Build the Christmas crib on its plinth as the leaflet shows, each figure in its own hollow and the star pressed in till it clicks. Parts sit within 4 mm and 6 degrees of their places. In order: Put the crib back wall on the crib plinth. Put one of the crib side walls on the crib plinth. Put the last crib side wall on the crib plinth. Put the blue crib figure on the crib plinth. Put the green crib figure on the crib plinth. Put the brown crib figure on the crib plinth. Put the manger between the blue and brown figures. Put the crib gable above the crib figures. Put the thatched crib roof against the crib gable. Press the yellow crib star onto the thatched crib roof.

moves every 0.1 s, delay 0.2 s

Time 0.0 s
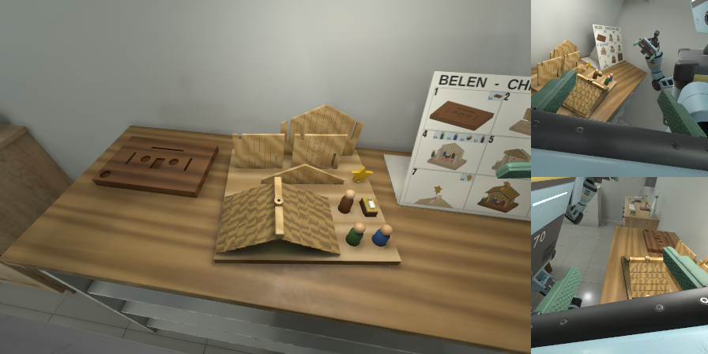C547 R563551281402516512507469595110e619601224 L431535276595508529529487405110e371598224 E510547

hold
E490498
E465492
E432484
E404477
E391474
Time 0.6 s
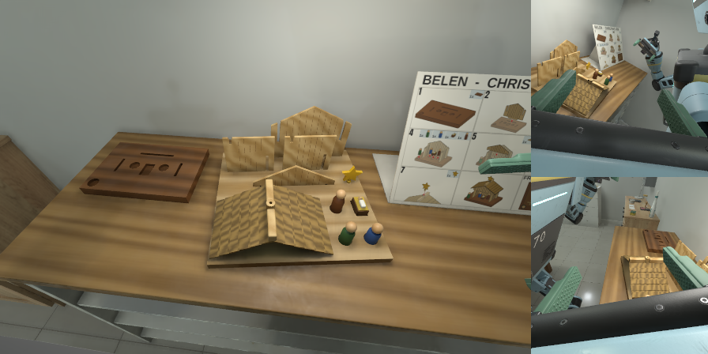C546 R559551286401516504499469595110e619602233 L428535271593508536537487408110e372598214 E505546

E399475
E424481
hold
hold
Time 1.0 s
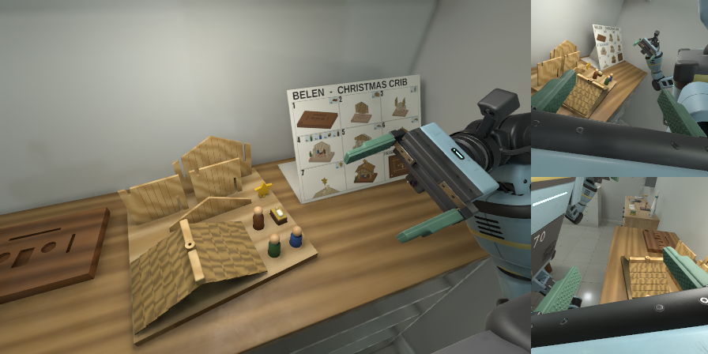C540 R529553305409516462459469585110e605604283 L417538235568508572573487433110e391601159 E480539

hold
hold
hold
hold
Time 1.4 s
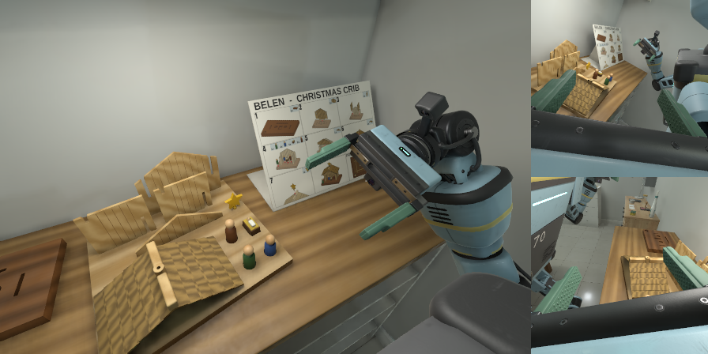C538 R521554307413516453450469581110e599605293 L417538226561508579579487440110e399601148 E474538

hold
L493502514500500500460
L486504529499500501460
L481505538499499501460
L479505542499499501460
L478506544498499502460
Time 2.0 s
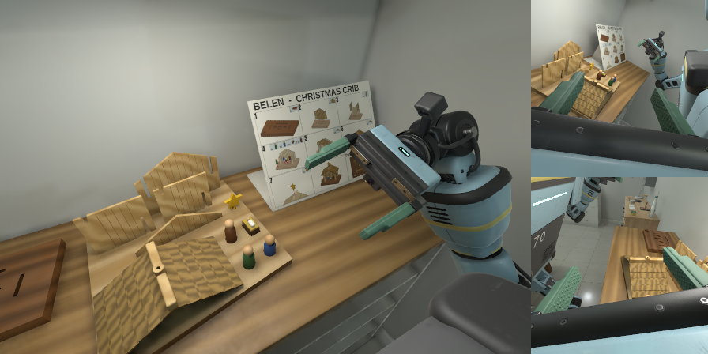C538 R521554307413516453450469581110e599605293 L413539234561509579579487440083e395599149 E474538

L477506545498499502473
L478506544498499501500
L478506545498498502500
L478505545
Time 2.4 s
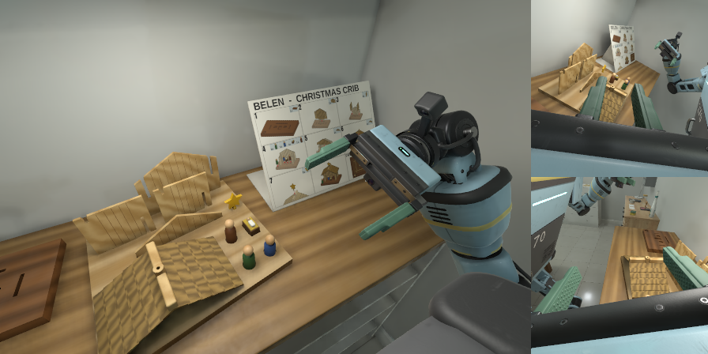C538 R521554307413516453450469581110e599605293 L404542251560512579580487441034e385588153 E474538

L479504543499499502500e478455511
L482504534e483456508
L486503525e489468507
L488502520500498500500e492482512
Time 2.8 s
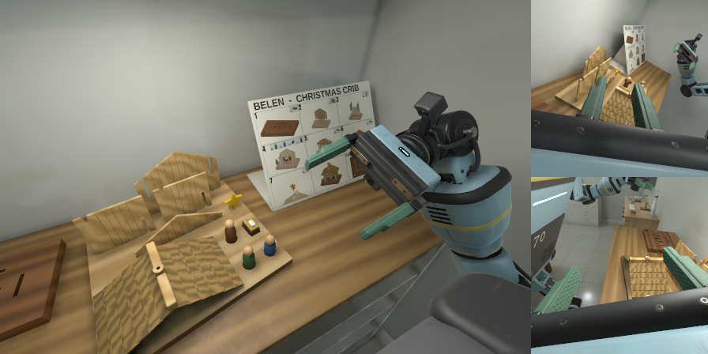C538 R521554307413516453450469581110e599605293 L395544270560516579580487442034e374572159 E474538

L489502520499498501500e494497516
L489503520e495507521
L491502518e496509522
L495501511e498506513
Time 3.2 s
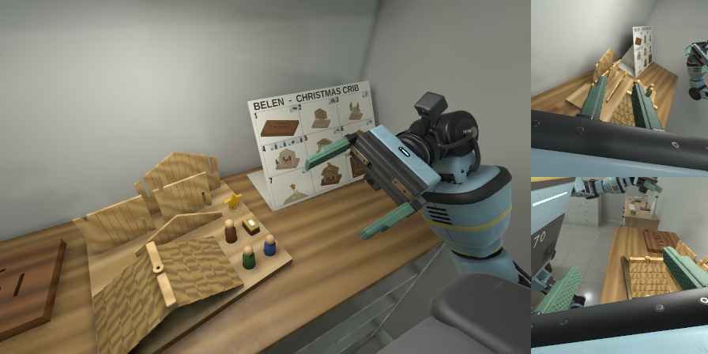C538 R521554307413516453450469581110e599605293 L390546280558517579581487443034e370563165 E474538

Le499500504
hold
hold
L500500500 B500500498
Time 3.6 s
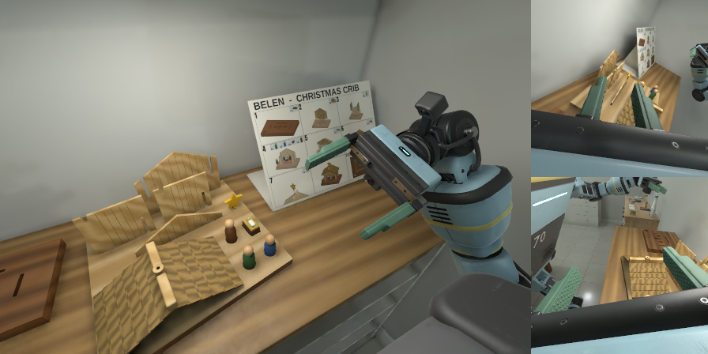C538 R521554307413516453450469581110e599604293 L387546284558517579581488443034e369565171 E474538

B499502490
B498504477
B497507463
B497509450
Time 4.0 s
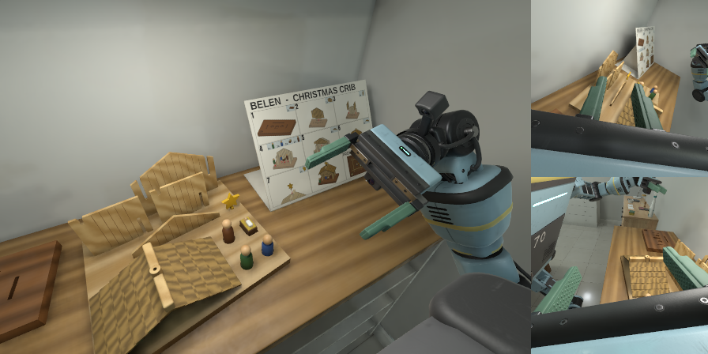C538 R521554307413516453450469581110e598604294 L387546284558517580581488443034e369565169 E474538

B496511440
B496512433
B495512430
B495513429
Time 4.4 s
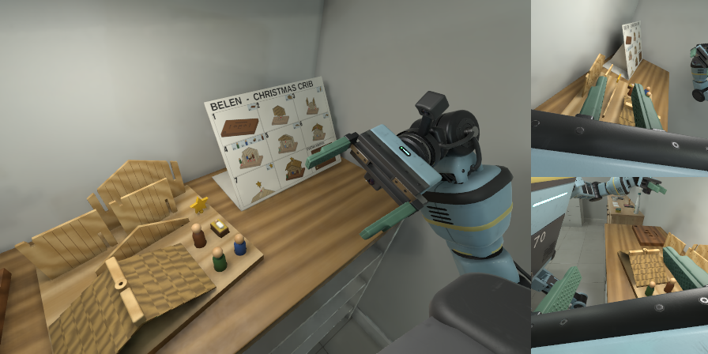C538 R521554307413516453450469581110e597604296 L387546284558517580581488443034e370565167 E474538

B496512431
B496511436
B496510445
B497508457
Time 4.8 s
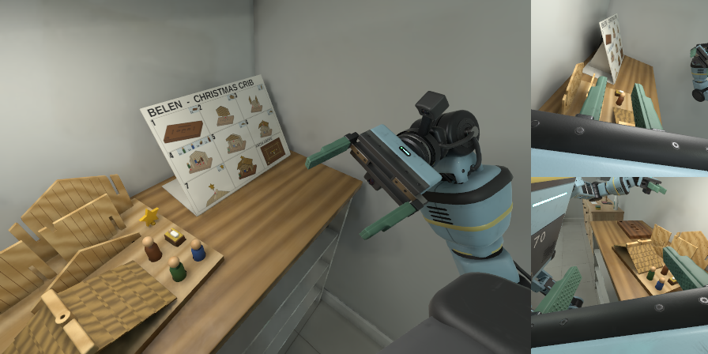C538 R521554307413516453450469581110e597604296 L387546284558517580581488443034e370565167 E474538

B498505469
B499503483
hold
hold
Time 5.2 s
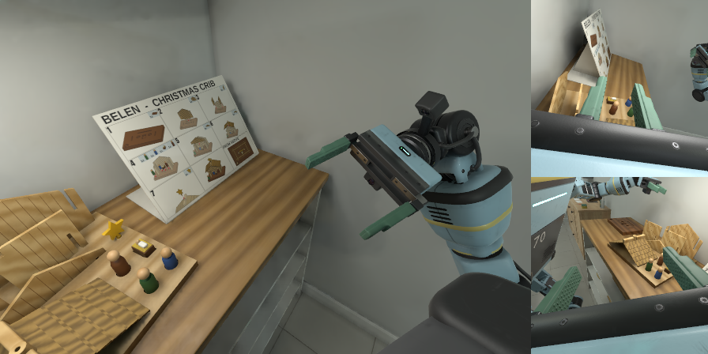C538 R521554307413516453450469581110e599604294 L387546284558517580581488443034e370565170 E474538

hold
hold
E502500
E515499
E541496
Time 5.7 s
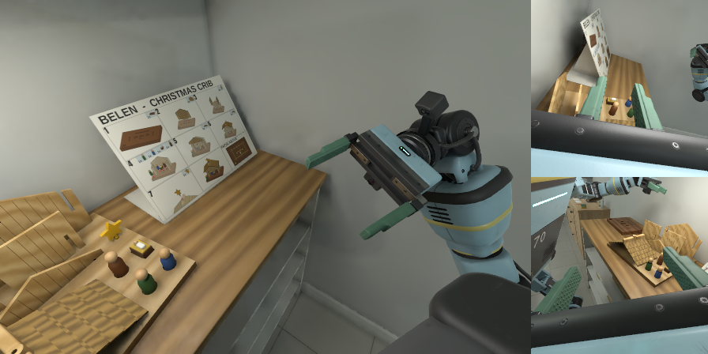C538 R521554307413516453450469581110e599604293 L387546284558517580581488443034e369565170 E474538

E573493
E604490
E629488
E644486
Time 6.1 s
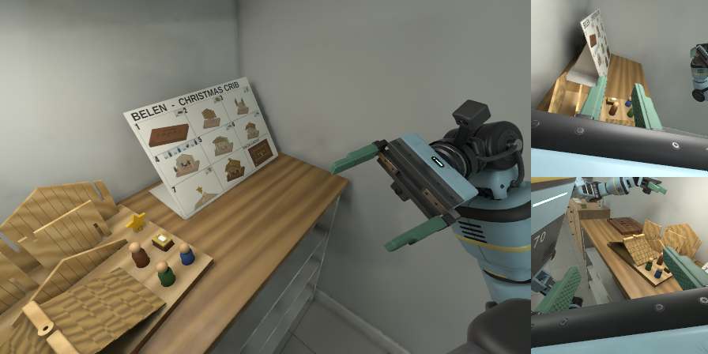C538 R529554304409516461458469585110e605605283 L393546295565517574576488436034e364565183 E480537

E648486
E640487
E622488
E595491
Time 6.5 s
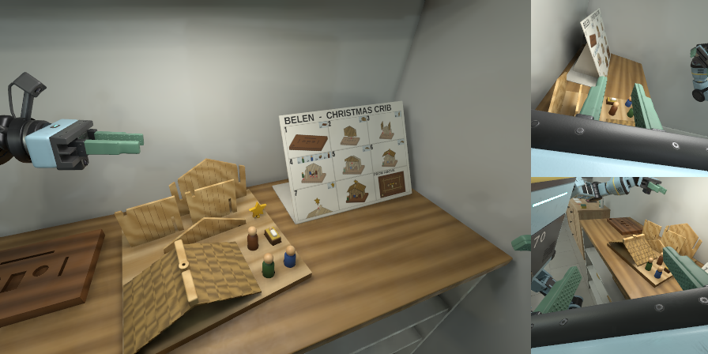C535 R565555277402516515509469595110e619606219 L445547341594517528530488405034e361566261 E512534

E560494
hold
hold
hold
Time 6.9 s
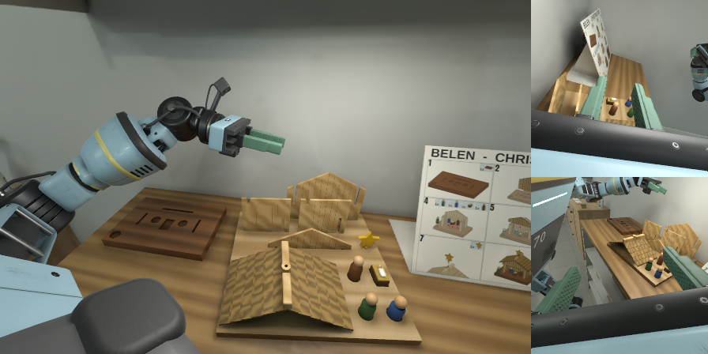C532 R581556236424516563557469576110e597607158 L512548352595517475477488403034e399568328 E543531

hold
hold
hold
L509509508501499503500
L518519516502498506500
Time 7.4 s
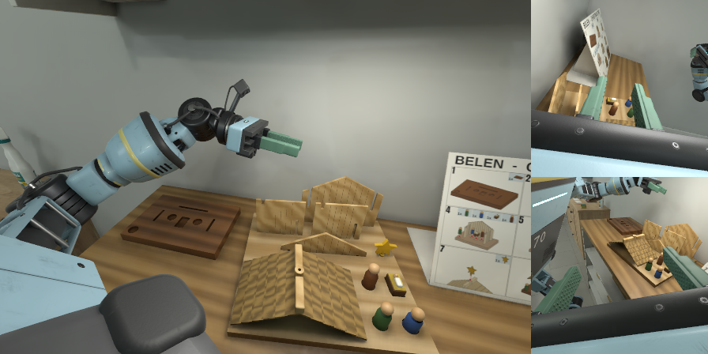C531 R582556233427516566560469574110e595607155 L517549352594517471473488404034e403568332 E545531

L523525521504498510500
L523527522506497513500
L524527522506496515500
L523527522506495515500
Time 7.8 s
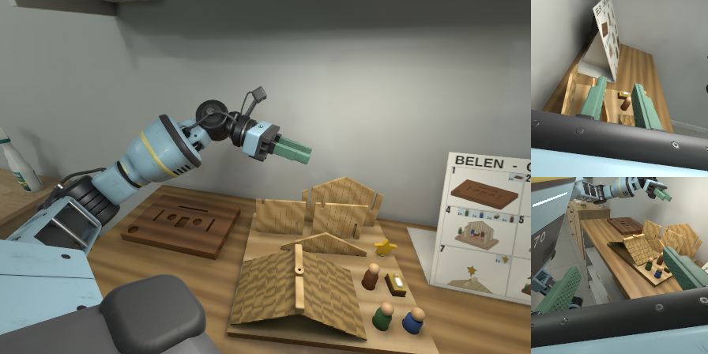C532 R582556233427516566560469574110e595607154 L524557359592529474477489403034e411571335 E545531

L523527521506495515500
L524528520506496515500
L523526518506496514500
L520523514505496512500
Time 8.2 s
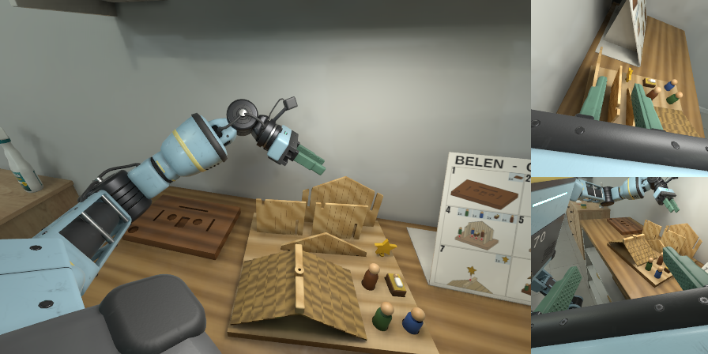C531 R582556233427516566560469574110e595607155 L535569368584551484485494401034e425571341 E545531

L517519509504497508500
L514515504502499504500
L508507502
hold
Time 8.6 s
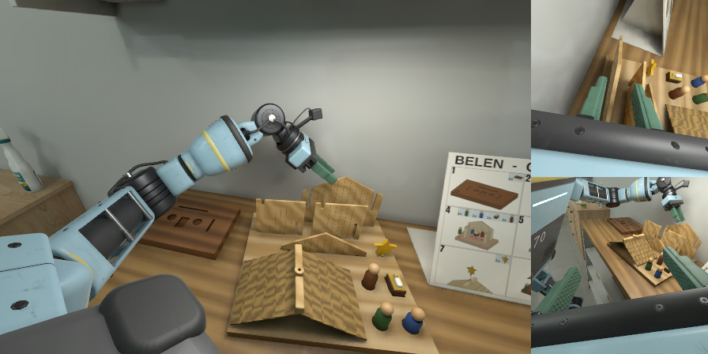C531 R582556233427516566560469574110e595607155 L542578374576564491489498401034e438570343 E545531

hold
hold
L510510499501499500500
L520519499
L523521498501500500500
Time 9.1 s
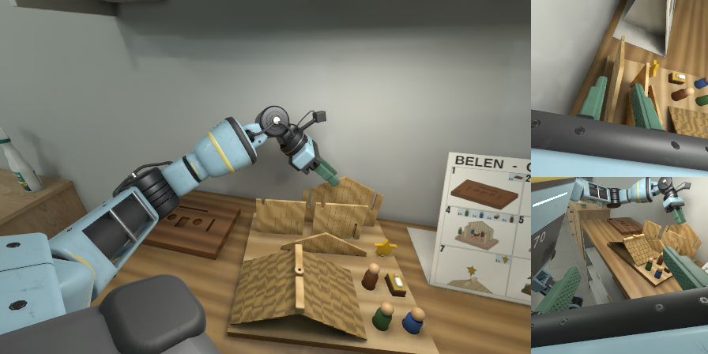C531 R582556233427516566560469574110e595607155 L545579374576565491489499401034e440570343 E545531

L518516499
L511510499
L504504500
hold
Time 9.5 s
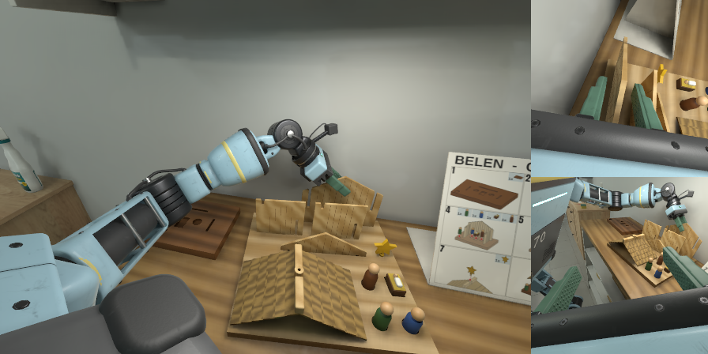C532 R582556233427516566560469574110e594607155 L553587373576565492490500401034e446573343 E545531

L500500500
L500499500500500500466
hold
L500500500
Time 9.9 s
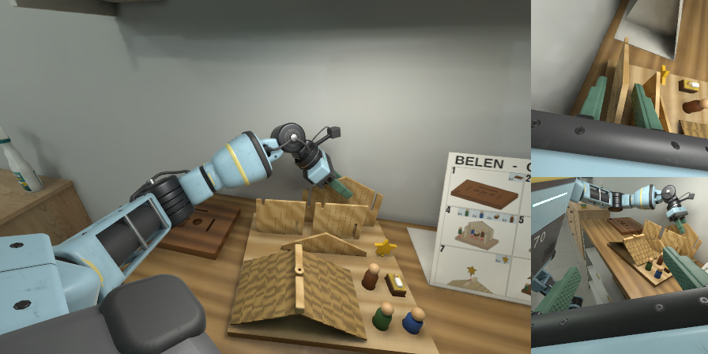C531 R582556233427516566560469574110e595607155 L554588373576565493490500401034e447574343 E545531

hold
hold
hold
L500498500
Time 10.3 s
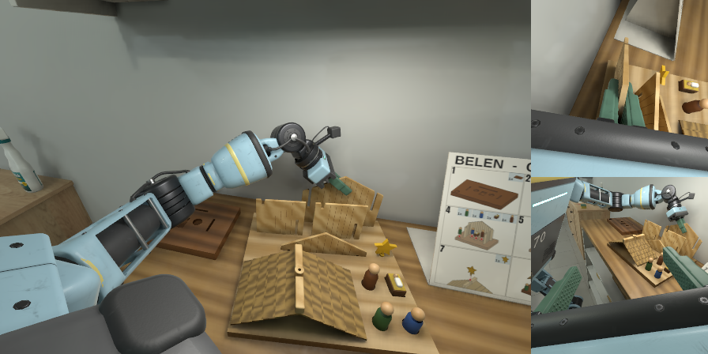C531 R582556233427516566560469574110e595607155 L554588373576565492490500401005e447574343 E545531

L500489500
L497479500
L489476501
L478480503
L465485505500501500500
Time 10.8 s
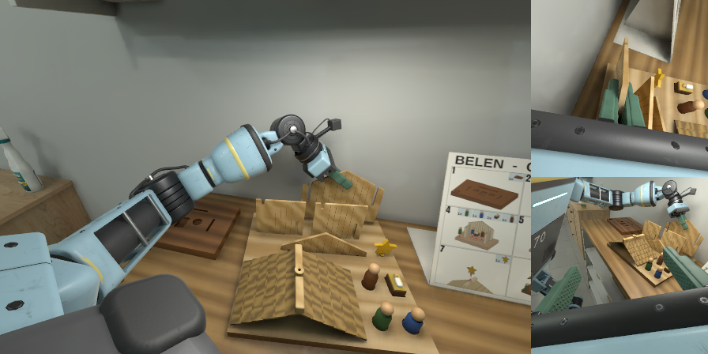C532 R582556233427516566560469574110e595607154 L554584373576565493490500401005e447572343 E545531

L455490505500502500500
L451492506500503499500
L450494506
L449496507500502500500
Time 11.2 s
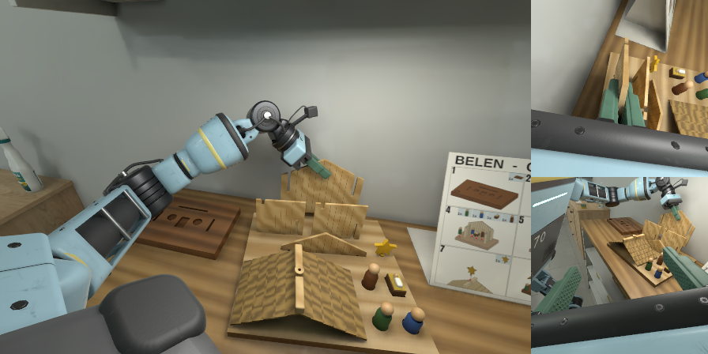C532 R582556233427516566560469574110e595607154 L537576375576565492488501401005e436569343 E545531

L450497507500503500500
L450497506
L450498506500502500500
L449498507500502500500
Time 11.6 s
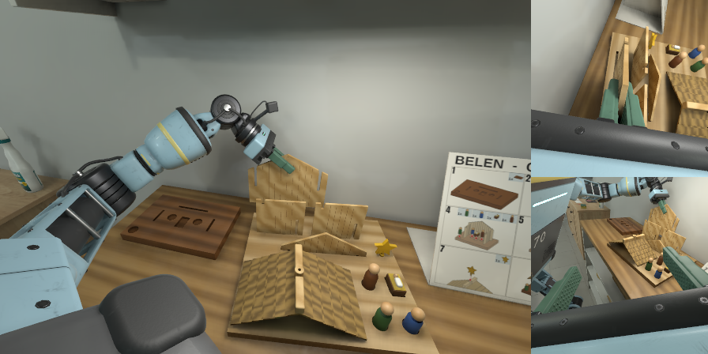C531 R582556233427516566560469574110e595607155 L514575378576564489485501401005e418566339 E545531

L450499507500502500500
L451500507500502501500
L450500507500502501500
L450501506500502500500
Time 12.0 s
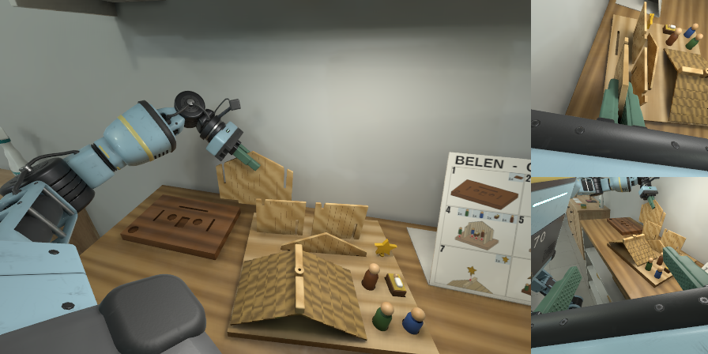C532 R582556233427516566560469574110e595607154 L492574381575564487482501402005e403560333 E545531

L450502506500502500500
L450502507500502500500
L451503507500503500500
L453506506500503501500
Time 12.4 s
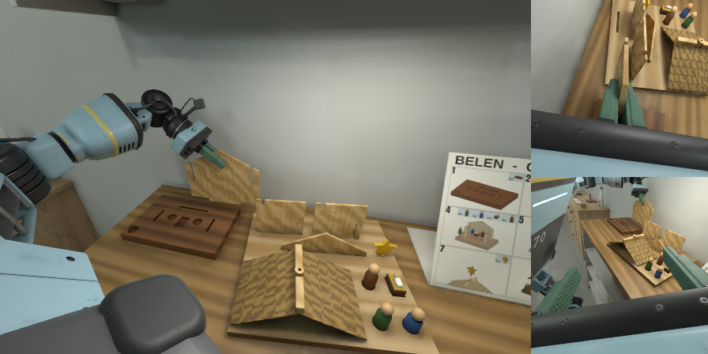C531 R582556233427516566560469574110e595607155 L473575384575564485480500402005e393550326 E545531

L457508506500502501500
L467511504
L479514502
L490509501
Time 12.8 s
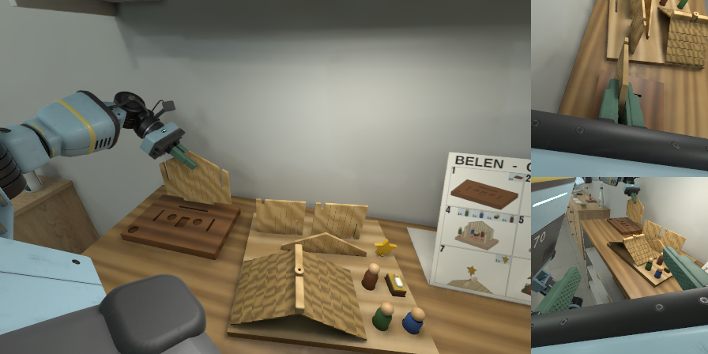C531 R582556233427516566560469574110e595607155 L450578387574565482476500403005e389544323 E545531

L497503501
hold
hold
hold
L501501500
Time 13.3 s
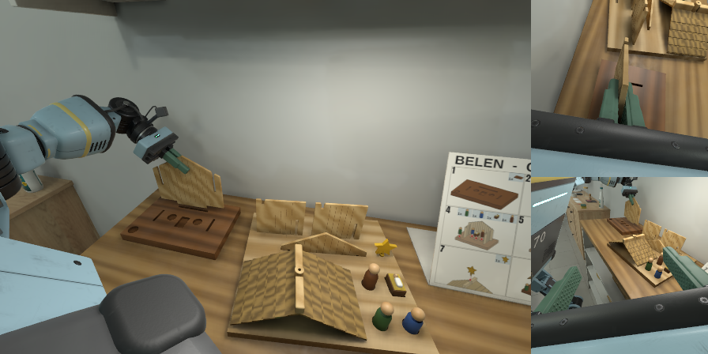C531 R582556233427516566560469574110e595607155 L446581387574565482476500403005e388543322 E545531

L501503501499500500500
L500504501
L500504500
L500504500
L500505500
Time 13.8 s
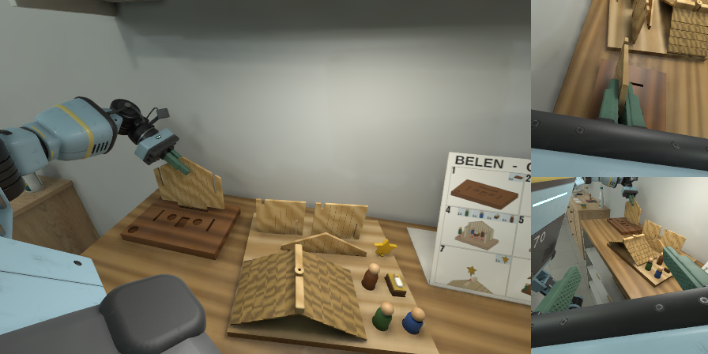C532 R582556233427516566560469574110e595607154 L446583388574565481476499403005e389544323 E545531

L500505500
L500505500
L500504500
L500505500
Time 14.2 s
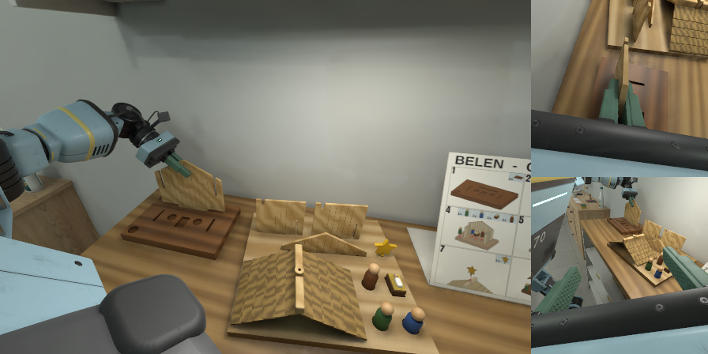C532 R582556233427516566560469574110e595607154 L446585388574565481476499403005e389544323 E545531

L500506500
L501508500
L501505500
L500504500
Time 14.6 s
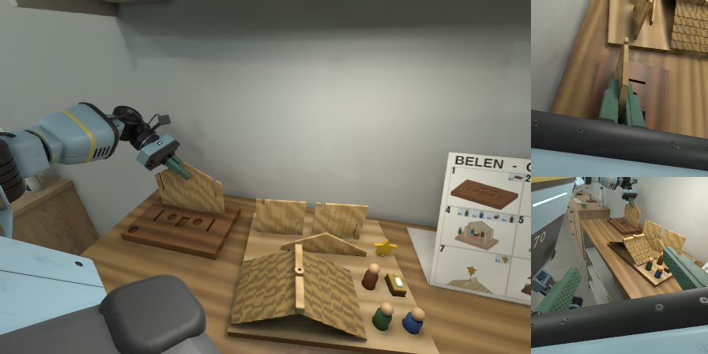C531 R582556233427516566560469574110e595607155 L446587388574565481476499403005e389545323 E545531

hold
hold
hold
L501502500
L501500500500500500514
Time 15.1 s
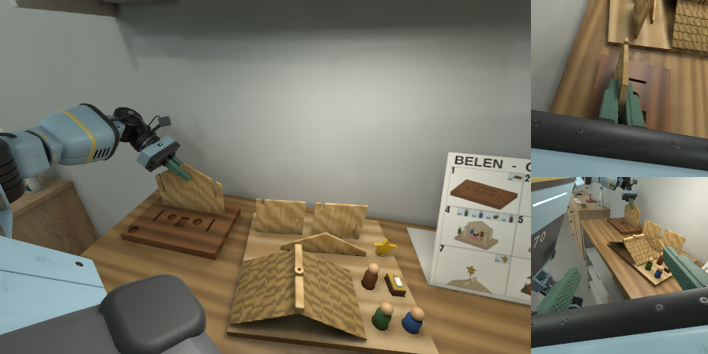C531 R582556233427516566560469574110e594607155 L446587388574565481476499403005e389545323 E545531

hold
hold
hold
L498498500
L488490502
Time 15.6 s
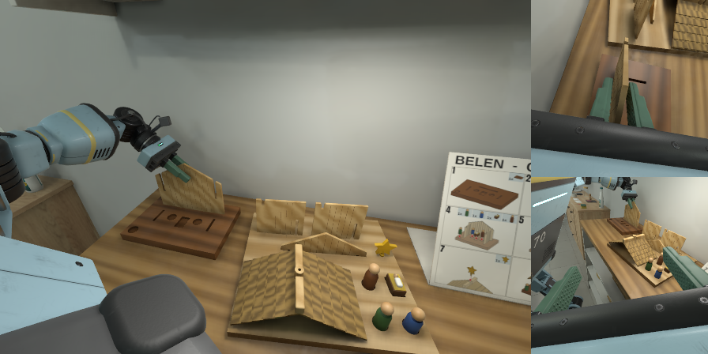C532 R582556233427516566560469574110e595607155 L446587387574565481476499403019e389545323 E545531

L479481505
L477476505
L482475504499498500500
L498476501499496500500e497496496
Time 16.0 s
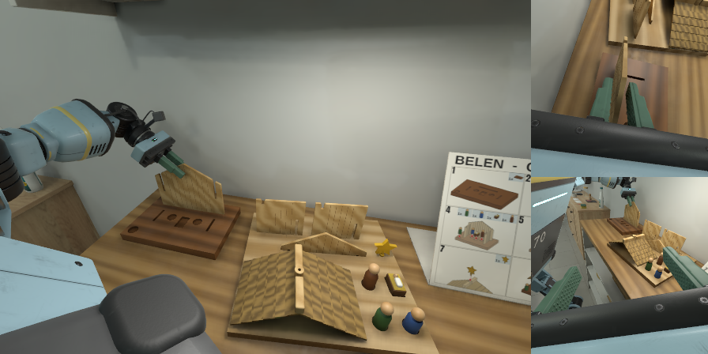C532 R582556233427516566560469574110e595607155 L443584388574565481476499403019e389544323 E545531

L515478499500493500514e493489491
L533481496500490499500e491484489
L545484495500487499500e491484488
L549488495500486499500
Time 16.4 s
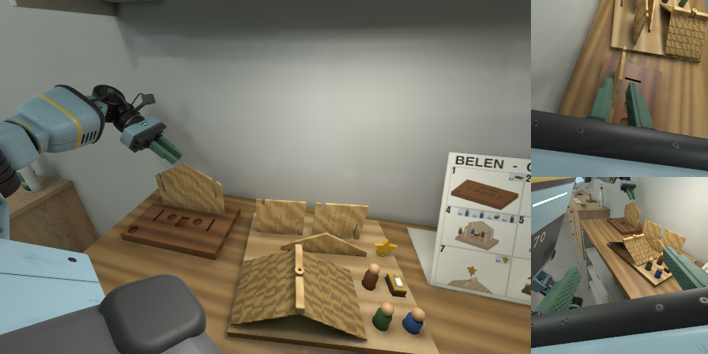C532 R582556233427516566560469574110e595607154 L440573389575565486482499402022e388542321 E545531

L546492495500487499500
L539494496500491499500
L528495497500495499500
L516497498
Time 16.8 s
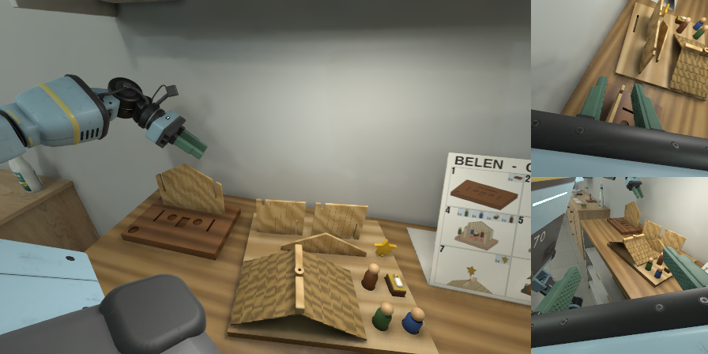C531 R582557233427516566560469574110e594607155 L461567387577564501502499400033e385536317 E545531

L505499499500499500500
hold
hold
B499500499
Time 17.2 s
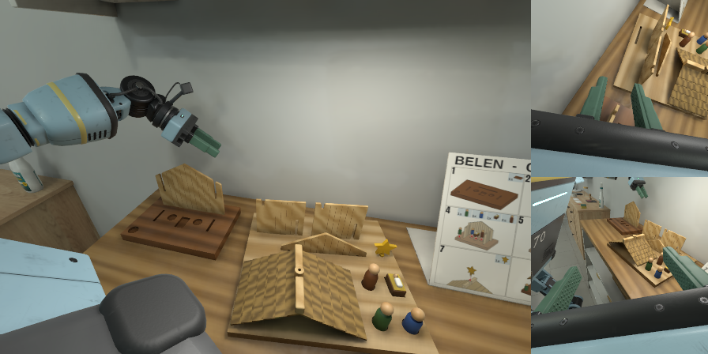C532 R582557233427516566560469574110e594607155 L468566386577564504506499400033e386537318 E545531

B492498494
B479496483
B465494470
B453493460
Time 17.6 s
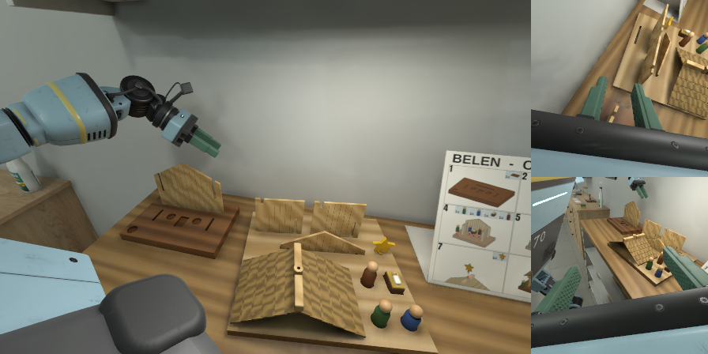C532 R582557233427516566560469574110e595607155 L468566386577564504507498400033e385536317 E545531

B445492455
B442492452
B444492453
B451492459
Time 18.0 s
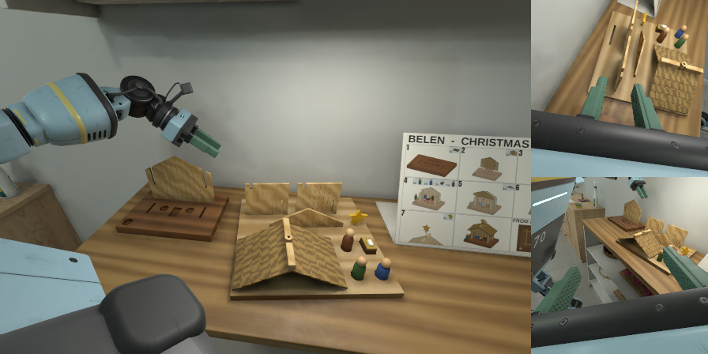C531 R582557233427516566560469574110e597607160 L468566386577564504506499400033e385537319 E545531

B461494467
B474496477
B488498489
hold
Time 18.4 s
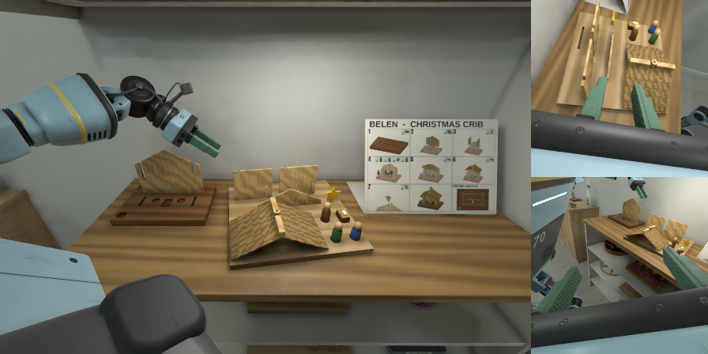C531 R582557233427516566560469574110e596607158 L468566386577564504507499400033e386537319 E545531

hold
hold
hold
hold
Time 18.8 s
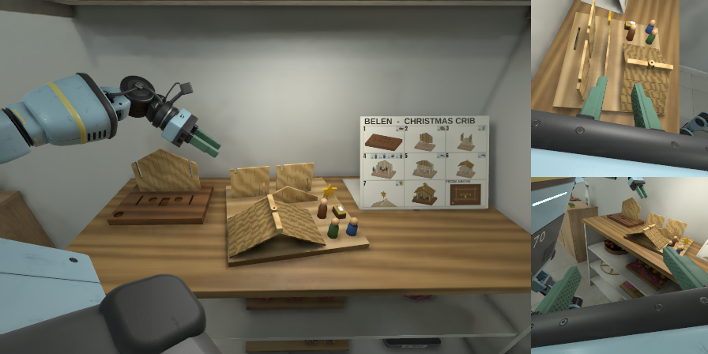C532 R582557233427516566560469574110e594607154 L468566386577564504507499400033e385537318 E545531

hold
hold
L505510511500499500500
L509521522500498500500
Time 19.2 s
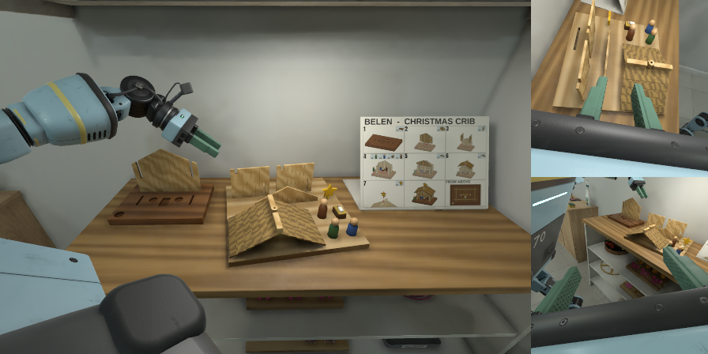C531 R582557233427516566560469574110e594607155 L468566386577564504507499400033e386537318 E545531

L513530530499496500500
L515532533500495500500
L517532530500495500500
L518529525500495500500
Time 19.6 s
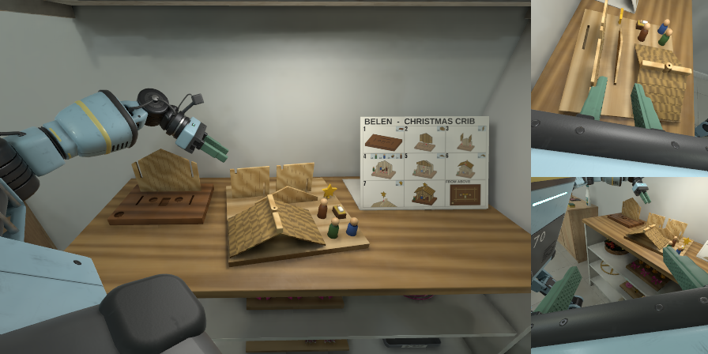C531 R582557233427516566560469574110e594607155 L472574394577564506510498400033e391547325 E545531

L516523517500496500500
L513517510
L507508504
hold
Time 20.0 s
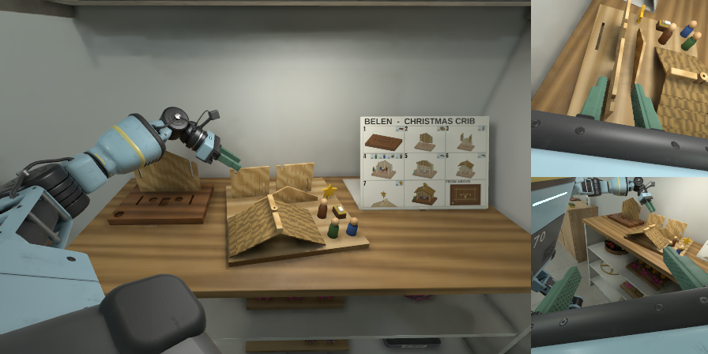C532 R582557233427516566560469574110e594607154 L479586405576564511516498401033e401562332 E545531

hold
L500500500
L502501501
L508505502501499500500
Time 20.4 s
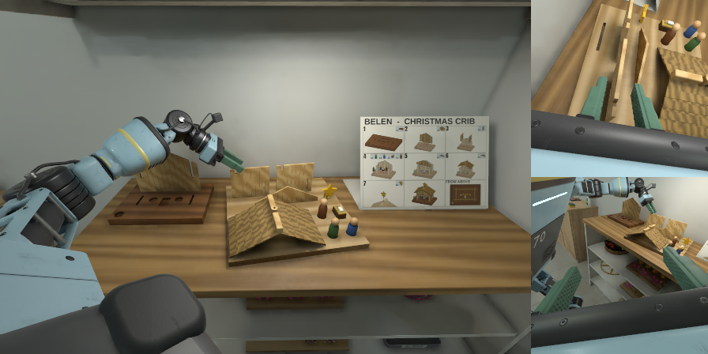C531 R582556233427516566560469574110e595607155 L481588406576564512516499401033e403564332 E545531

L515510503
L519514503
L519515503
L516514503
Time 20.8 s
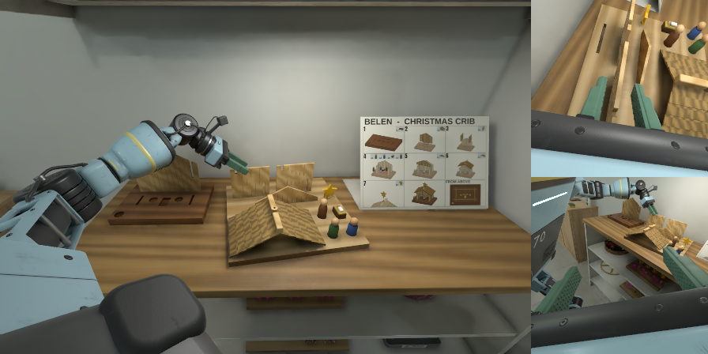C531 R582557233427516566560469574110e595607155 L486591407576563513517499401033e405566333 E545531

L512510502
L507506501
L503503501
hold
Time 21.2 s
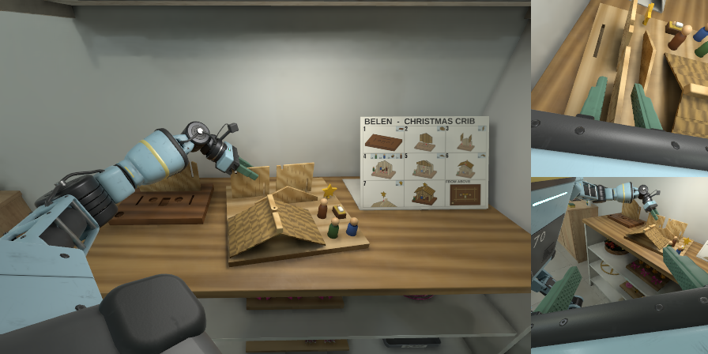C532 R582557233427516566560469574110e594607155 L491596408576563513517499401033e410570335 E545531

hold
L500500500500500500466
hold
hold
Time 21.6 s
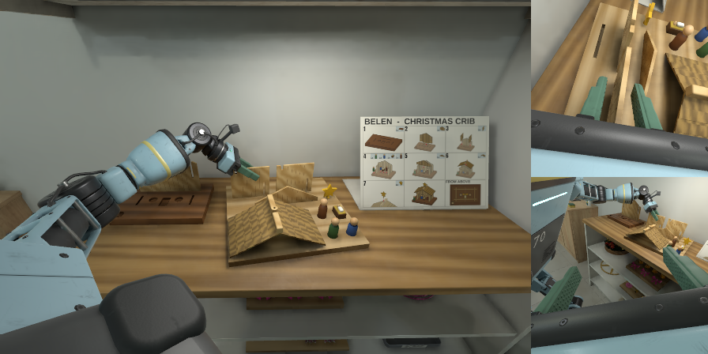C531 R582557233427516566560469574110e594607155 L492597408576563513517500401033e411571335 E545531

hold
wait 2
L500498499
L499488499500499500500
L497477500500497500500
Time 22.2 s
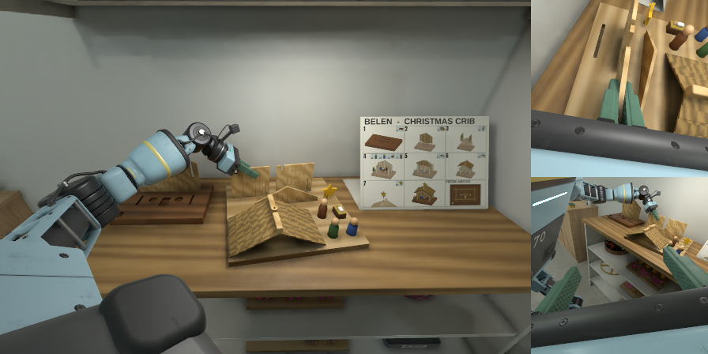C531 R582557233427516566560469574110e594607155 L492597408576563513517500401005e411571335 E545531

L492473501500492500500
L488475502501486500500
L483478502501483500500
L481481501500482500500
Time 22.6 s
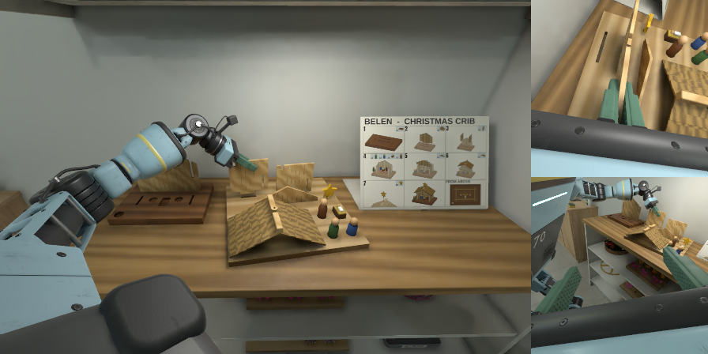C532 R582557233427516566560469574110e594607155 L491589408575564518523500403005e408567335 E545531

L480484501500482500500
L479486501500482500500
L478485501500481500500
L477486501500481500500
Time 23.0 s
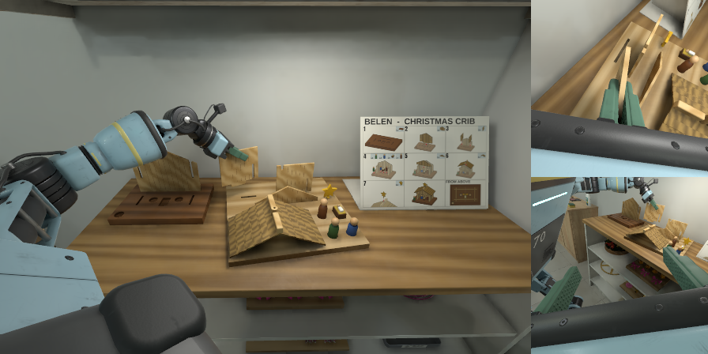C531 R582557233427516566560469574110e594607155 L483581409568563538548500412005e397557329 E545531

L477487501500482500500
L476487500500482500500
L476488500499481500500e490482488
L475489500499481500500e492487490
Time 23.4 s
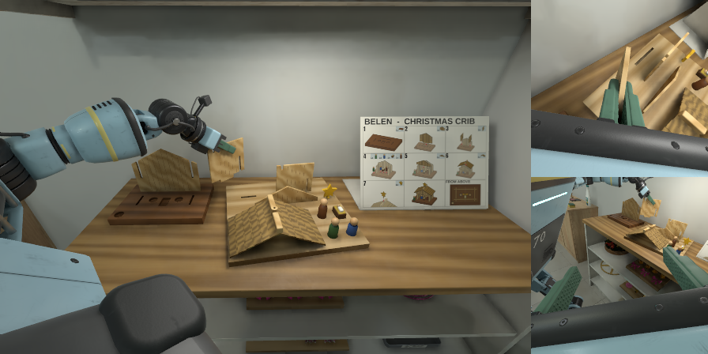C531 R582557233427516566560469574110e594607155 L473575409554563555571501430005e390545323 E545531

L475490499499482500500
L474490499500482500500
L474491499500481500500
L474490498500481500500
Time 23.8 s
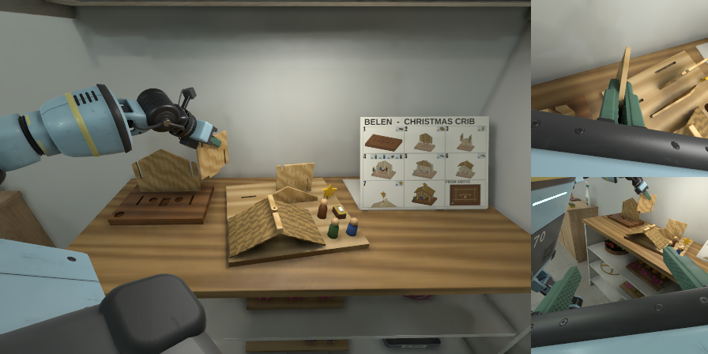C531 R582557233427516566560469574110e594607155 L462570409537564568588500452005e386538319 E545531

L474491498500481500500
L473492498500482500500
L475493498499483500500
L476495498499485500500
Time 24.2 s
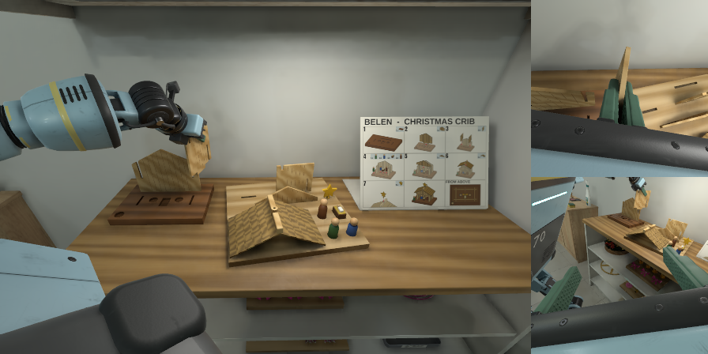C531 R582557233427516566560469574110e594607155 L450566409516563576598500479005e384533315 E545531

L480502498500490501500
L486508499500494501500
L493506500
L498503500
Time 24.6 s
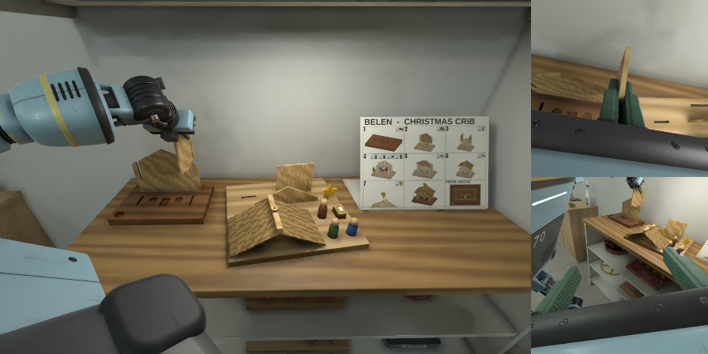C532 R582557233427516566560469574110e594607155 L441564408501564577600500499005e383530313 E545531

hold
hold
L500509500501500499500
L501518501501501499500
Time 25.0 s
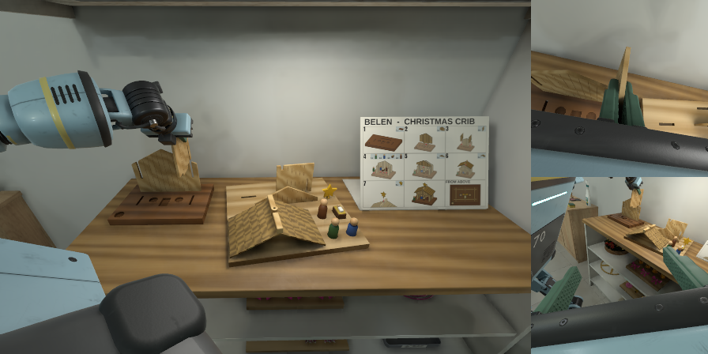C532 R582557233427516566560469574110e594607155 L438566408497564577600501503005e383530313 E545531

L501522501
L500523501
L500524501
L500524500
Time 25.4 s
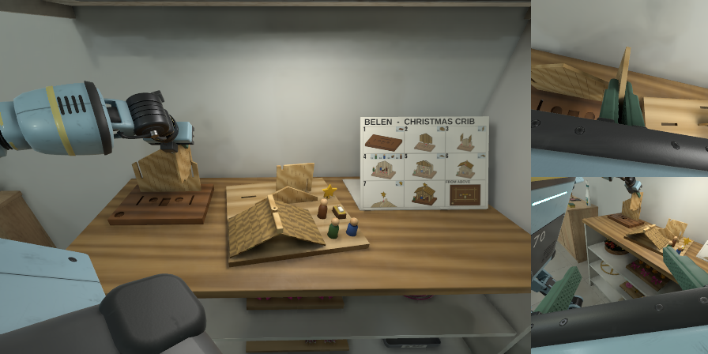C531 R582557233427516566560469574110e594607155 L438573408499563577600500502005e383530313 E545531

L500523500
L500523500
L500522500
L500519500
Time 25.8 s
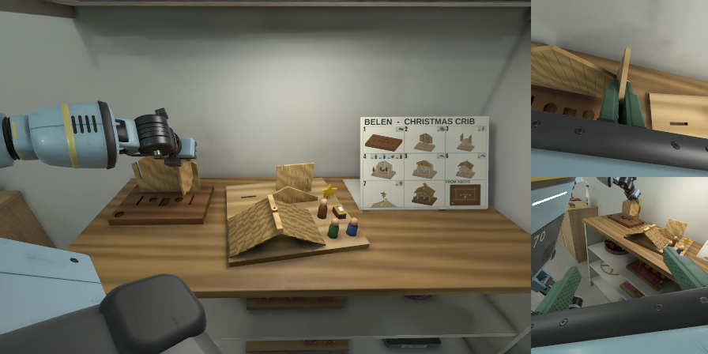C532 R582557233427516566560469574110e594607155 L438582408499563577600500502005e383532314 E545531

L500511500
hold
hold
hold
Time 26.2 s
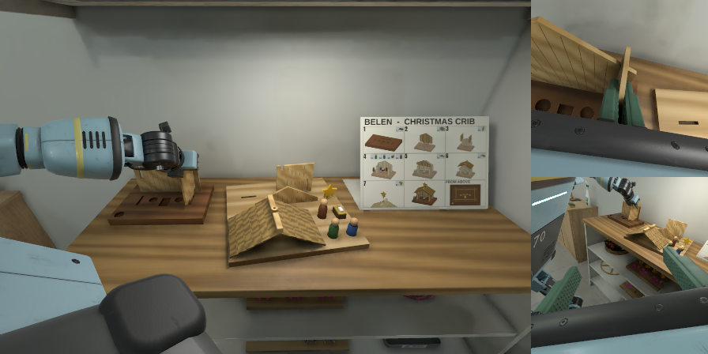C532 R582557233427516566560469574110e594607155 L438591408499563577600499502005e384534315 E545531

L500500500
L500501499
L500503499
L500504500
L500505500
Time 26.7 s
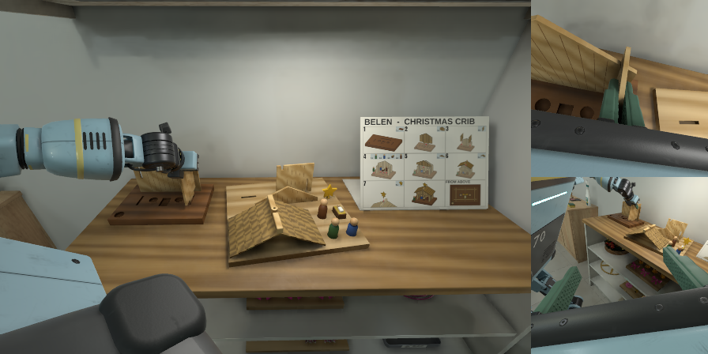C532 R582557233427516566560469574110e594607155 L438591408499563577600500502005e384534316 E545531

L500505500
L500505500
L500505500
L500505500
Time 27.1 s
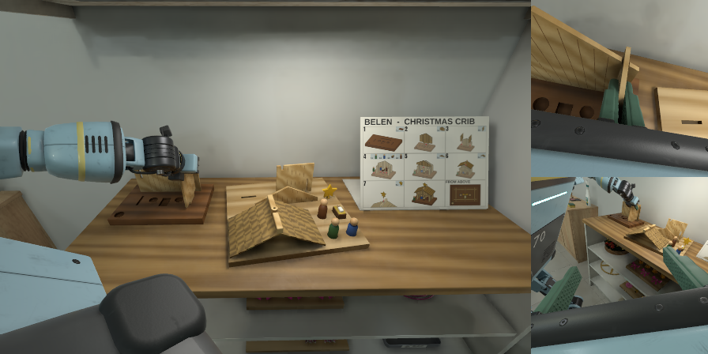C531 R582557233427516566560469574110e594607155 L438594408499563577600500502005e384535316 E545531

L500505500
L500505500
L500505500
L500503500
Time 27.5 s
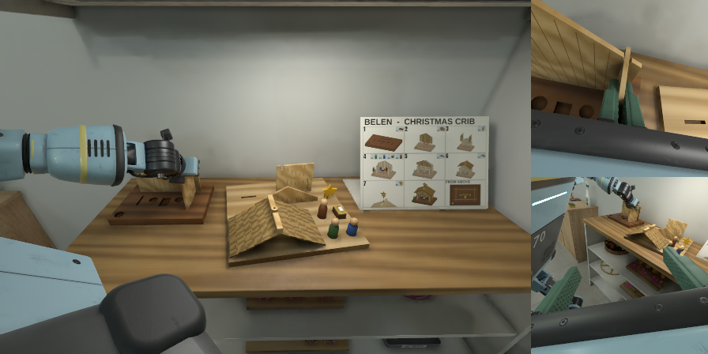C531 R582557233427516566560469574110e594607155 L438596408499563577600499502005e384536316 E545531

hold
hold
L500502500
L500500500501500500515
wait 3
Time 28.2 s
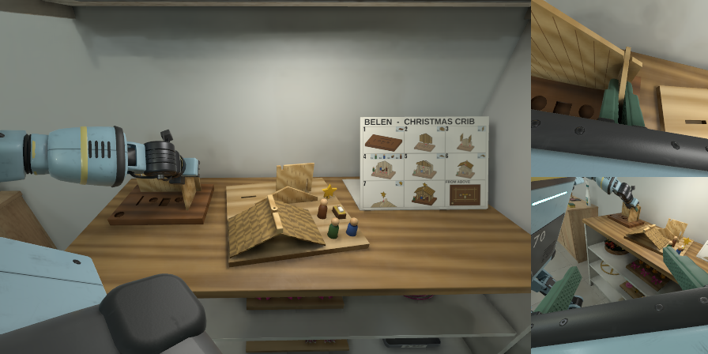C531 R582557233427516566560469574110e594607155 L438596408499563578600500502008e384536317 E545531

L500498498
L500491489
L500482479
L501476474500501500500
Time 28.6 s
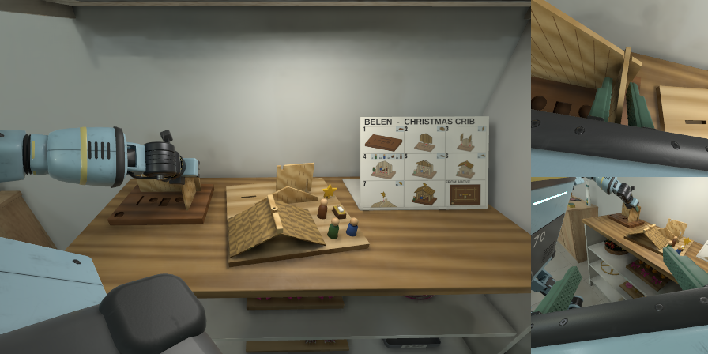C531 R582557233427516566560469574110e594607155 L438596408499563578600499502020e384536316 E545531

L505473476500503500500
L512474488500509500500
L520477500499514500514
L528484507500517501500
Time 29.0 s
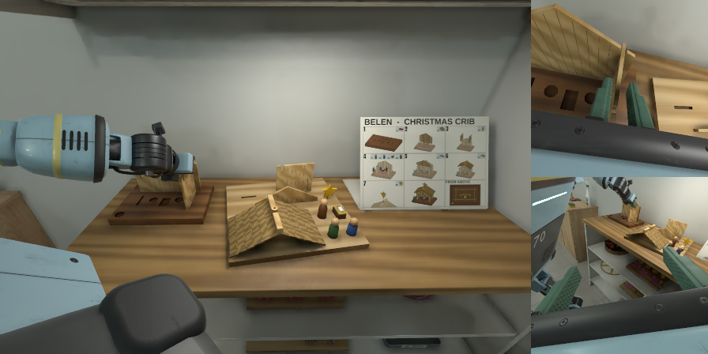C531 R582557233427516566560469574110e594607155 L439588399500563578600499500020e381527309 E545531

L534492509500518501500
L536497509500518500500
L536499508500518500500
L536500508500518500500
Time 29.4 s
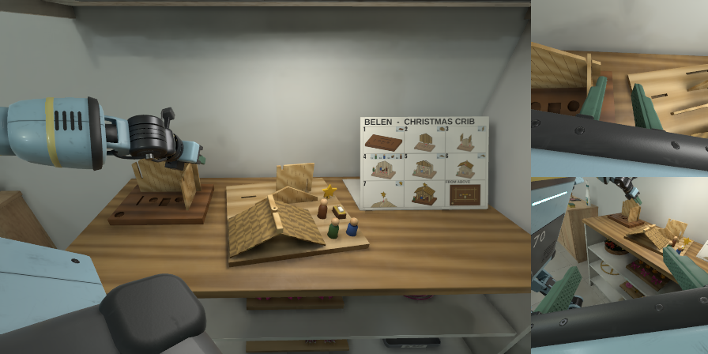C531 R582557233427516566560469574110e594607155 L449579399516563576598500479034e382526310 E545531

L536501507499518500500
L537501508499518501500
L536501508500518501500
L536503508500518500500
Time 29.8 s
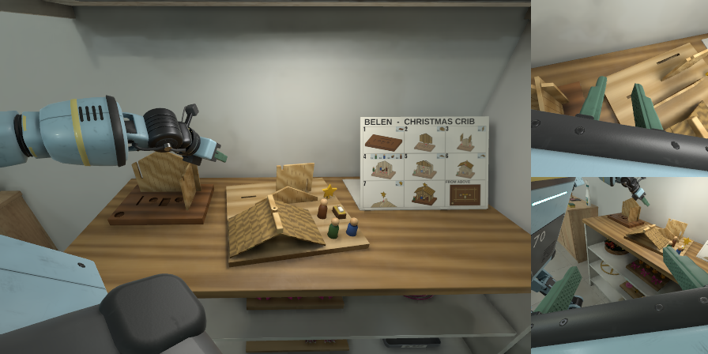C531 R582557233427516566560469574110e594607155 L467579403538564567587500450034e386534318 E545531

L535503508500518500500
L535504507500519500500
L535504507500519500500
L535505506500518500500
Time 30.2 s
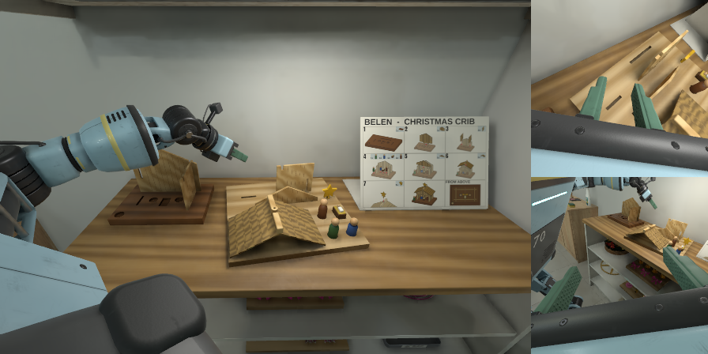C531 R582557233427516566560469574110e594607155 L481580406553564556573500431034e394554328 E545531

L535506506500518500500
L533507506500518500500
L532508505501518500500
L530509504501517500500
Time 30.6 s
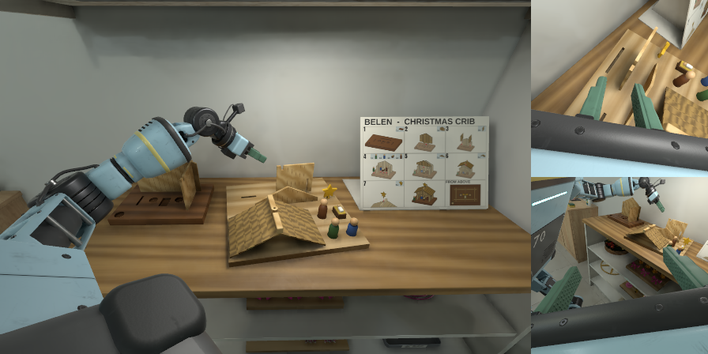C531 R582557233427516566560469574110e594607155 L498582410567564536547500412034e411570336 E545531

L529510504500515500500
L526511503500511500500
L521510503500506500500
L512506502500503500500
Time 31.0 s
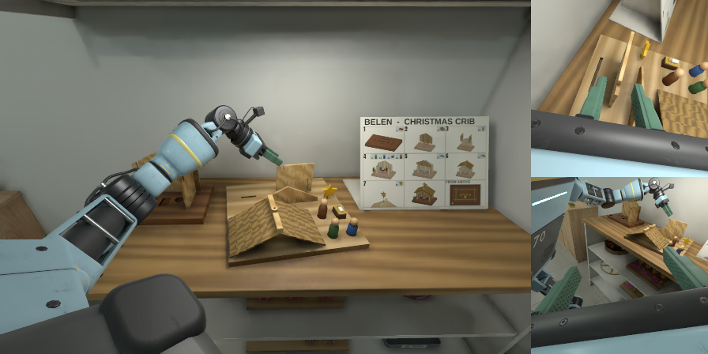C531 R582557233427516566560469574110e594607155 L512585412574564518523500403034e430573341 E545531

L503502500
hold
hold
L500500501
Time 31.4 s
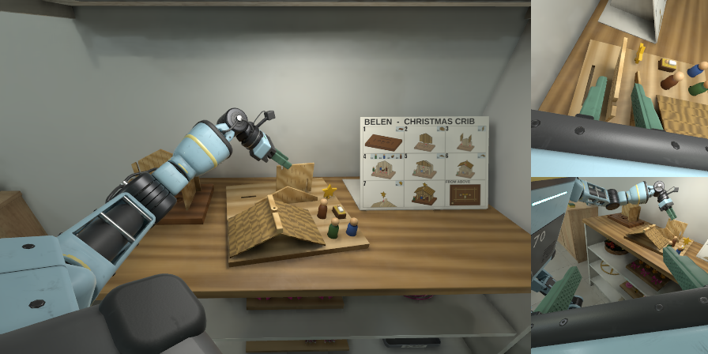C531 R582557233427516566560469574110e594607155 L518588412575564513516500401034e437573342 E545531

hold
L505502501
L513507503
L519512504
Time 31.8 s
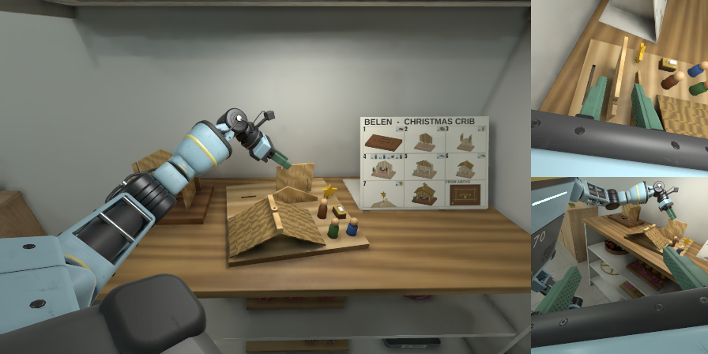C531 R582557233427516566560469574110e594607155 L517588413575564513517500401034e437573342 E545531

L521515504
L518515503
L514512503
L510508502
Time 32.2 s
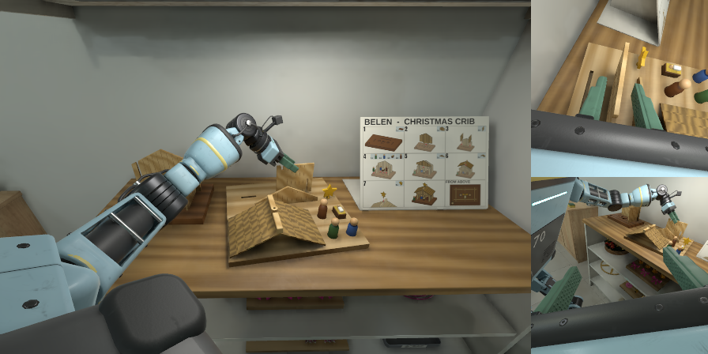C531 R582557233427516566560469574110e594607155 L523592414575564513517500401034e444574343 E545531

L506505501
hold
hold
L500500500500500501466
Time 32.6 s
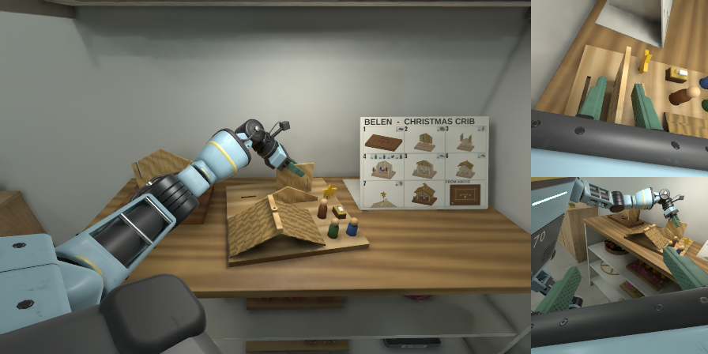C531 R582557233427516566560469574110e594607155 L529597415575564513517500401034e449574343 E545531

hold
L500500499500500500500
L500500500
hold
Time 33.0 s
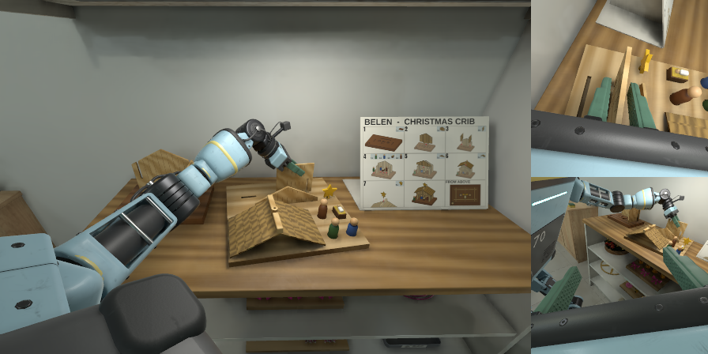C531 R582557233427516566560469574110e594607155 L529597415575565513517500401016e449574343 E545531

hold
L500498500
L499488499
L496477499500499500500
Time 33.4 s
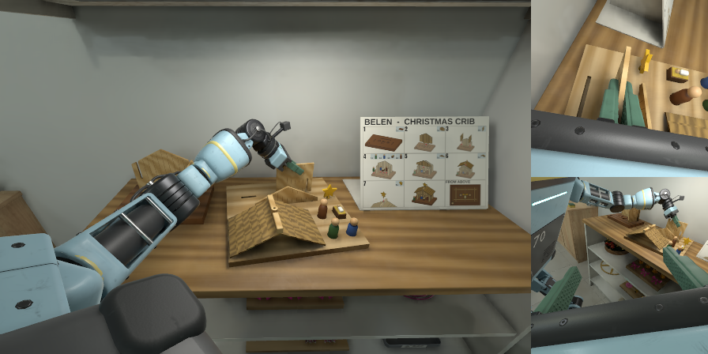C531 R582557233427516566560469574110e594607155 L529597415575565513517500401005e449574343 E545531

L485470500500495500500
L473469500500491500500
L462471499500488500500
L455472499500486500500
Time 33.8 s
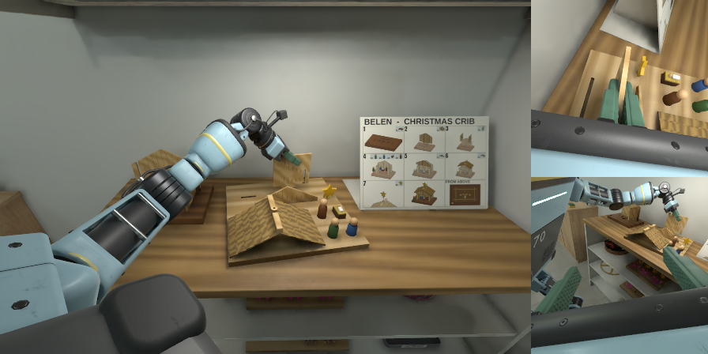C531 R582557233427516566560469574110e594607155 L525587415574565517522500403005e445571343 E545531

L451474499500484500500
L451476499500484500500
L451479498500485500500
L450480497500485499500
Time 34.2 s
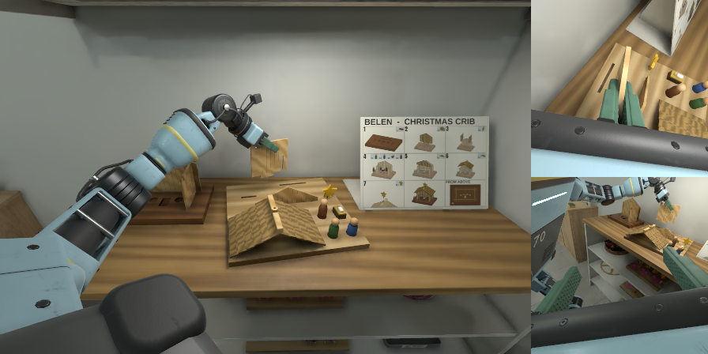C531 R582557233427516566560469574110e594607155 L505575414568565534544501410005e425569341 E545531

L449480497499485500500
L448480498499484500500
L448481498500484500500
L449482497500485500500
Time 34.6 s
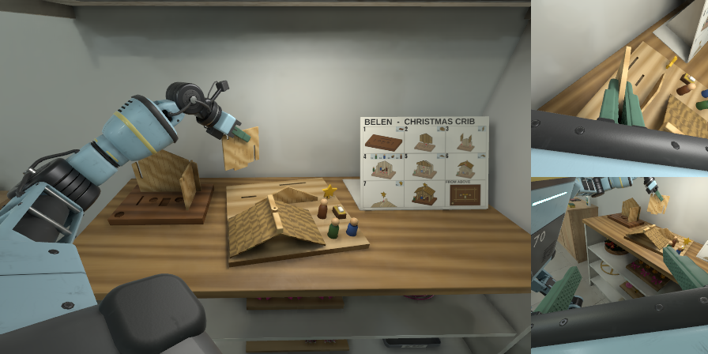C532 R582557233427516566560469574110e594607155 L486567413560565547561500421005e405561334 E545531

L448481497500485500500e466451467
L447482498501485499500e473454467
L447483498501485499500
L446484497500484500500
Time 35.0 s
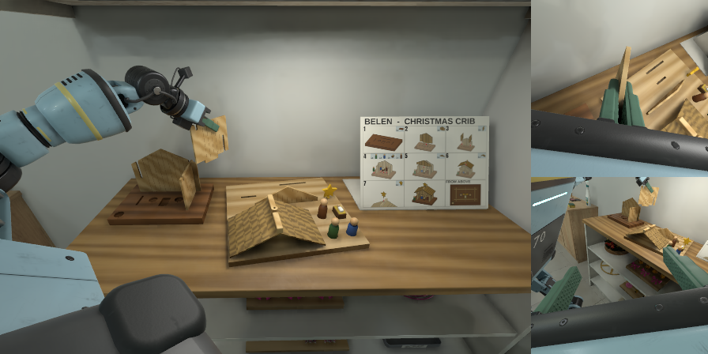C531 R582556233427516566560469574110e594607155 L462559412548565560578500438005e388542321 E545531

L446488497499484501500
L446490497500484501500
L444493497500484500500
L444498496500484500500
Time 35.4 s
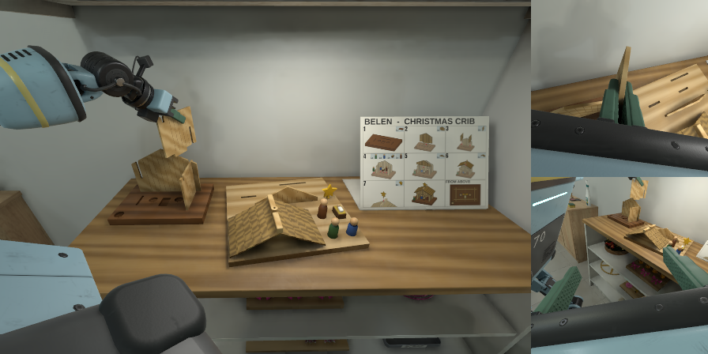C531 R582557233427516566560469574110e594607155 L436552411530564570592500461005e380527308 E545531

L445505496500484500500
L447512495500484501500
L452520495500485501500
L460526496500486500500e497498490
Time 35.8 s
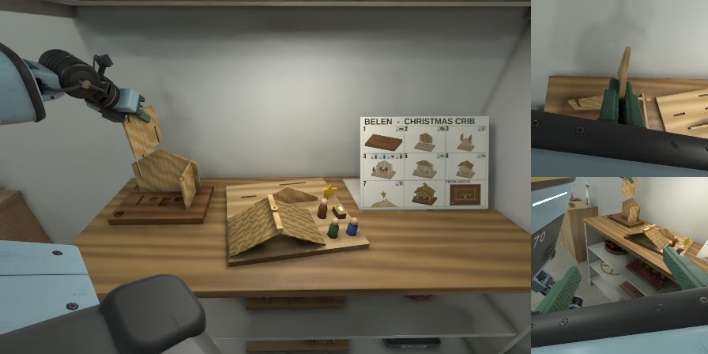C531 R582557233427516566560469574110e594607155 L412553409512564576599499484005e376520296 E545531

L474527498499491500500
L486523499499496500500
L494514499500498500500
hold
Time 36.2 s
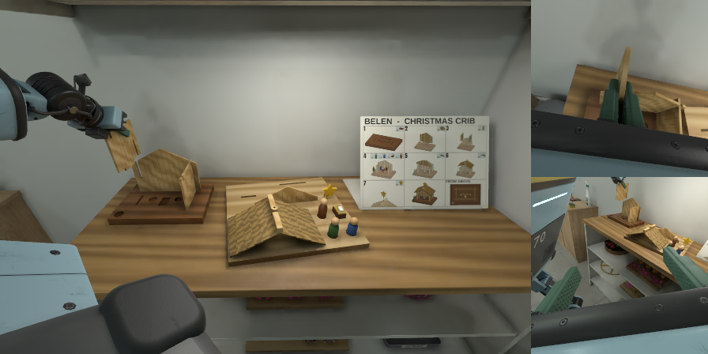C532 R582556233427516566560469574110e595607155 L397563407500564576600499501005e375519291 E545531

hold
hold
L499509501
L499519501499500500500
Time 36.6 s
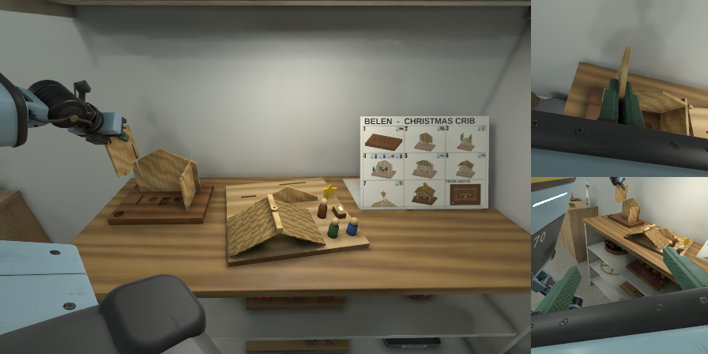C531 R582556233427516566560469574110e595607155 L396566407499564577600499502005e375519291 E545531

L500524501
L500523500
L500523500
L500524500
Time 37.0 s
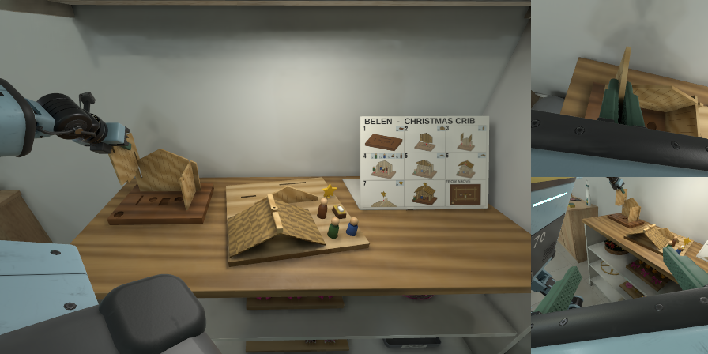C532 R582556233427516566560469574110e595607155 L395573407499565576600499502005e375520293 E545531

L500524500500500501500
L500523500
L500523500
L500519500
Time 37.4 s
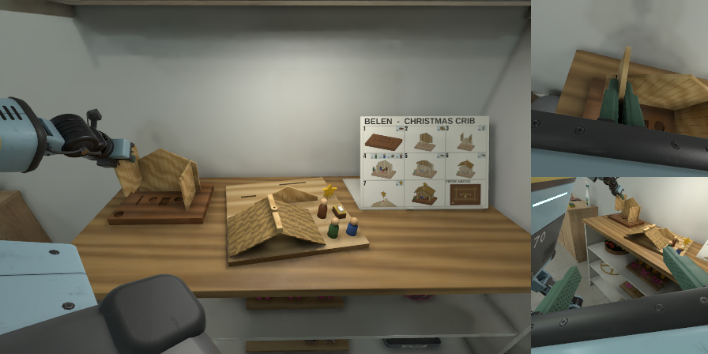C531 R582556233427516566560469574110e595607155 L396584407499565576600500502005e375523295 E545531

L500511500
hold
hold
hold
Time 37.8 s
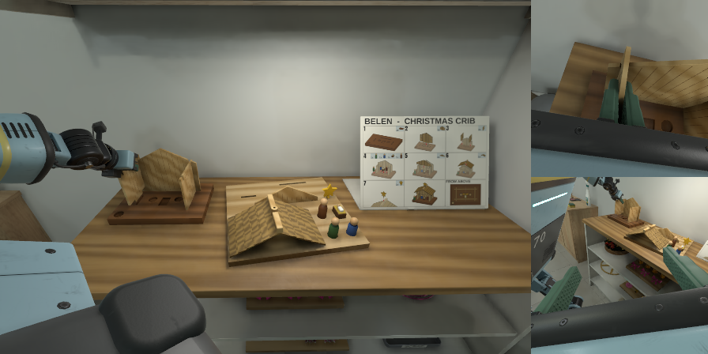C532 R582556233427516566560469574110e595607154 L396591407499565576600500502005e374526297 E545531

hold
L500501500
L500502499
L500504499
L500504500
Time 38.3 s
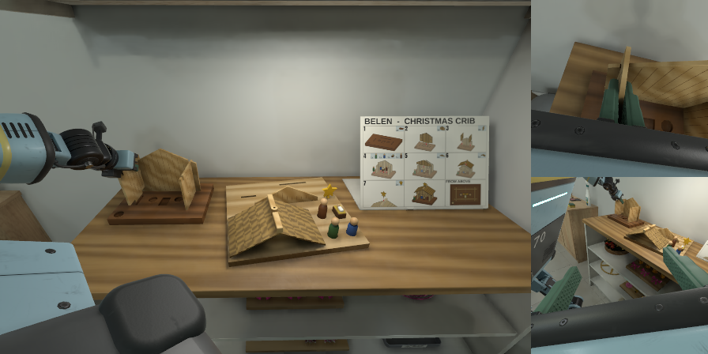C531 R582556233427516566560469574110e595607155 L396591407499565576600500502005e374526297 E545531

L500505500
L500505500
L500505500
L500505500
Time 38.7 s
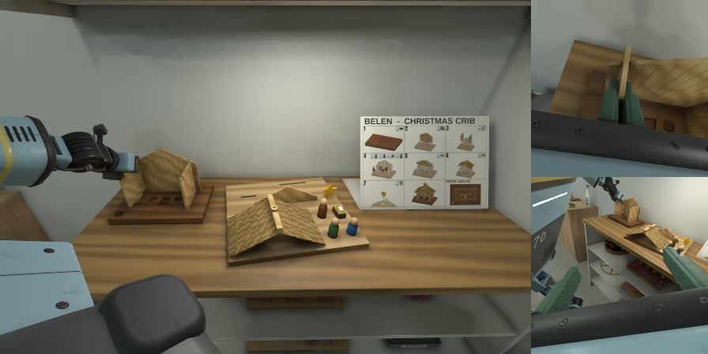C531 R582556233427516566560469574110e595607155 L396593407499565576600500502005e374527297 E545531

L500505500
L500505500
L500505500
L500504500
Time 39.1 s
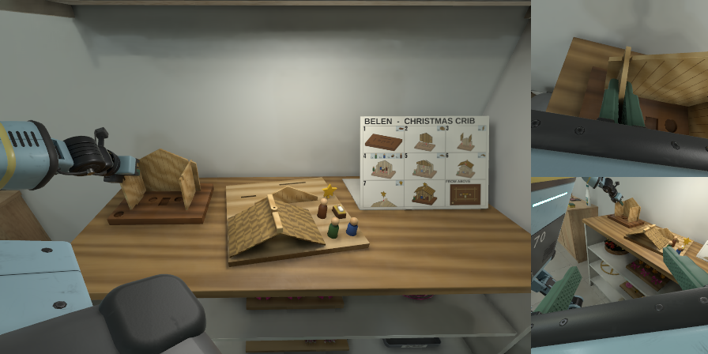C531 R582556233427516566560469574110e595607155 L396595407499565576600500502005e374528298 E545531

hold
hold
L499501500
L499500500500500500515
hold
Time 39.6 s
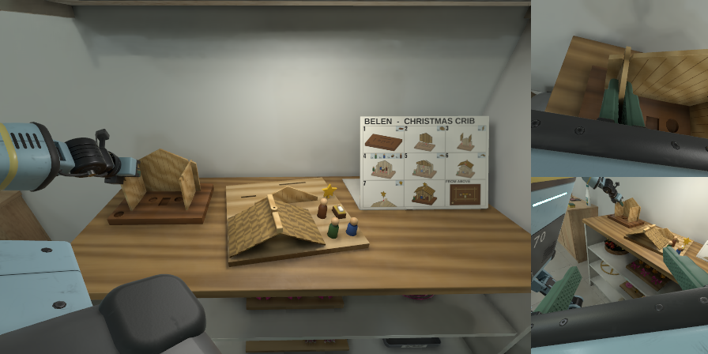C531 R582556233427516566560469574110e594607155 L396596407499565576600500502005e374529298 E545531

hold
hold
L500498498
L500489489
L501479478
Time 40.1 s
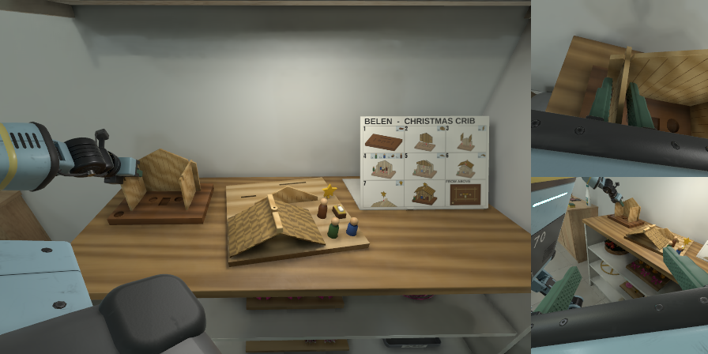C531 R582556233427516566560469574110e595607155 L395596407499565576600500502020e374529298 E545531

L504473471499500500500
L510471470
L524473474500499500500
L538478478501498500522
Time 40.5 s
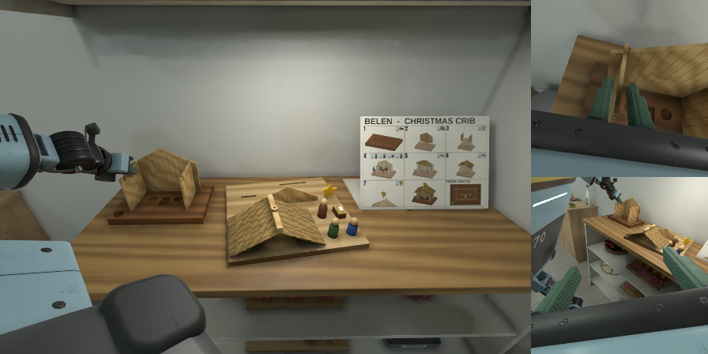C531 R582556233427516566560469574110e595607155 L396588399499565576600500502020e373523290 E545531

L547486482
L551493485500499499500
L553499486500499499500
L553502487500499500500
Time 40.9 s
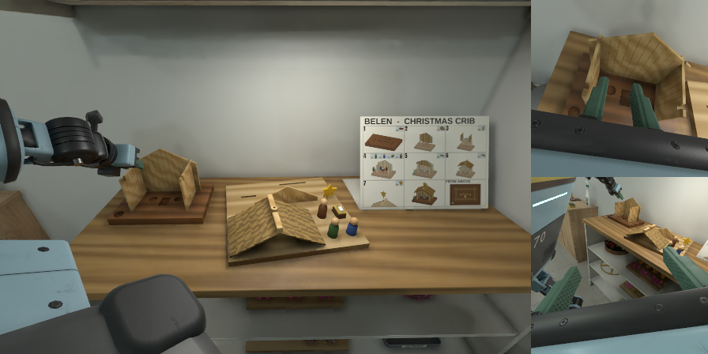C531 R582556233427516566560469574110e595607155 L411578388497565576600500504037e372520285 E545531

L554504488500499500500
L554505488500499500500
L553506487500498500500
L553506486
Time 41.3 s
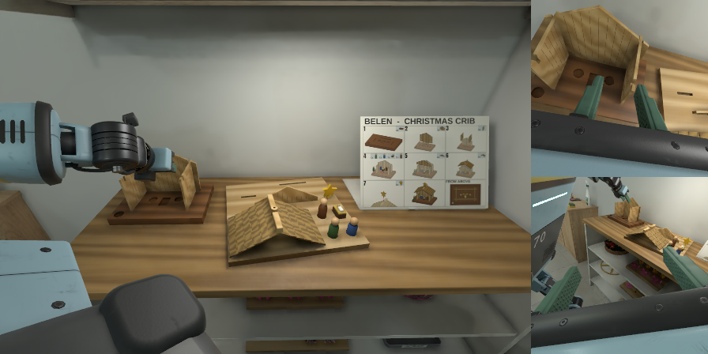C531 R582556233427516566560469574110e595607155 L434578382496564576600500505042e375526298 E545531

L553506486500499500500
L553507487500499500500
L552508487500498500500
L552508487e557554538
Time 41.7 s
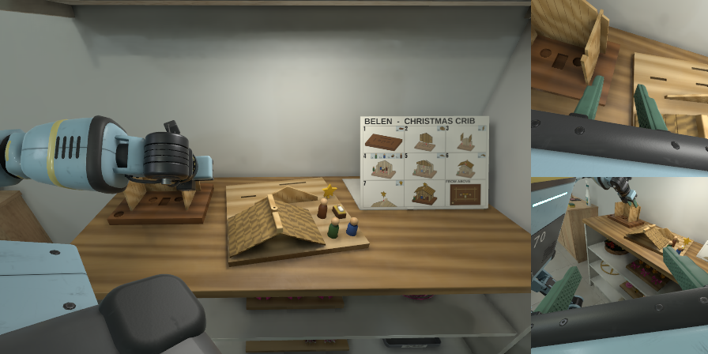C531 R582556233427516566560469574110e595607155 L458581376495564576600500507042e385541319 E545531

L553508487499499500500e563544531
L552508488500499500500e562528524
L548509488500499500500e553504520
L542506490500499500500e544485516
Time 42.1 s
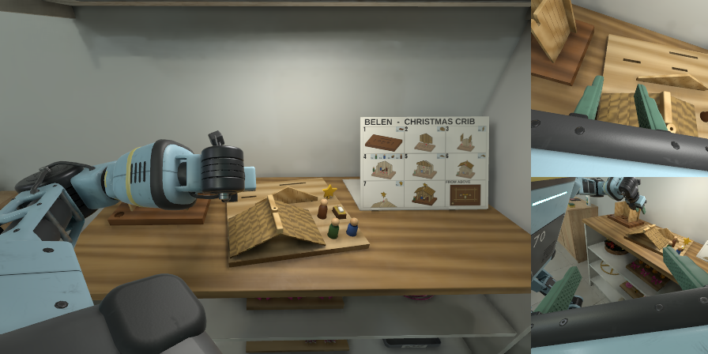C531 R582557233427516566560469574110e594607155 L481584371493564576600499510042e410565336 E545531

L541507490500499500500e544480513
L546509490500499500500e550483510
L551511489500499500500e554486507
L553512488500499500500e557489502
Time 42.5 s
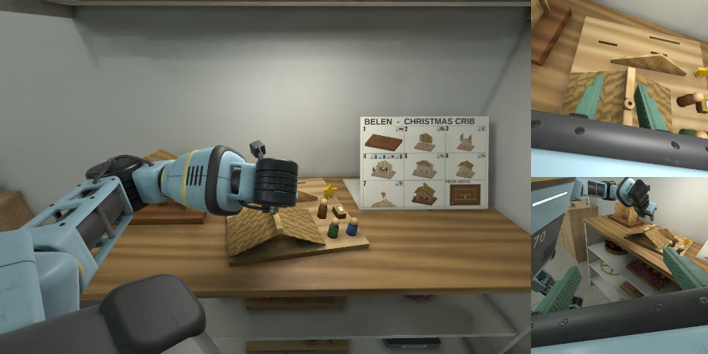C531 R582557233427516566560469574110e595607155 L501587366492564576599499512042e432562344 E545531

L553513488500499500500e556488498
L551514488e553484494
L551514489500499499500e554481489
L552514490e554481484
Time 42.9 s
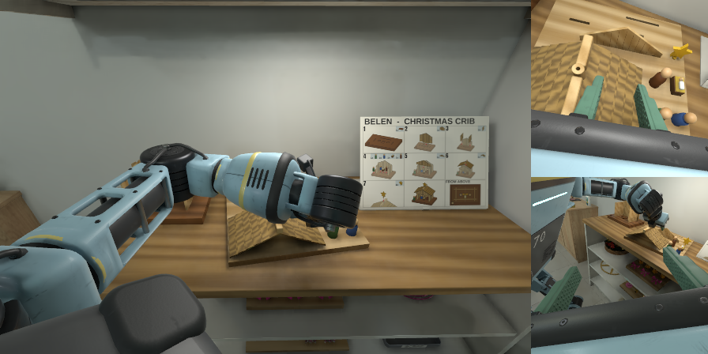C531 R582556233427516566560469574110e594607155 L524592362490564576599500514042e456556345 E545531

L551516490500499500500e552485480
L548517492e549490477
L541518496499500499500e539501479
L529517502499500499500e524508485
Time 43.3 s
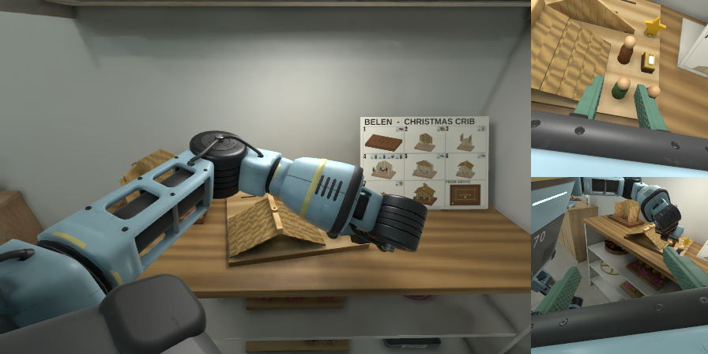C531 R582557233427516566560469574110e594607155 L546599357488563576599500516042e481549338 E545531

L516515505
L506508504
hold
hold
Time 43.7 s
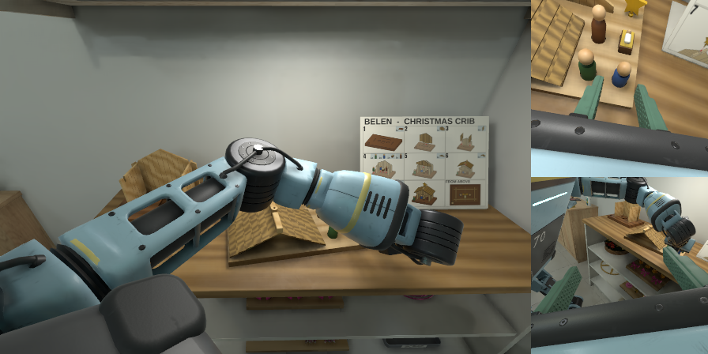C531 R582557233427516566560469574110e594607155 L560606358487564576599500517042e494550331 E545531

L500500499500500500500
L499503504
L498510513501500500500
L496516521
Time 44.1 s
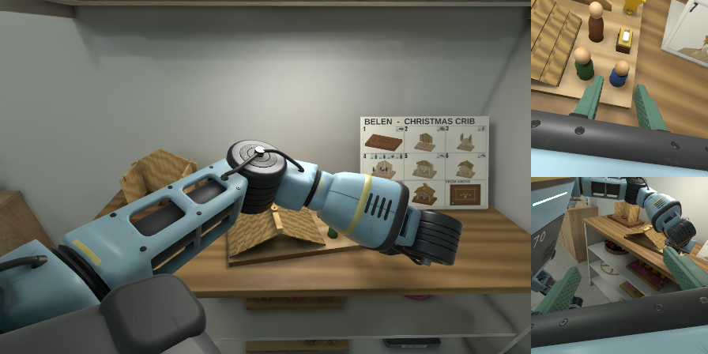C531 R582557233427516566560469574110e594607155 L560606358488564576599499516042e494551331 E545531

L496515521501501500500
L497511516
L499506508
L500502503
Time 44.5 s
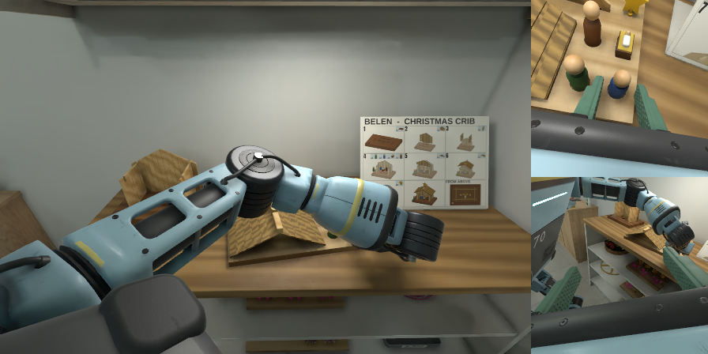C532 R582557233427516566560469574110e594607155 L559612365488563577599499516042e492554332 E545531

hold
L500500500500500500460
L500500500500500500460
L500500500500500500460
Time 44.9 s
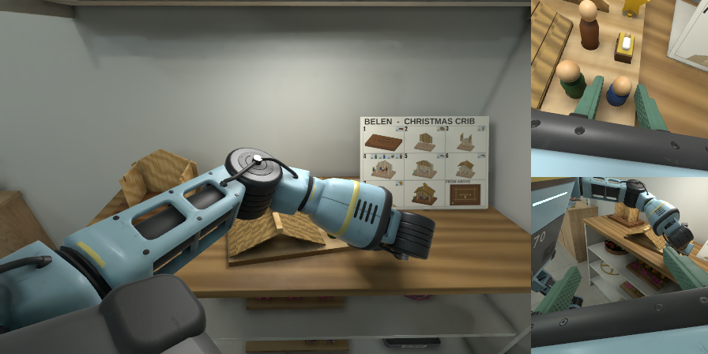C531 R582557233427516566560469574110e594607155 L558614368488563577599499516042e492555332 E545531

hold
hold
L499490501
L498477502
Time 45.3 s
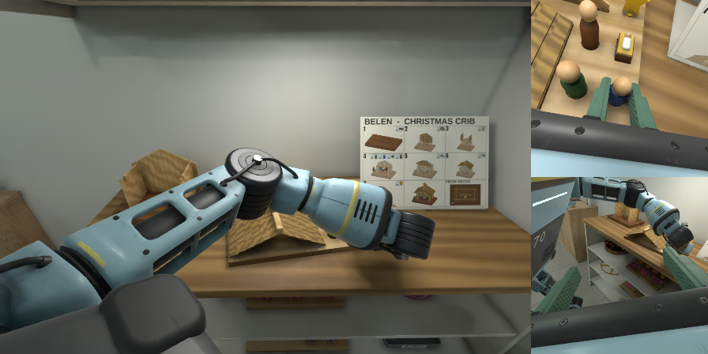C531 R582557233427516566560469574110e594607155 L558614368488563577599499516024e492555332 E545531

L489467509500498500500
L478464517500497500500
L467466519500497500500
L459470518500497500500
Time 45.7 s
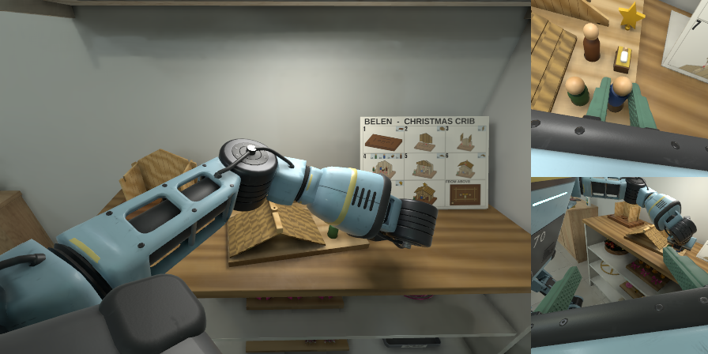C531 R582557233427516566560469574110e594607155 L556605369487562577599499517024e489550334 E545531

L453477514500496500500e459482515
L450481509500496500500
L448487505500496500500
L446490503500496500500
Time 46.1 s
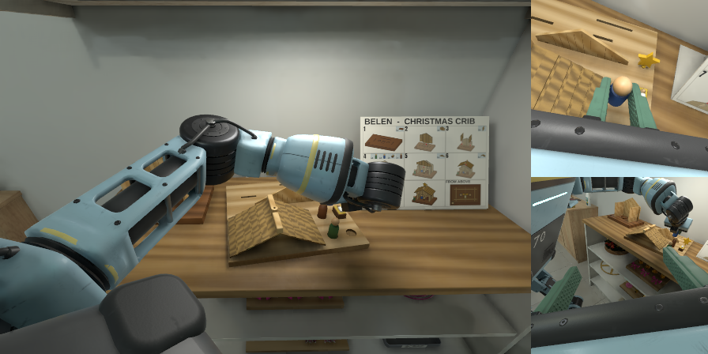C532 R582557233427516566560469574110e594607155 L542593376485562577598499520024e472541341 E545531

L445493500500496501500
L444495499500496501500
L445499498500496500500
L445501498500496500500e450501497
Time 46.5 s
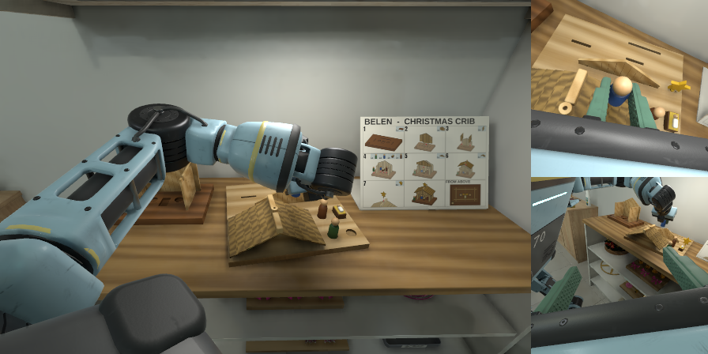C532 R582557233427516566560469574110e594607155 L516587378480562576596499526024e451539345 E545531

L446503495499496501500
L446504492498495501500
L445506494499495500500
L445507497499496500500
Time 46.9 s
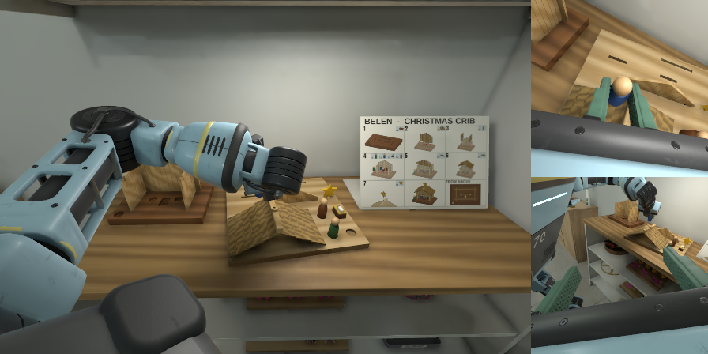C532 R582556233427516566560469574110e595607155 L494586377477563575595499531024e429540343 E545531

L445507499500496501500
L445508501500496501500
L445510503500496500500
L446510505500497500500
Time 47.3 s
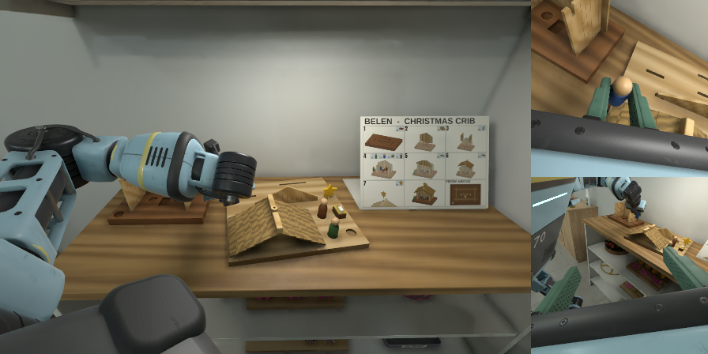C532 R582556233427516566560469574110e595607155 L470589374472564572593499537024e406546335 E545531

L446511508500497500500
L447512511500496500500e465517462
L449513515500496501500
L452513519500497501500
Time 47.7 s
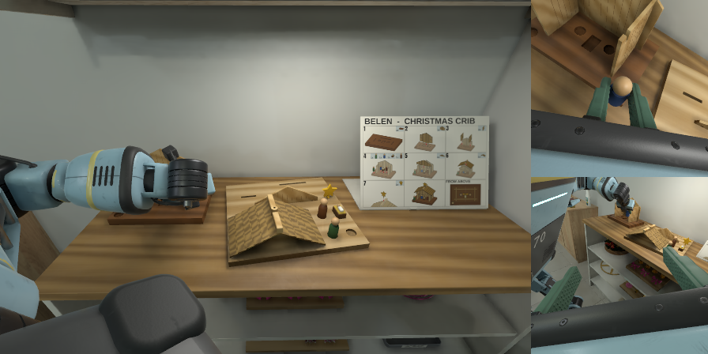C531 R582556233427516566560469574110e595607155 L444594376468564570591499542024e386554320 E545531

L453514524500496500500
L457515529501496500500e491507485
L463515533501497500500
L470515535500497500500
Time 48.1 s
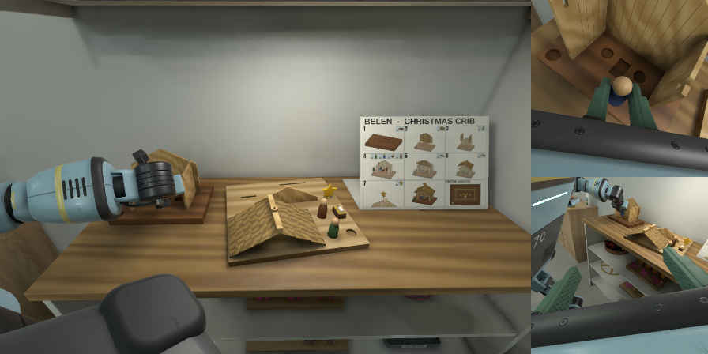C531 R582557233427516566560469574110e594607155 L424599383464564568588500547024e376558307 E545531

L477513530
L485511524
L492507514501500500500
hold
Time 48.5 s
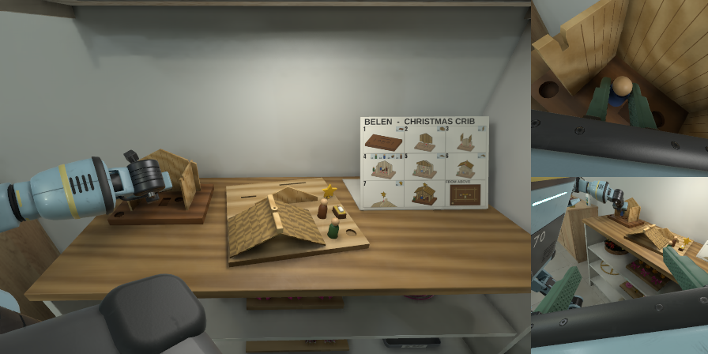C531 R582557233427516566560469574110e594607155 L409606397460564566586500551024e377559308 E545531

hold
L501500500
hold
hold
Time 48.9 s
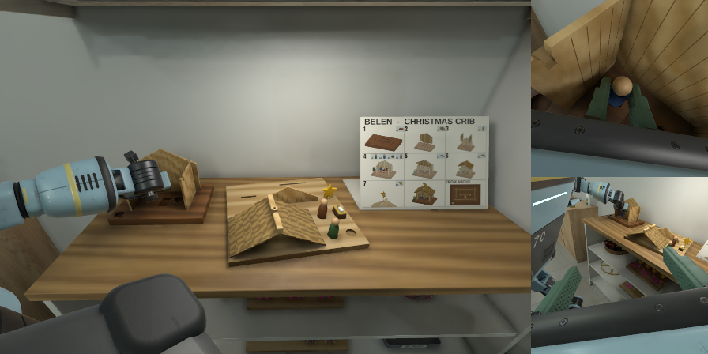C531 R582557233427516566560469574110e594607155 L406608402460563566586500551024e377558309 E545531

L501500501
hold
hold
hold
hold
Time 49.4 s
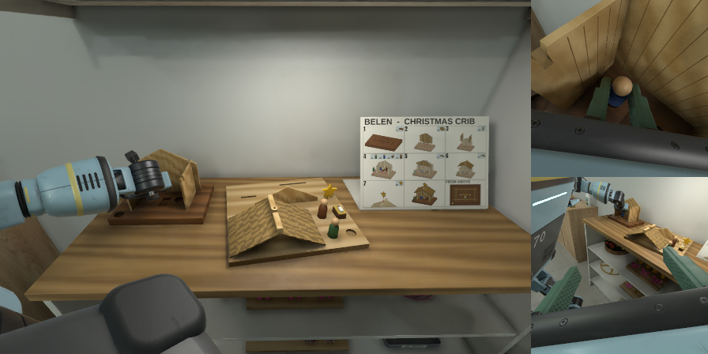C531 R582557233427516566560469574110e594607155 L406609403460563566586500551024e378558309 E545531

L499500500
L499501500
L499503500
L499505500
L500505500
L500505500
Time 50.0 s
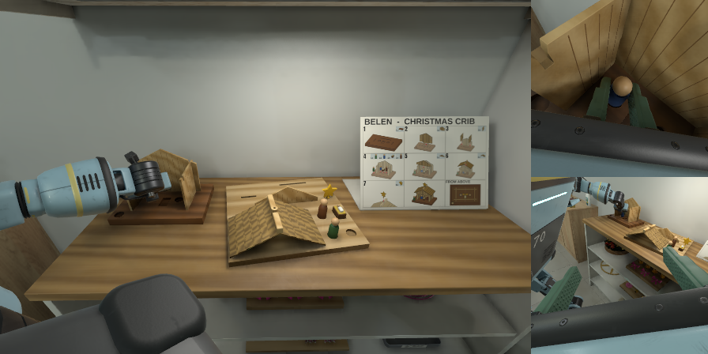C531 R582557233427516566560469574110e594607155 L406609403460563566586500551024e378558309 E545531

L500505500
L500506500
L500505500
L500504500
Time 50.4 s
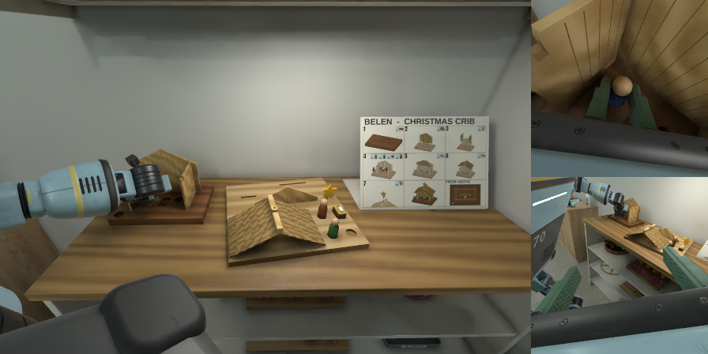C531 R582557233427516566560469574110e594607155 L406612403460563566586500551024e378558310 E545531

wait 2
L500503500
L500501500499500500510
L500501500499500500508
hold
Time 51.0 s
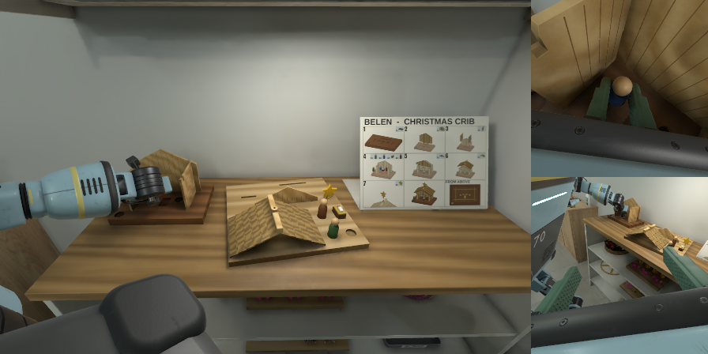C531 R582557233427516566560469574110e594607155 L406612403460563567586500551024e378558310 E545531

hold
L501497498
L506490490e496506493
L512482481
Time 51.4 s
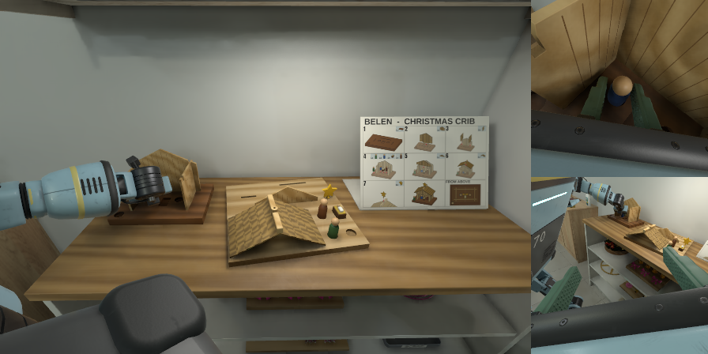C531 R582557233427516566560469574110e594607155 L406612403460563566586500551032e378558310 E545531

L517478473500501500500
L522478468500504500500
L530481466499508500500
L537486467499512500510e495501492
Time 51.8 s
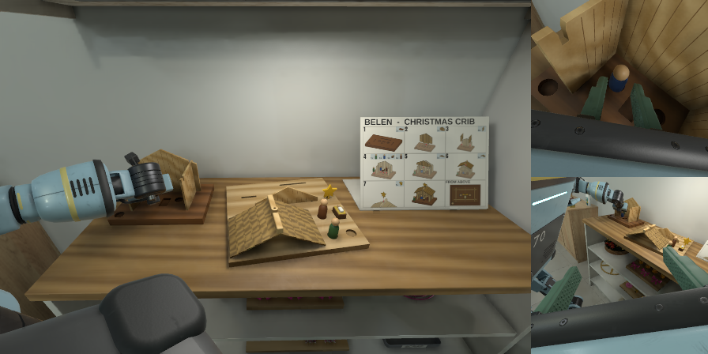C532 R582557233427516566560469574110e594607155 L409607397461563567586500551032e376560306 E545531

L544489472499514500500e501502501
L549491479499514500500e507499512
L552492486498515500500
L555491491499515500500
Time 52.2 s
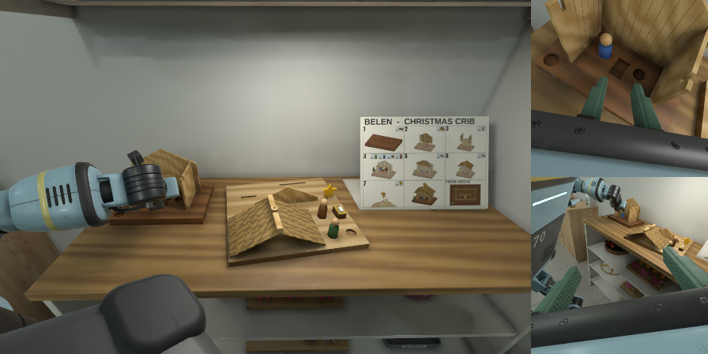C531 R582557233427516566560469574110e594607155 L426598381472564572593500536032e374560304 E545531

L555491494499514500500
L555491495499514499500
L556491495500515499500
L556491494500515499500
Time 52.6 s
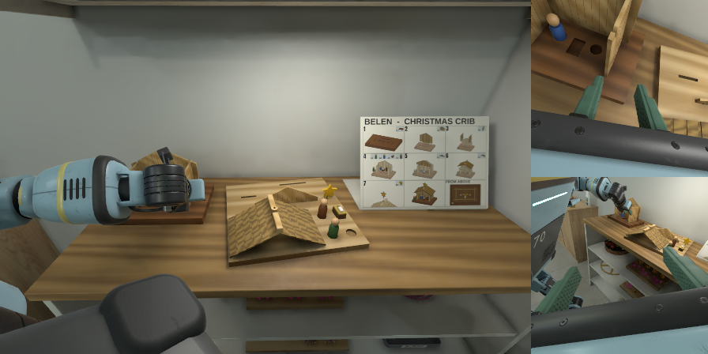C531 R582557233427516566560469574110e594607155 L449594376488565575599501515042e381556315 E545531

L555492492499514500500
L555492490500514500500
L555494489500515499500
L555495488500515499500e533486521
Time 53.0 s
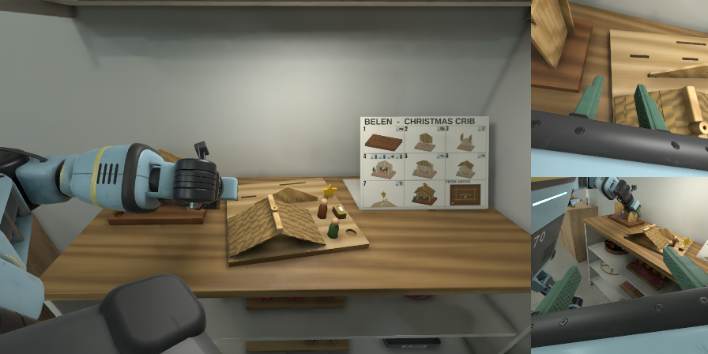C531 R582557233427516566560469574110e595607155 L474591373505565575600500493042e394551327 E545531

L554497489500515500500e536485520
L554498491501515500500e536488516
L554503488501515500500e537491515
L553506485500515499500
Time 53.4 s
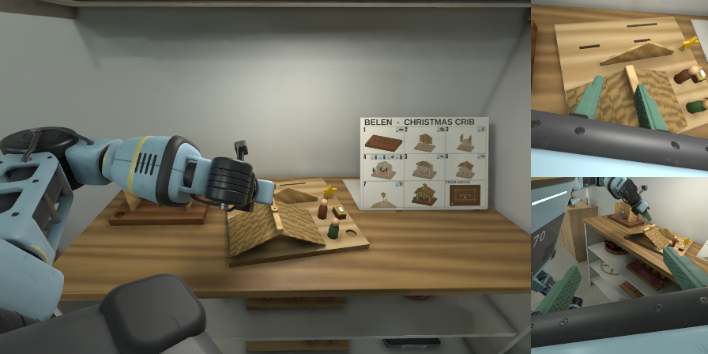C531 R582557233427516566560469574110e594607155 L498589368522565572596500471042e409545337 E545531

L551512484500514499500
L550517485500514500500
L545522487500514500500e533504507
L539524490500513499500e529505504
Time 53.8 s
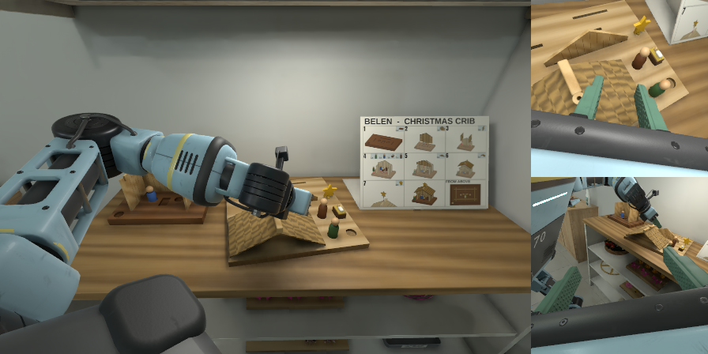C531 R582556233427516566560469574110e595607155 L518590363536565567588500453042e426542343 E545531

L530522496500509499500
L520517501
L509513502500501500500
hold
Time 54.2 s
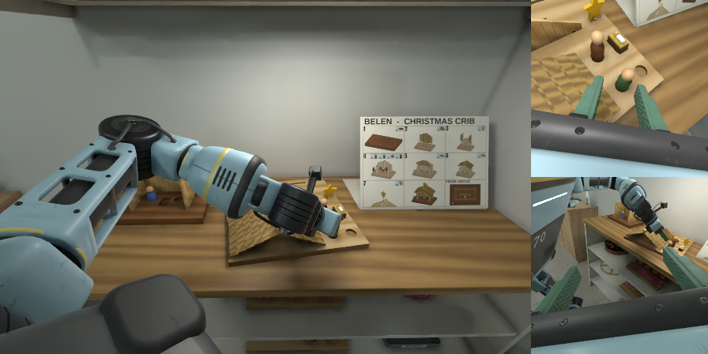C531 R582557233427516566560469574110e594607155 L539601358549565558577500436042e440545345 E545531

hold
hold
hold
hold
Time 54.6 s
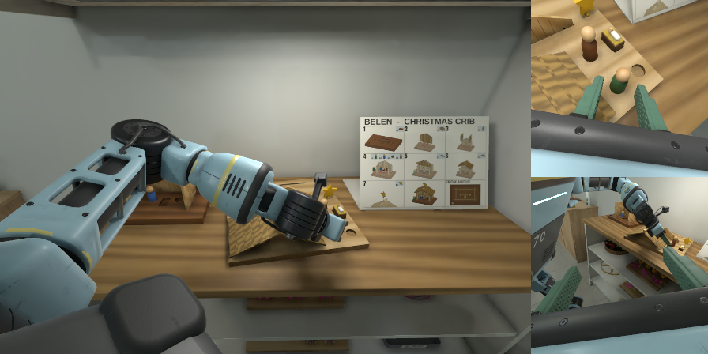C531 R582557233427516566560469574110e594607155 L541604359550565558576500435042e442546346 E545531

hold
L500499500
hold
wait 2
L506509505499501501500
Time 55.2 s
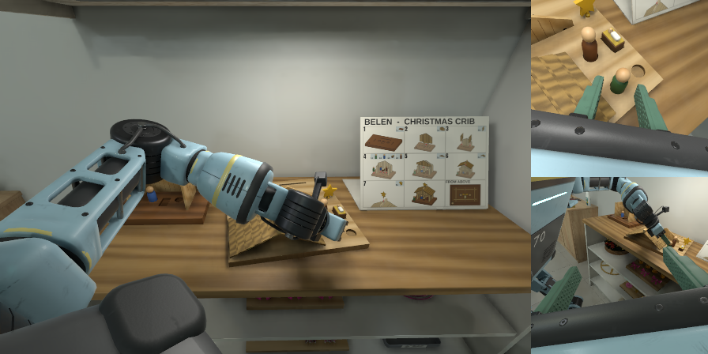C531 R582557233427516566560469574110e594607155 L541604359550565558576500435042e442546346 E545531

L511518509498501501500
L512519511
L511514510
L506508507
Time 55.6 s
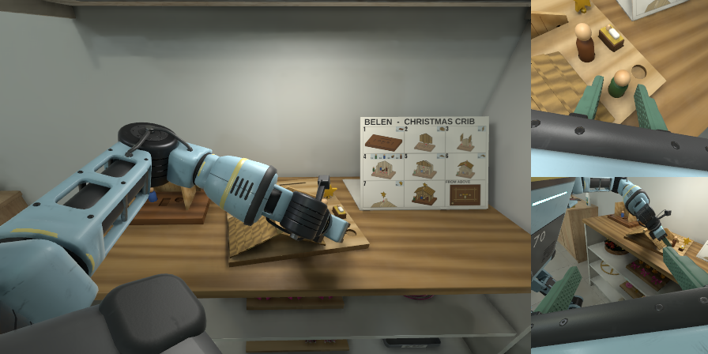C531 R582557233427516566560469574110e594607155 L544609361550566556576499434042e444548346 E545531

L502503503
hold
hold
L500500500500500500460
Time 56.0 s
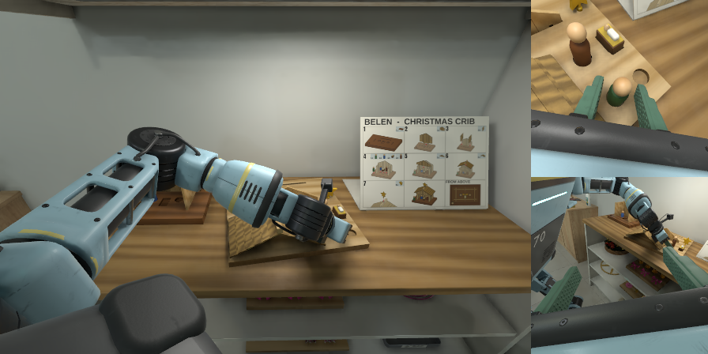C531 R582557233427516566560469574110e594607155 L546612364550566556575499434042e447550346 E545531

L500500500500500500460
L500500500500500500460
hold
L500498500
L498487500e497490500
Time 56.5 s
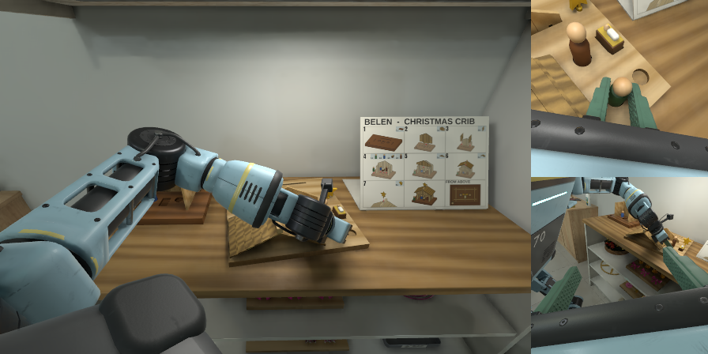C531 R582557233427516566560469574110e594607155 L546612364550566556575499434024e447550346 E545531

L495474500e490484500
L483465500e476483499
L471462501499501500500e463483496
Re499499499 L462465501
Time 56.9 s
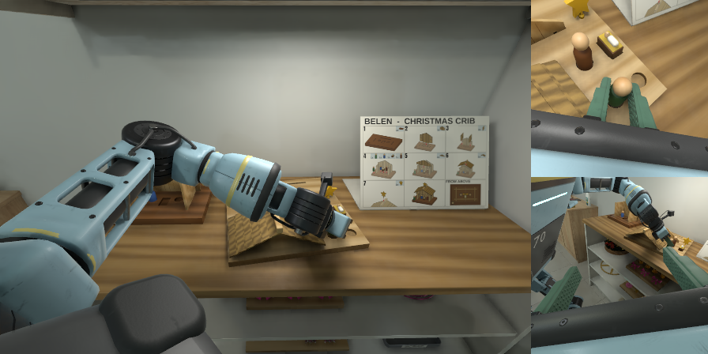C532 R582556233427516566560469574110e594607155 L545606364550566556575499434024e445546346 E545531

L456468502500501500500e449492491
L452477501500501501500e446500487
Re501498500 L451476502500502500500e444503481
L448484503e442510476
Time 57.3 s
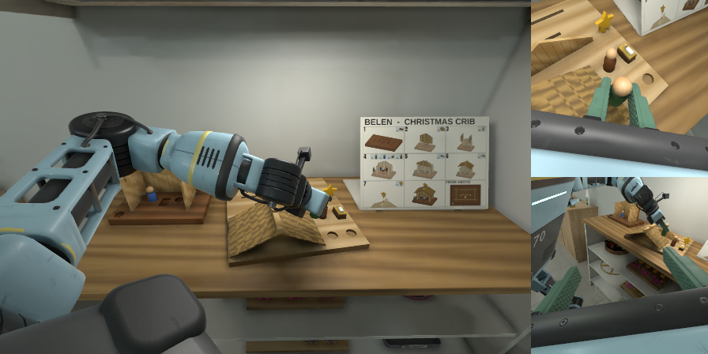C532 R582557233427516566560469574110e594607154 L530591364550566555575499433024e426541343 E545531

L447487503500501500500
L447491503500501500500
L446495503500501501500
L445497503500502501500
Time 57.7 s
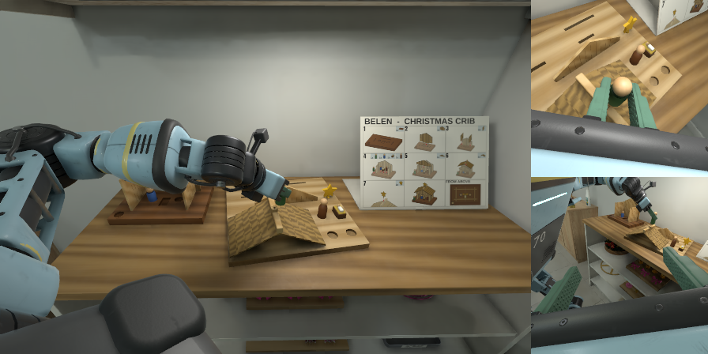C532 R582556233427516566560469574110e595607154 L507582365552566554573499432024e401545333 E545531

L445500503
L445504503499501500500e466529454
L445507502
L446508503500501501500
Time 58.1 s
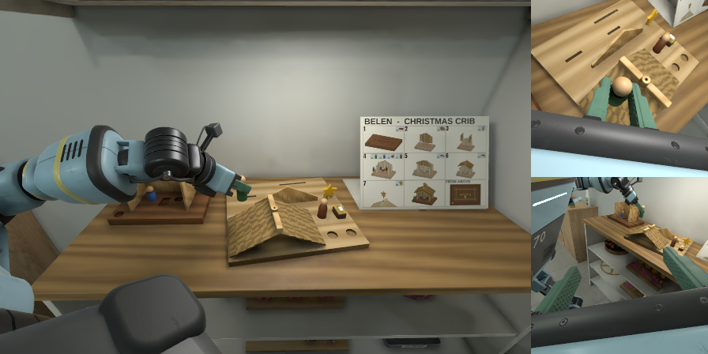C531 R582556233427516566560469574110e595607154 L483581366553566553571499430024e381557315 E545531

L446509503500501501500e482520455
L446509504500501500500
L447510504500502500500
L446511504500502500500e493514464
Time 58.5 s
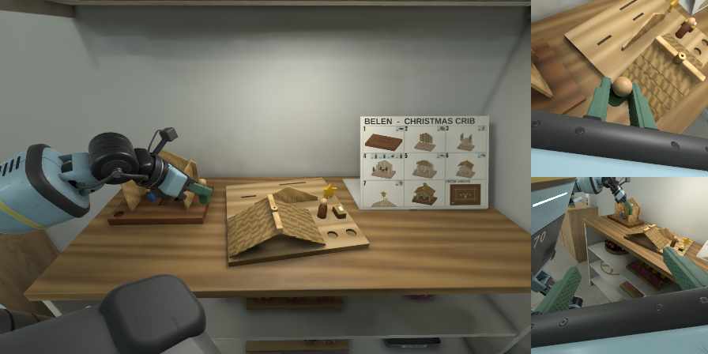C532 R582556233427516566560469574110e595607154 L462583367553567552571499429024e371567294 E545531

L447511504500502499500e497515470
L448512504e498512474
L448513505501501500500e499508479
L447513506501502501500e500507485
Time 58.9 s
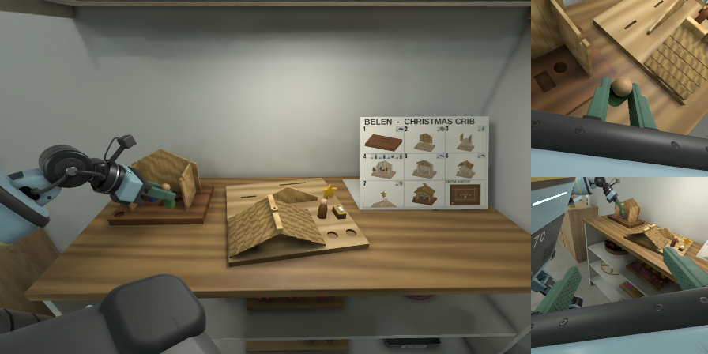C531 R582557233427516566560469574110e594607154 L436589369555566551569498427024e368574278 E545531

L448514508e501506493
L449516511500501500500e502506500
L452516514500501500500e503506507
L456517517e503503514
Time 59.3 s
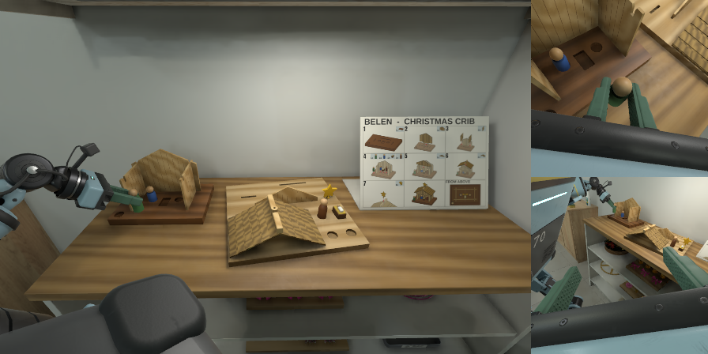C531 R582557233427516566560469574110e594607154 L413594372556566550567499426024e368577271 E545531

L463518520500501501500e503499520
L476518520e504500520
L489515517
L496509510
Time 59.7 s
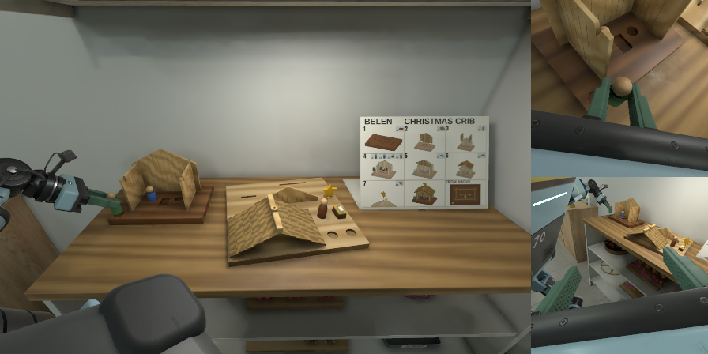C531 R582556233427516566560469574110e595607154 L393602379557566549566499424024e369579277 E545531

hold
hold
hold
hold
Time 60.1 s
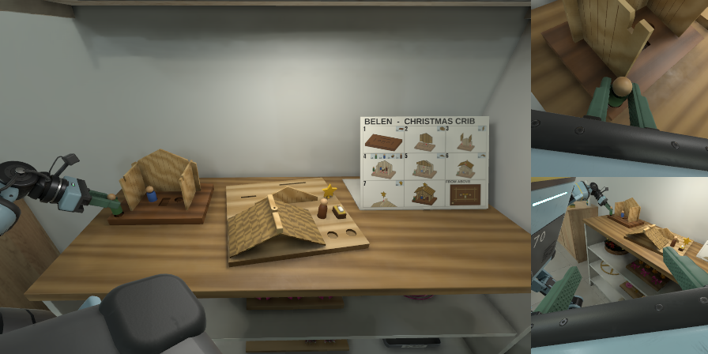C532 R582557233427516566560469574110e594607154 L390606384557566549566499424024e370579281 E545531

hold
L501500500
hold
L501502500501500500500
L501504500
L500505500
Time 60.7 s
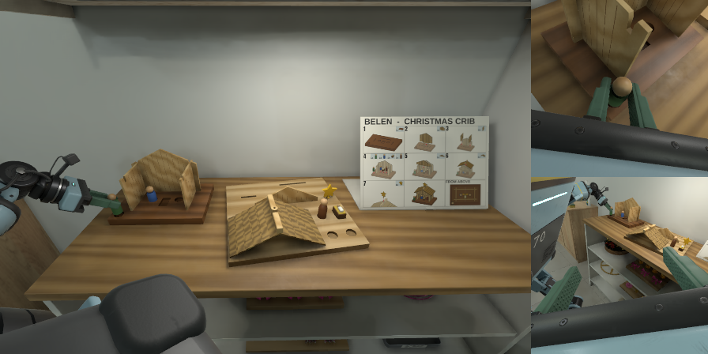C531 R582557233427516566560469574110e594607154 L390606384557566549566499425024e370579281 E545531

L500505500
L500505500
L500505500
L500505500e498495499
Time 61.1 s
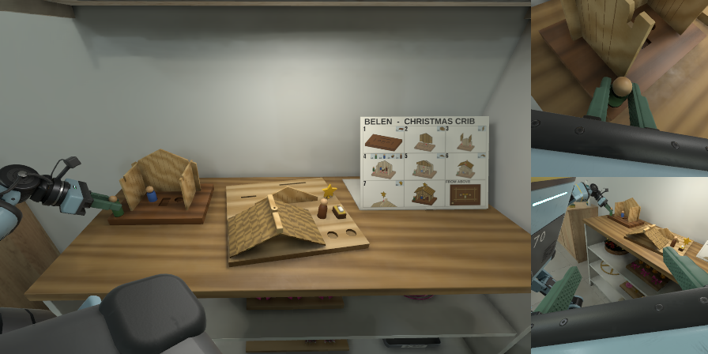C531 R582557233427516566560469574110e594607154 L390608384557566549566500424024e370580281 E545531

L500505500e497493499
L500504500e498495500
hold
hold
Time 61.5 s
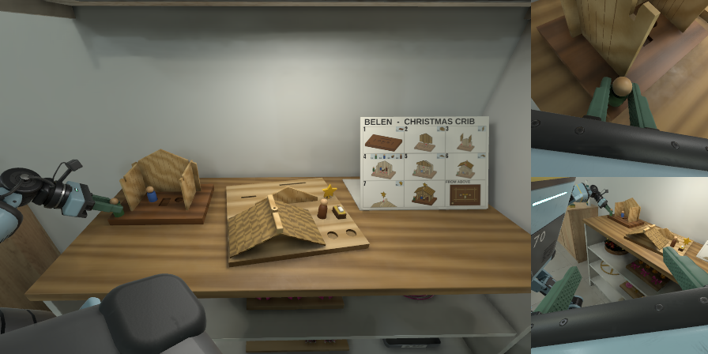C531 R582557233427516566560469574110e594607154 L391610384557566549566500425024e370579280 E545531

hold
L500502500
L500501500499500500510
hold
hold
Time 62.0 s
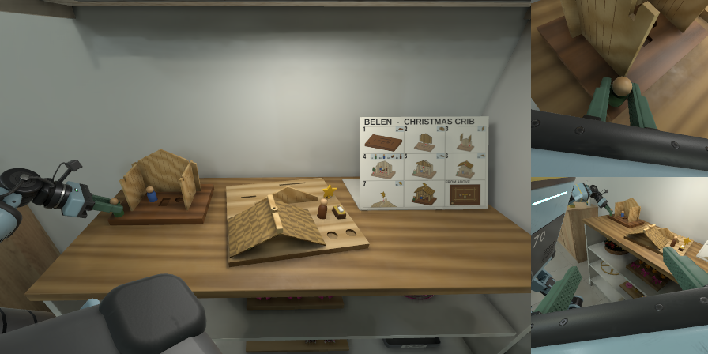C531 R582557233427516566560469574110e594607154 L390610384557565550566500425024e369578280 E545531

L501499500
L499497499
L492490493
L484482486
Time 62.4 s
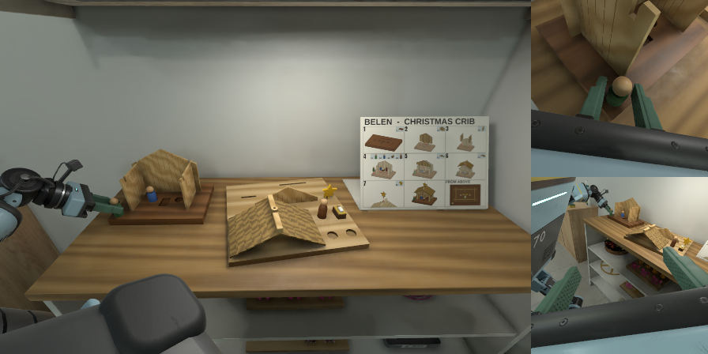C531 R582557233427516566560469574110e594607154 L391610384557566549566499424034e369578280 E545531

L484478483
L489479485
L504481488500499500500
L521483491500498500508e498500487
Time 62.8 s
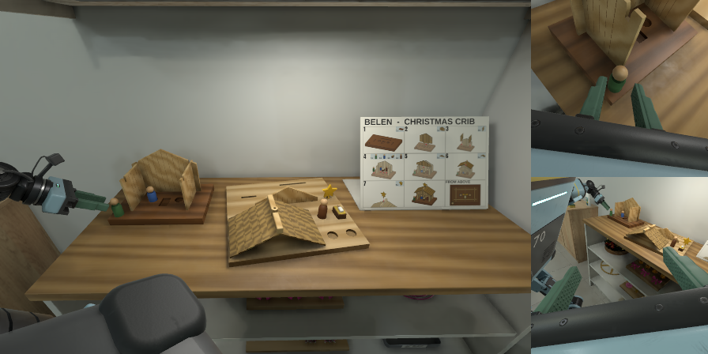C531 R582557233427516566560469574110e594607155 L385602378557566549566500425034e368575276 E545531

L536486494500497500500
L546487497500496500500
L550490497500495500500e498494496
L551492498500495500500e499495501
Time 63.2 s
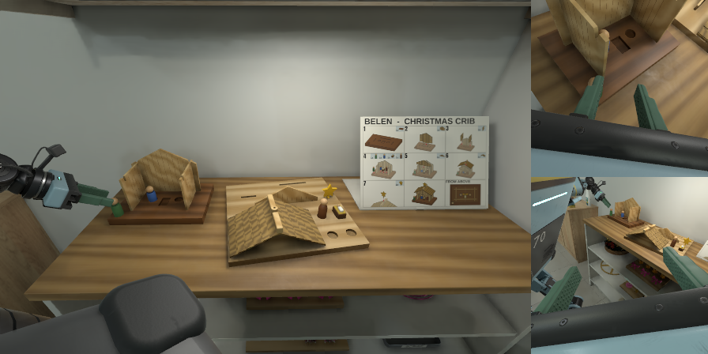C531 R582556233427516566560469574110e595607154 L396595374555566551569500427042e366574271 E545531

L552492499500495500500e499493507
L552493500500496500500
L552495499500496499500
L553495500500495499500e502490523
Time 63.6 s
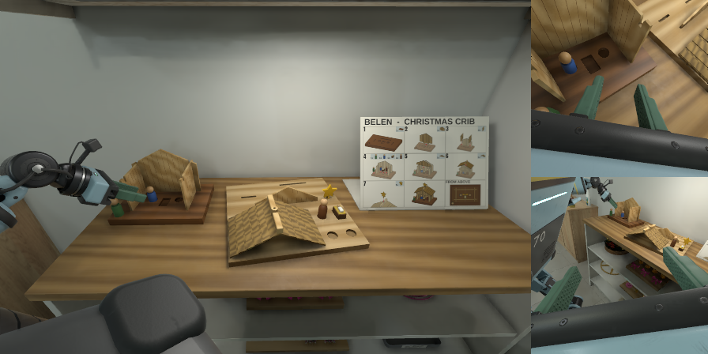C531 R582557233427516566560469574110e594607154 L419591374550566555574500433042e366570271 E545531

L552495500500495500500e503492527
L552495500500495499500e507493533
L553498499500495499500e510492538
L553498500500495499500e513491542
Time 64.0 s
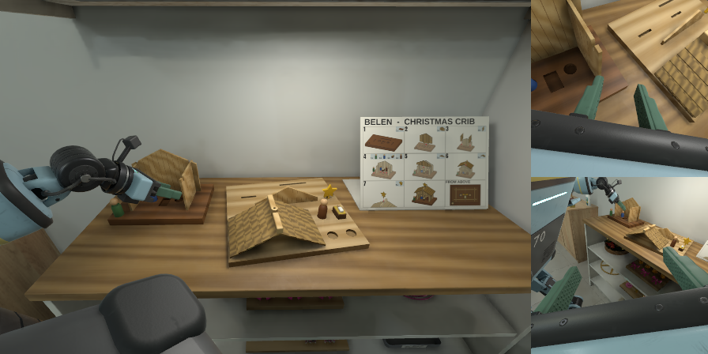C531 R582557233427516566560469574110e594607154 L442589373547566559578500438042e366566281 E545531

L553499500500495500500e520490548
L552496502500495500500e524485550
L553498501500495500500e531482552
L552500500500495500500
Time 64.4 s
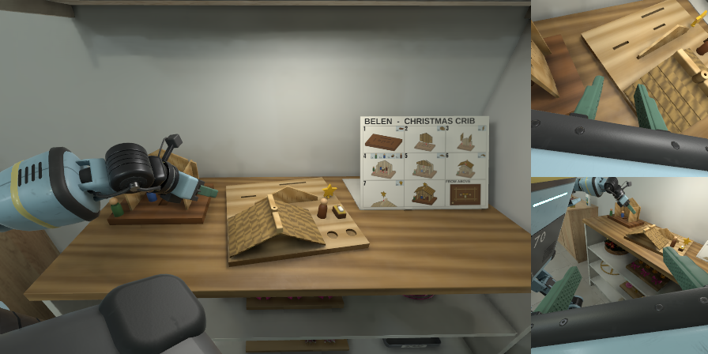C531 R582556233427516566560469574110e595607154 L462588373544565562582499443042e372562300 E545531

L553500500500495499500
L553502500500495499500
L553503500500495500500
L552505499500496500500
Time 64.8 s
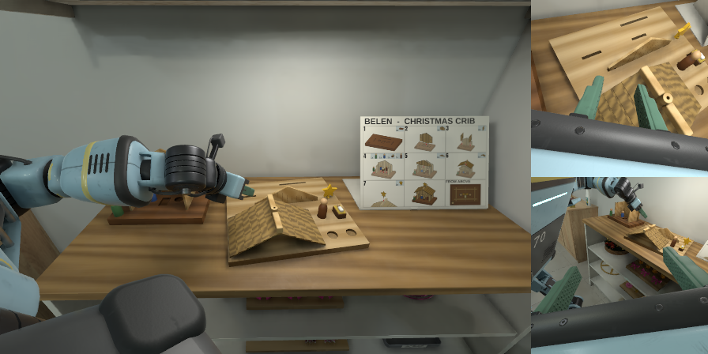C531 R582556233427516566560469574110e595607154 L485588374539565565586499449042e388553322 E545531

L553506499500496499500e559482530
L552508499500495500500e562483525
L551511498500495500500
L550515498500496500500
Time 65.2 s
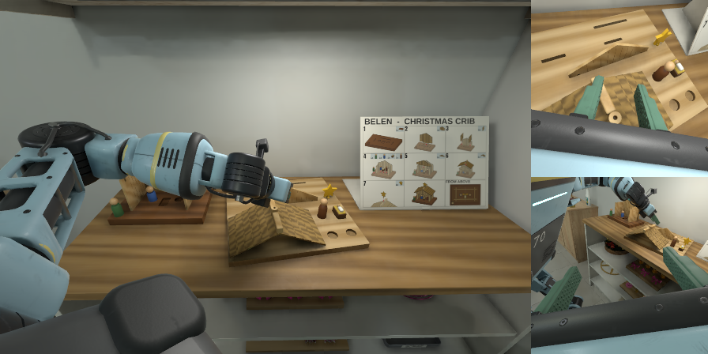C531 R582557233427516566560469574110e595607154 L511591374534565568590499456042e413545339 E545531

L547516500500496499500
L541519502500496500500
L530518504
L519515506500499500500e522505500
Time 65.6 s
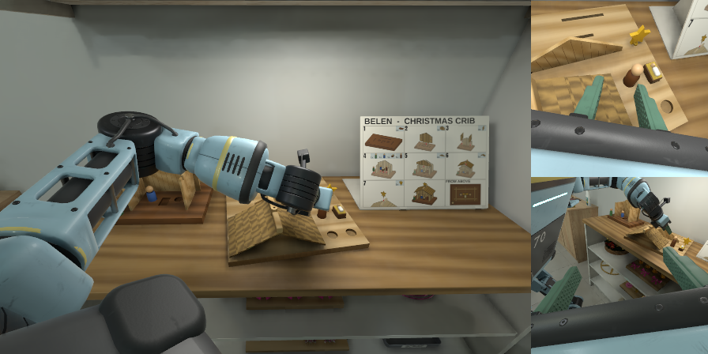C531 R582556233427516566560469574110e595607154 L532597374529565570593499463042e439542345 E545531

L509508505e512500499
hold
L500500500
hold
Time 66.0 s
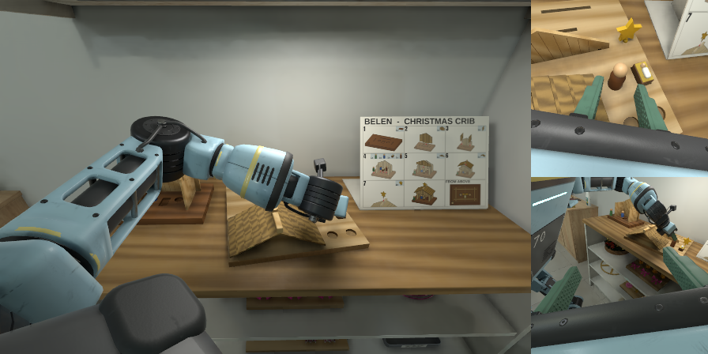C532 R582557233427516566560469574110e595608155 L540603376527565571594499465042e451545346 E545531

hold
hold
L503507510501500500500
L506515519
L506518520501500500500
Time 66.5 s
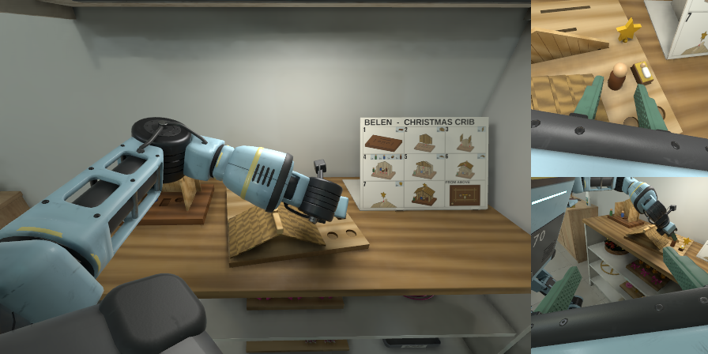C531 R582557233427516566560469574110e594608154 L540604376528565571593499464042e451545346 E545531

L505514516
L503508510
L502503504
hold
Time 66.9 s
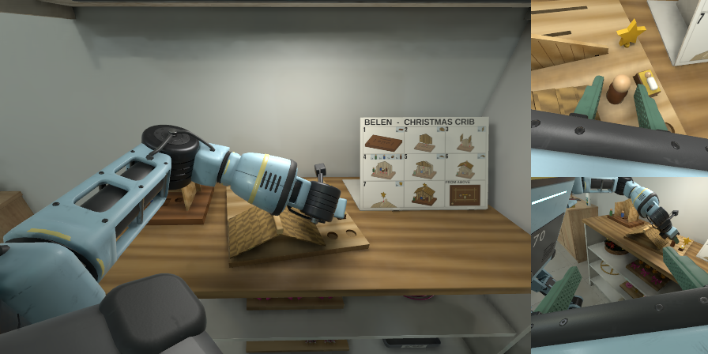C532 R582557233427516566560469574110e594607154 L542610383527564571593500464042e454549345 E545531

hold
L500500500500500500460
L499500500500500500460
L499500500500500500460
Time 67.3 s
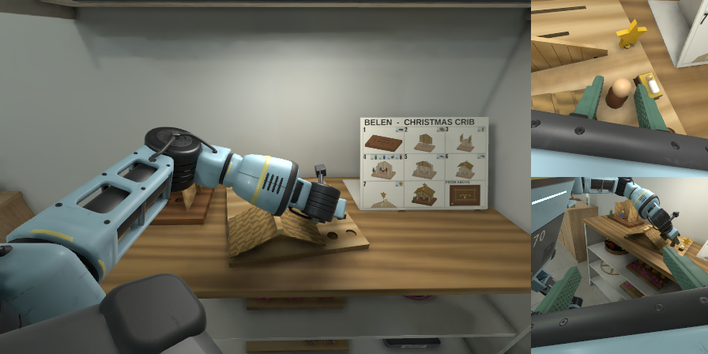C531 R582557233427516566560469574110e594608154 L543611385528564572593500464042e455550346 E545531

L500500500
L500498500
L498487499
L495474499
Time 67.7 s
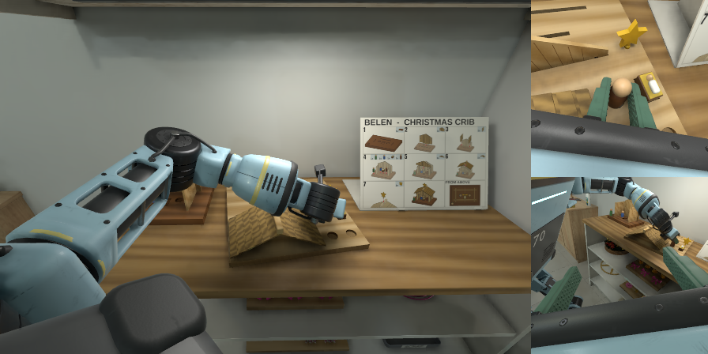C531 R582557233427516566560469574110e594608154 L543611385528564572593499464024e455550346 E545531

L484467498e477483501
L472465496500501500500e466481500
L462468495500502500500e456486498
L457470495e450489495
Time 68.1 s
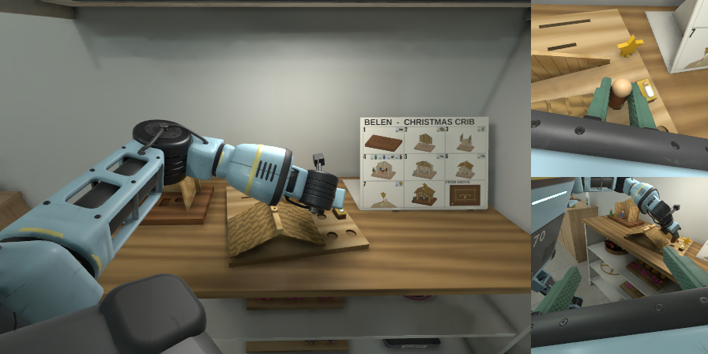C531 R582557233427516566560469574110e594608155 L541603384528564572593499464024e450545346 E545531

L452478494500501500500
L451480494500502500500
L449486495
L448488495500501500500
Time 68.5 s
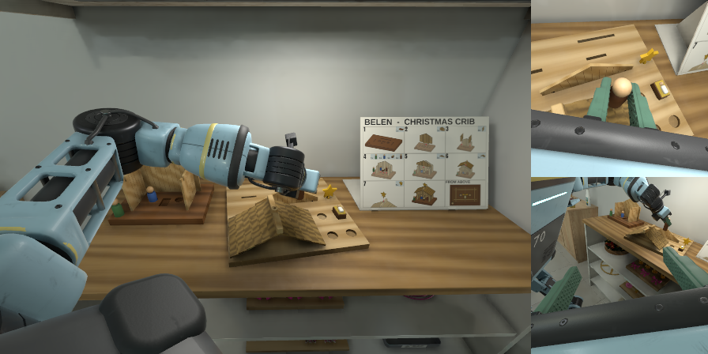C531 R582557233427516566560469574110e594607154 L521588381530564571592499462024e428541343 E545531

L447494495500501500500
L447497495500502500500
L447500496
L446503496500501501500e453525459
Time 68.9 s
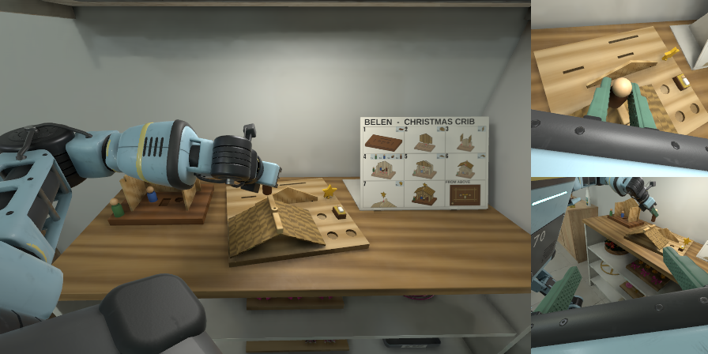C531 R582557233427516566560469574110e594607154 L498583379532564570592499460024e404546334 E545531

L447506496499501501500e458529457
L448509496499501500500e462528453
L448511497500502500500
L448512499500502500500
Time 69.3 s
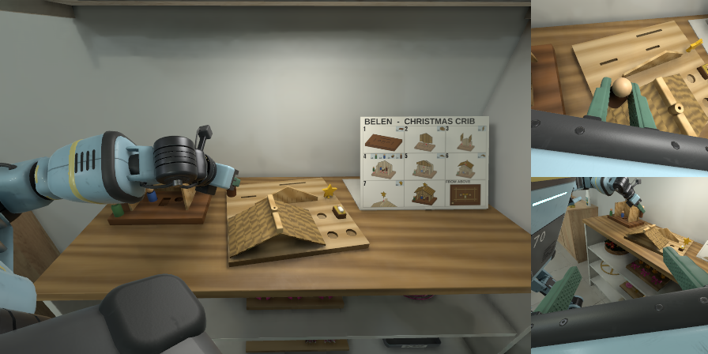C532 R582557233427516566560469574110e594607154 L475584377533564569591499458024e383556317 E545531

L448512502
L449513506500501500500e484513457
L450515511500502500500
L452516516
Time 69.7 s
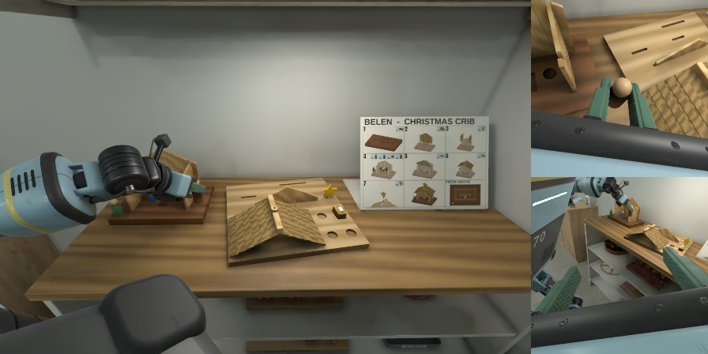C531 R582557233427516566560469574110e594607154 L455588376535564569590499456024e371565294 E545531

L460517524500501500500e497499491
L469519532500501500500e502500507
L483519538500501500500e506498521
L494517540500501501500e510495531
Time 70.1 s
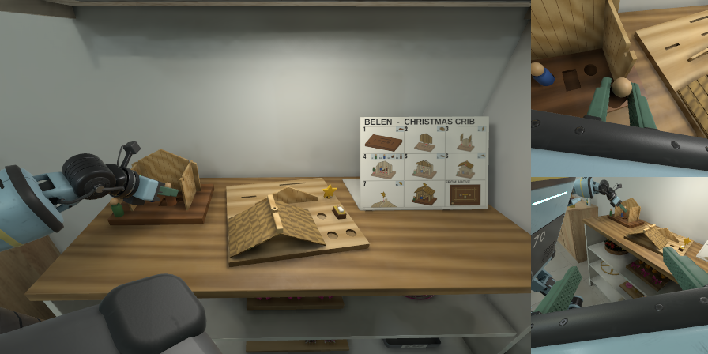C531 R582557233427516566560469574110e595607155 L432596384537564568589498453024e367567284 E545531

L502515534500501501500
L506512525
L505507513
hold
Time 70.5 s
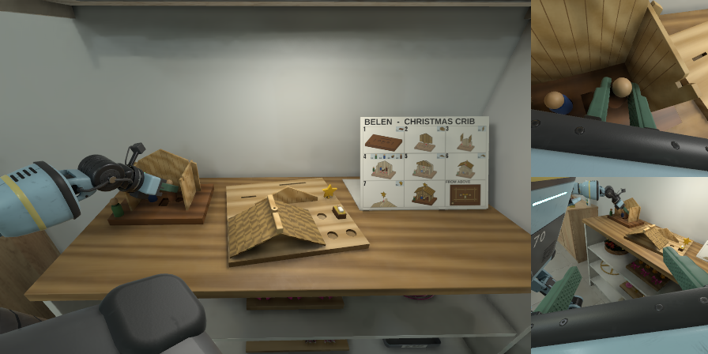C532 R582557233427516566560469574110e594607154 L427604400538564567588499452024e371565294 E545531

hold
hold
L501500500
L502500501
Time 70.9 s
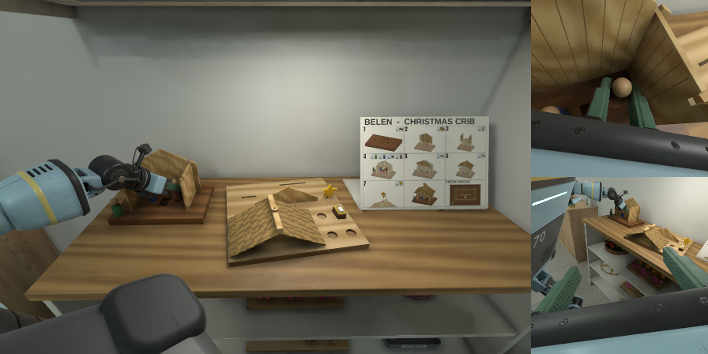C531 R582557233427516566560469574110e594607154 L428605403538564567588499452024e372564298 E545531

L503500501
hold
L501501500
L501502500
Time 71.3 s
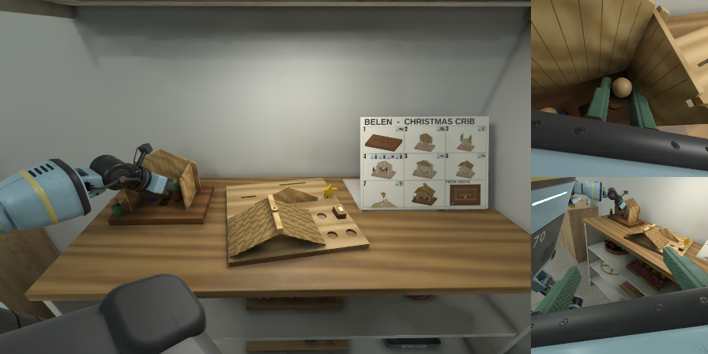C531 R582557233427516566560469574110e594607154 L429605403538564567588499452024e372564299 E545531

L500503500
L500504500
L500505500
L500505500
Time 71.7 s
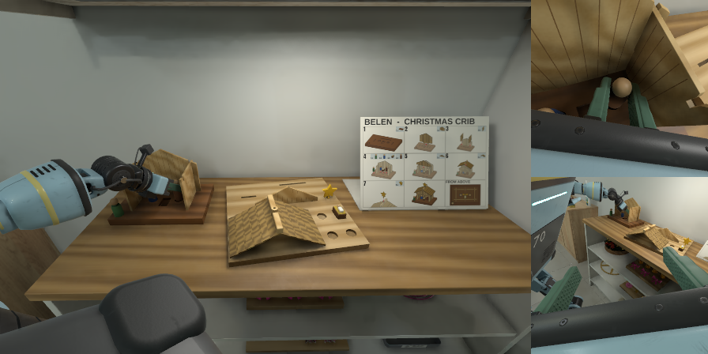C531 R582557233427516566560469574110e594607154 L430606403538564567588499452024e372564299 E545531

L500506500
L500507500
L500509500
L501504501
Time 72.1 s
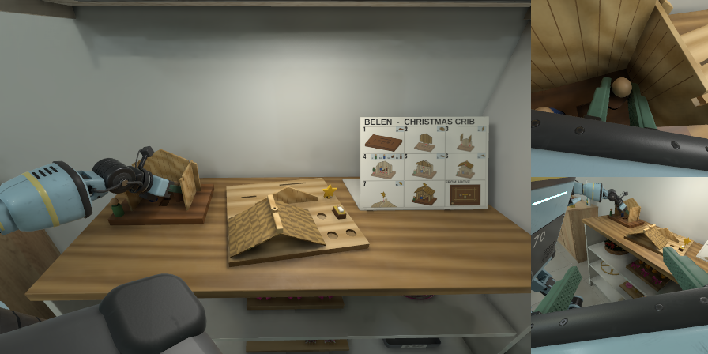C531 R582557233427516566560469574110e594607155 L429608404538564567588499452024e372564299 E545531

L500505500
hold
hold
L501502500
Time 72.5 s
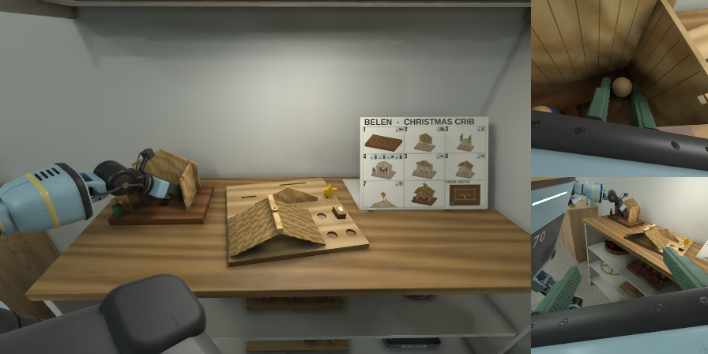C531 R582557233427516566560469574110e594607155 L429609404538564567588499452024e372564299 E545531

L501501500499500500510
L501500500499500499508
L501499500500500499500
L500499500
L499498498e499503497
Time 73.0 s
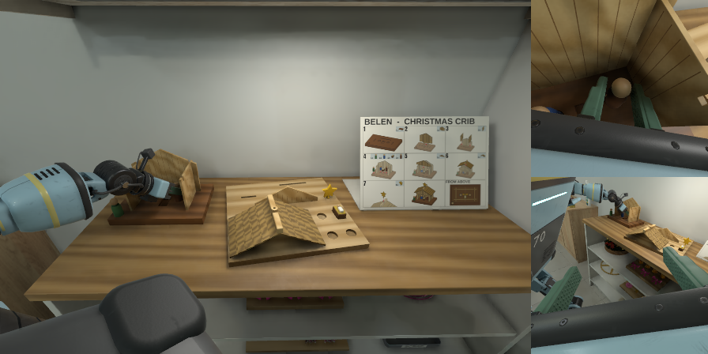C532 R582557233427516566560469574110e594607154 L430609403538564567588499452033e372563299 E545531

L494491490e495507487
L489482480
L489477473
L493478470499499501500
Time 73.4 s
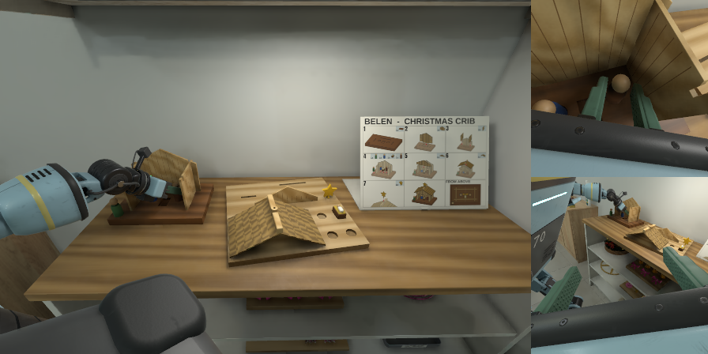C532 R582557233427516566560469574110e594607154 L428606400538564567588499452032e371565296 E545531

L507481467499497500500e493503477
L522485465500495500510e496505483
L536488470500493500500e500505498
L544490478500493500500e506502517
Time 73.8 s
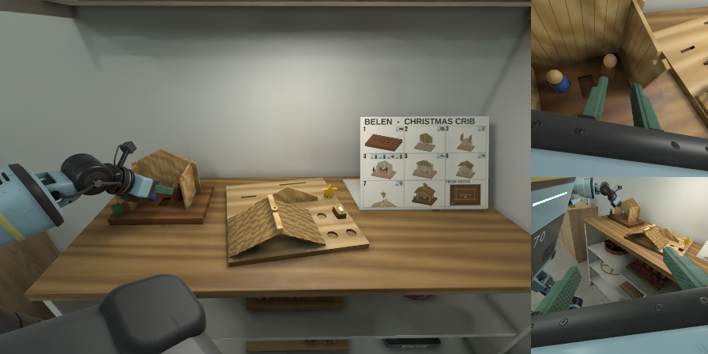C531 R582557233427516566560469574110e595607154 L428597386535564568589499455032e367566285 E545531

L550492486500493500500e510499532
L553493490500493500500e517493545
L553494493500493500500e522486552
L553495495500493500500e529478557
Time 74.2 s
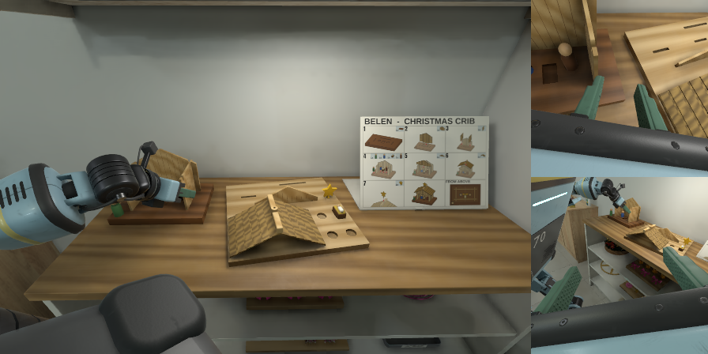C531 R582556233427516566560469574110e595607154 L448592377528564572594499465042e369567291 E545531

L553497497500493500500
L554497499500493500500
L554498499500492500500
L554498498500492500500
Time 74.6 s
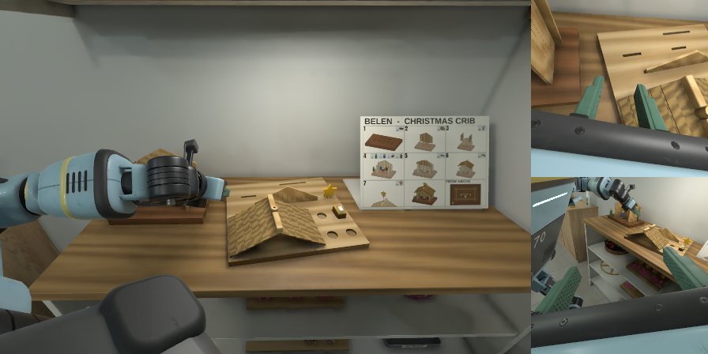C531 R582556233427516566560469574110e595607154 L471590375520564575597499475042e382558315 E545531

L554499497500493500500e565468538
L554500497500493499500e568472531
L553501498500493499500e568480523
L553505497500494500500e569487516
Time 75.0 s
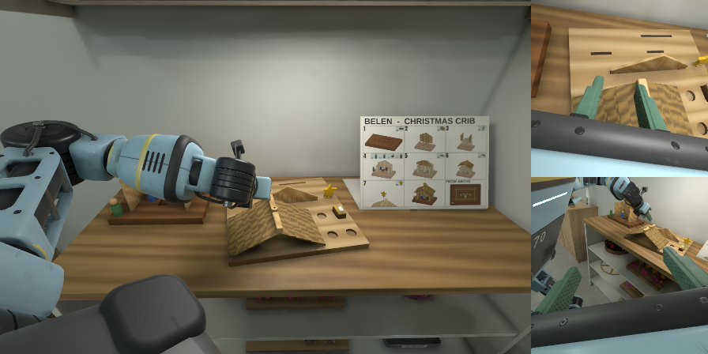C532 R582556233427516566560469574110e595607154 L494590375511563576599500486042e409543336 E545531

L553506498500494500500e569491510
L552508498500493500500
L552510498500493500500
L552514499500493500500
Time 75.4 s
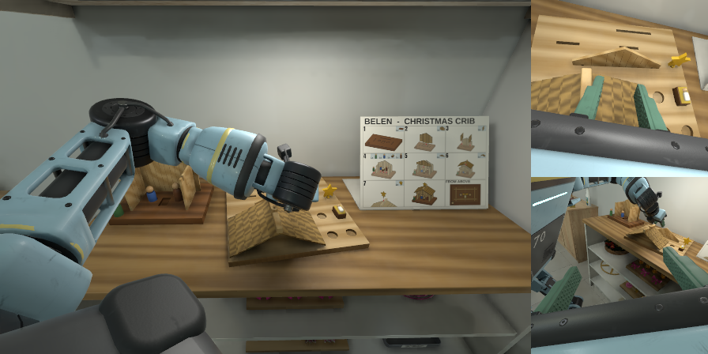C532 R582557233427516566560469574110e595607155 L517592374503563577600499497042e439537344 E545531

L551515500500493499500
L549517501500494500500
L546518503501494500500
L540518505501494499500e546516481
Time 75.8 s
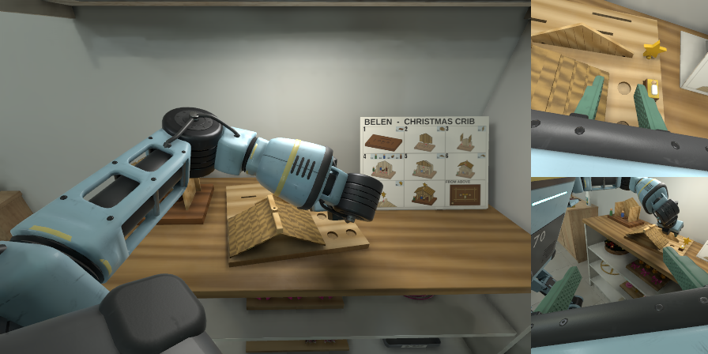C531 R582557233427516566560469574110e594607154 L537598374495563577600499507042e467540343 E545531

L529518508501497499500e534514484
L517515510501499500500
L507509508
hold
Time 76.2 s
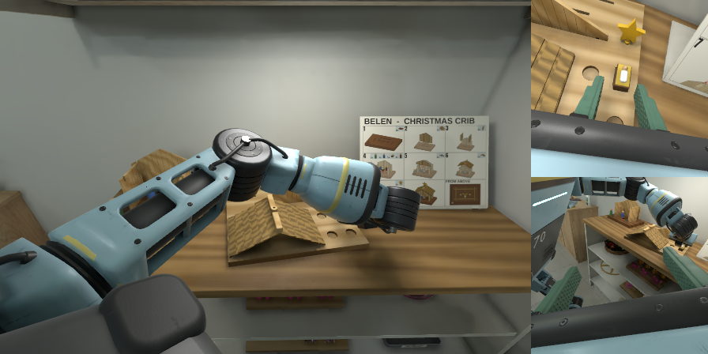C531 R582557233427516566560469574110e594607155 L555607377488562577599499516042e487547335 E545531

hold
hold
L498508511
L496515521
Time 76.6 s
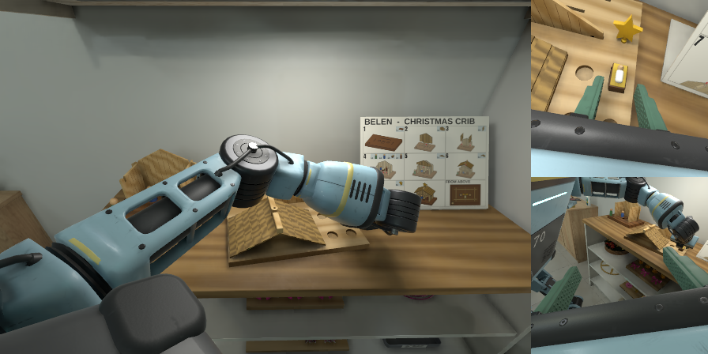C531 R582557233427516566560469574110e595607154 L557608378488562577599499516042e490549334 E545531

L496516522
L497513517
L498508510500500499500
L499503504
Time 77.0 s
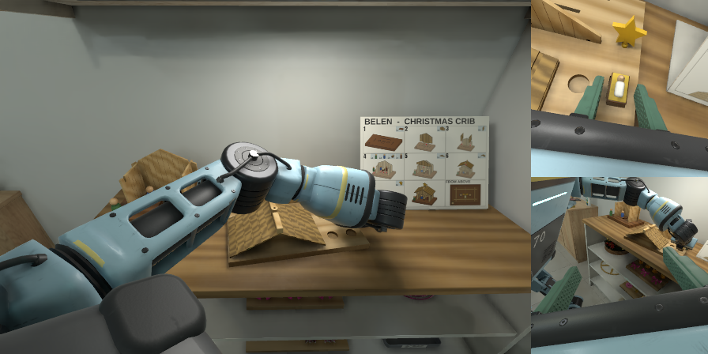C532 R582557233427516566560469574110e594607154 L555614386488562577599499516042e490553333 E545531

hold
hold
L500500500500500500460
L500500500500500500460
L500500500500500500460
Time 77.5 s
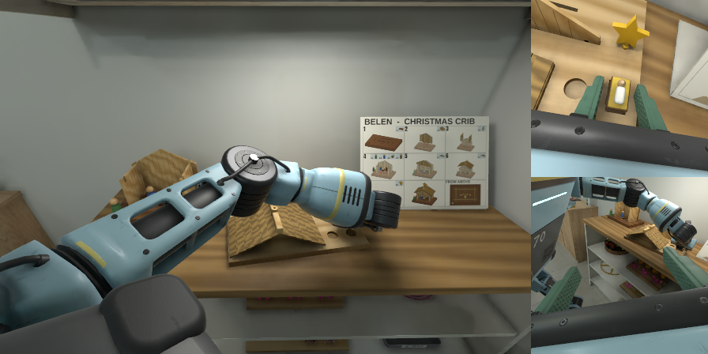C531 R582557233427516566560469574110e595607154 L555615388489562577599498516042e490554334 E545531

hold
L500498500
L498488500
L494476499
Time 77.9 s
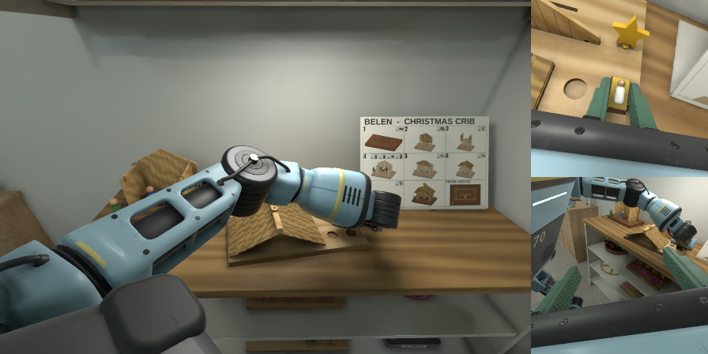C531 R582557233427516566560469574110e594607154 L555615388489562577599498516025e490554334 E545531

L483469498500501500500
L470468496
L459472495500501500500
L454475494e451477515
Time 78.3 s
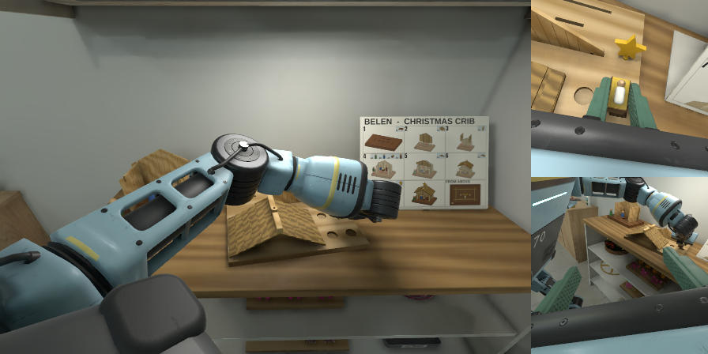C531 R582557233427516566560469574110e594607154 L551607387489562577599499515025e484549337 E545531

L451479494499501501500e449481512
L450481494499501501500e447487509
L448485494500501501500e446489506
L448486494500501500500
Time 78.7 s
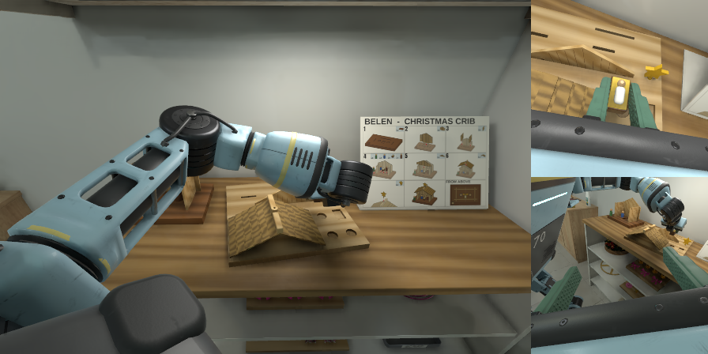C531 R582556233427516566560469574110e595607154 L532595384491563578599498513025e463539343 E545531

L447491493
L446494492499501501500
L445498493
L445501495500501500500
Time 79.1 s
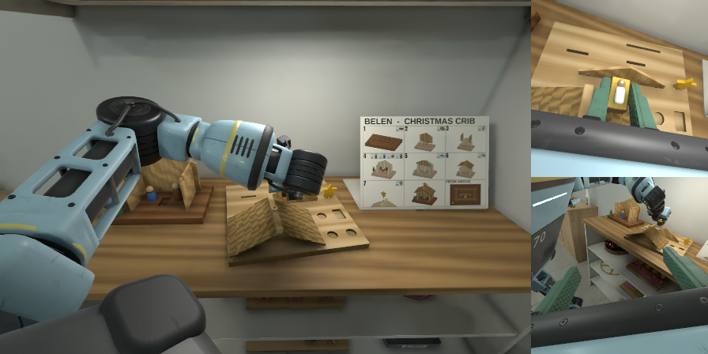C531 R582556233427516566560469574110e595607154 L510589381492563577599498511025e439536344 E545531

L446503495500501500500e441513481
L446506495499501500500
L447507496499501500500
L447509498500501500500
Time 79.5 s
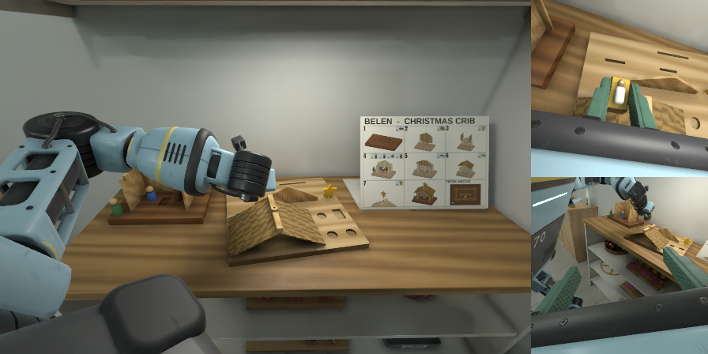C532 R582556233427516566560469574110e595607154 L486589378494563577600499509025e413541338 E545531

L446510500500501500500
L446512500500501500500
L447513502500501500500
L447513504501502501500e465527446
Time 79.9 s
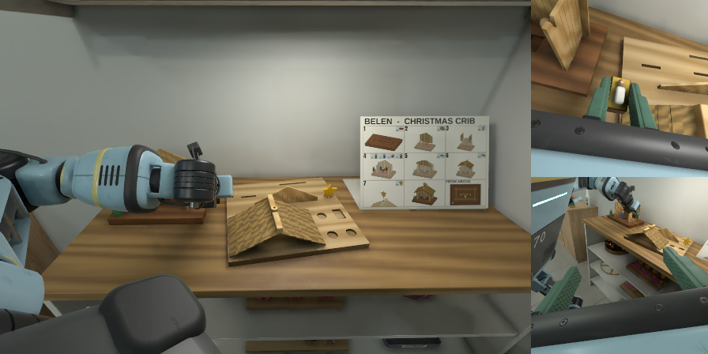C532 R582556233427516566560469574110e595607154 L462592377496564577600498507025e388554322 E545531

L448514508e473523449
L450516512500501500500e479515455
L453517520e487509468
L459516527500501500500e493506481
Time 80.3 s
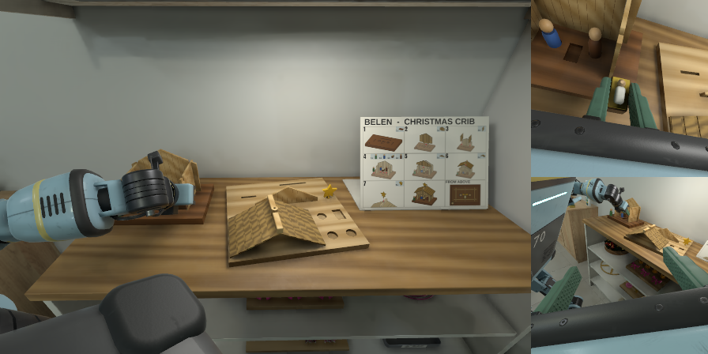C531 R582557233427516566560469574110e595607155 L440598379497563577600499504025e373565300 E545531

L468515534501502500500
L477515537
L487514533
L494512525
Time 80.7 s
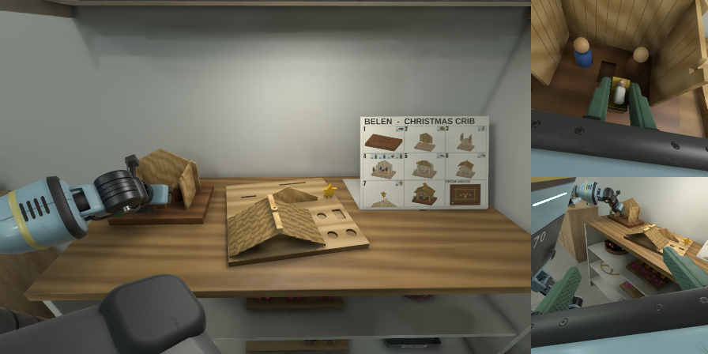C531 R582556233427516566560469574110e595607155 L423604388499564577600499503025e370567291 E545531

L498506513
hold
hold
L501500500
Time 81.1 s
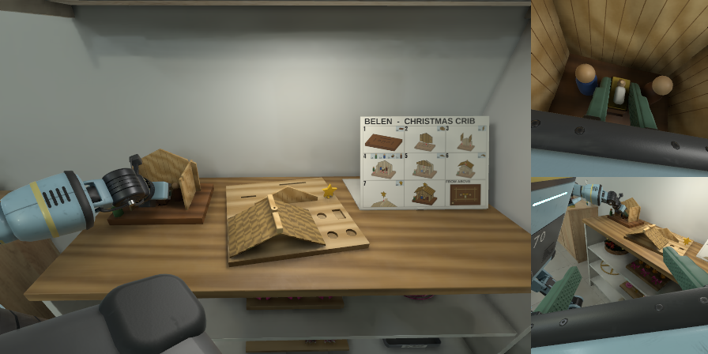C532 R582556233427516566560469574110e595607154 L417610401499563578600499502025e372565297 E545531

hold
hold
L500500498
L500501498
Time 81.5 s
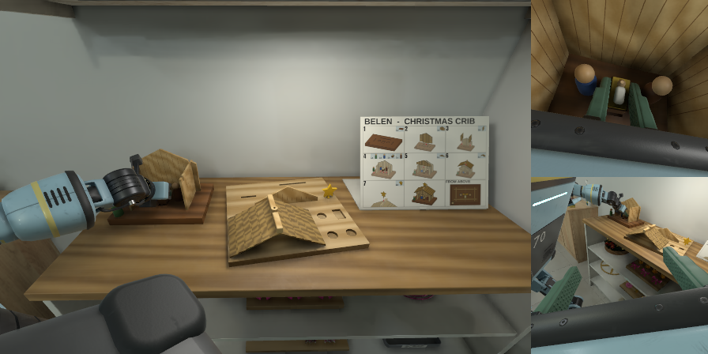C531 R582556233427516566560469574110e595607154 L418610401499563578600499502025e372565297 E545531

L500503499
L500505500
L500505500
L500504500
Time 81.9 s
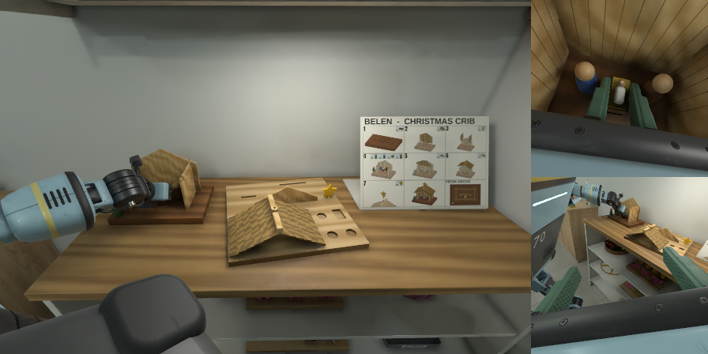C531 R582556233427516566560469574110e595607154 L418611401499563578600499502025e372565297 E545531

L500504500500501500500
L500505500
L500505500e501504500
L500504500
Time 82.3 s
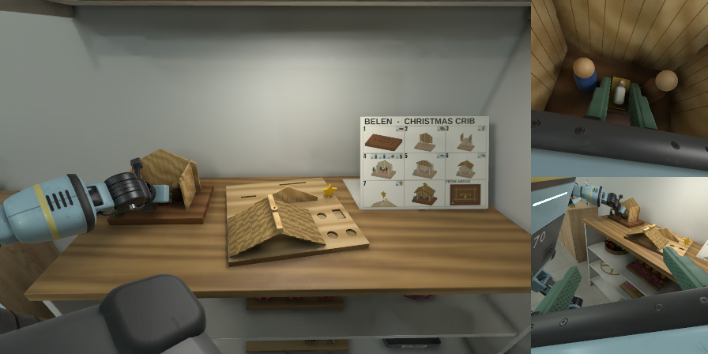C531 R582556233427516566560469574110e595607154 L418613401499563578600499502025e372565297 E545531

hold
hold
L500503500
L500501500499500500510
L500501500499500500507
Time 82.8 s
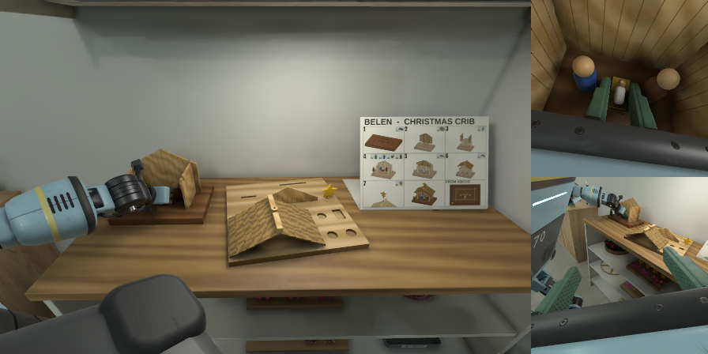C531 R582557233427516566560469574110e594607155 L418614401500563578600499501025e372567297 E545531

hold
hold
L500498498
L501491489
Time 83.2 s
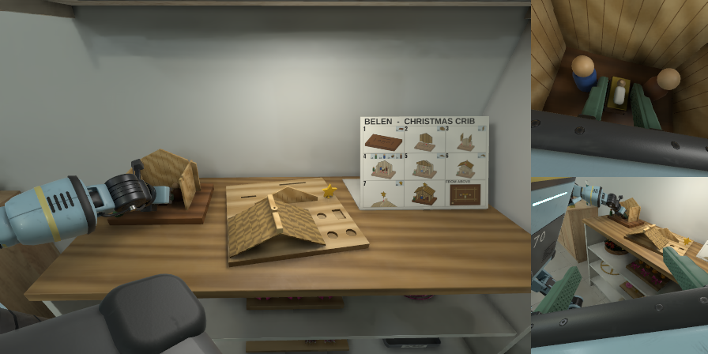C532 R582557233427516566560469574110e594607154 L418614401500563577600499501032e372566297 E545531

L501483479
L503477472
L509477470500502501500
L522479471499508501500e495499486
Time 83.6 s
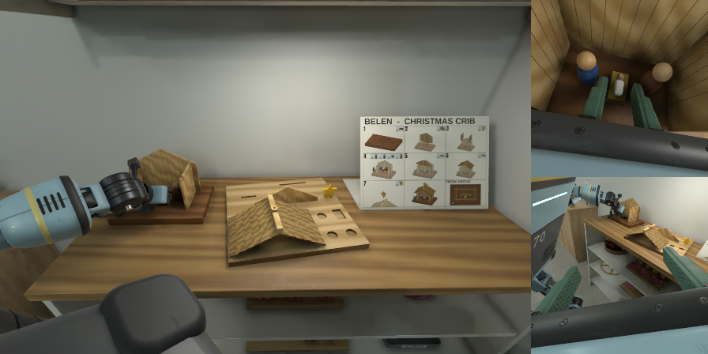C532 R582557233427516566560469574110e594607154 L418611397500563577600499501032e370567293 E545531

L535482473498514502492e497496494
L545485479497517503500e501492508
L551488485497518503500e506492520
L553489490497517502500e509491527
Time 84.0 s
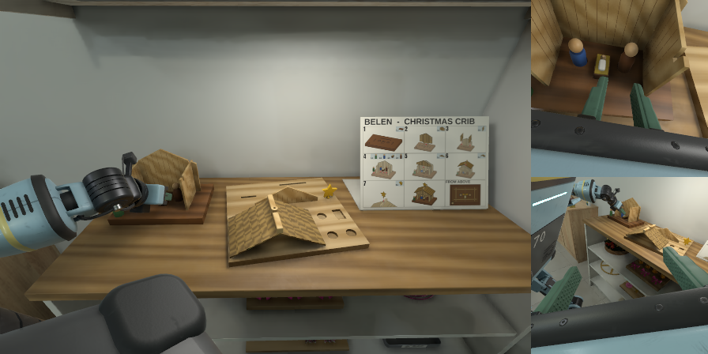C531 R582557233427516566560469574110e595607155 L425601385505564577600500493032e368566287 E545531

L554489494497517502500e513489533
L554489498497518502500e516488536
L554489500497518501500
L554489502498518501500
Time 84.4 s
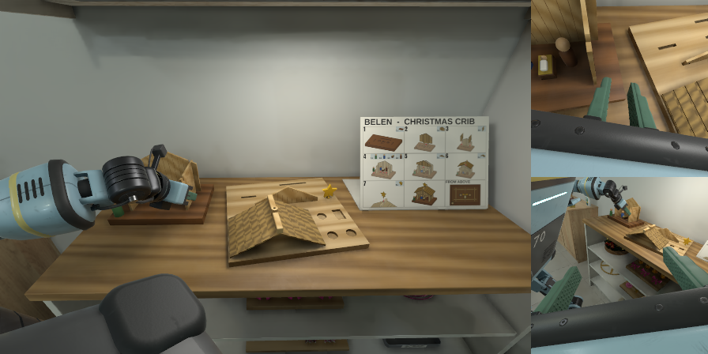C531 R582557233427516566560469574110e594607155 L450595378524568569593503464024e372562298 E545531

L553489504498518502500
L551489505497517502500
L549490506497517502500
L549490506498517502500
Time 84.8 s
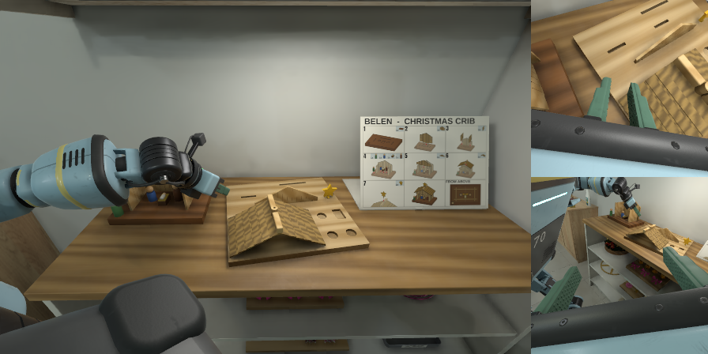C531 R582556233427516566560469574110e595607154 L470591378538571559582504443024e381555315 E545531

L550489505498517501500
L549488505498516501500
L545488505499514502500e536485524
L536491503500509502500e530486518
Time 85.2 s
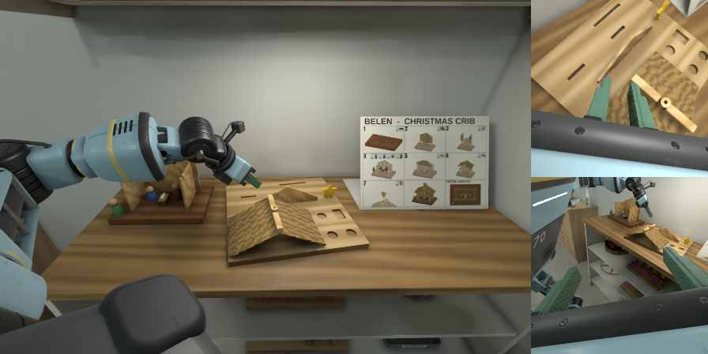C531 R582556233427516566560469574110e595607154 L495586381550575543562503422024e396549329 E545531

L526493501500504500500e522490512
L514496500
hold
L500500501500500500500
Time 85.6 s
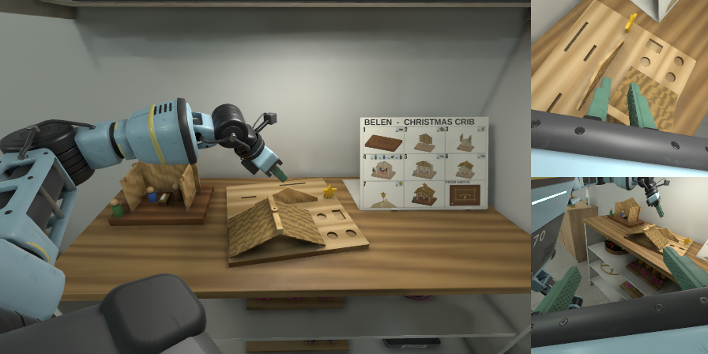C531 R582557233427516566560469574110e594608154 L511583383554577534550504413024e409544337 E545531

hold
L500500500
hold
B500504500
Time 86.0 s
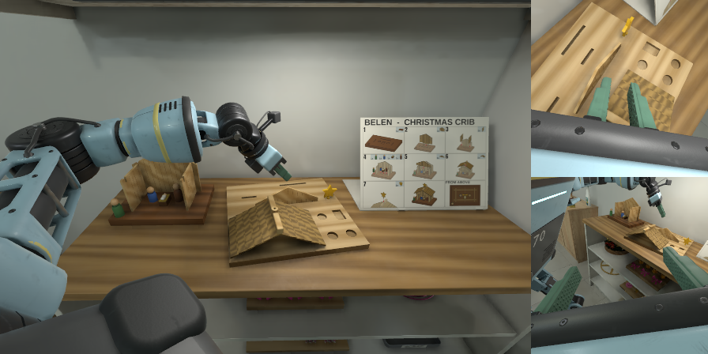C531 R582557233427516566560469574110e594608155 L513583383554577534550504413024e410544337 E545531

B498510500
B496517500
B495523500
B494528500
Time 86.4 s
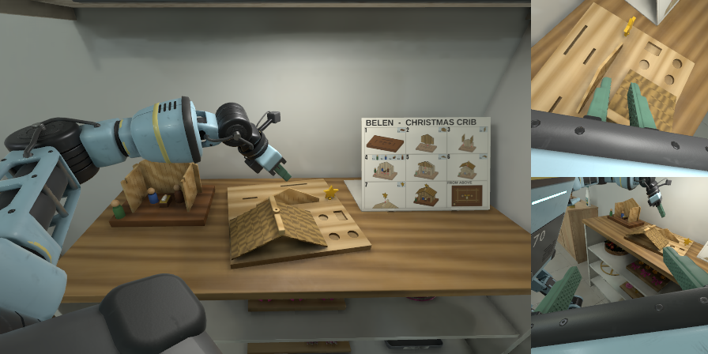C531 R582557233427516566560469574110e594608154 L512582383554577534550504413024e410544337 E545531

B493531501
B493532501
B493533500
B493532500
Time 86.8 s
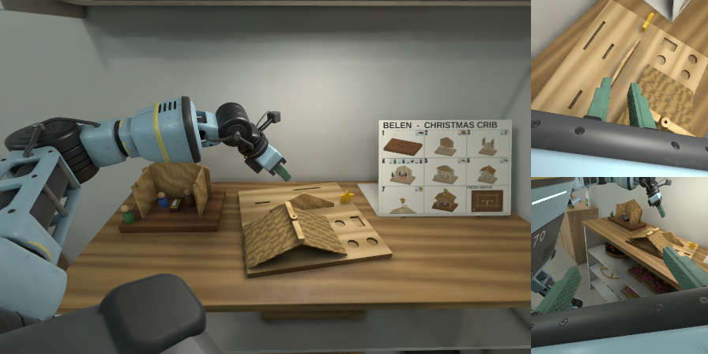C532 R582557233427516566560469574110e596608153 L512583383554577534550504413024e412544336 E545531

B494529500
B494525500
B495520500
B497514500
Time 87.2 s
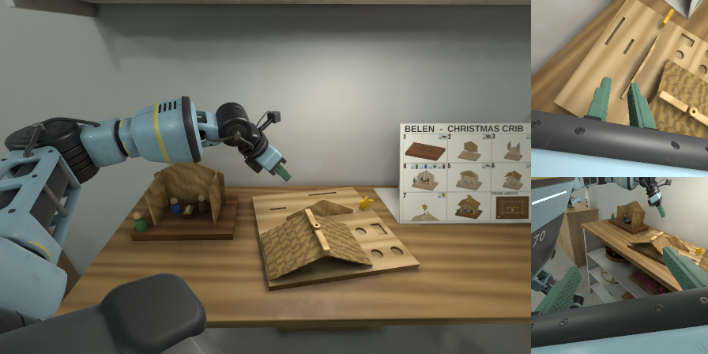C532 R582557233427516566560469574110e596608154 L513583383554577534550503413024e412544336 E545531

B499507500
hold
hold
hold
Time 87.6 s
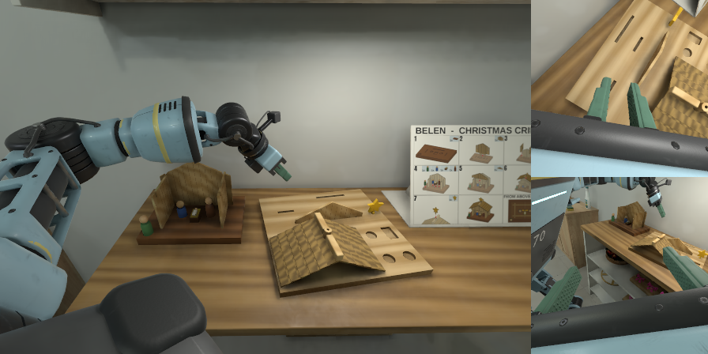C532 R582557233427516566560469574110e595608154 L513583383555577534550503413024e411544337 E545531

hold
hold
hold
hold
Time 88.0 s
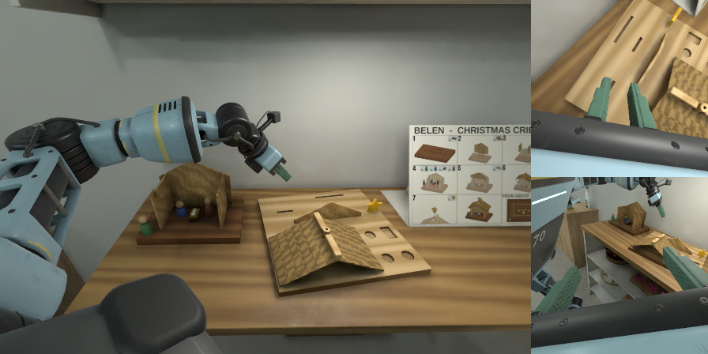C531 R582557233427516566560469574110e594608154 L513583383554577534550504413024e410544337 E545531

L515508497499503500500
L531516495499507501500
L540521493498513502500
L543523492498516502500
L541523493498517501500
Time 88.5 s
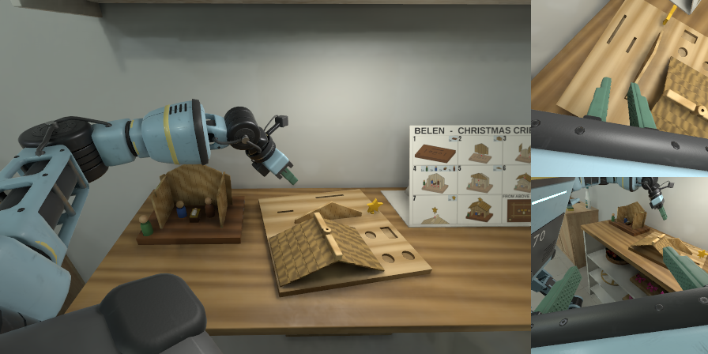C531 R582557233427516566560469574110e594608155 L519586382556577531545503411024e416544340 E545531

L537522495498516501500
L529520498498511501500
L520516499499506501500
L510508500
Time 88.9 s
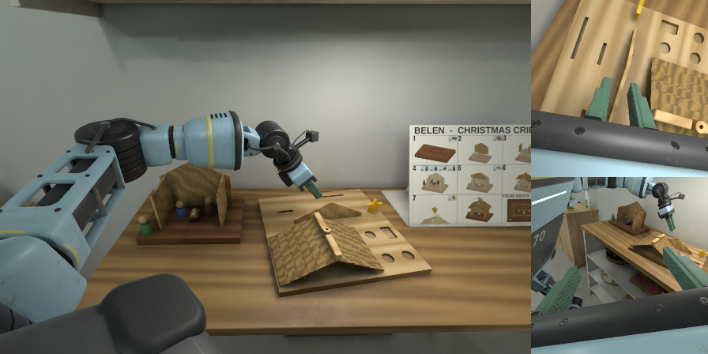C531 R582557233427516566560469574110e594608155 L535595380559579516524501403024e432546345 E545531

L503502500
hold
hold
hold
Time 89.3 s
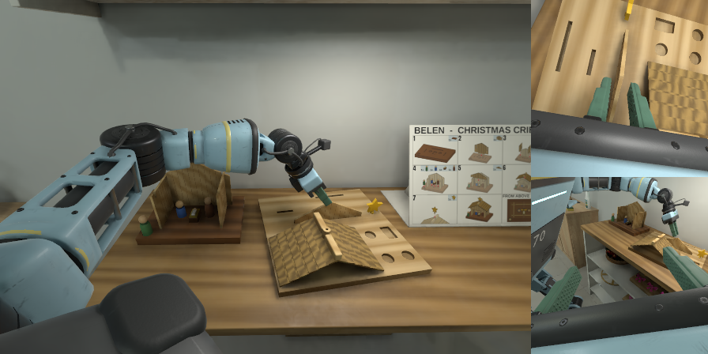C531 R582557233427516566560469574110e594607155 L542600379559580510516500401024e438548346 E545531

hold
L508512501e510502501
L515523502e517506501
L516525502e519509501
L513519502e514508500
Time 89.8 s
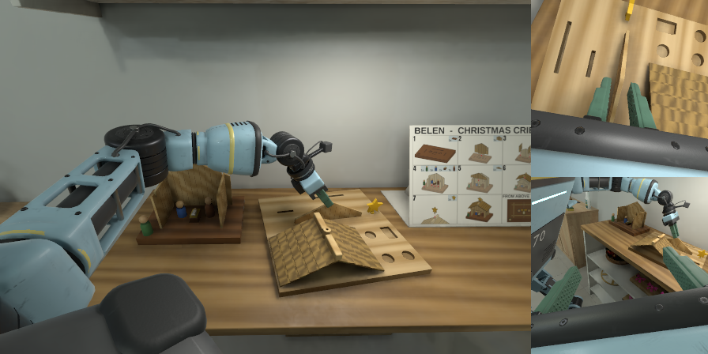C531 R582557233427516566560469574110e594608155 L544602380559580510517500401024e440548346 E545531

L508512501
L503505500
hold
hold
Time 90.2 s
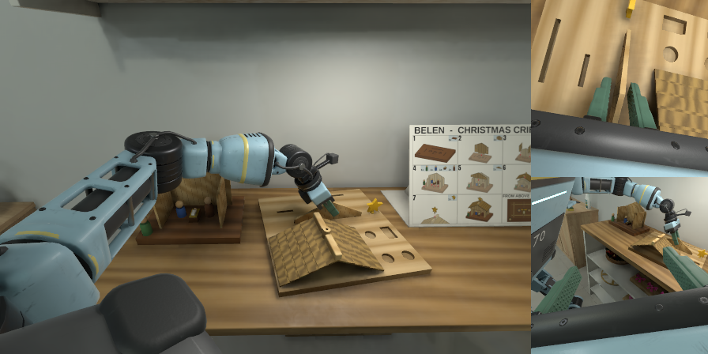C532 R582557233427516566560469574110e594608155 L549611380559580509516500401024e447552346 E545531

L500500500500500500476
hold
hold
hold
L500498500
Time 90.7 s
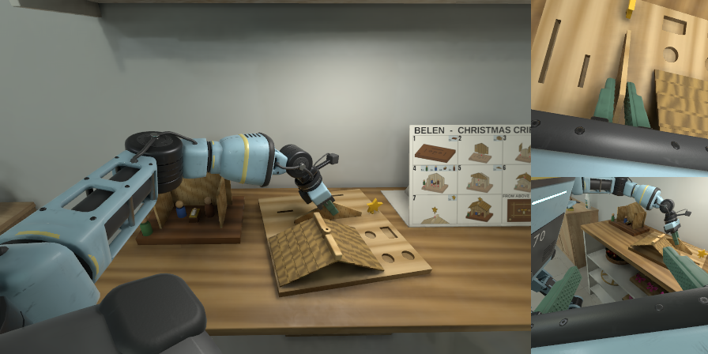C531 R582557233427516566560469574110e594607155 L549611380559580510516500401014e447552346 E545531

L500488500
L497476500
L486467498500501500500
L474464497
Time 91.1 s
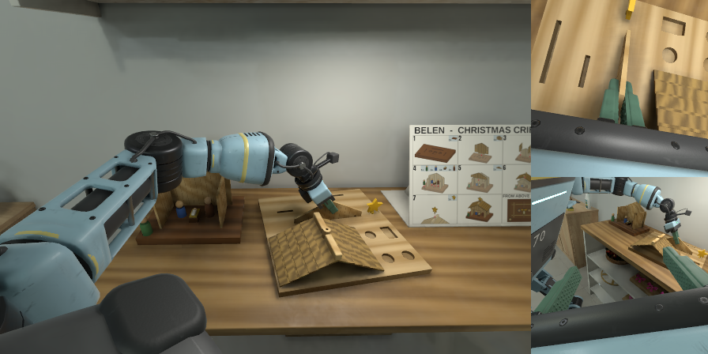C532 R582557233427516566560469574110e594607154 L549609380559580510516500401005e447551346 E545531

L464465497500502500500
L458467497499503500500
L455469496499503500500
L453471496500503500500
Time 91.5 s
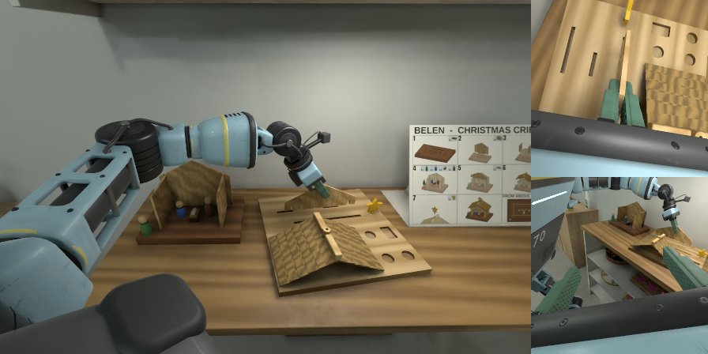C531 R582557233427516566560469574110e594608155 L541596379559580509516500401005e435546345 E545531

L451474496
L450478496499502500500
L449480496499503500500
L448483496500503500500
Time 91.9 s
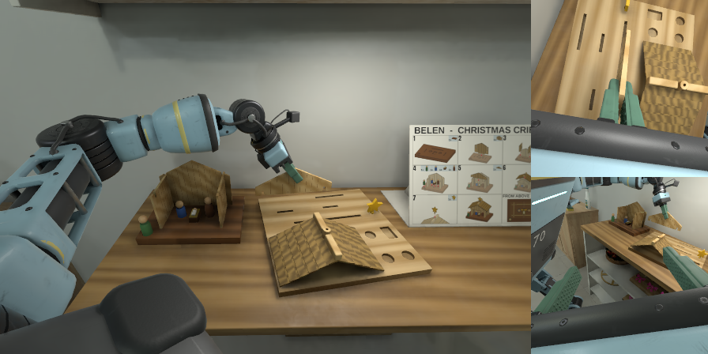C531 R582557233427516566560469574110e594608155 L521582378560580507512500401005e417544340 E545531

L447487496499503500500
L445490495
L445494495499502500500
L445497496500503500500
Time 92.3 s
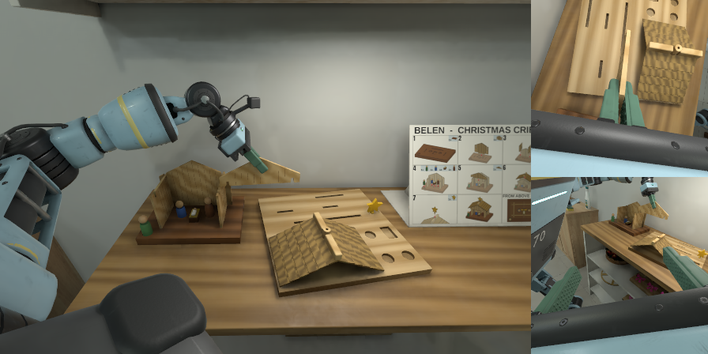C531 R582557233427516566560469574110e594608155 L496573376560580505508500400005e400547332 E545531

L445500496
Re500500501 L446503496499502501500e477514476
L447505496499502501500
L452508496499502501500
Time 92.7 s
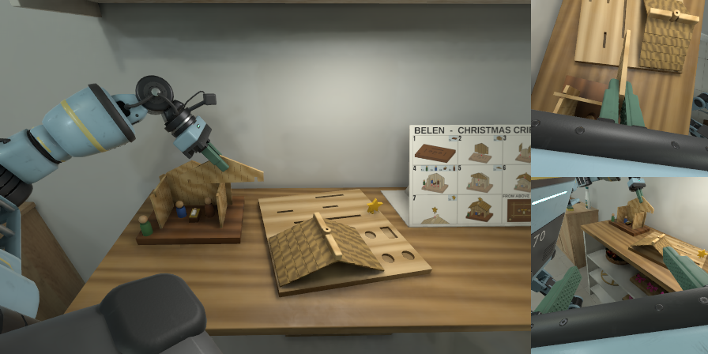C531 R582557233427516566560469574110e594608155 L472572374560580503505499400005e386551320 E545531

L463513497
L478514499500501500500
L490510500
hold
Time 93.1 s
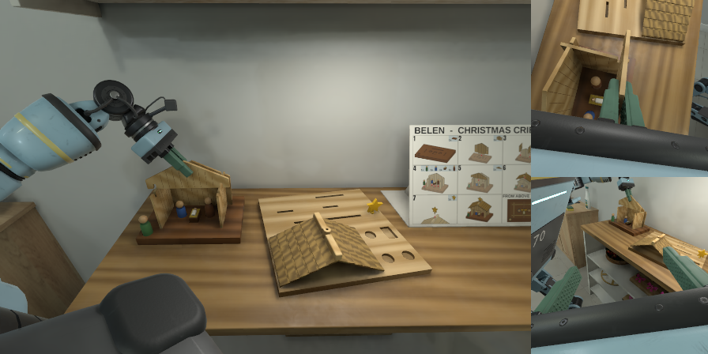C531 R582557233427516566560469574110e594608155 L452575372560580500503498400005e379556311 E545531

L500500500
hold
hold
hold
hold
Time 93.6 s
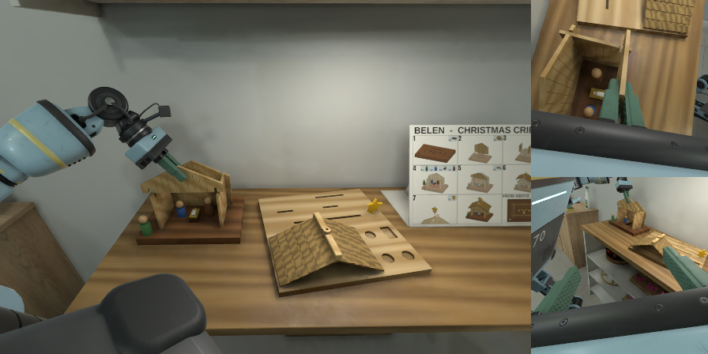C531 R582557233427516566560469574110e594608155 L449578372560580500502498400005e377557309 E545531

L501500499
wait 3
L500501501
L502502502501500500500
L504502502
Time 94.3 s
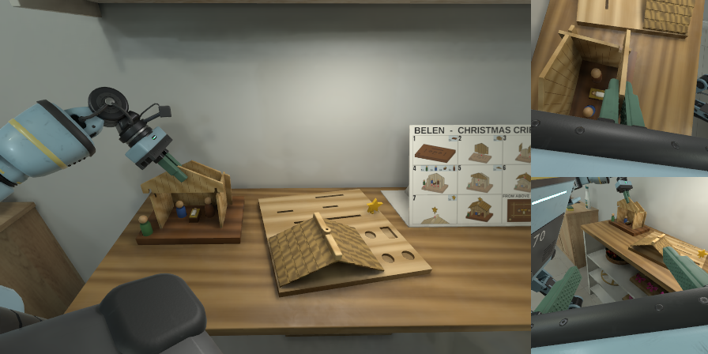C531 R582557233427516566560469574110e594608155 L449578372560580500502498400005e377557309 E545531

L503502501
L500502501
L499503500
L500504500
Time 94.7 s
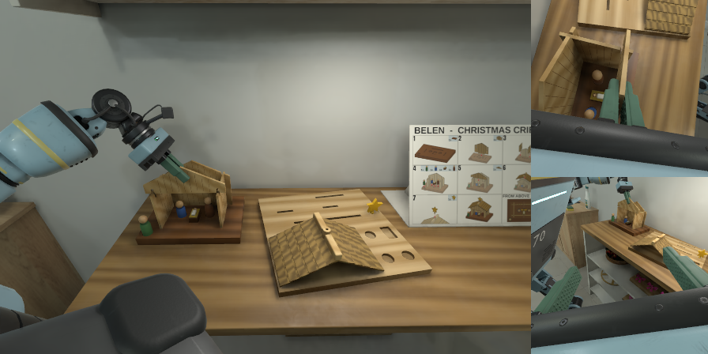C531 R582557233427516566560469574110e594608155 L450579372560580501502499400005e378556309 E545531

L500505500
L500505500
L500505500
L500505500
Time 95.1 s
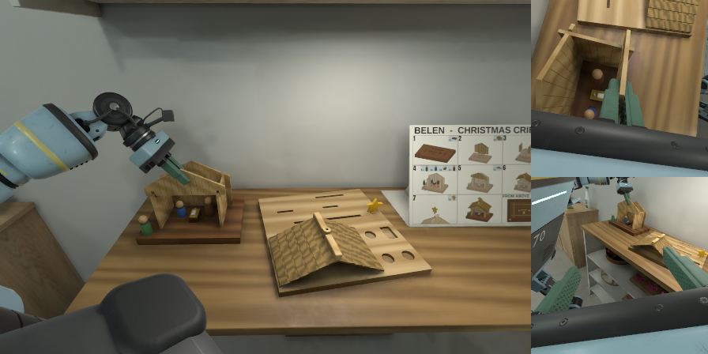C531 R582557233427516566560469574110e594608155 L450581372560580501502499400005e377556309 E545531

L500505500
L500505500
L500504500
L500504500
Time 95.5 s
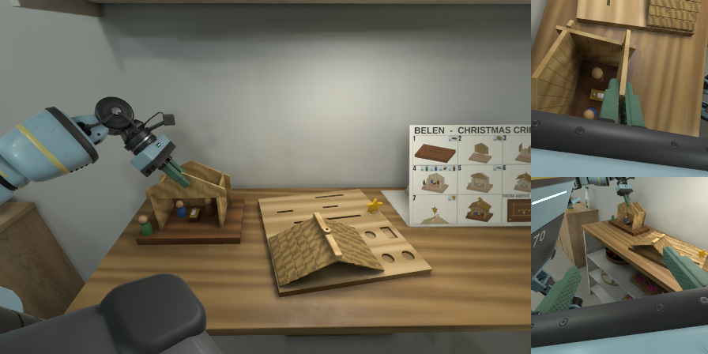C531 R582557233427516566560469574110e594608155 L450583372560580501502499400005e377557309 E545531

L500505500
L500505500
L500505500500499501500
L500504500
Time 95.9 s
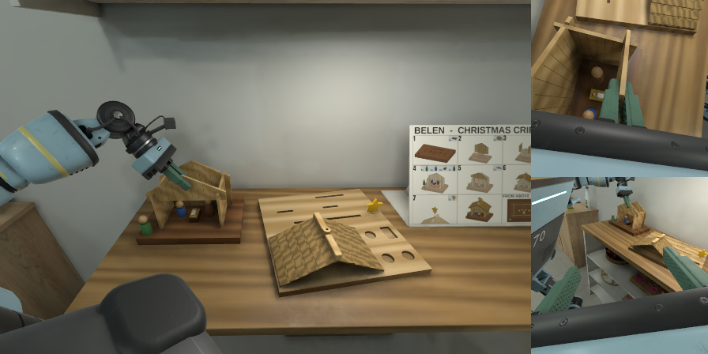C531 R582557233427516566560469574110e594608155 L450585373560580501502499400005e377557308 E545531

L500502500500500500500
L499502500
hold
hold
L500501500
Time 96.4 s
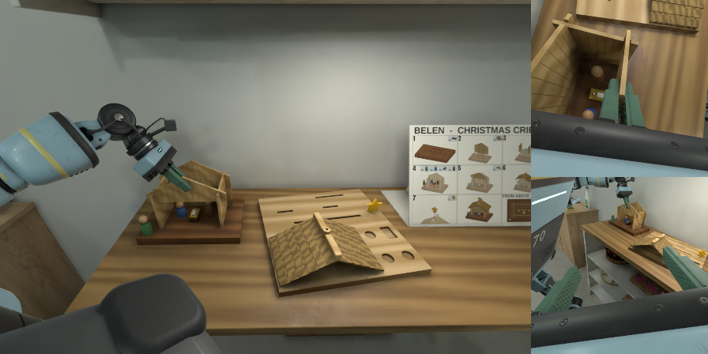C531 R582557233427516566560469574110e594608155 L450586373559580501503500400005e377557308 E545531

L500500500500500500515
hold
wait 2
L498498500e500504499
L491488500e499504498
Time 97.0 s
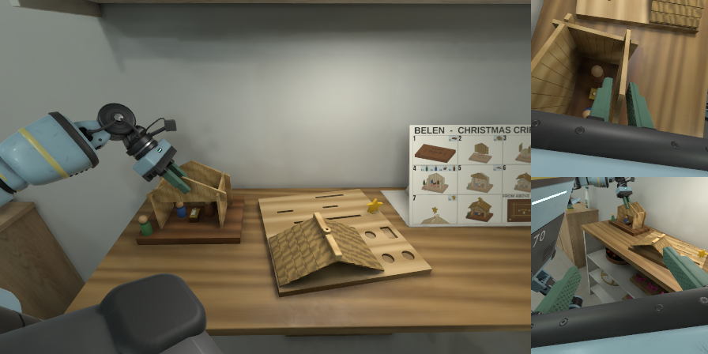C531 R582557233427516566560469574110e594608155 L450586372559580501503500400020e377557308 E545531

L484478500e498501497
L487474499500499501500e500499500
L496476499500498500500e501499502
L512482499501493500500e502498503
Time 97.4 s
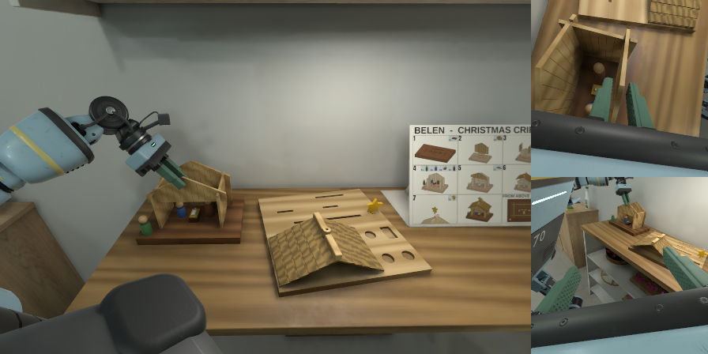C532 R582557233427516566560469574110e594608155 L446581372559580502503500400020e376558307 E545531

L525488498501488500520e502499503
L535493496501485499500
L539498494501482498500
L539500493502481498500
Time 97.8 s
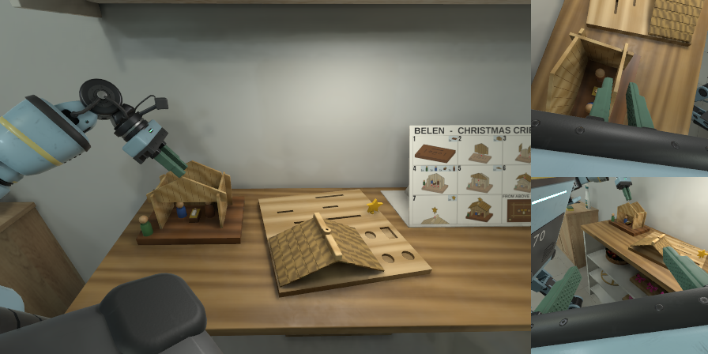C531 R582557233427516566560469574110e594608155 L450573372559581509513501401021e377557308 E545531

L538501492502482498500
L538503490502482498500
L537505489502481498500
L536506489501481498500
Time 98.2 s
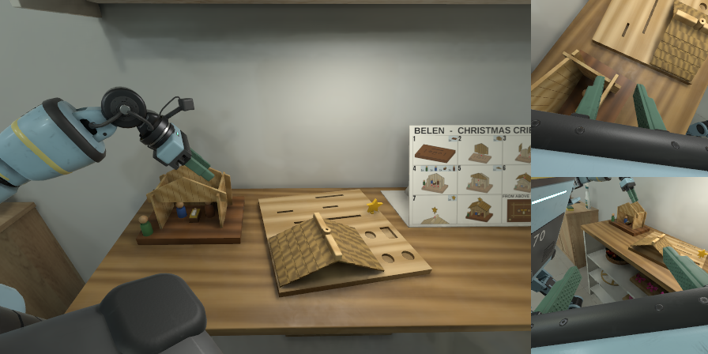C531 R582557233427516566560469574110e594608155 L465572369556579525537503407040e378555311 E545531

L536505488501481499500
L536505488502481499500
L536506487502481498500
L536507485501481498500
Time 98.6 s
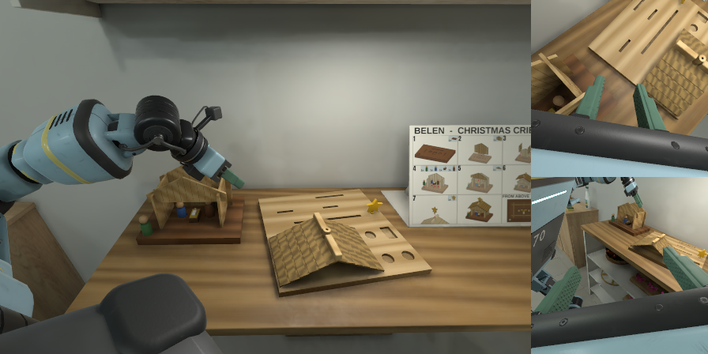C531 R582557233427516566560469574110e594608155 L484575364547577544564504423040e385551319 E545531

L535507484501481498500e551487534
L534507484502481498500e557485532
L534507483502481498500
L532509482502481499500
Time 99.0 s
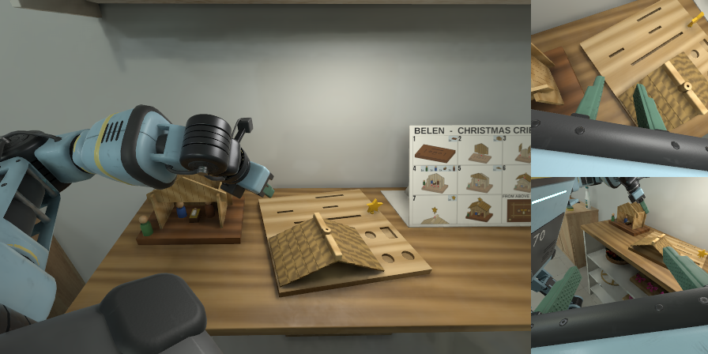C532 R582558233427516566560469574110e594608155 L499578358535574557583504444040e404546334 E545531

L531509481502481498500
L530511480501482498500
L530511478501482498500e570492502
L530511477501481499500e569486496
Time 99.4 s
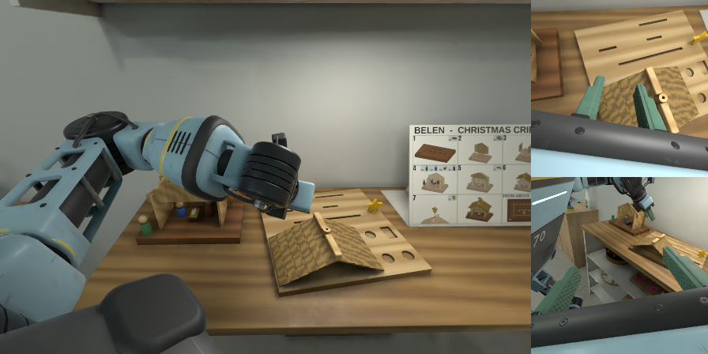C531 R582557233427516566560469574110e594608155 L513581350519571568596503471040e433542344 E545531

L529510477502481499500e566482489
L528510478502482498500e561483484
L525511482502485499500e551484482
L520514490501490499500e536489485
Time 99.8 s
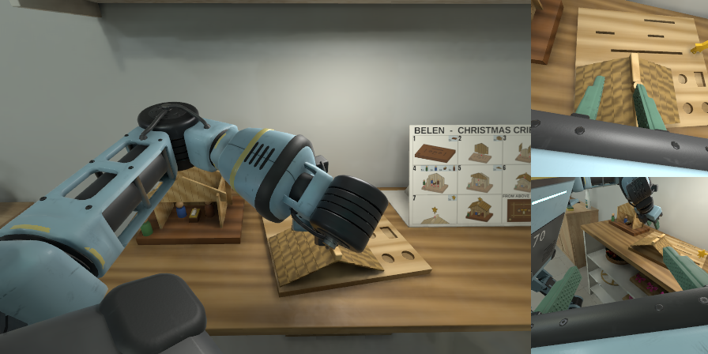C532 R582557233427516566560469574110e594608155 L526586340500569572600501499040e463537343 E545531

L514513497500495499500e522494489
L507509500e510497495
hold
L500501500500500500500
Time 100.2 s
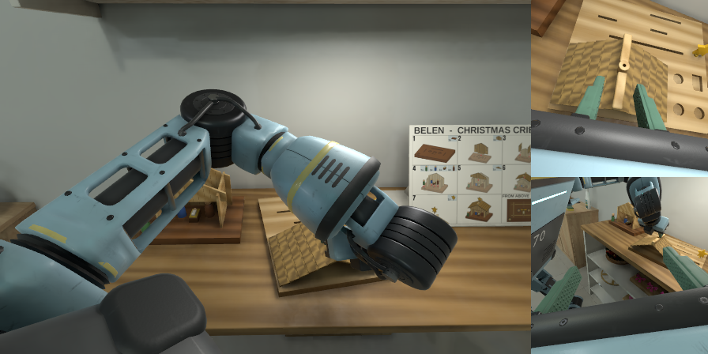C531 R582557233427516566560469574110e594608155 L535592336489568573599500516040e480532337 E545531

hold
L500501501
L500508507e499498501
L499515513501499500500e499496499
L498515516e499499500
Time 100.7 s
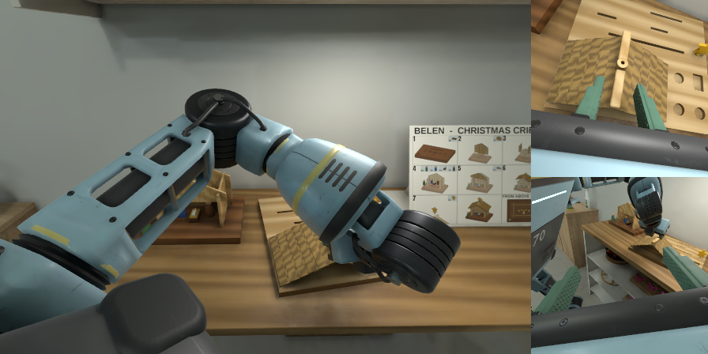C531 R582557233427516566560469574110e594608155 L536593336489568573599500516040e481532336 E545531

L498513514
L499507508
L499503504
hold
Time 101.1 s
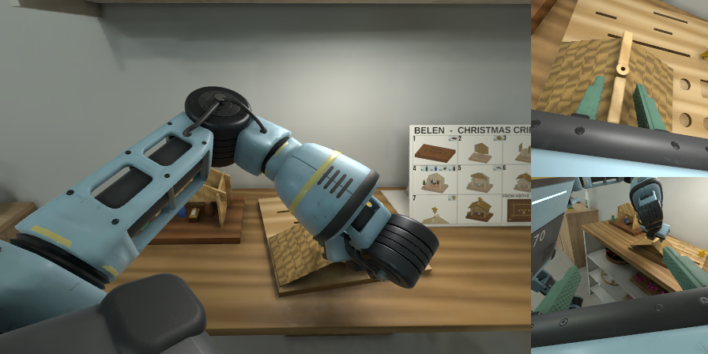C532 R582557233427516566560469574110e594608155 L535599342488567573599500517040e480532337 E545531

hold
L500500500500500500460
hold
hold
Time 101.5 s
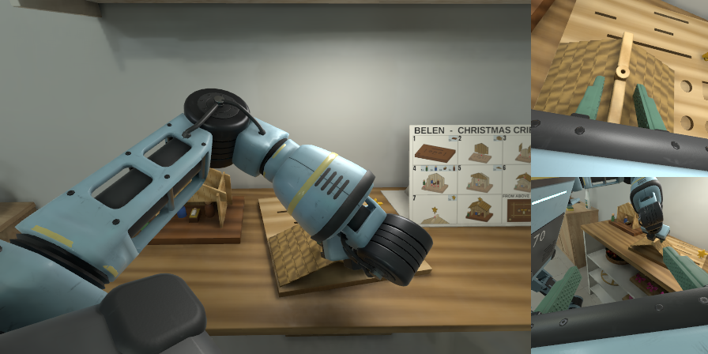C531 R582557233427516566560469574110e594608155 L535599343488567573599500517040e479532337 E545531

hold
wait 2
L500499500
L500494499
L500490499
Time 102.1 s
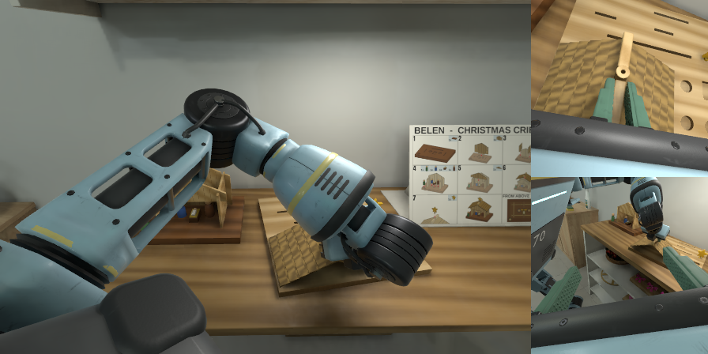C531 R582557233427516566560469574110e594608155 L535599343488567573599500517015e479532337 E545531

L500492500
L500496500
hold
hold
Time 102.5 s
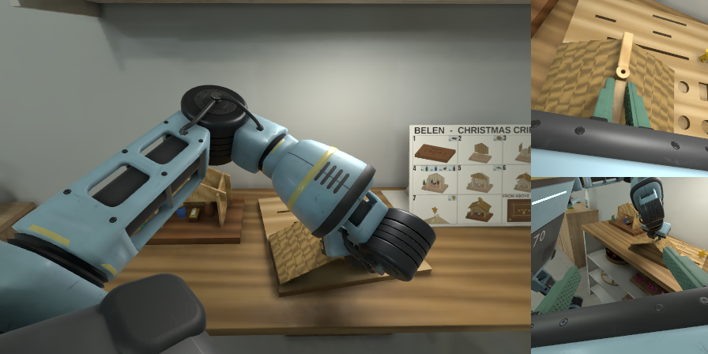C531 R582557233427516566560469574110e594608155 L535597343488567573599500517015e479531337 E545531

L495486502501501500500
L488471506501502499500
L478464509500502499500
L469464512500502500500e459478505
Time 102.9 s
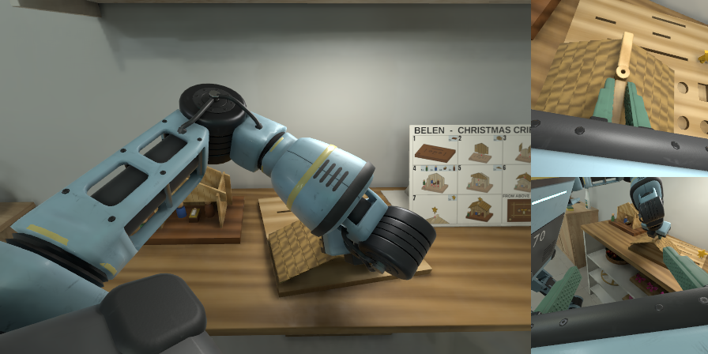C532 R582557233427516566560469574110e594608155 L535596343488567573599500516015e477529337 E545531

L464465515
L462466516500502500500
L461469516
L460470517500501501500
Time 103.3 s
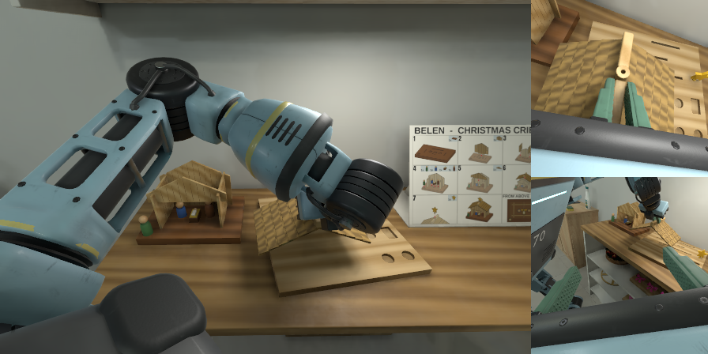C532 R582557233427516566560469574110e594608155 L524580347491567574599499513015e460521339 E545531

L459472517500502501500e445499496
L458474517500502500500e444503493
L456477516500502500500e445514493
L455480516499502500500e448526493
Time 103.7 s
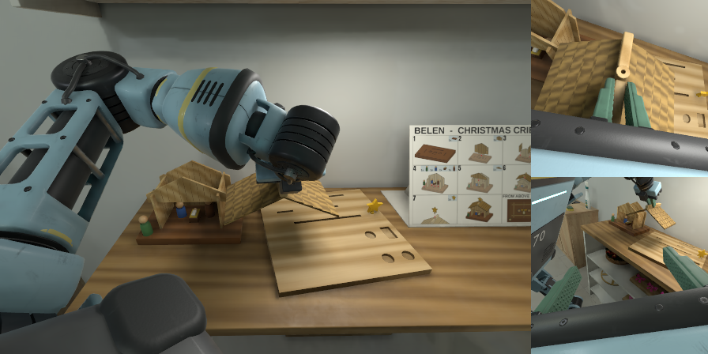C532 R582557233427516566560469574110e594608155 L507567354493567574599499510015e435519339 E545531

L454484517e451535492
L453489519500501501500e456537489
L452495521500502501500e456538484
L452500522500502500500e457537480
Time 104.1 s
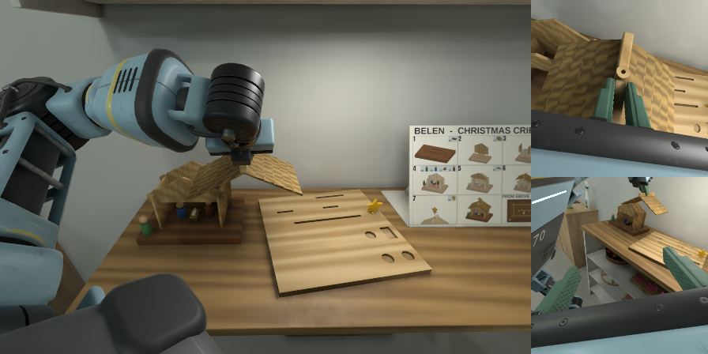C531 R582557233427516566560469574110e594608155 L487557361496568573600499507015e412530336 E545531

L453508521
L455514521501502500500
L459518519
L464521517500501500500e473521472
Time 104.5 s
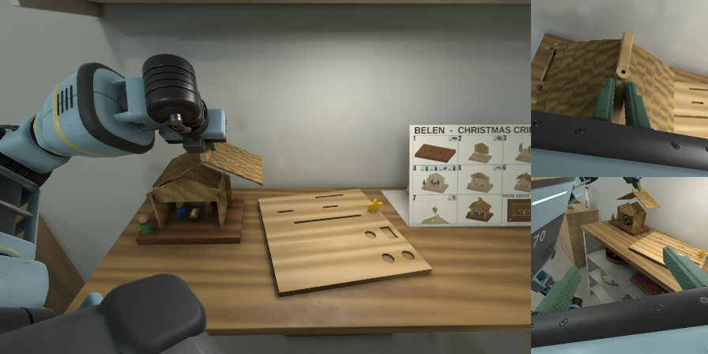C531 R582557233427516566560469574110e594608155 L464556372498569573600499504015e393546326 E545531

L474522512
L485521507
L494512503
hold
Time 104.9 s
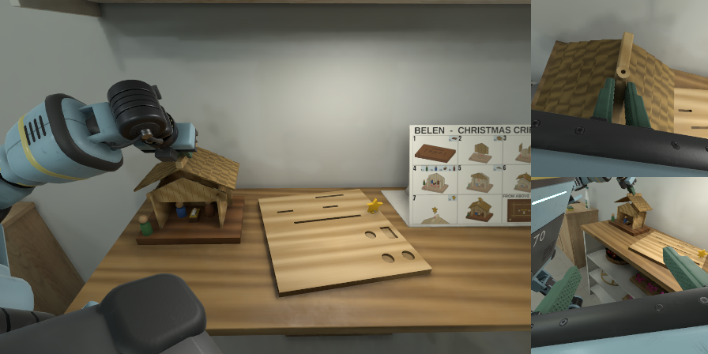C531 R582557233427516566560469574110e594608155 L448565379499568573600499502015e381556314 E545531

hold
hold
L500501501
L500502502
L500503501
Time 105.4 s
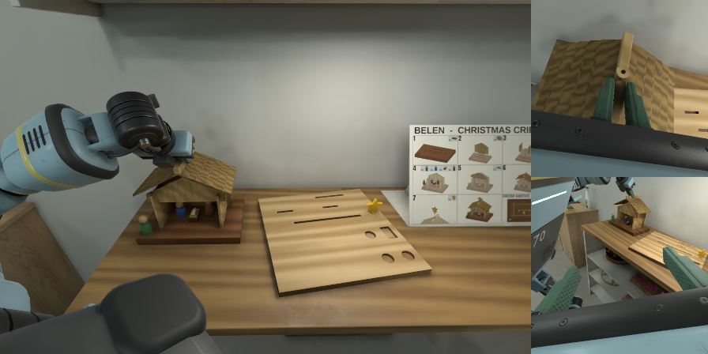C531 R582557233427516566560469574110e594608155 L447569380499568573600499502015e380557312 E545531

L500504500
L500506499
L500506500
L500505500
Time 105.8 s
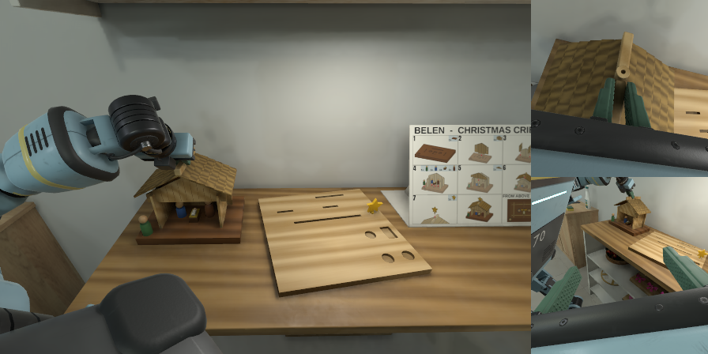C531 R582557233427516566560469574110e594608155 L447570380499568573600499502015e380557312 E545531

L500505500
L500505500
L500505500
hold
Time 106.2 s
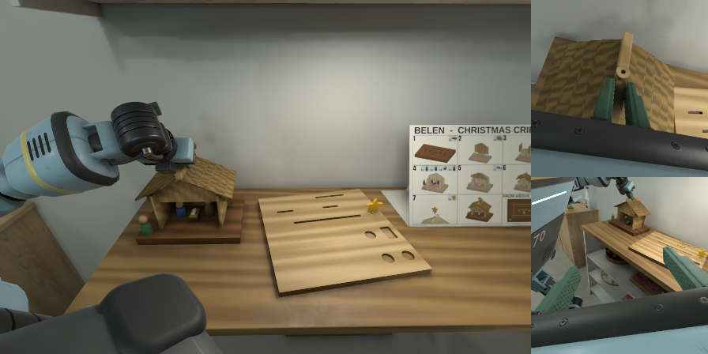C531 R582557233427516566560469574110e594608155 L447573380499568573600499502015e379558311 E545531

L500500500499500500500
hold
hold
hold
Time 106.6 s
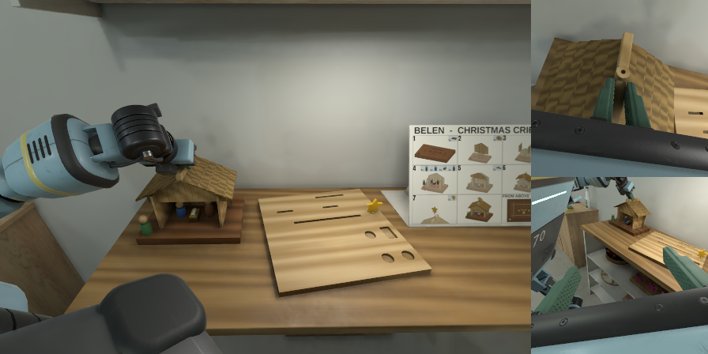C531 R582557233427516566560469574110e594608155 L447573380499568574600499502015e379558311 E545531

hold
hold
L500500500499500500513
hold
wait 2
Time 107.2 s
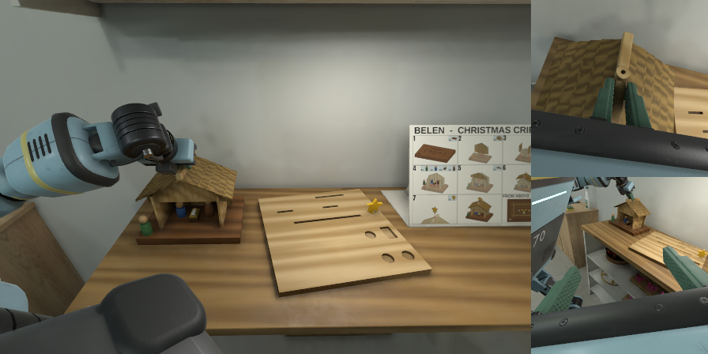C531 R582557233427516566560469574110e594608155 L447573380499568573600499502023e379558311 E545531

L500498497
L500489488
L500480479
L502478477
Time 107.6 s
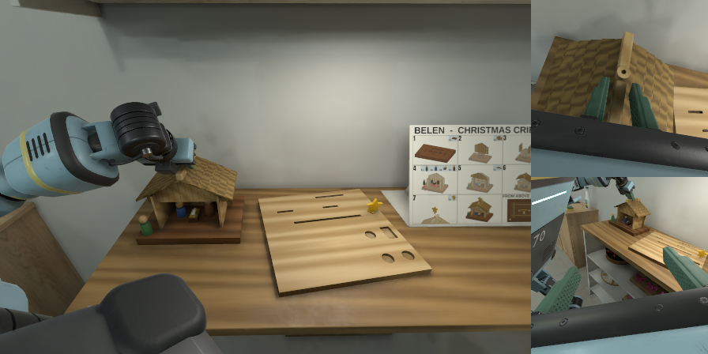C532 R582557233427516566560469574110e594608155 L447572379499568573600499502028e379558311 E545531

L508482482500502500500
L521491493500505500500
L535499502500508499506
L546507507500513499500
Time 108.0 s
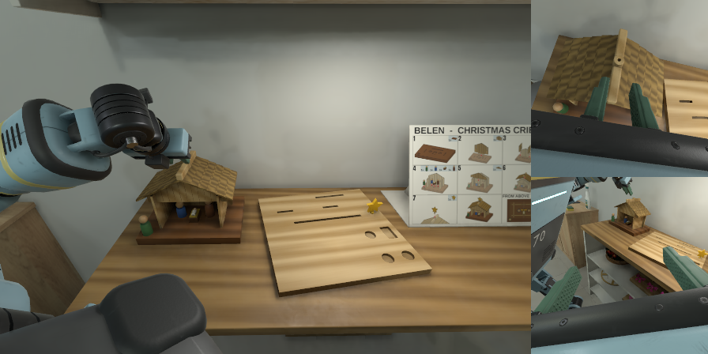C531 R582557233427516566560469574110e594608155 L448564371500568573600499500028e379557312 E545531

L552512508501516500500
L555515507502517500500
L555516507501518499500
L555517506501518499500
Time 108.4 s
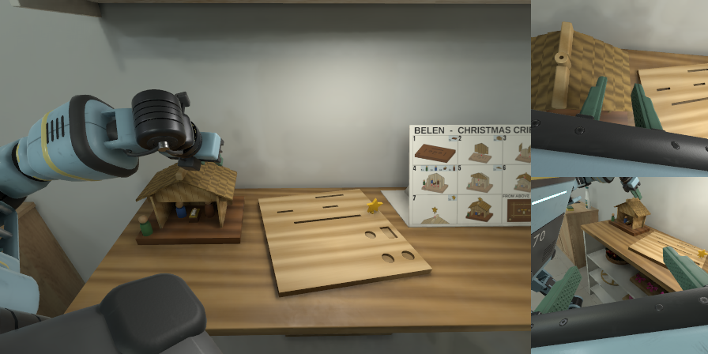C531 R582557233427516566560469574110e594608155 L470567373516568572598499480034e387551321 E545531

L554518506501518500500
L554519506501518500500e527492520
L554519506501518499500e528492519
L554518507501518499500e530493518
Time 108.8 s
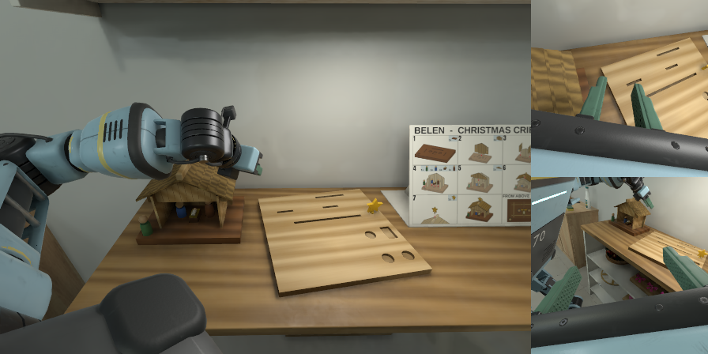C532 R582557233427516566560469574110e594608155 L494575376534567566589499454034e397548330 E545531

L553518507501517499500e531496516
L553518506501518498500e533497515
L553519506501518499500
L552519507501518499500
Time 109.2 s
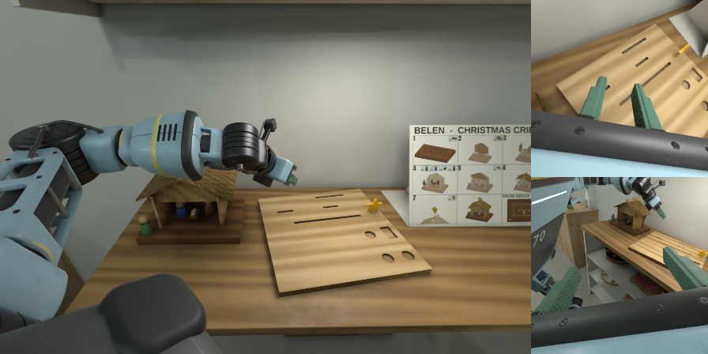C531 R582557233427516566560469574110e594608155 L517583379551566555574498433034e411544338 E545531

L553519506501518499500
L552519506501518499500
L551519506501518499500e545502507
L549518505501517499500
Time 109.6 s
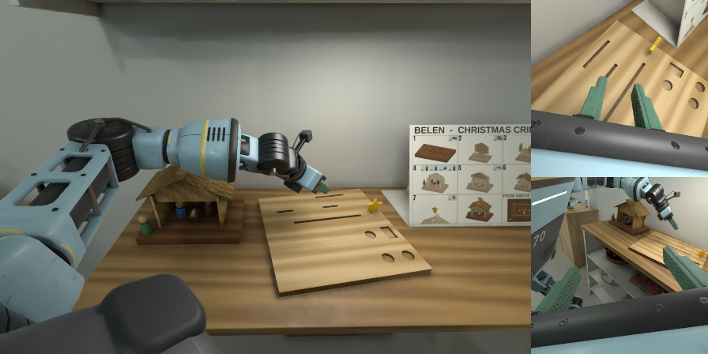C532 R582557233427516566560469574110e594607155 L541592381565565539553498415034e428544344 E545531

L547517505501516499500
L545518505501515499500
L543519505501515499500e545534495
L536518505501511499500
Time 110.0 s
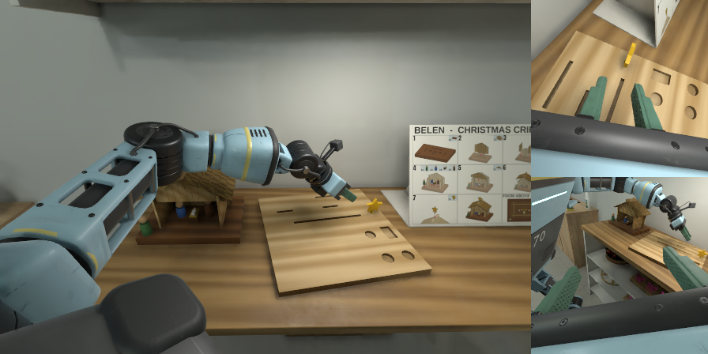C531 R582557233427516566560469574110e594607155 L559599383572565524533499406034e448547346 E545531

L526516504500506499500
L515509502
hold
hold
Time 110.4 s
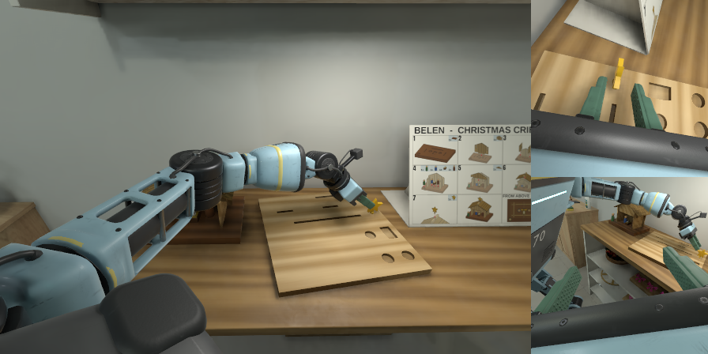C532 R582557233427516566560469574110e594608155 L575607385576564512517499401034e466560343 E545531

hold
L509507504501501500500
L518514506
L520517504
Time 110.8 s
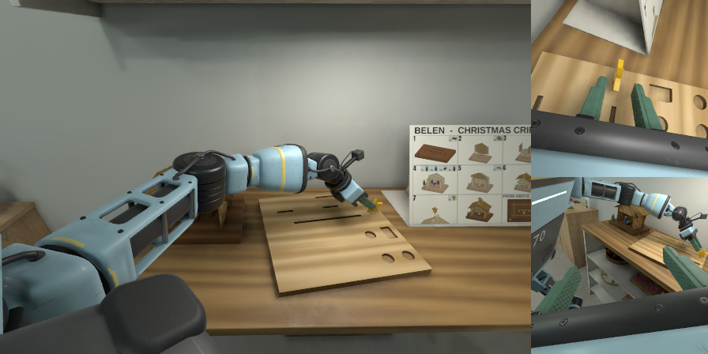C531 R582557233427516566560469574110e594608155 L577607386576564512516499401034e468560343 E545531

L516514503
L510509501
L504504500
hold
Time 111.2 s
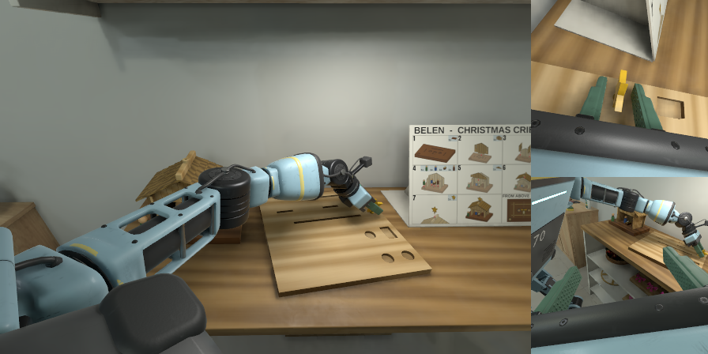C532 R582557233427516566560469574110e594608155 L584613387576564512515500401034e480566338 E545531

hold
L500500500500500500466
hold
hold
hold
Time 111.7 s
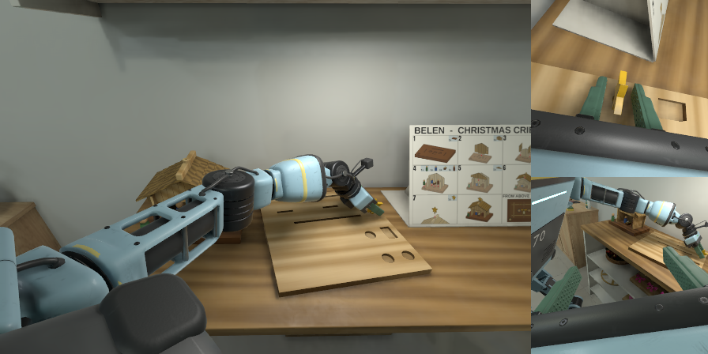C531 R582557233427516566560469574110e594608155 L585614387576564512516500401031e482566337 E545531

hold
hold
L500498500
L499488500
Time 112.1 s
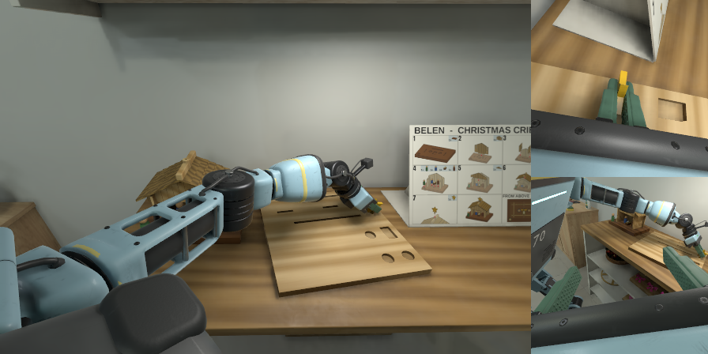C531 R582557233427516566560469574110e594608155 L585614387576564512516500401007e482566337 E545531

L496476500
L485471500
L473470500500501500500
L460472500500502500500
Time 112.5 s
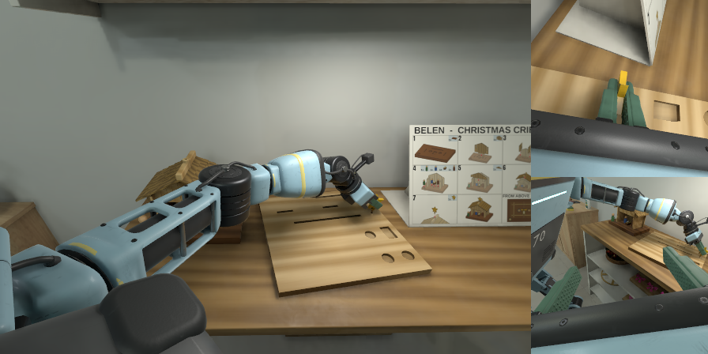C532 R582557233427516566560469574110e594608155 L585611387576563512516500401007e479563338 E545531

L453475499
L450477499499502500500
L450478499
L449480499500502500500
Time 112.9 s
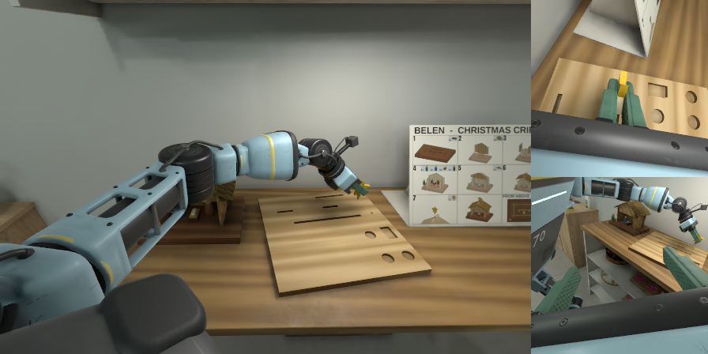C532 R582557233427516566560469574110e594608155 L572598387576564512515500401007e459556345 E545531

L449481499500502500500
L448481499499502500500
L448480499499502500500
L449481498500503500500
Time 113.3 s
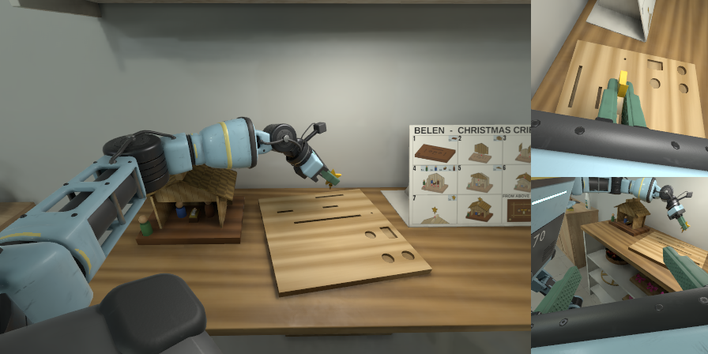C531 R582557233427516566560469574110e594608155 L547588387577564510513500401007e436552345 E545531

L449481499
L448481499500502499500
L447482499500502499500
L447483499499502500500
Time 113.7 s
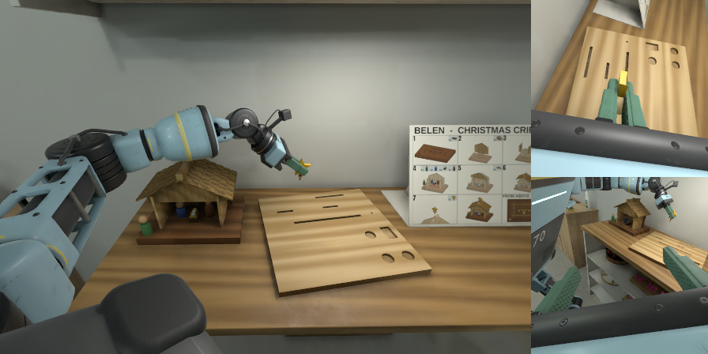C531 R582557233427516566560469574110e594608155 L524580386577563508510500400007e417550340 E545531

L447484499499502500500
L447484499500503500500
L447484498
L448483499500502501500
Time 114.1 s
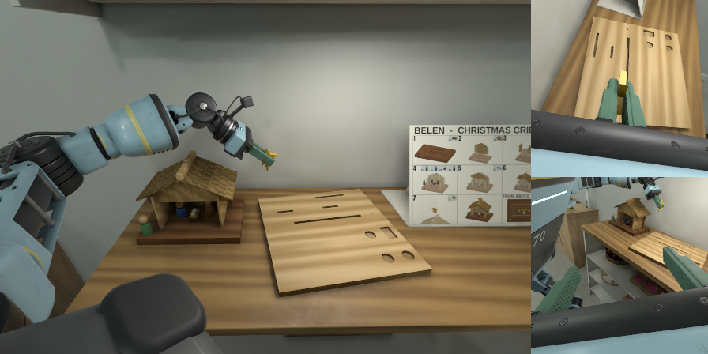C531 R582557233427516566560469574110e594608155 L501572385577563506508499400007e401550332 E545531

L448482499
L448483499500502500500
L448484499e483502484
L450487499500502500500e486504487
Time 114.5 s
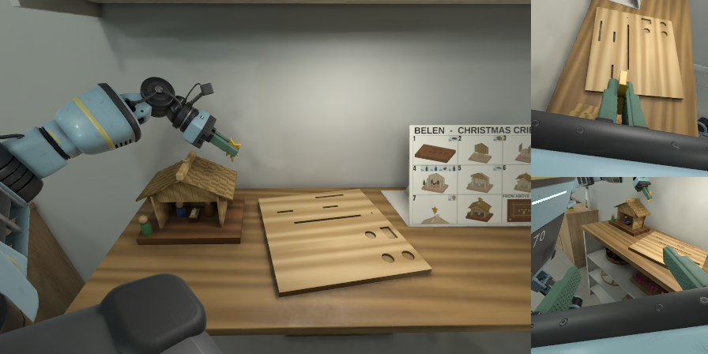C531 R582557233427516566560469574110e594608155 L478565385577564504505500400007e389549323 E545531

L455491499e490503490
L467499500500501500500e492502491
L479507500
L490506500
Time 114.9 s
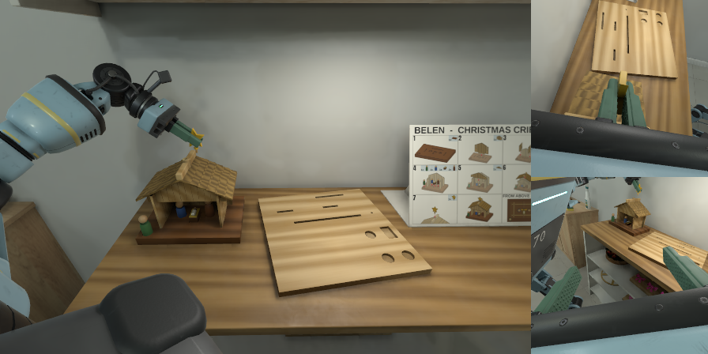C531 R582557233427516566560469574110e594607155 L458559384577563502503500400007e383550317 E545531

hold
hold
hold
L500501501
L500503501
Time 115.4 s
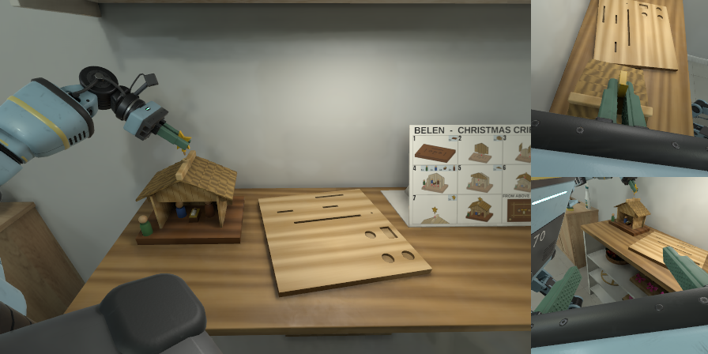C531 R582557233427516566560469574110e594608155 L450561384577563502502500400007e381550315 E545531

L500504500
L500505500
L500505500
L500506500
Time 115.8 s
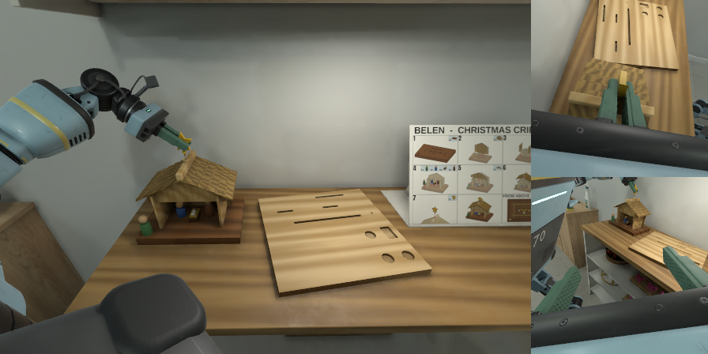C532 R582557233427516566560469574110e594608155 L450562384577563502502500400007e381550315 E545531

L500506500
L500505500
L500505500
L500505500
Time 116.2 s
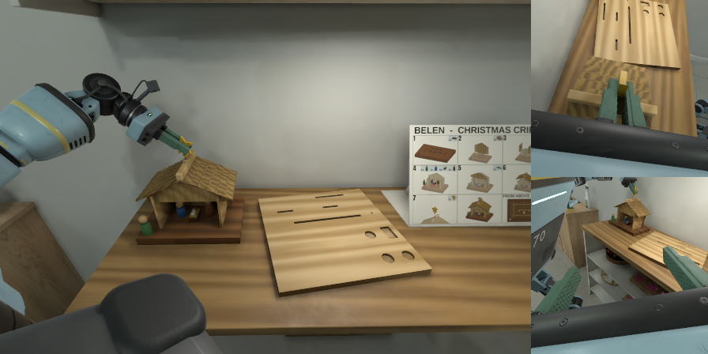C531 R582557233427516566560469574110e594608155 L450564384577563502502500400007e381550314 E545531

hold
hold
hold
L499503499
L499506499
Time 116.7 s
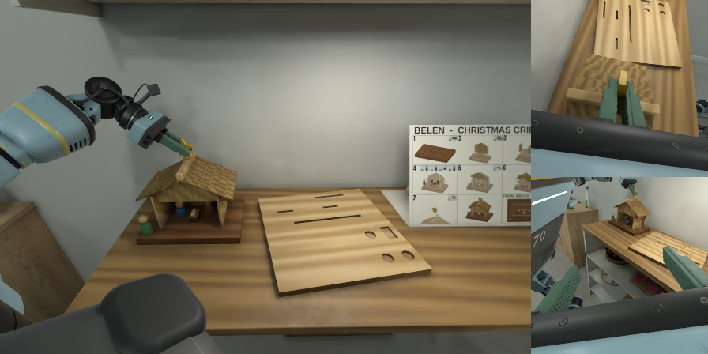C531 R582557233427516566560469574110e594608155 L450566384577563502502500400007e380551314 E545531

L499508499
L499510500
hold
hold
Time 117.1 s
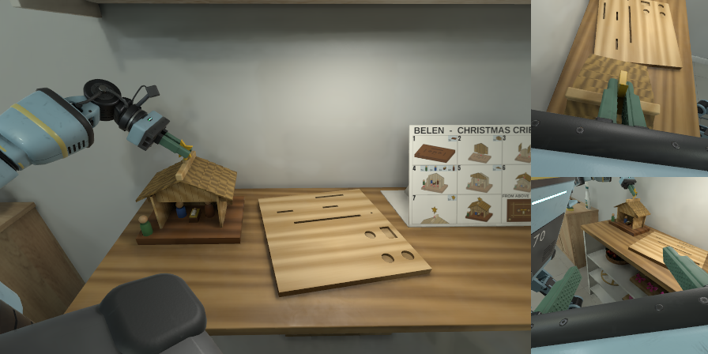C531 R582557233427516566560469574110e594608155 L450567384578562502502501400007e380551313 E545531

L500505500
L500501500
L500500500
hold
hold
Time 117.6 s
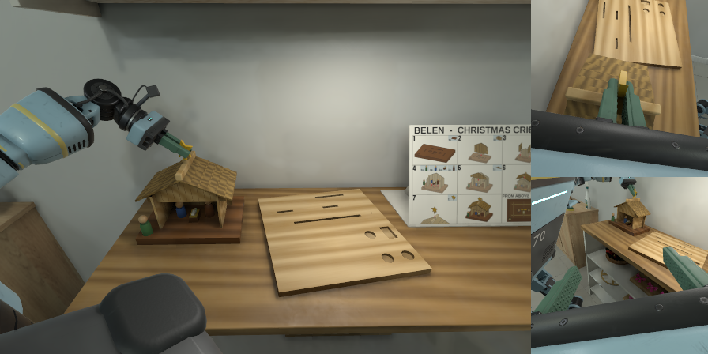C531 R582557233427516566560469574110e594608155 L450567384578563502502500400007e380551313 E545531

L500500500500500500514
hold
hold
hold
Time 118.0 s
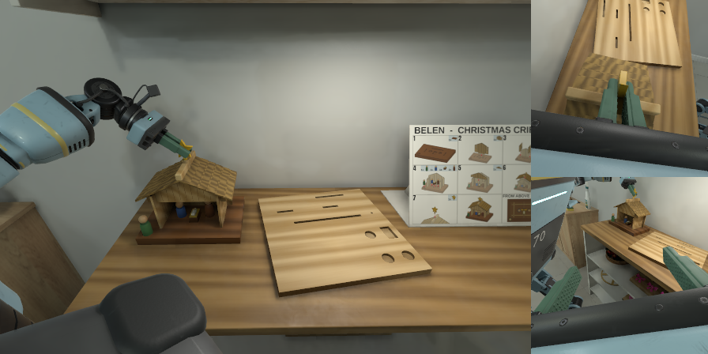C531 R582557233427516566560469574110e594608155 L450567384577564502502500400012e380550313 E545531

L498498500
L490492500
L481485499
L475480498
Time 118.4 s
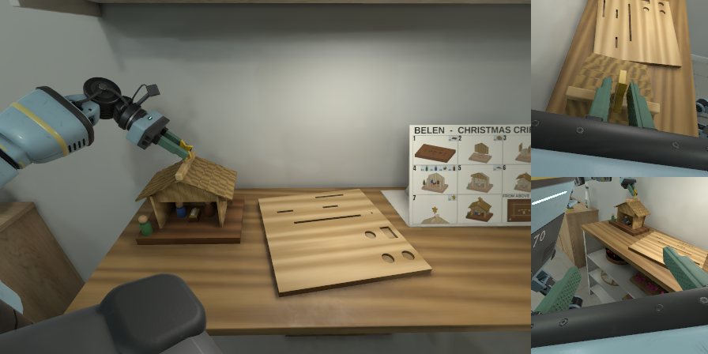C531 R582557233427516566560469574110e594608155 L449566384577564501502500400021e380550313 E545531

L473478496
L474478488e495504494
L476480479500500500518
L478482474
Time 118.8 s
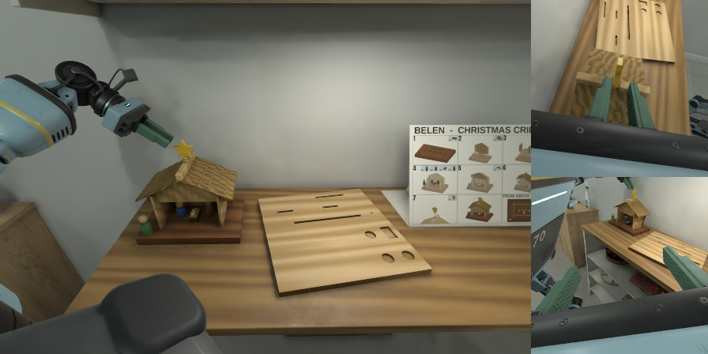C531 R582557233427516566560469574110e594608155 L438557382577563502502500400021e379550312 E545531

L480484474
L485488478
L490491484
L495495491
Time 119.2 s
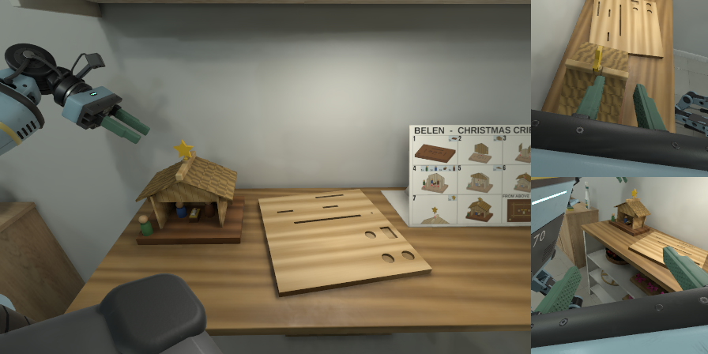C531 R582557233427516566560469574110e594608155 L429549372577564502503500400039e375552305 E545531

hold
hold
hold
hold
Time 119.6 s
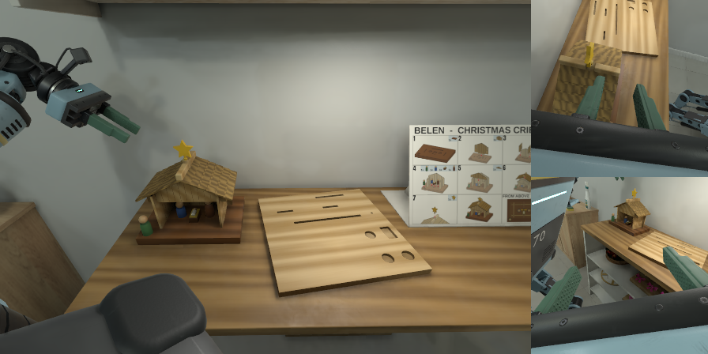C531 R582557233427516566560469574110e594608155 L427548368577564502503500400039e373552302 E545531

hold
hold
hold
hold
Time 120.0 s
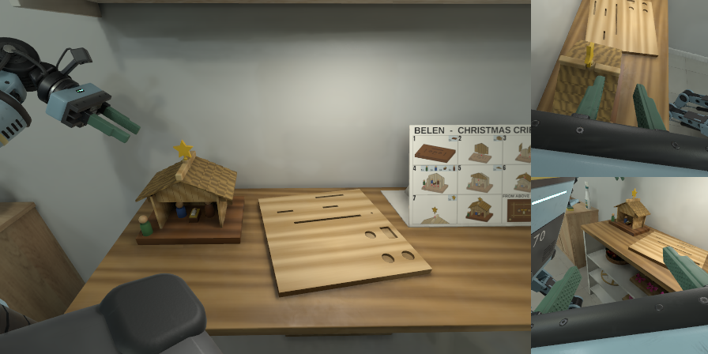C531 R582557233427516566560469574110e594608155 L427548368577564502503500400039e373552302 E545531

hold
hold
hold
hold
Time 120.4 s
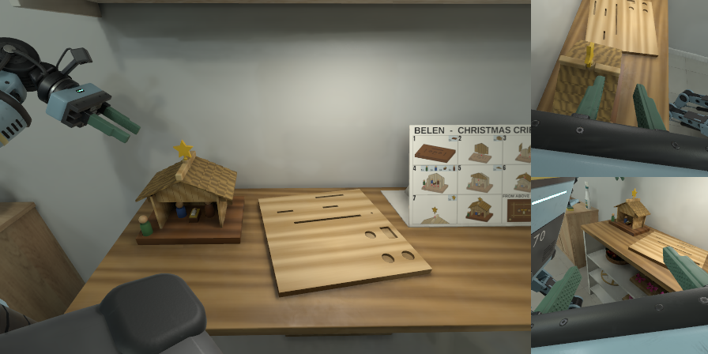C531 R582557233427516566560469574110e594608155 L427548368577564502503500400039e373552302 E545531

done
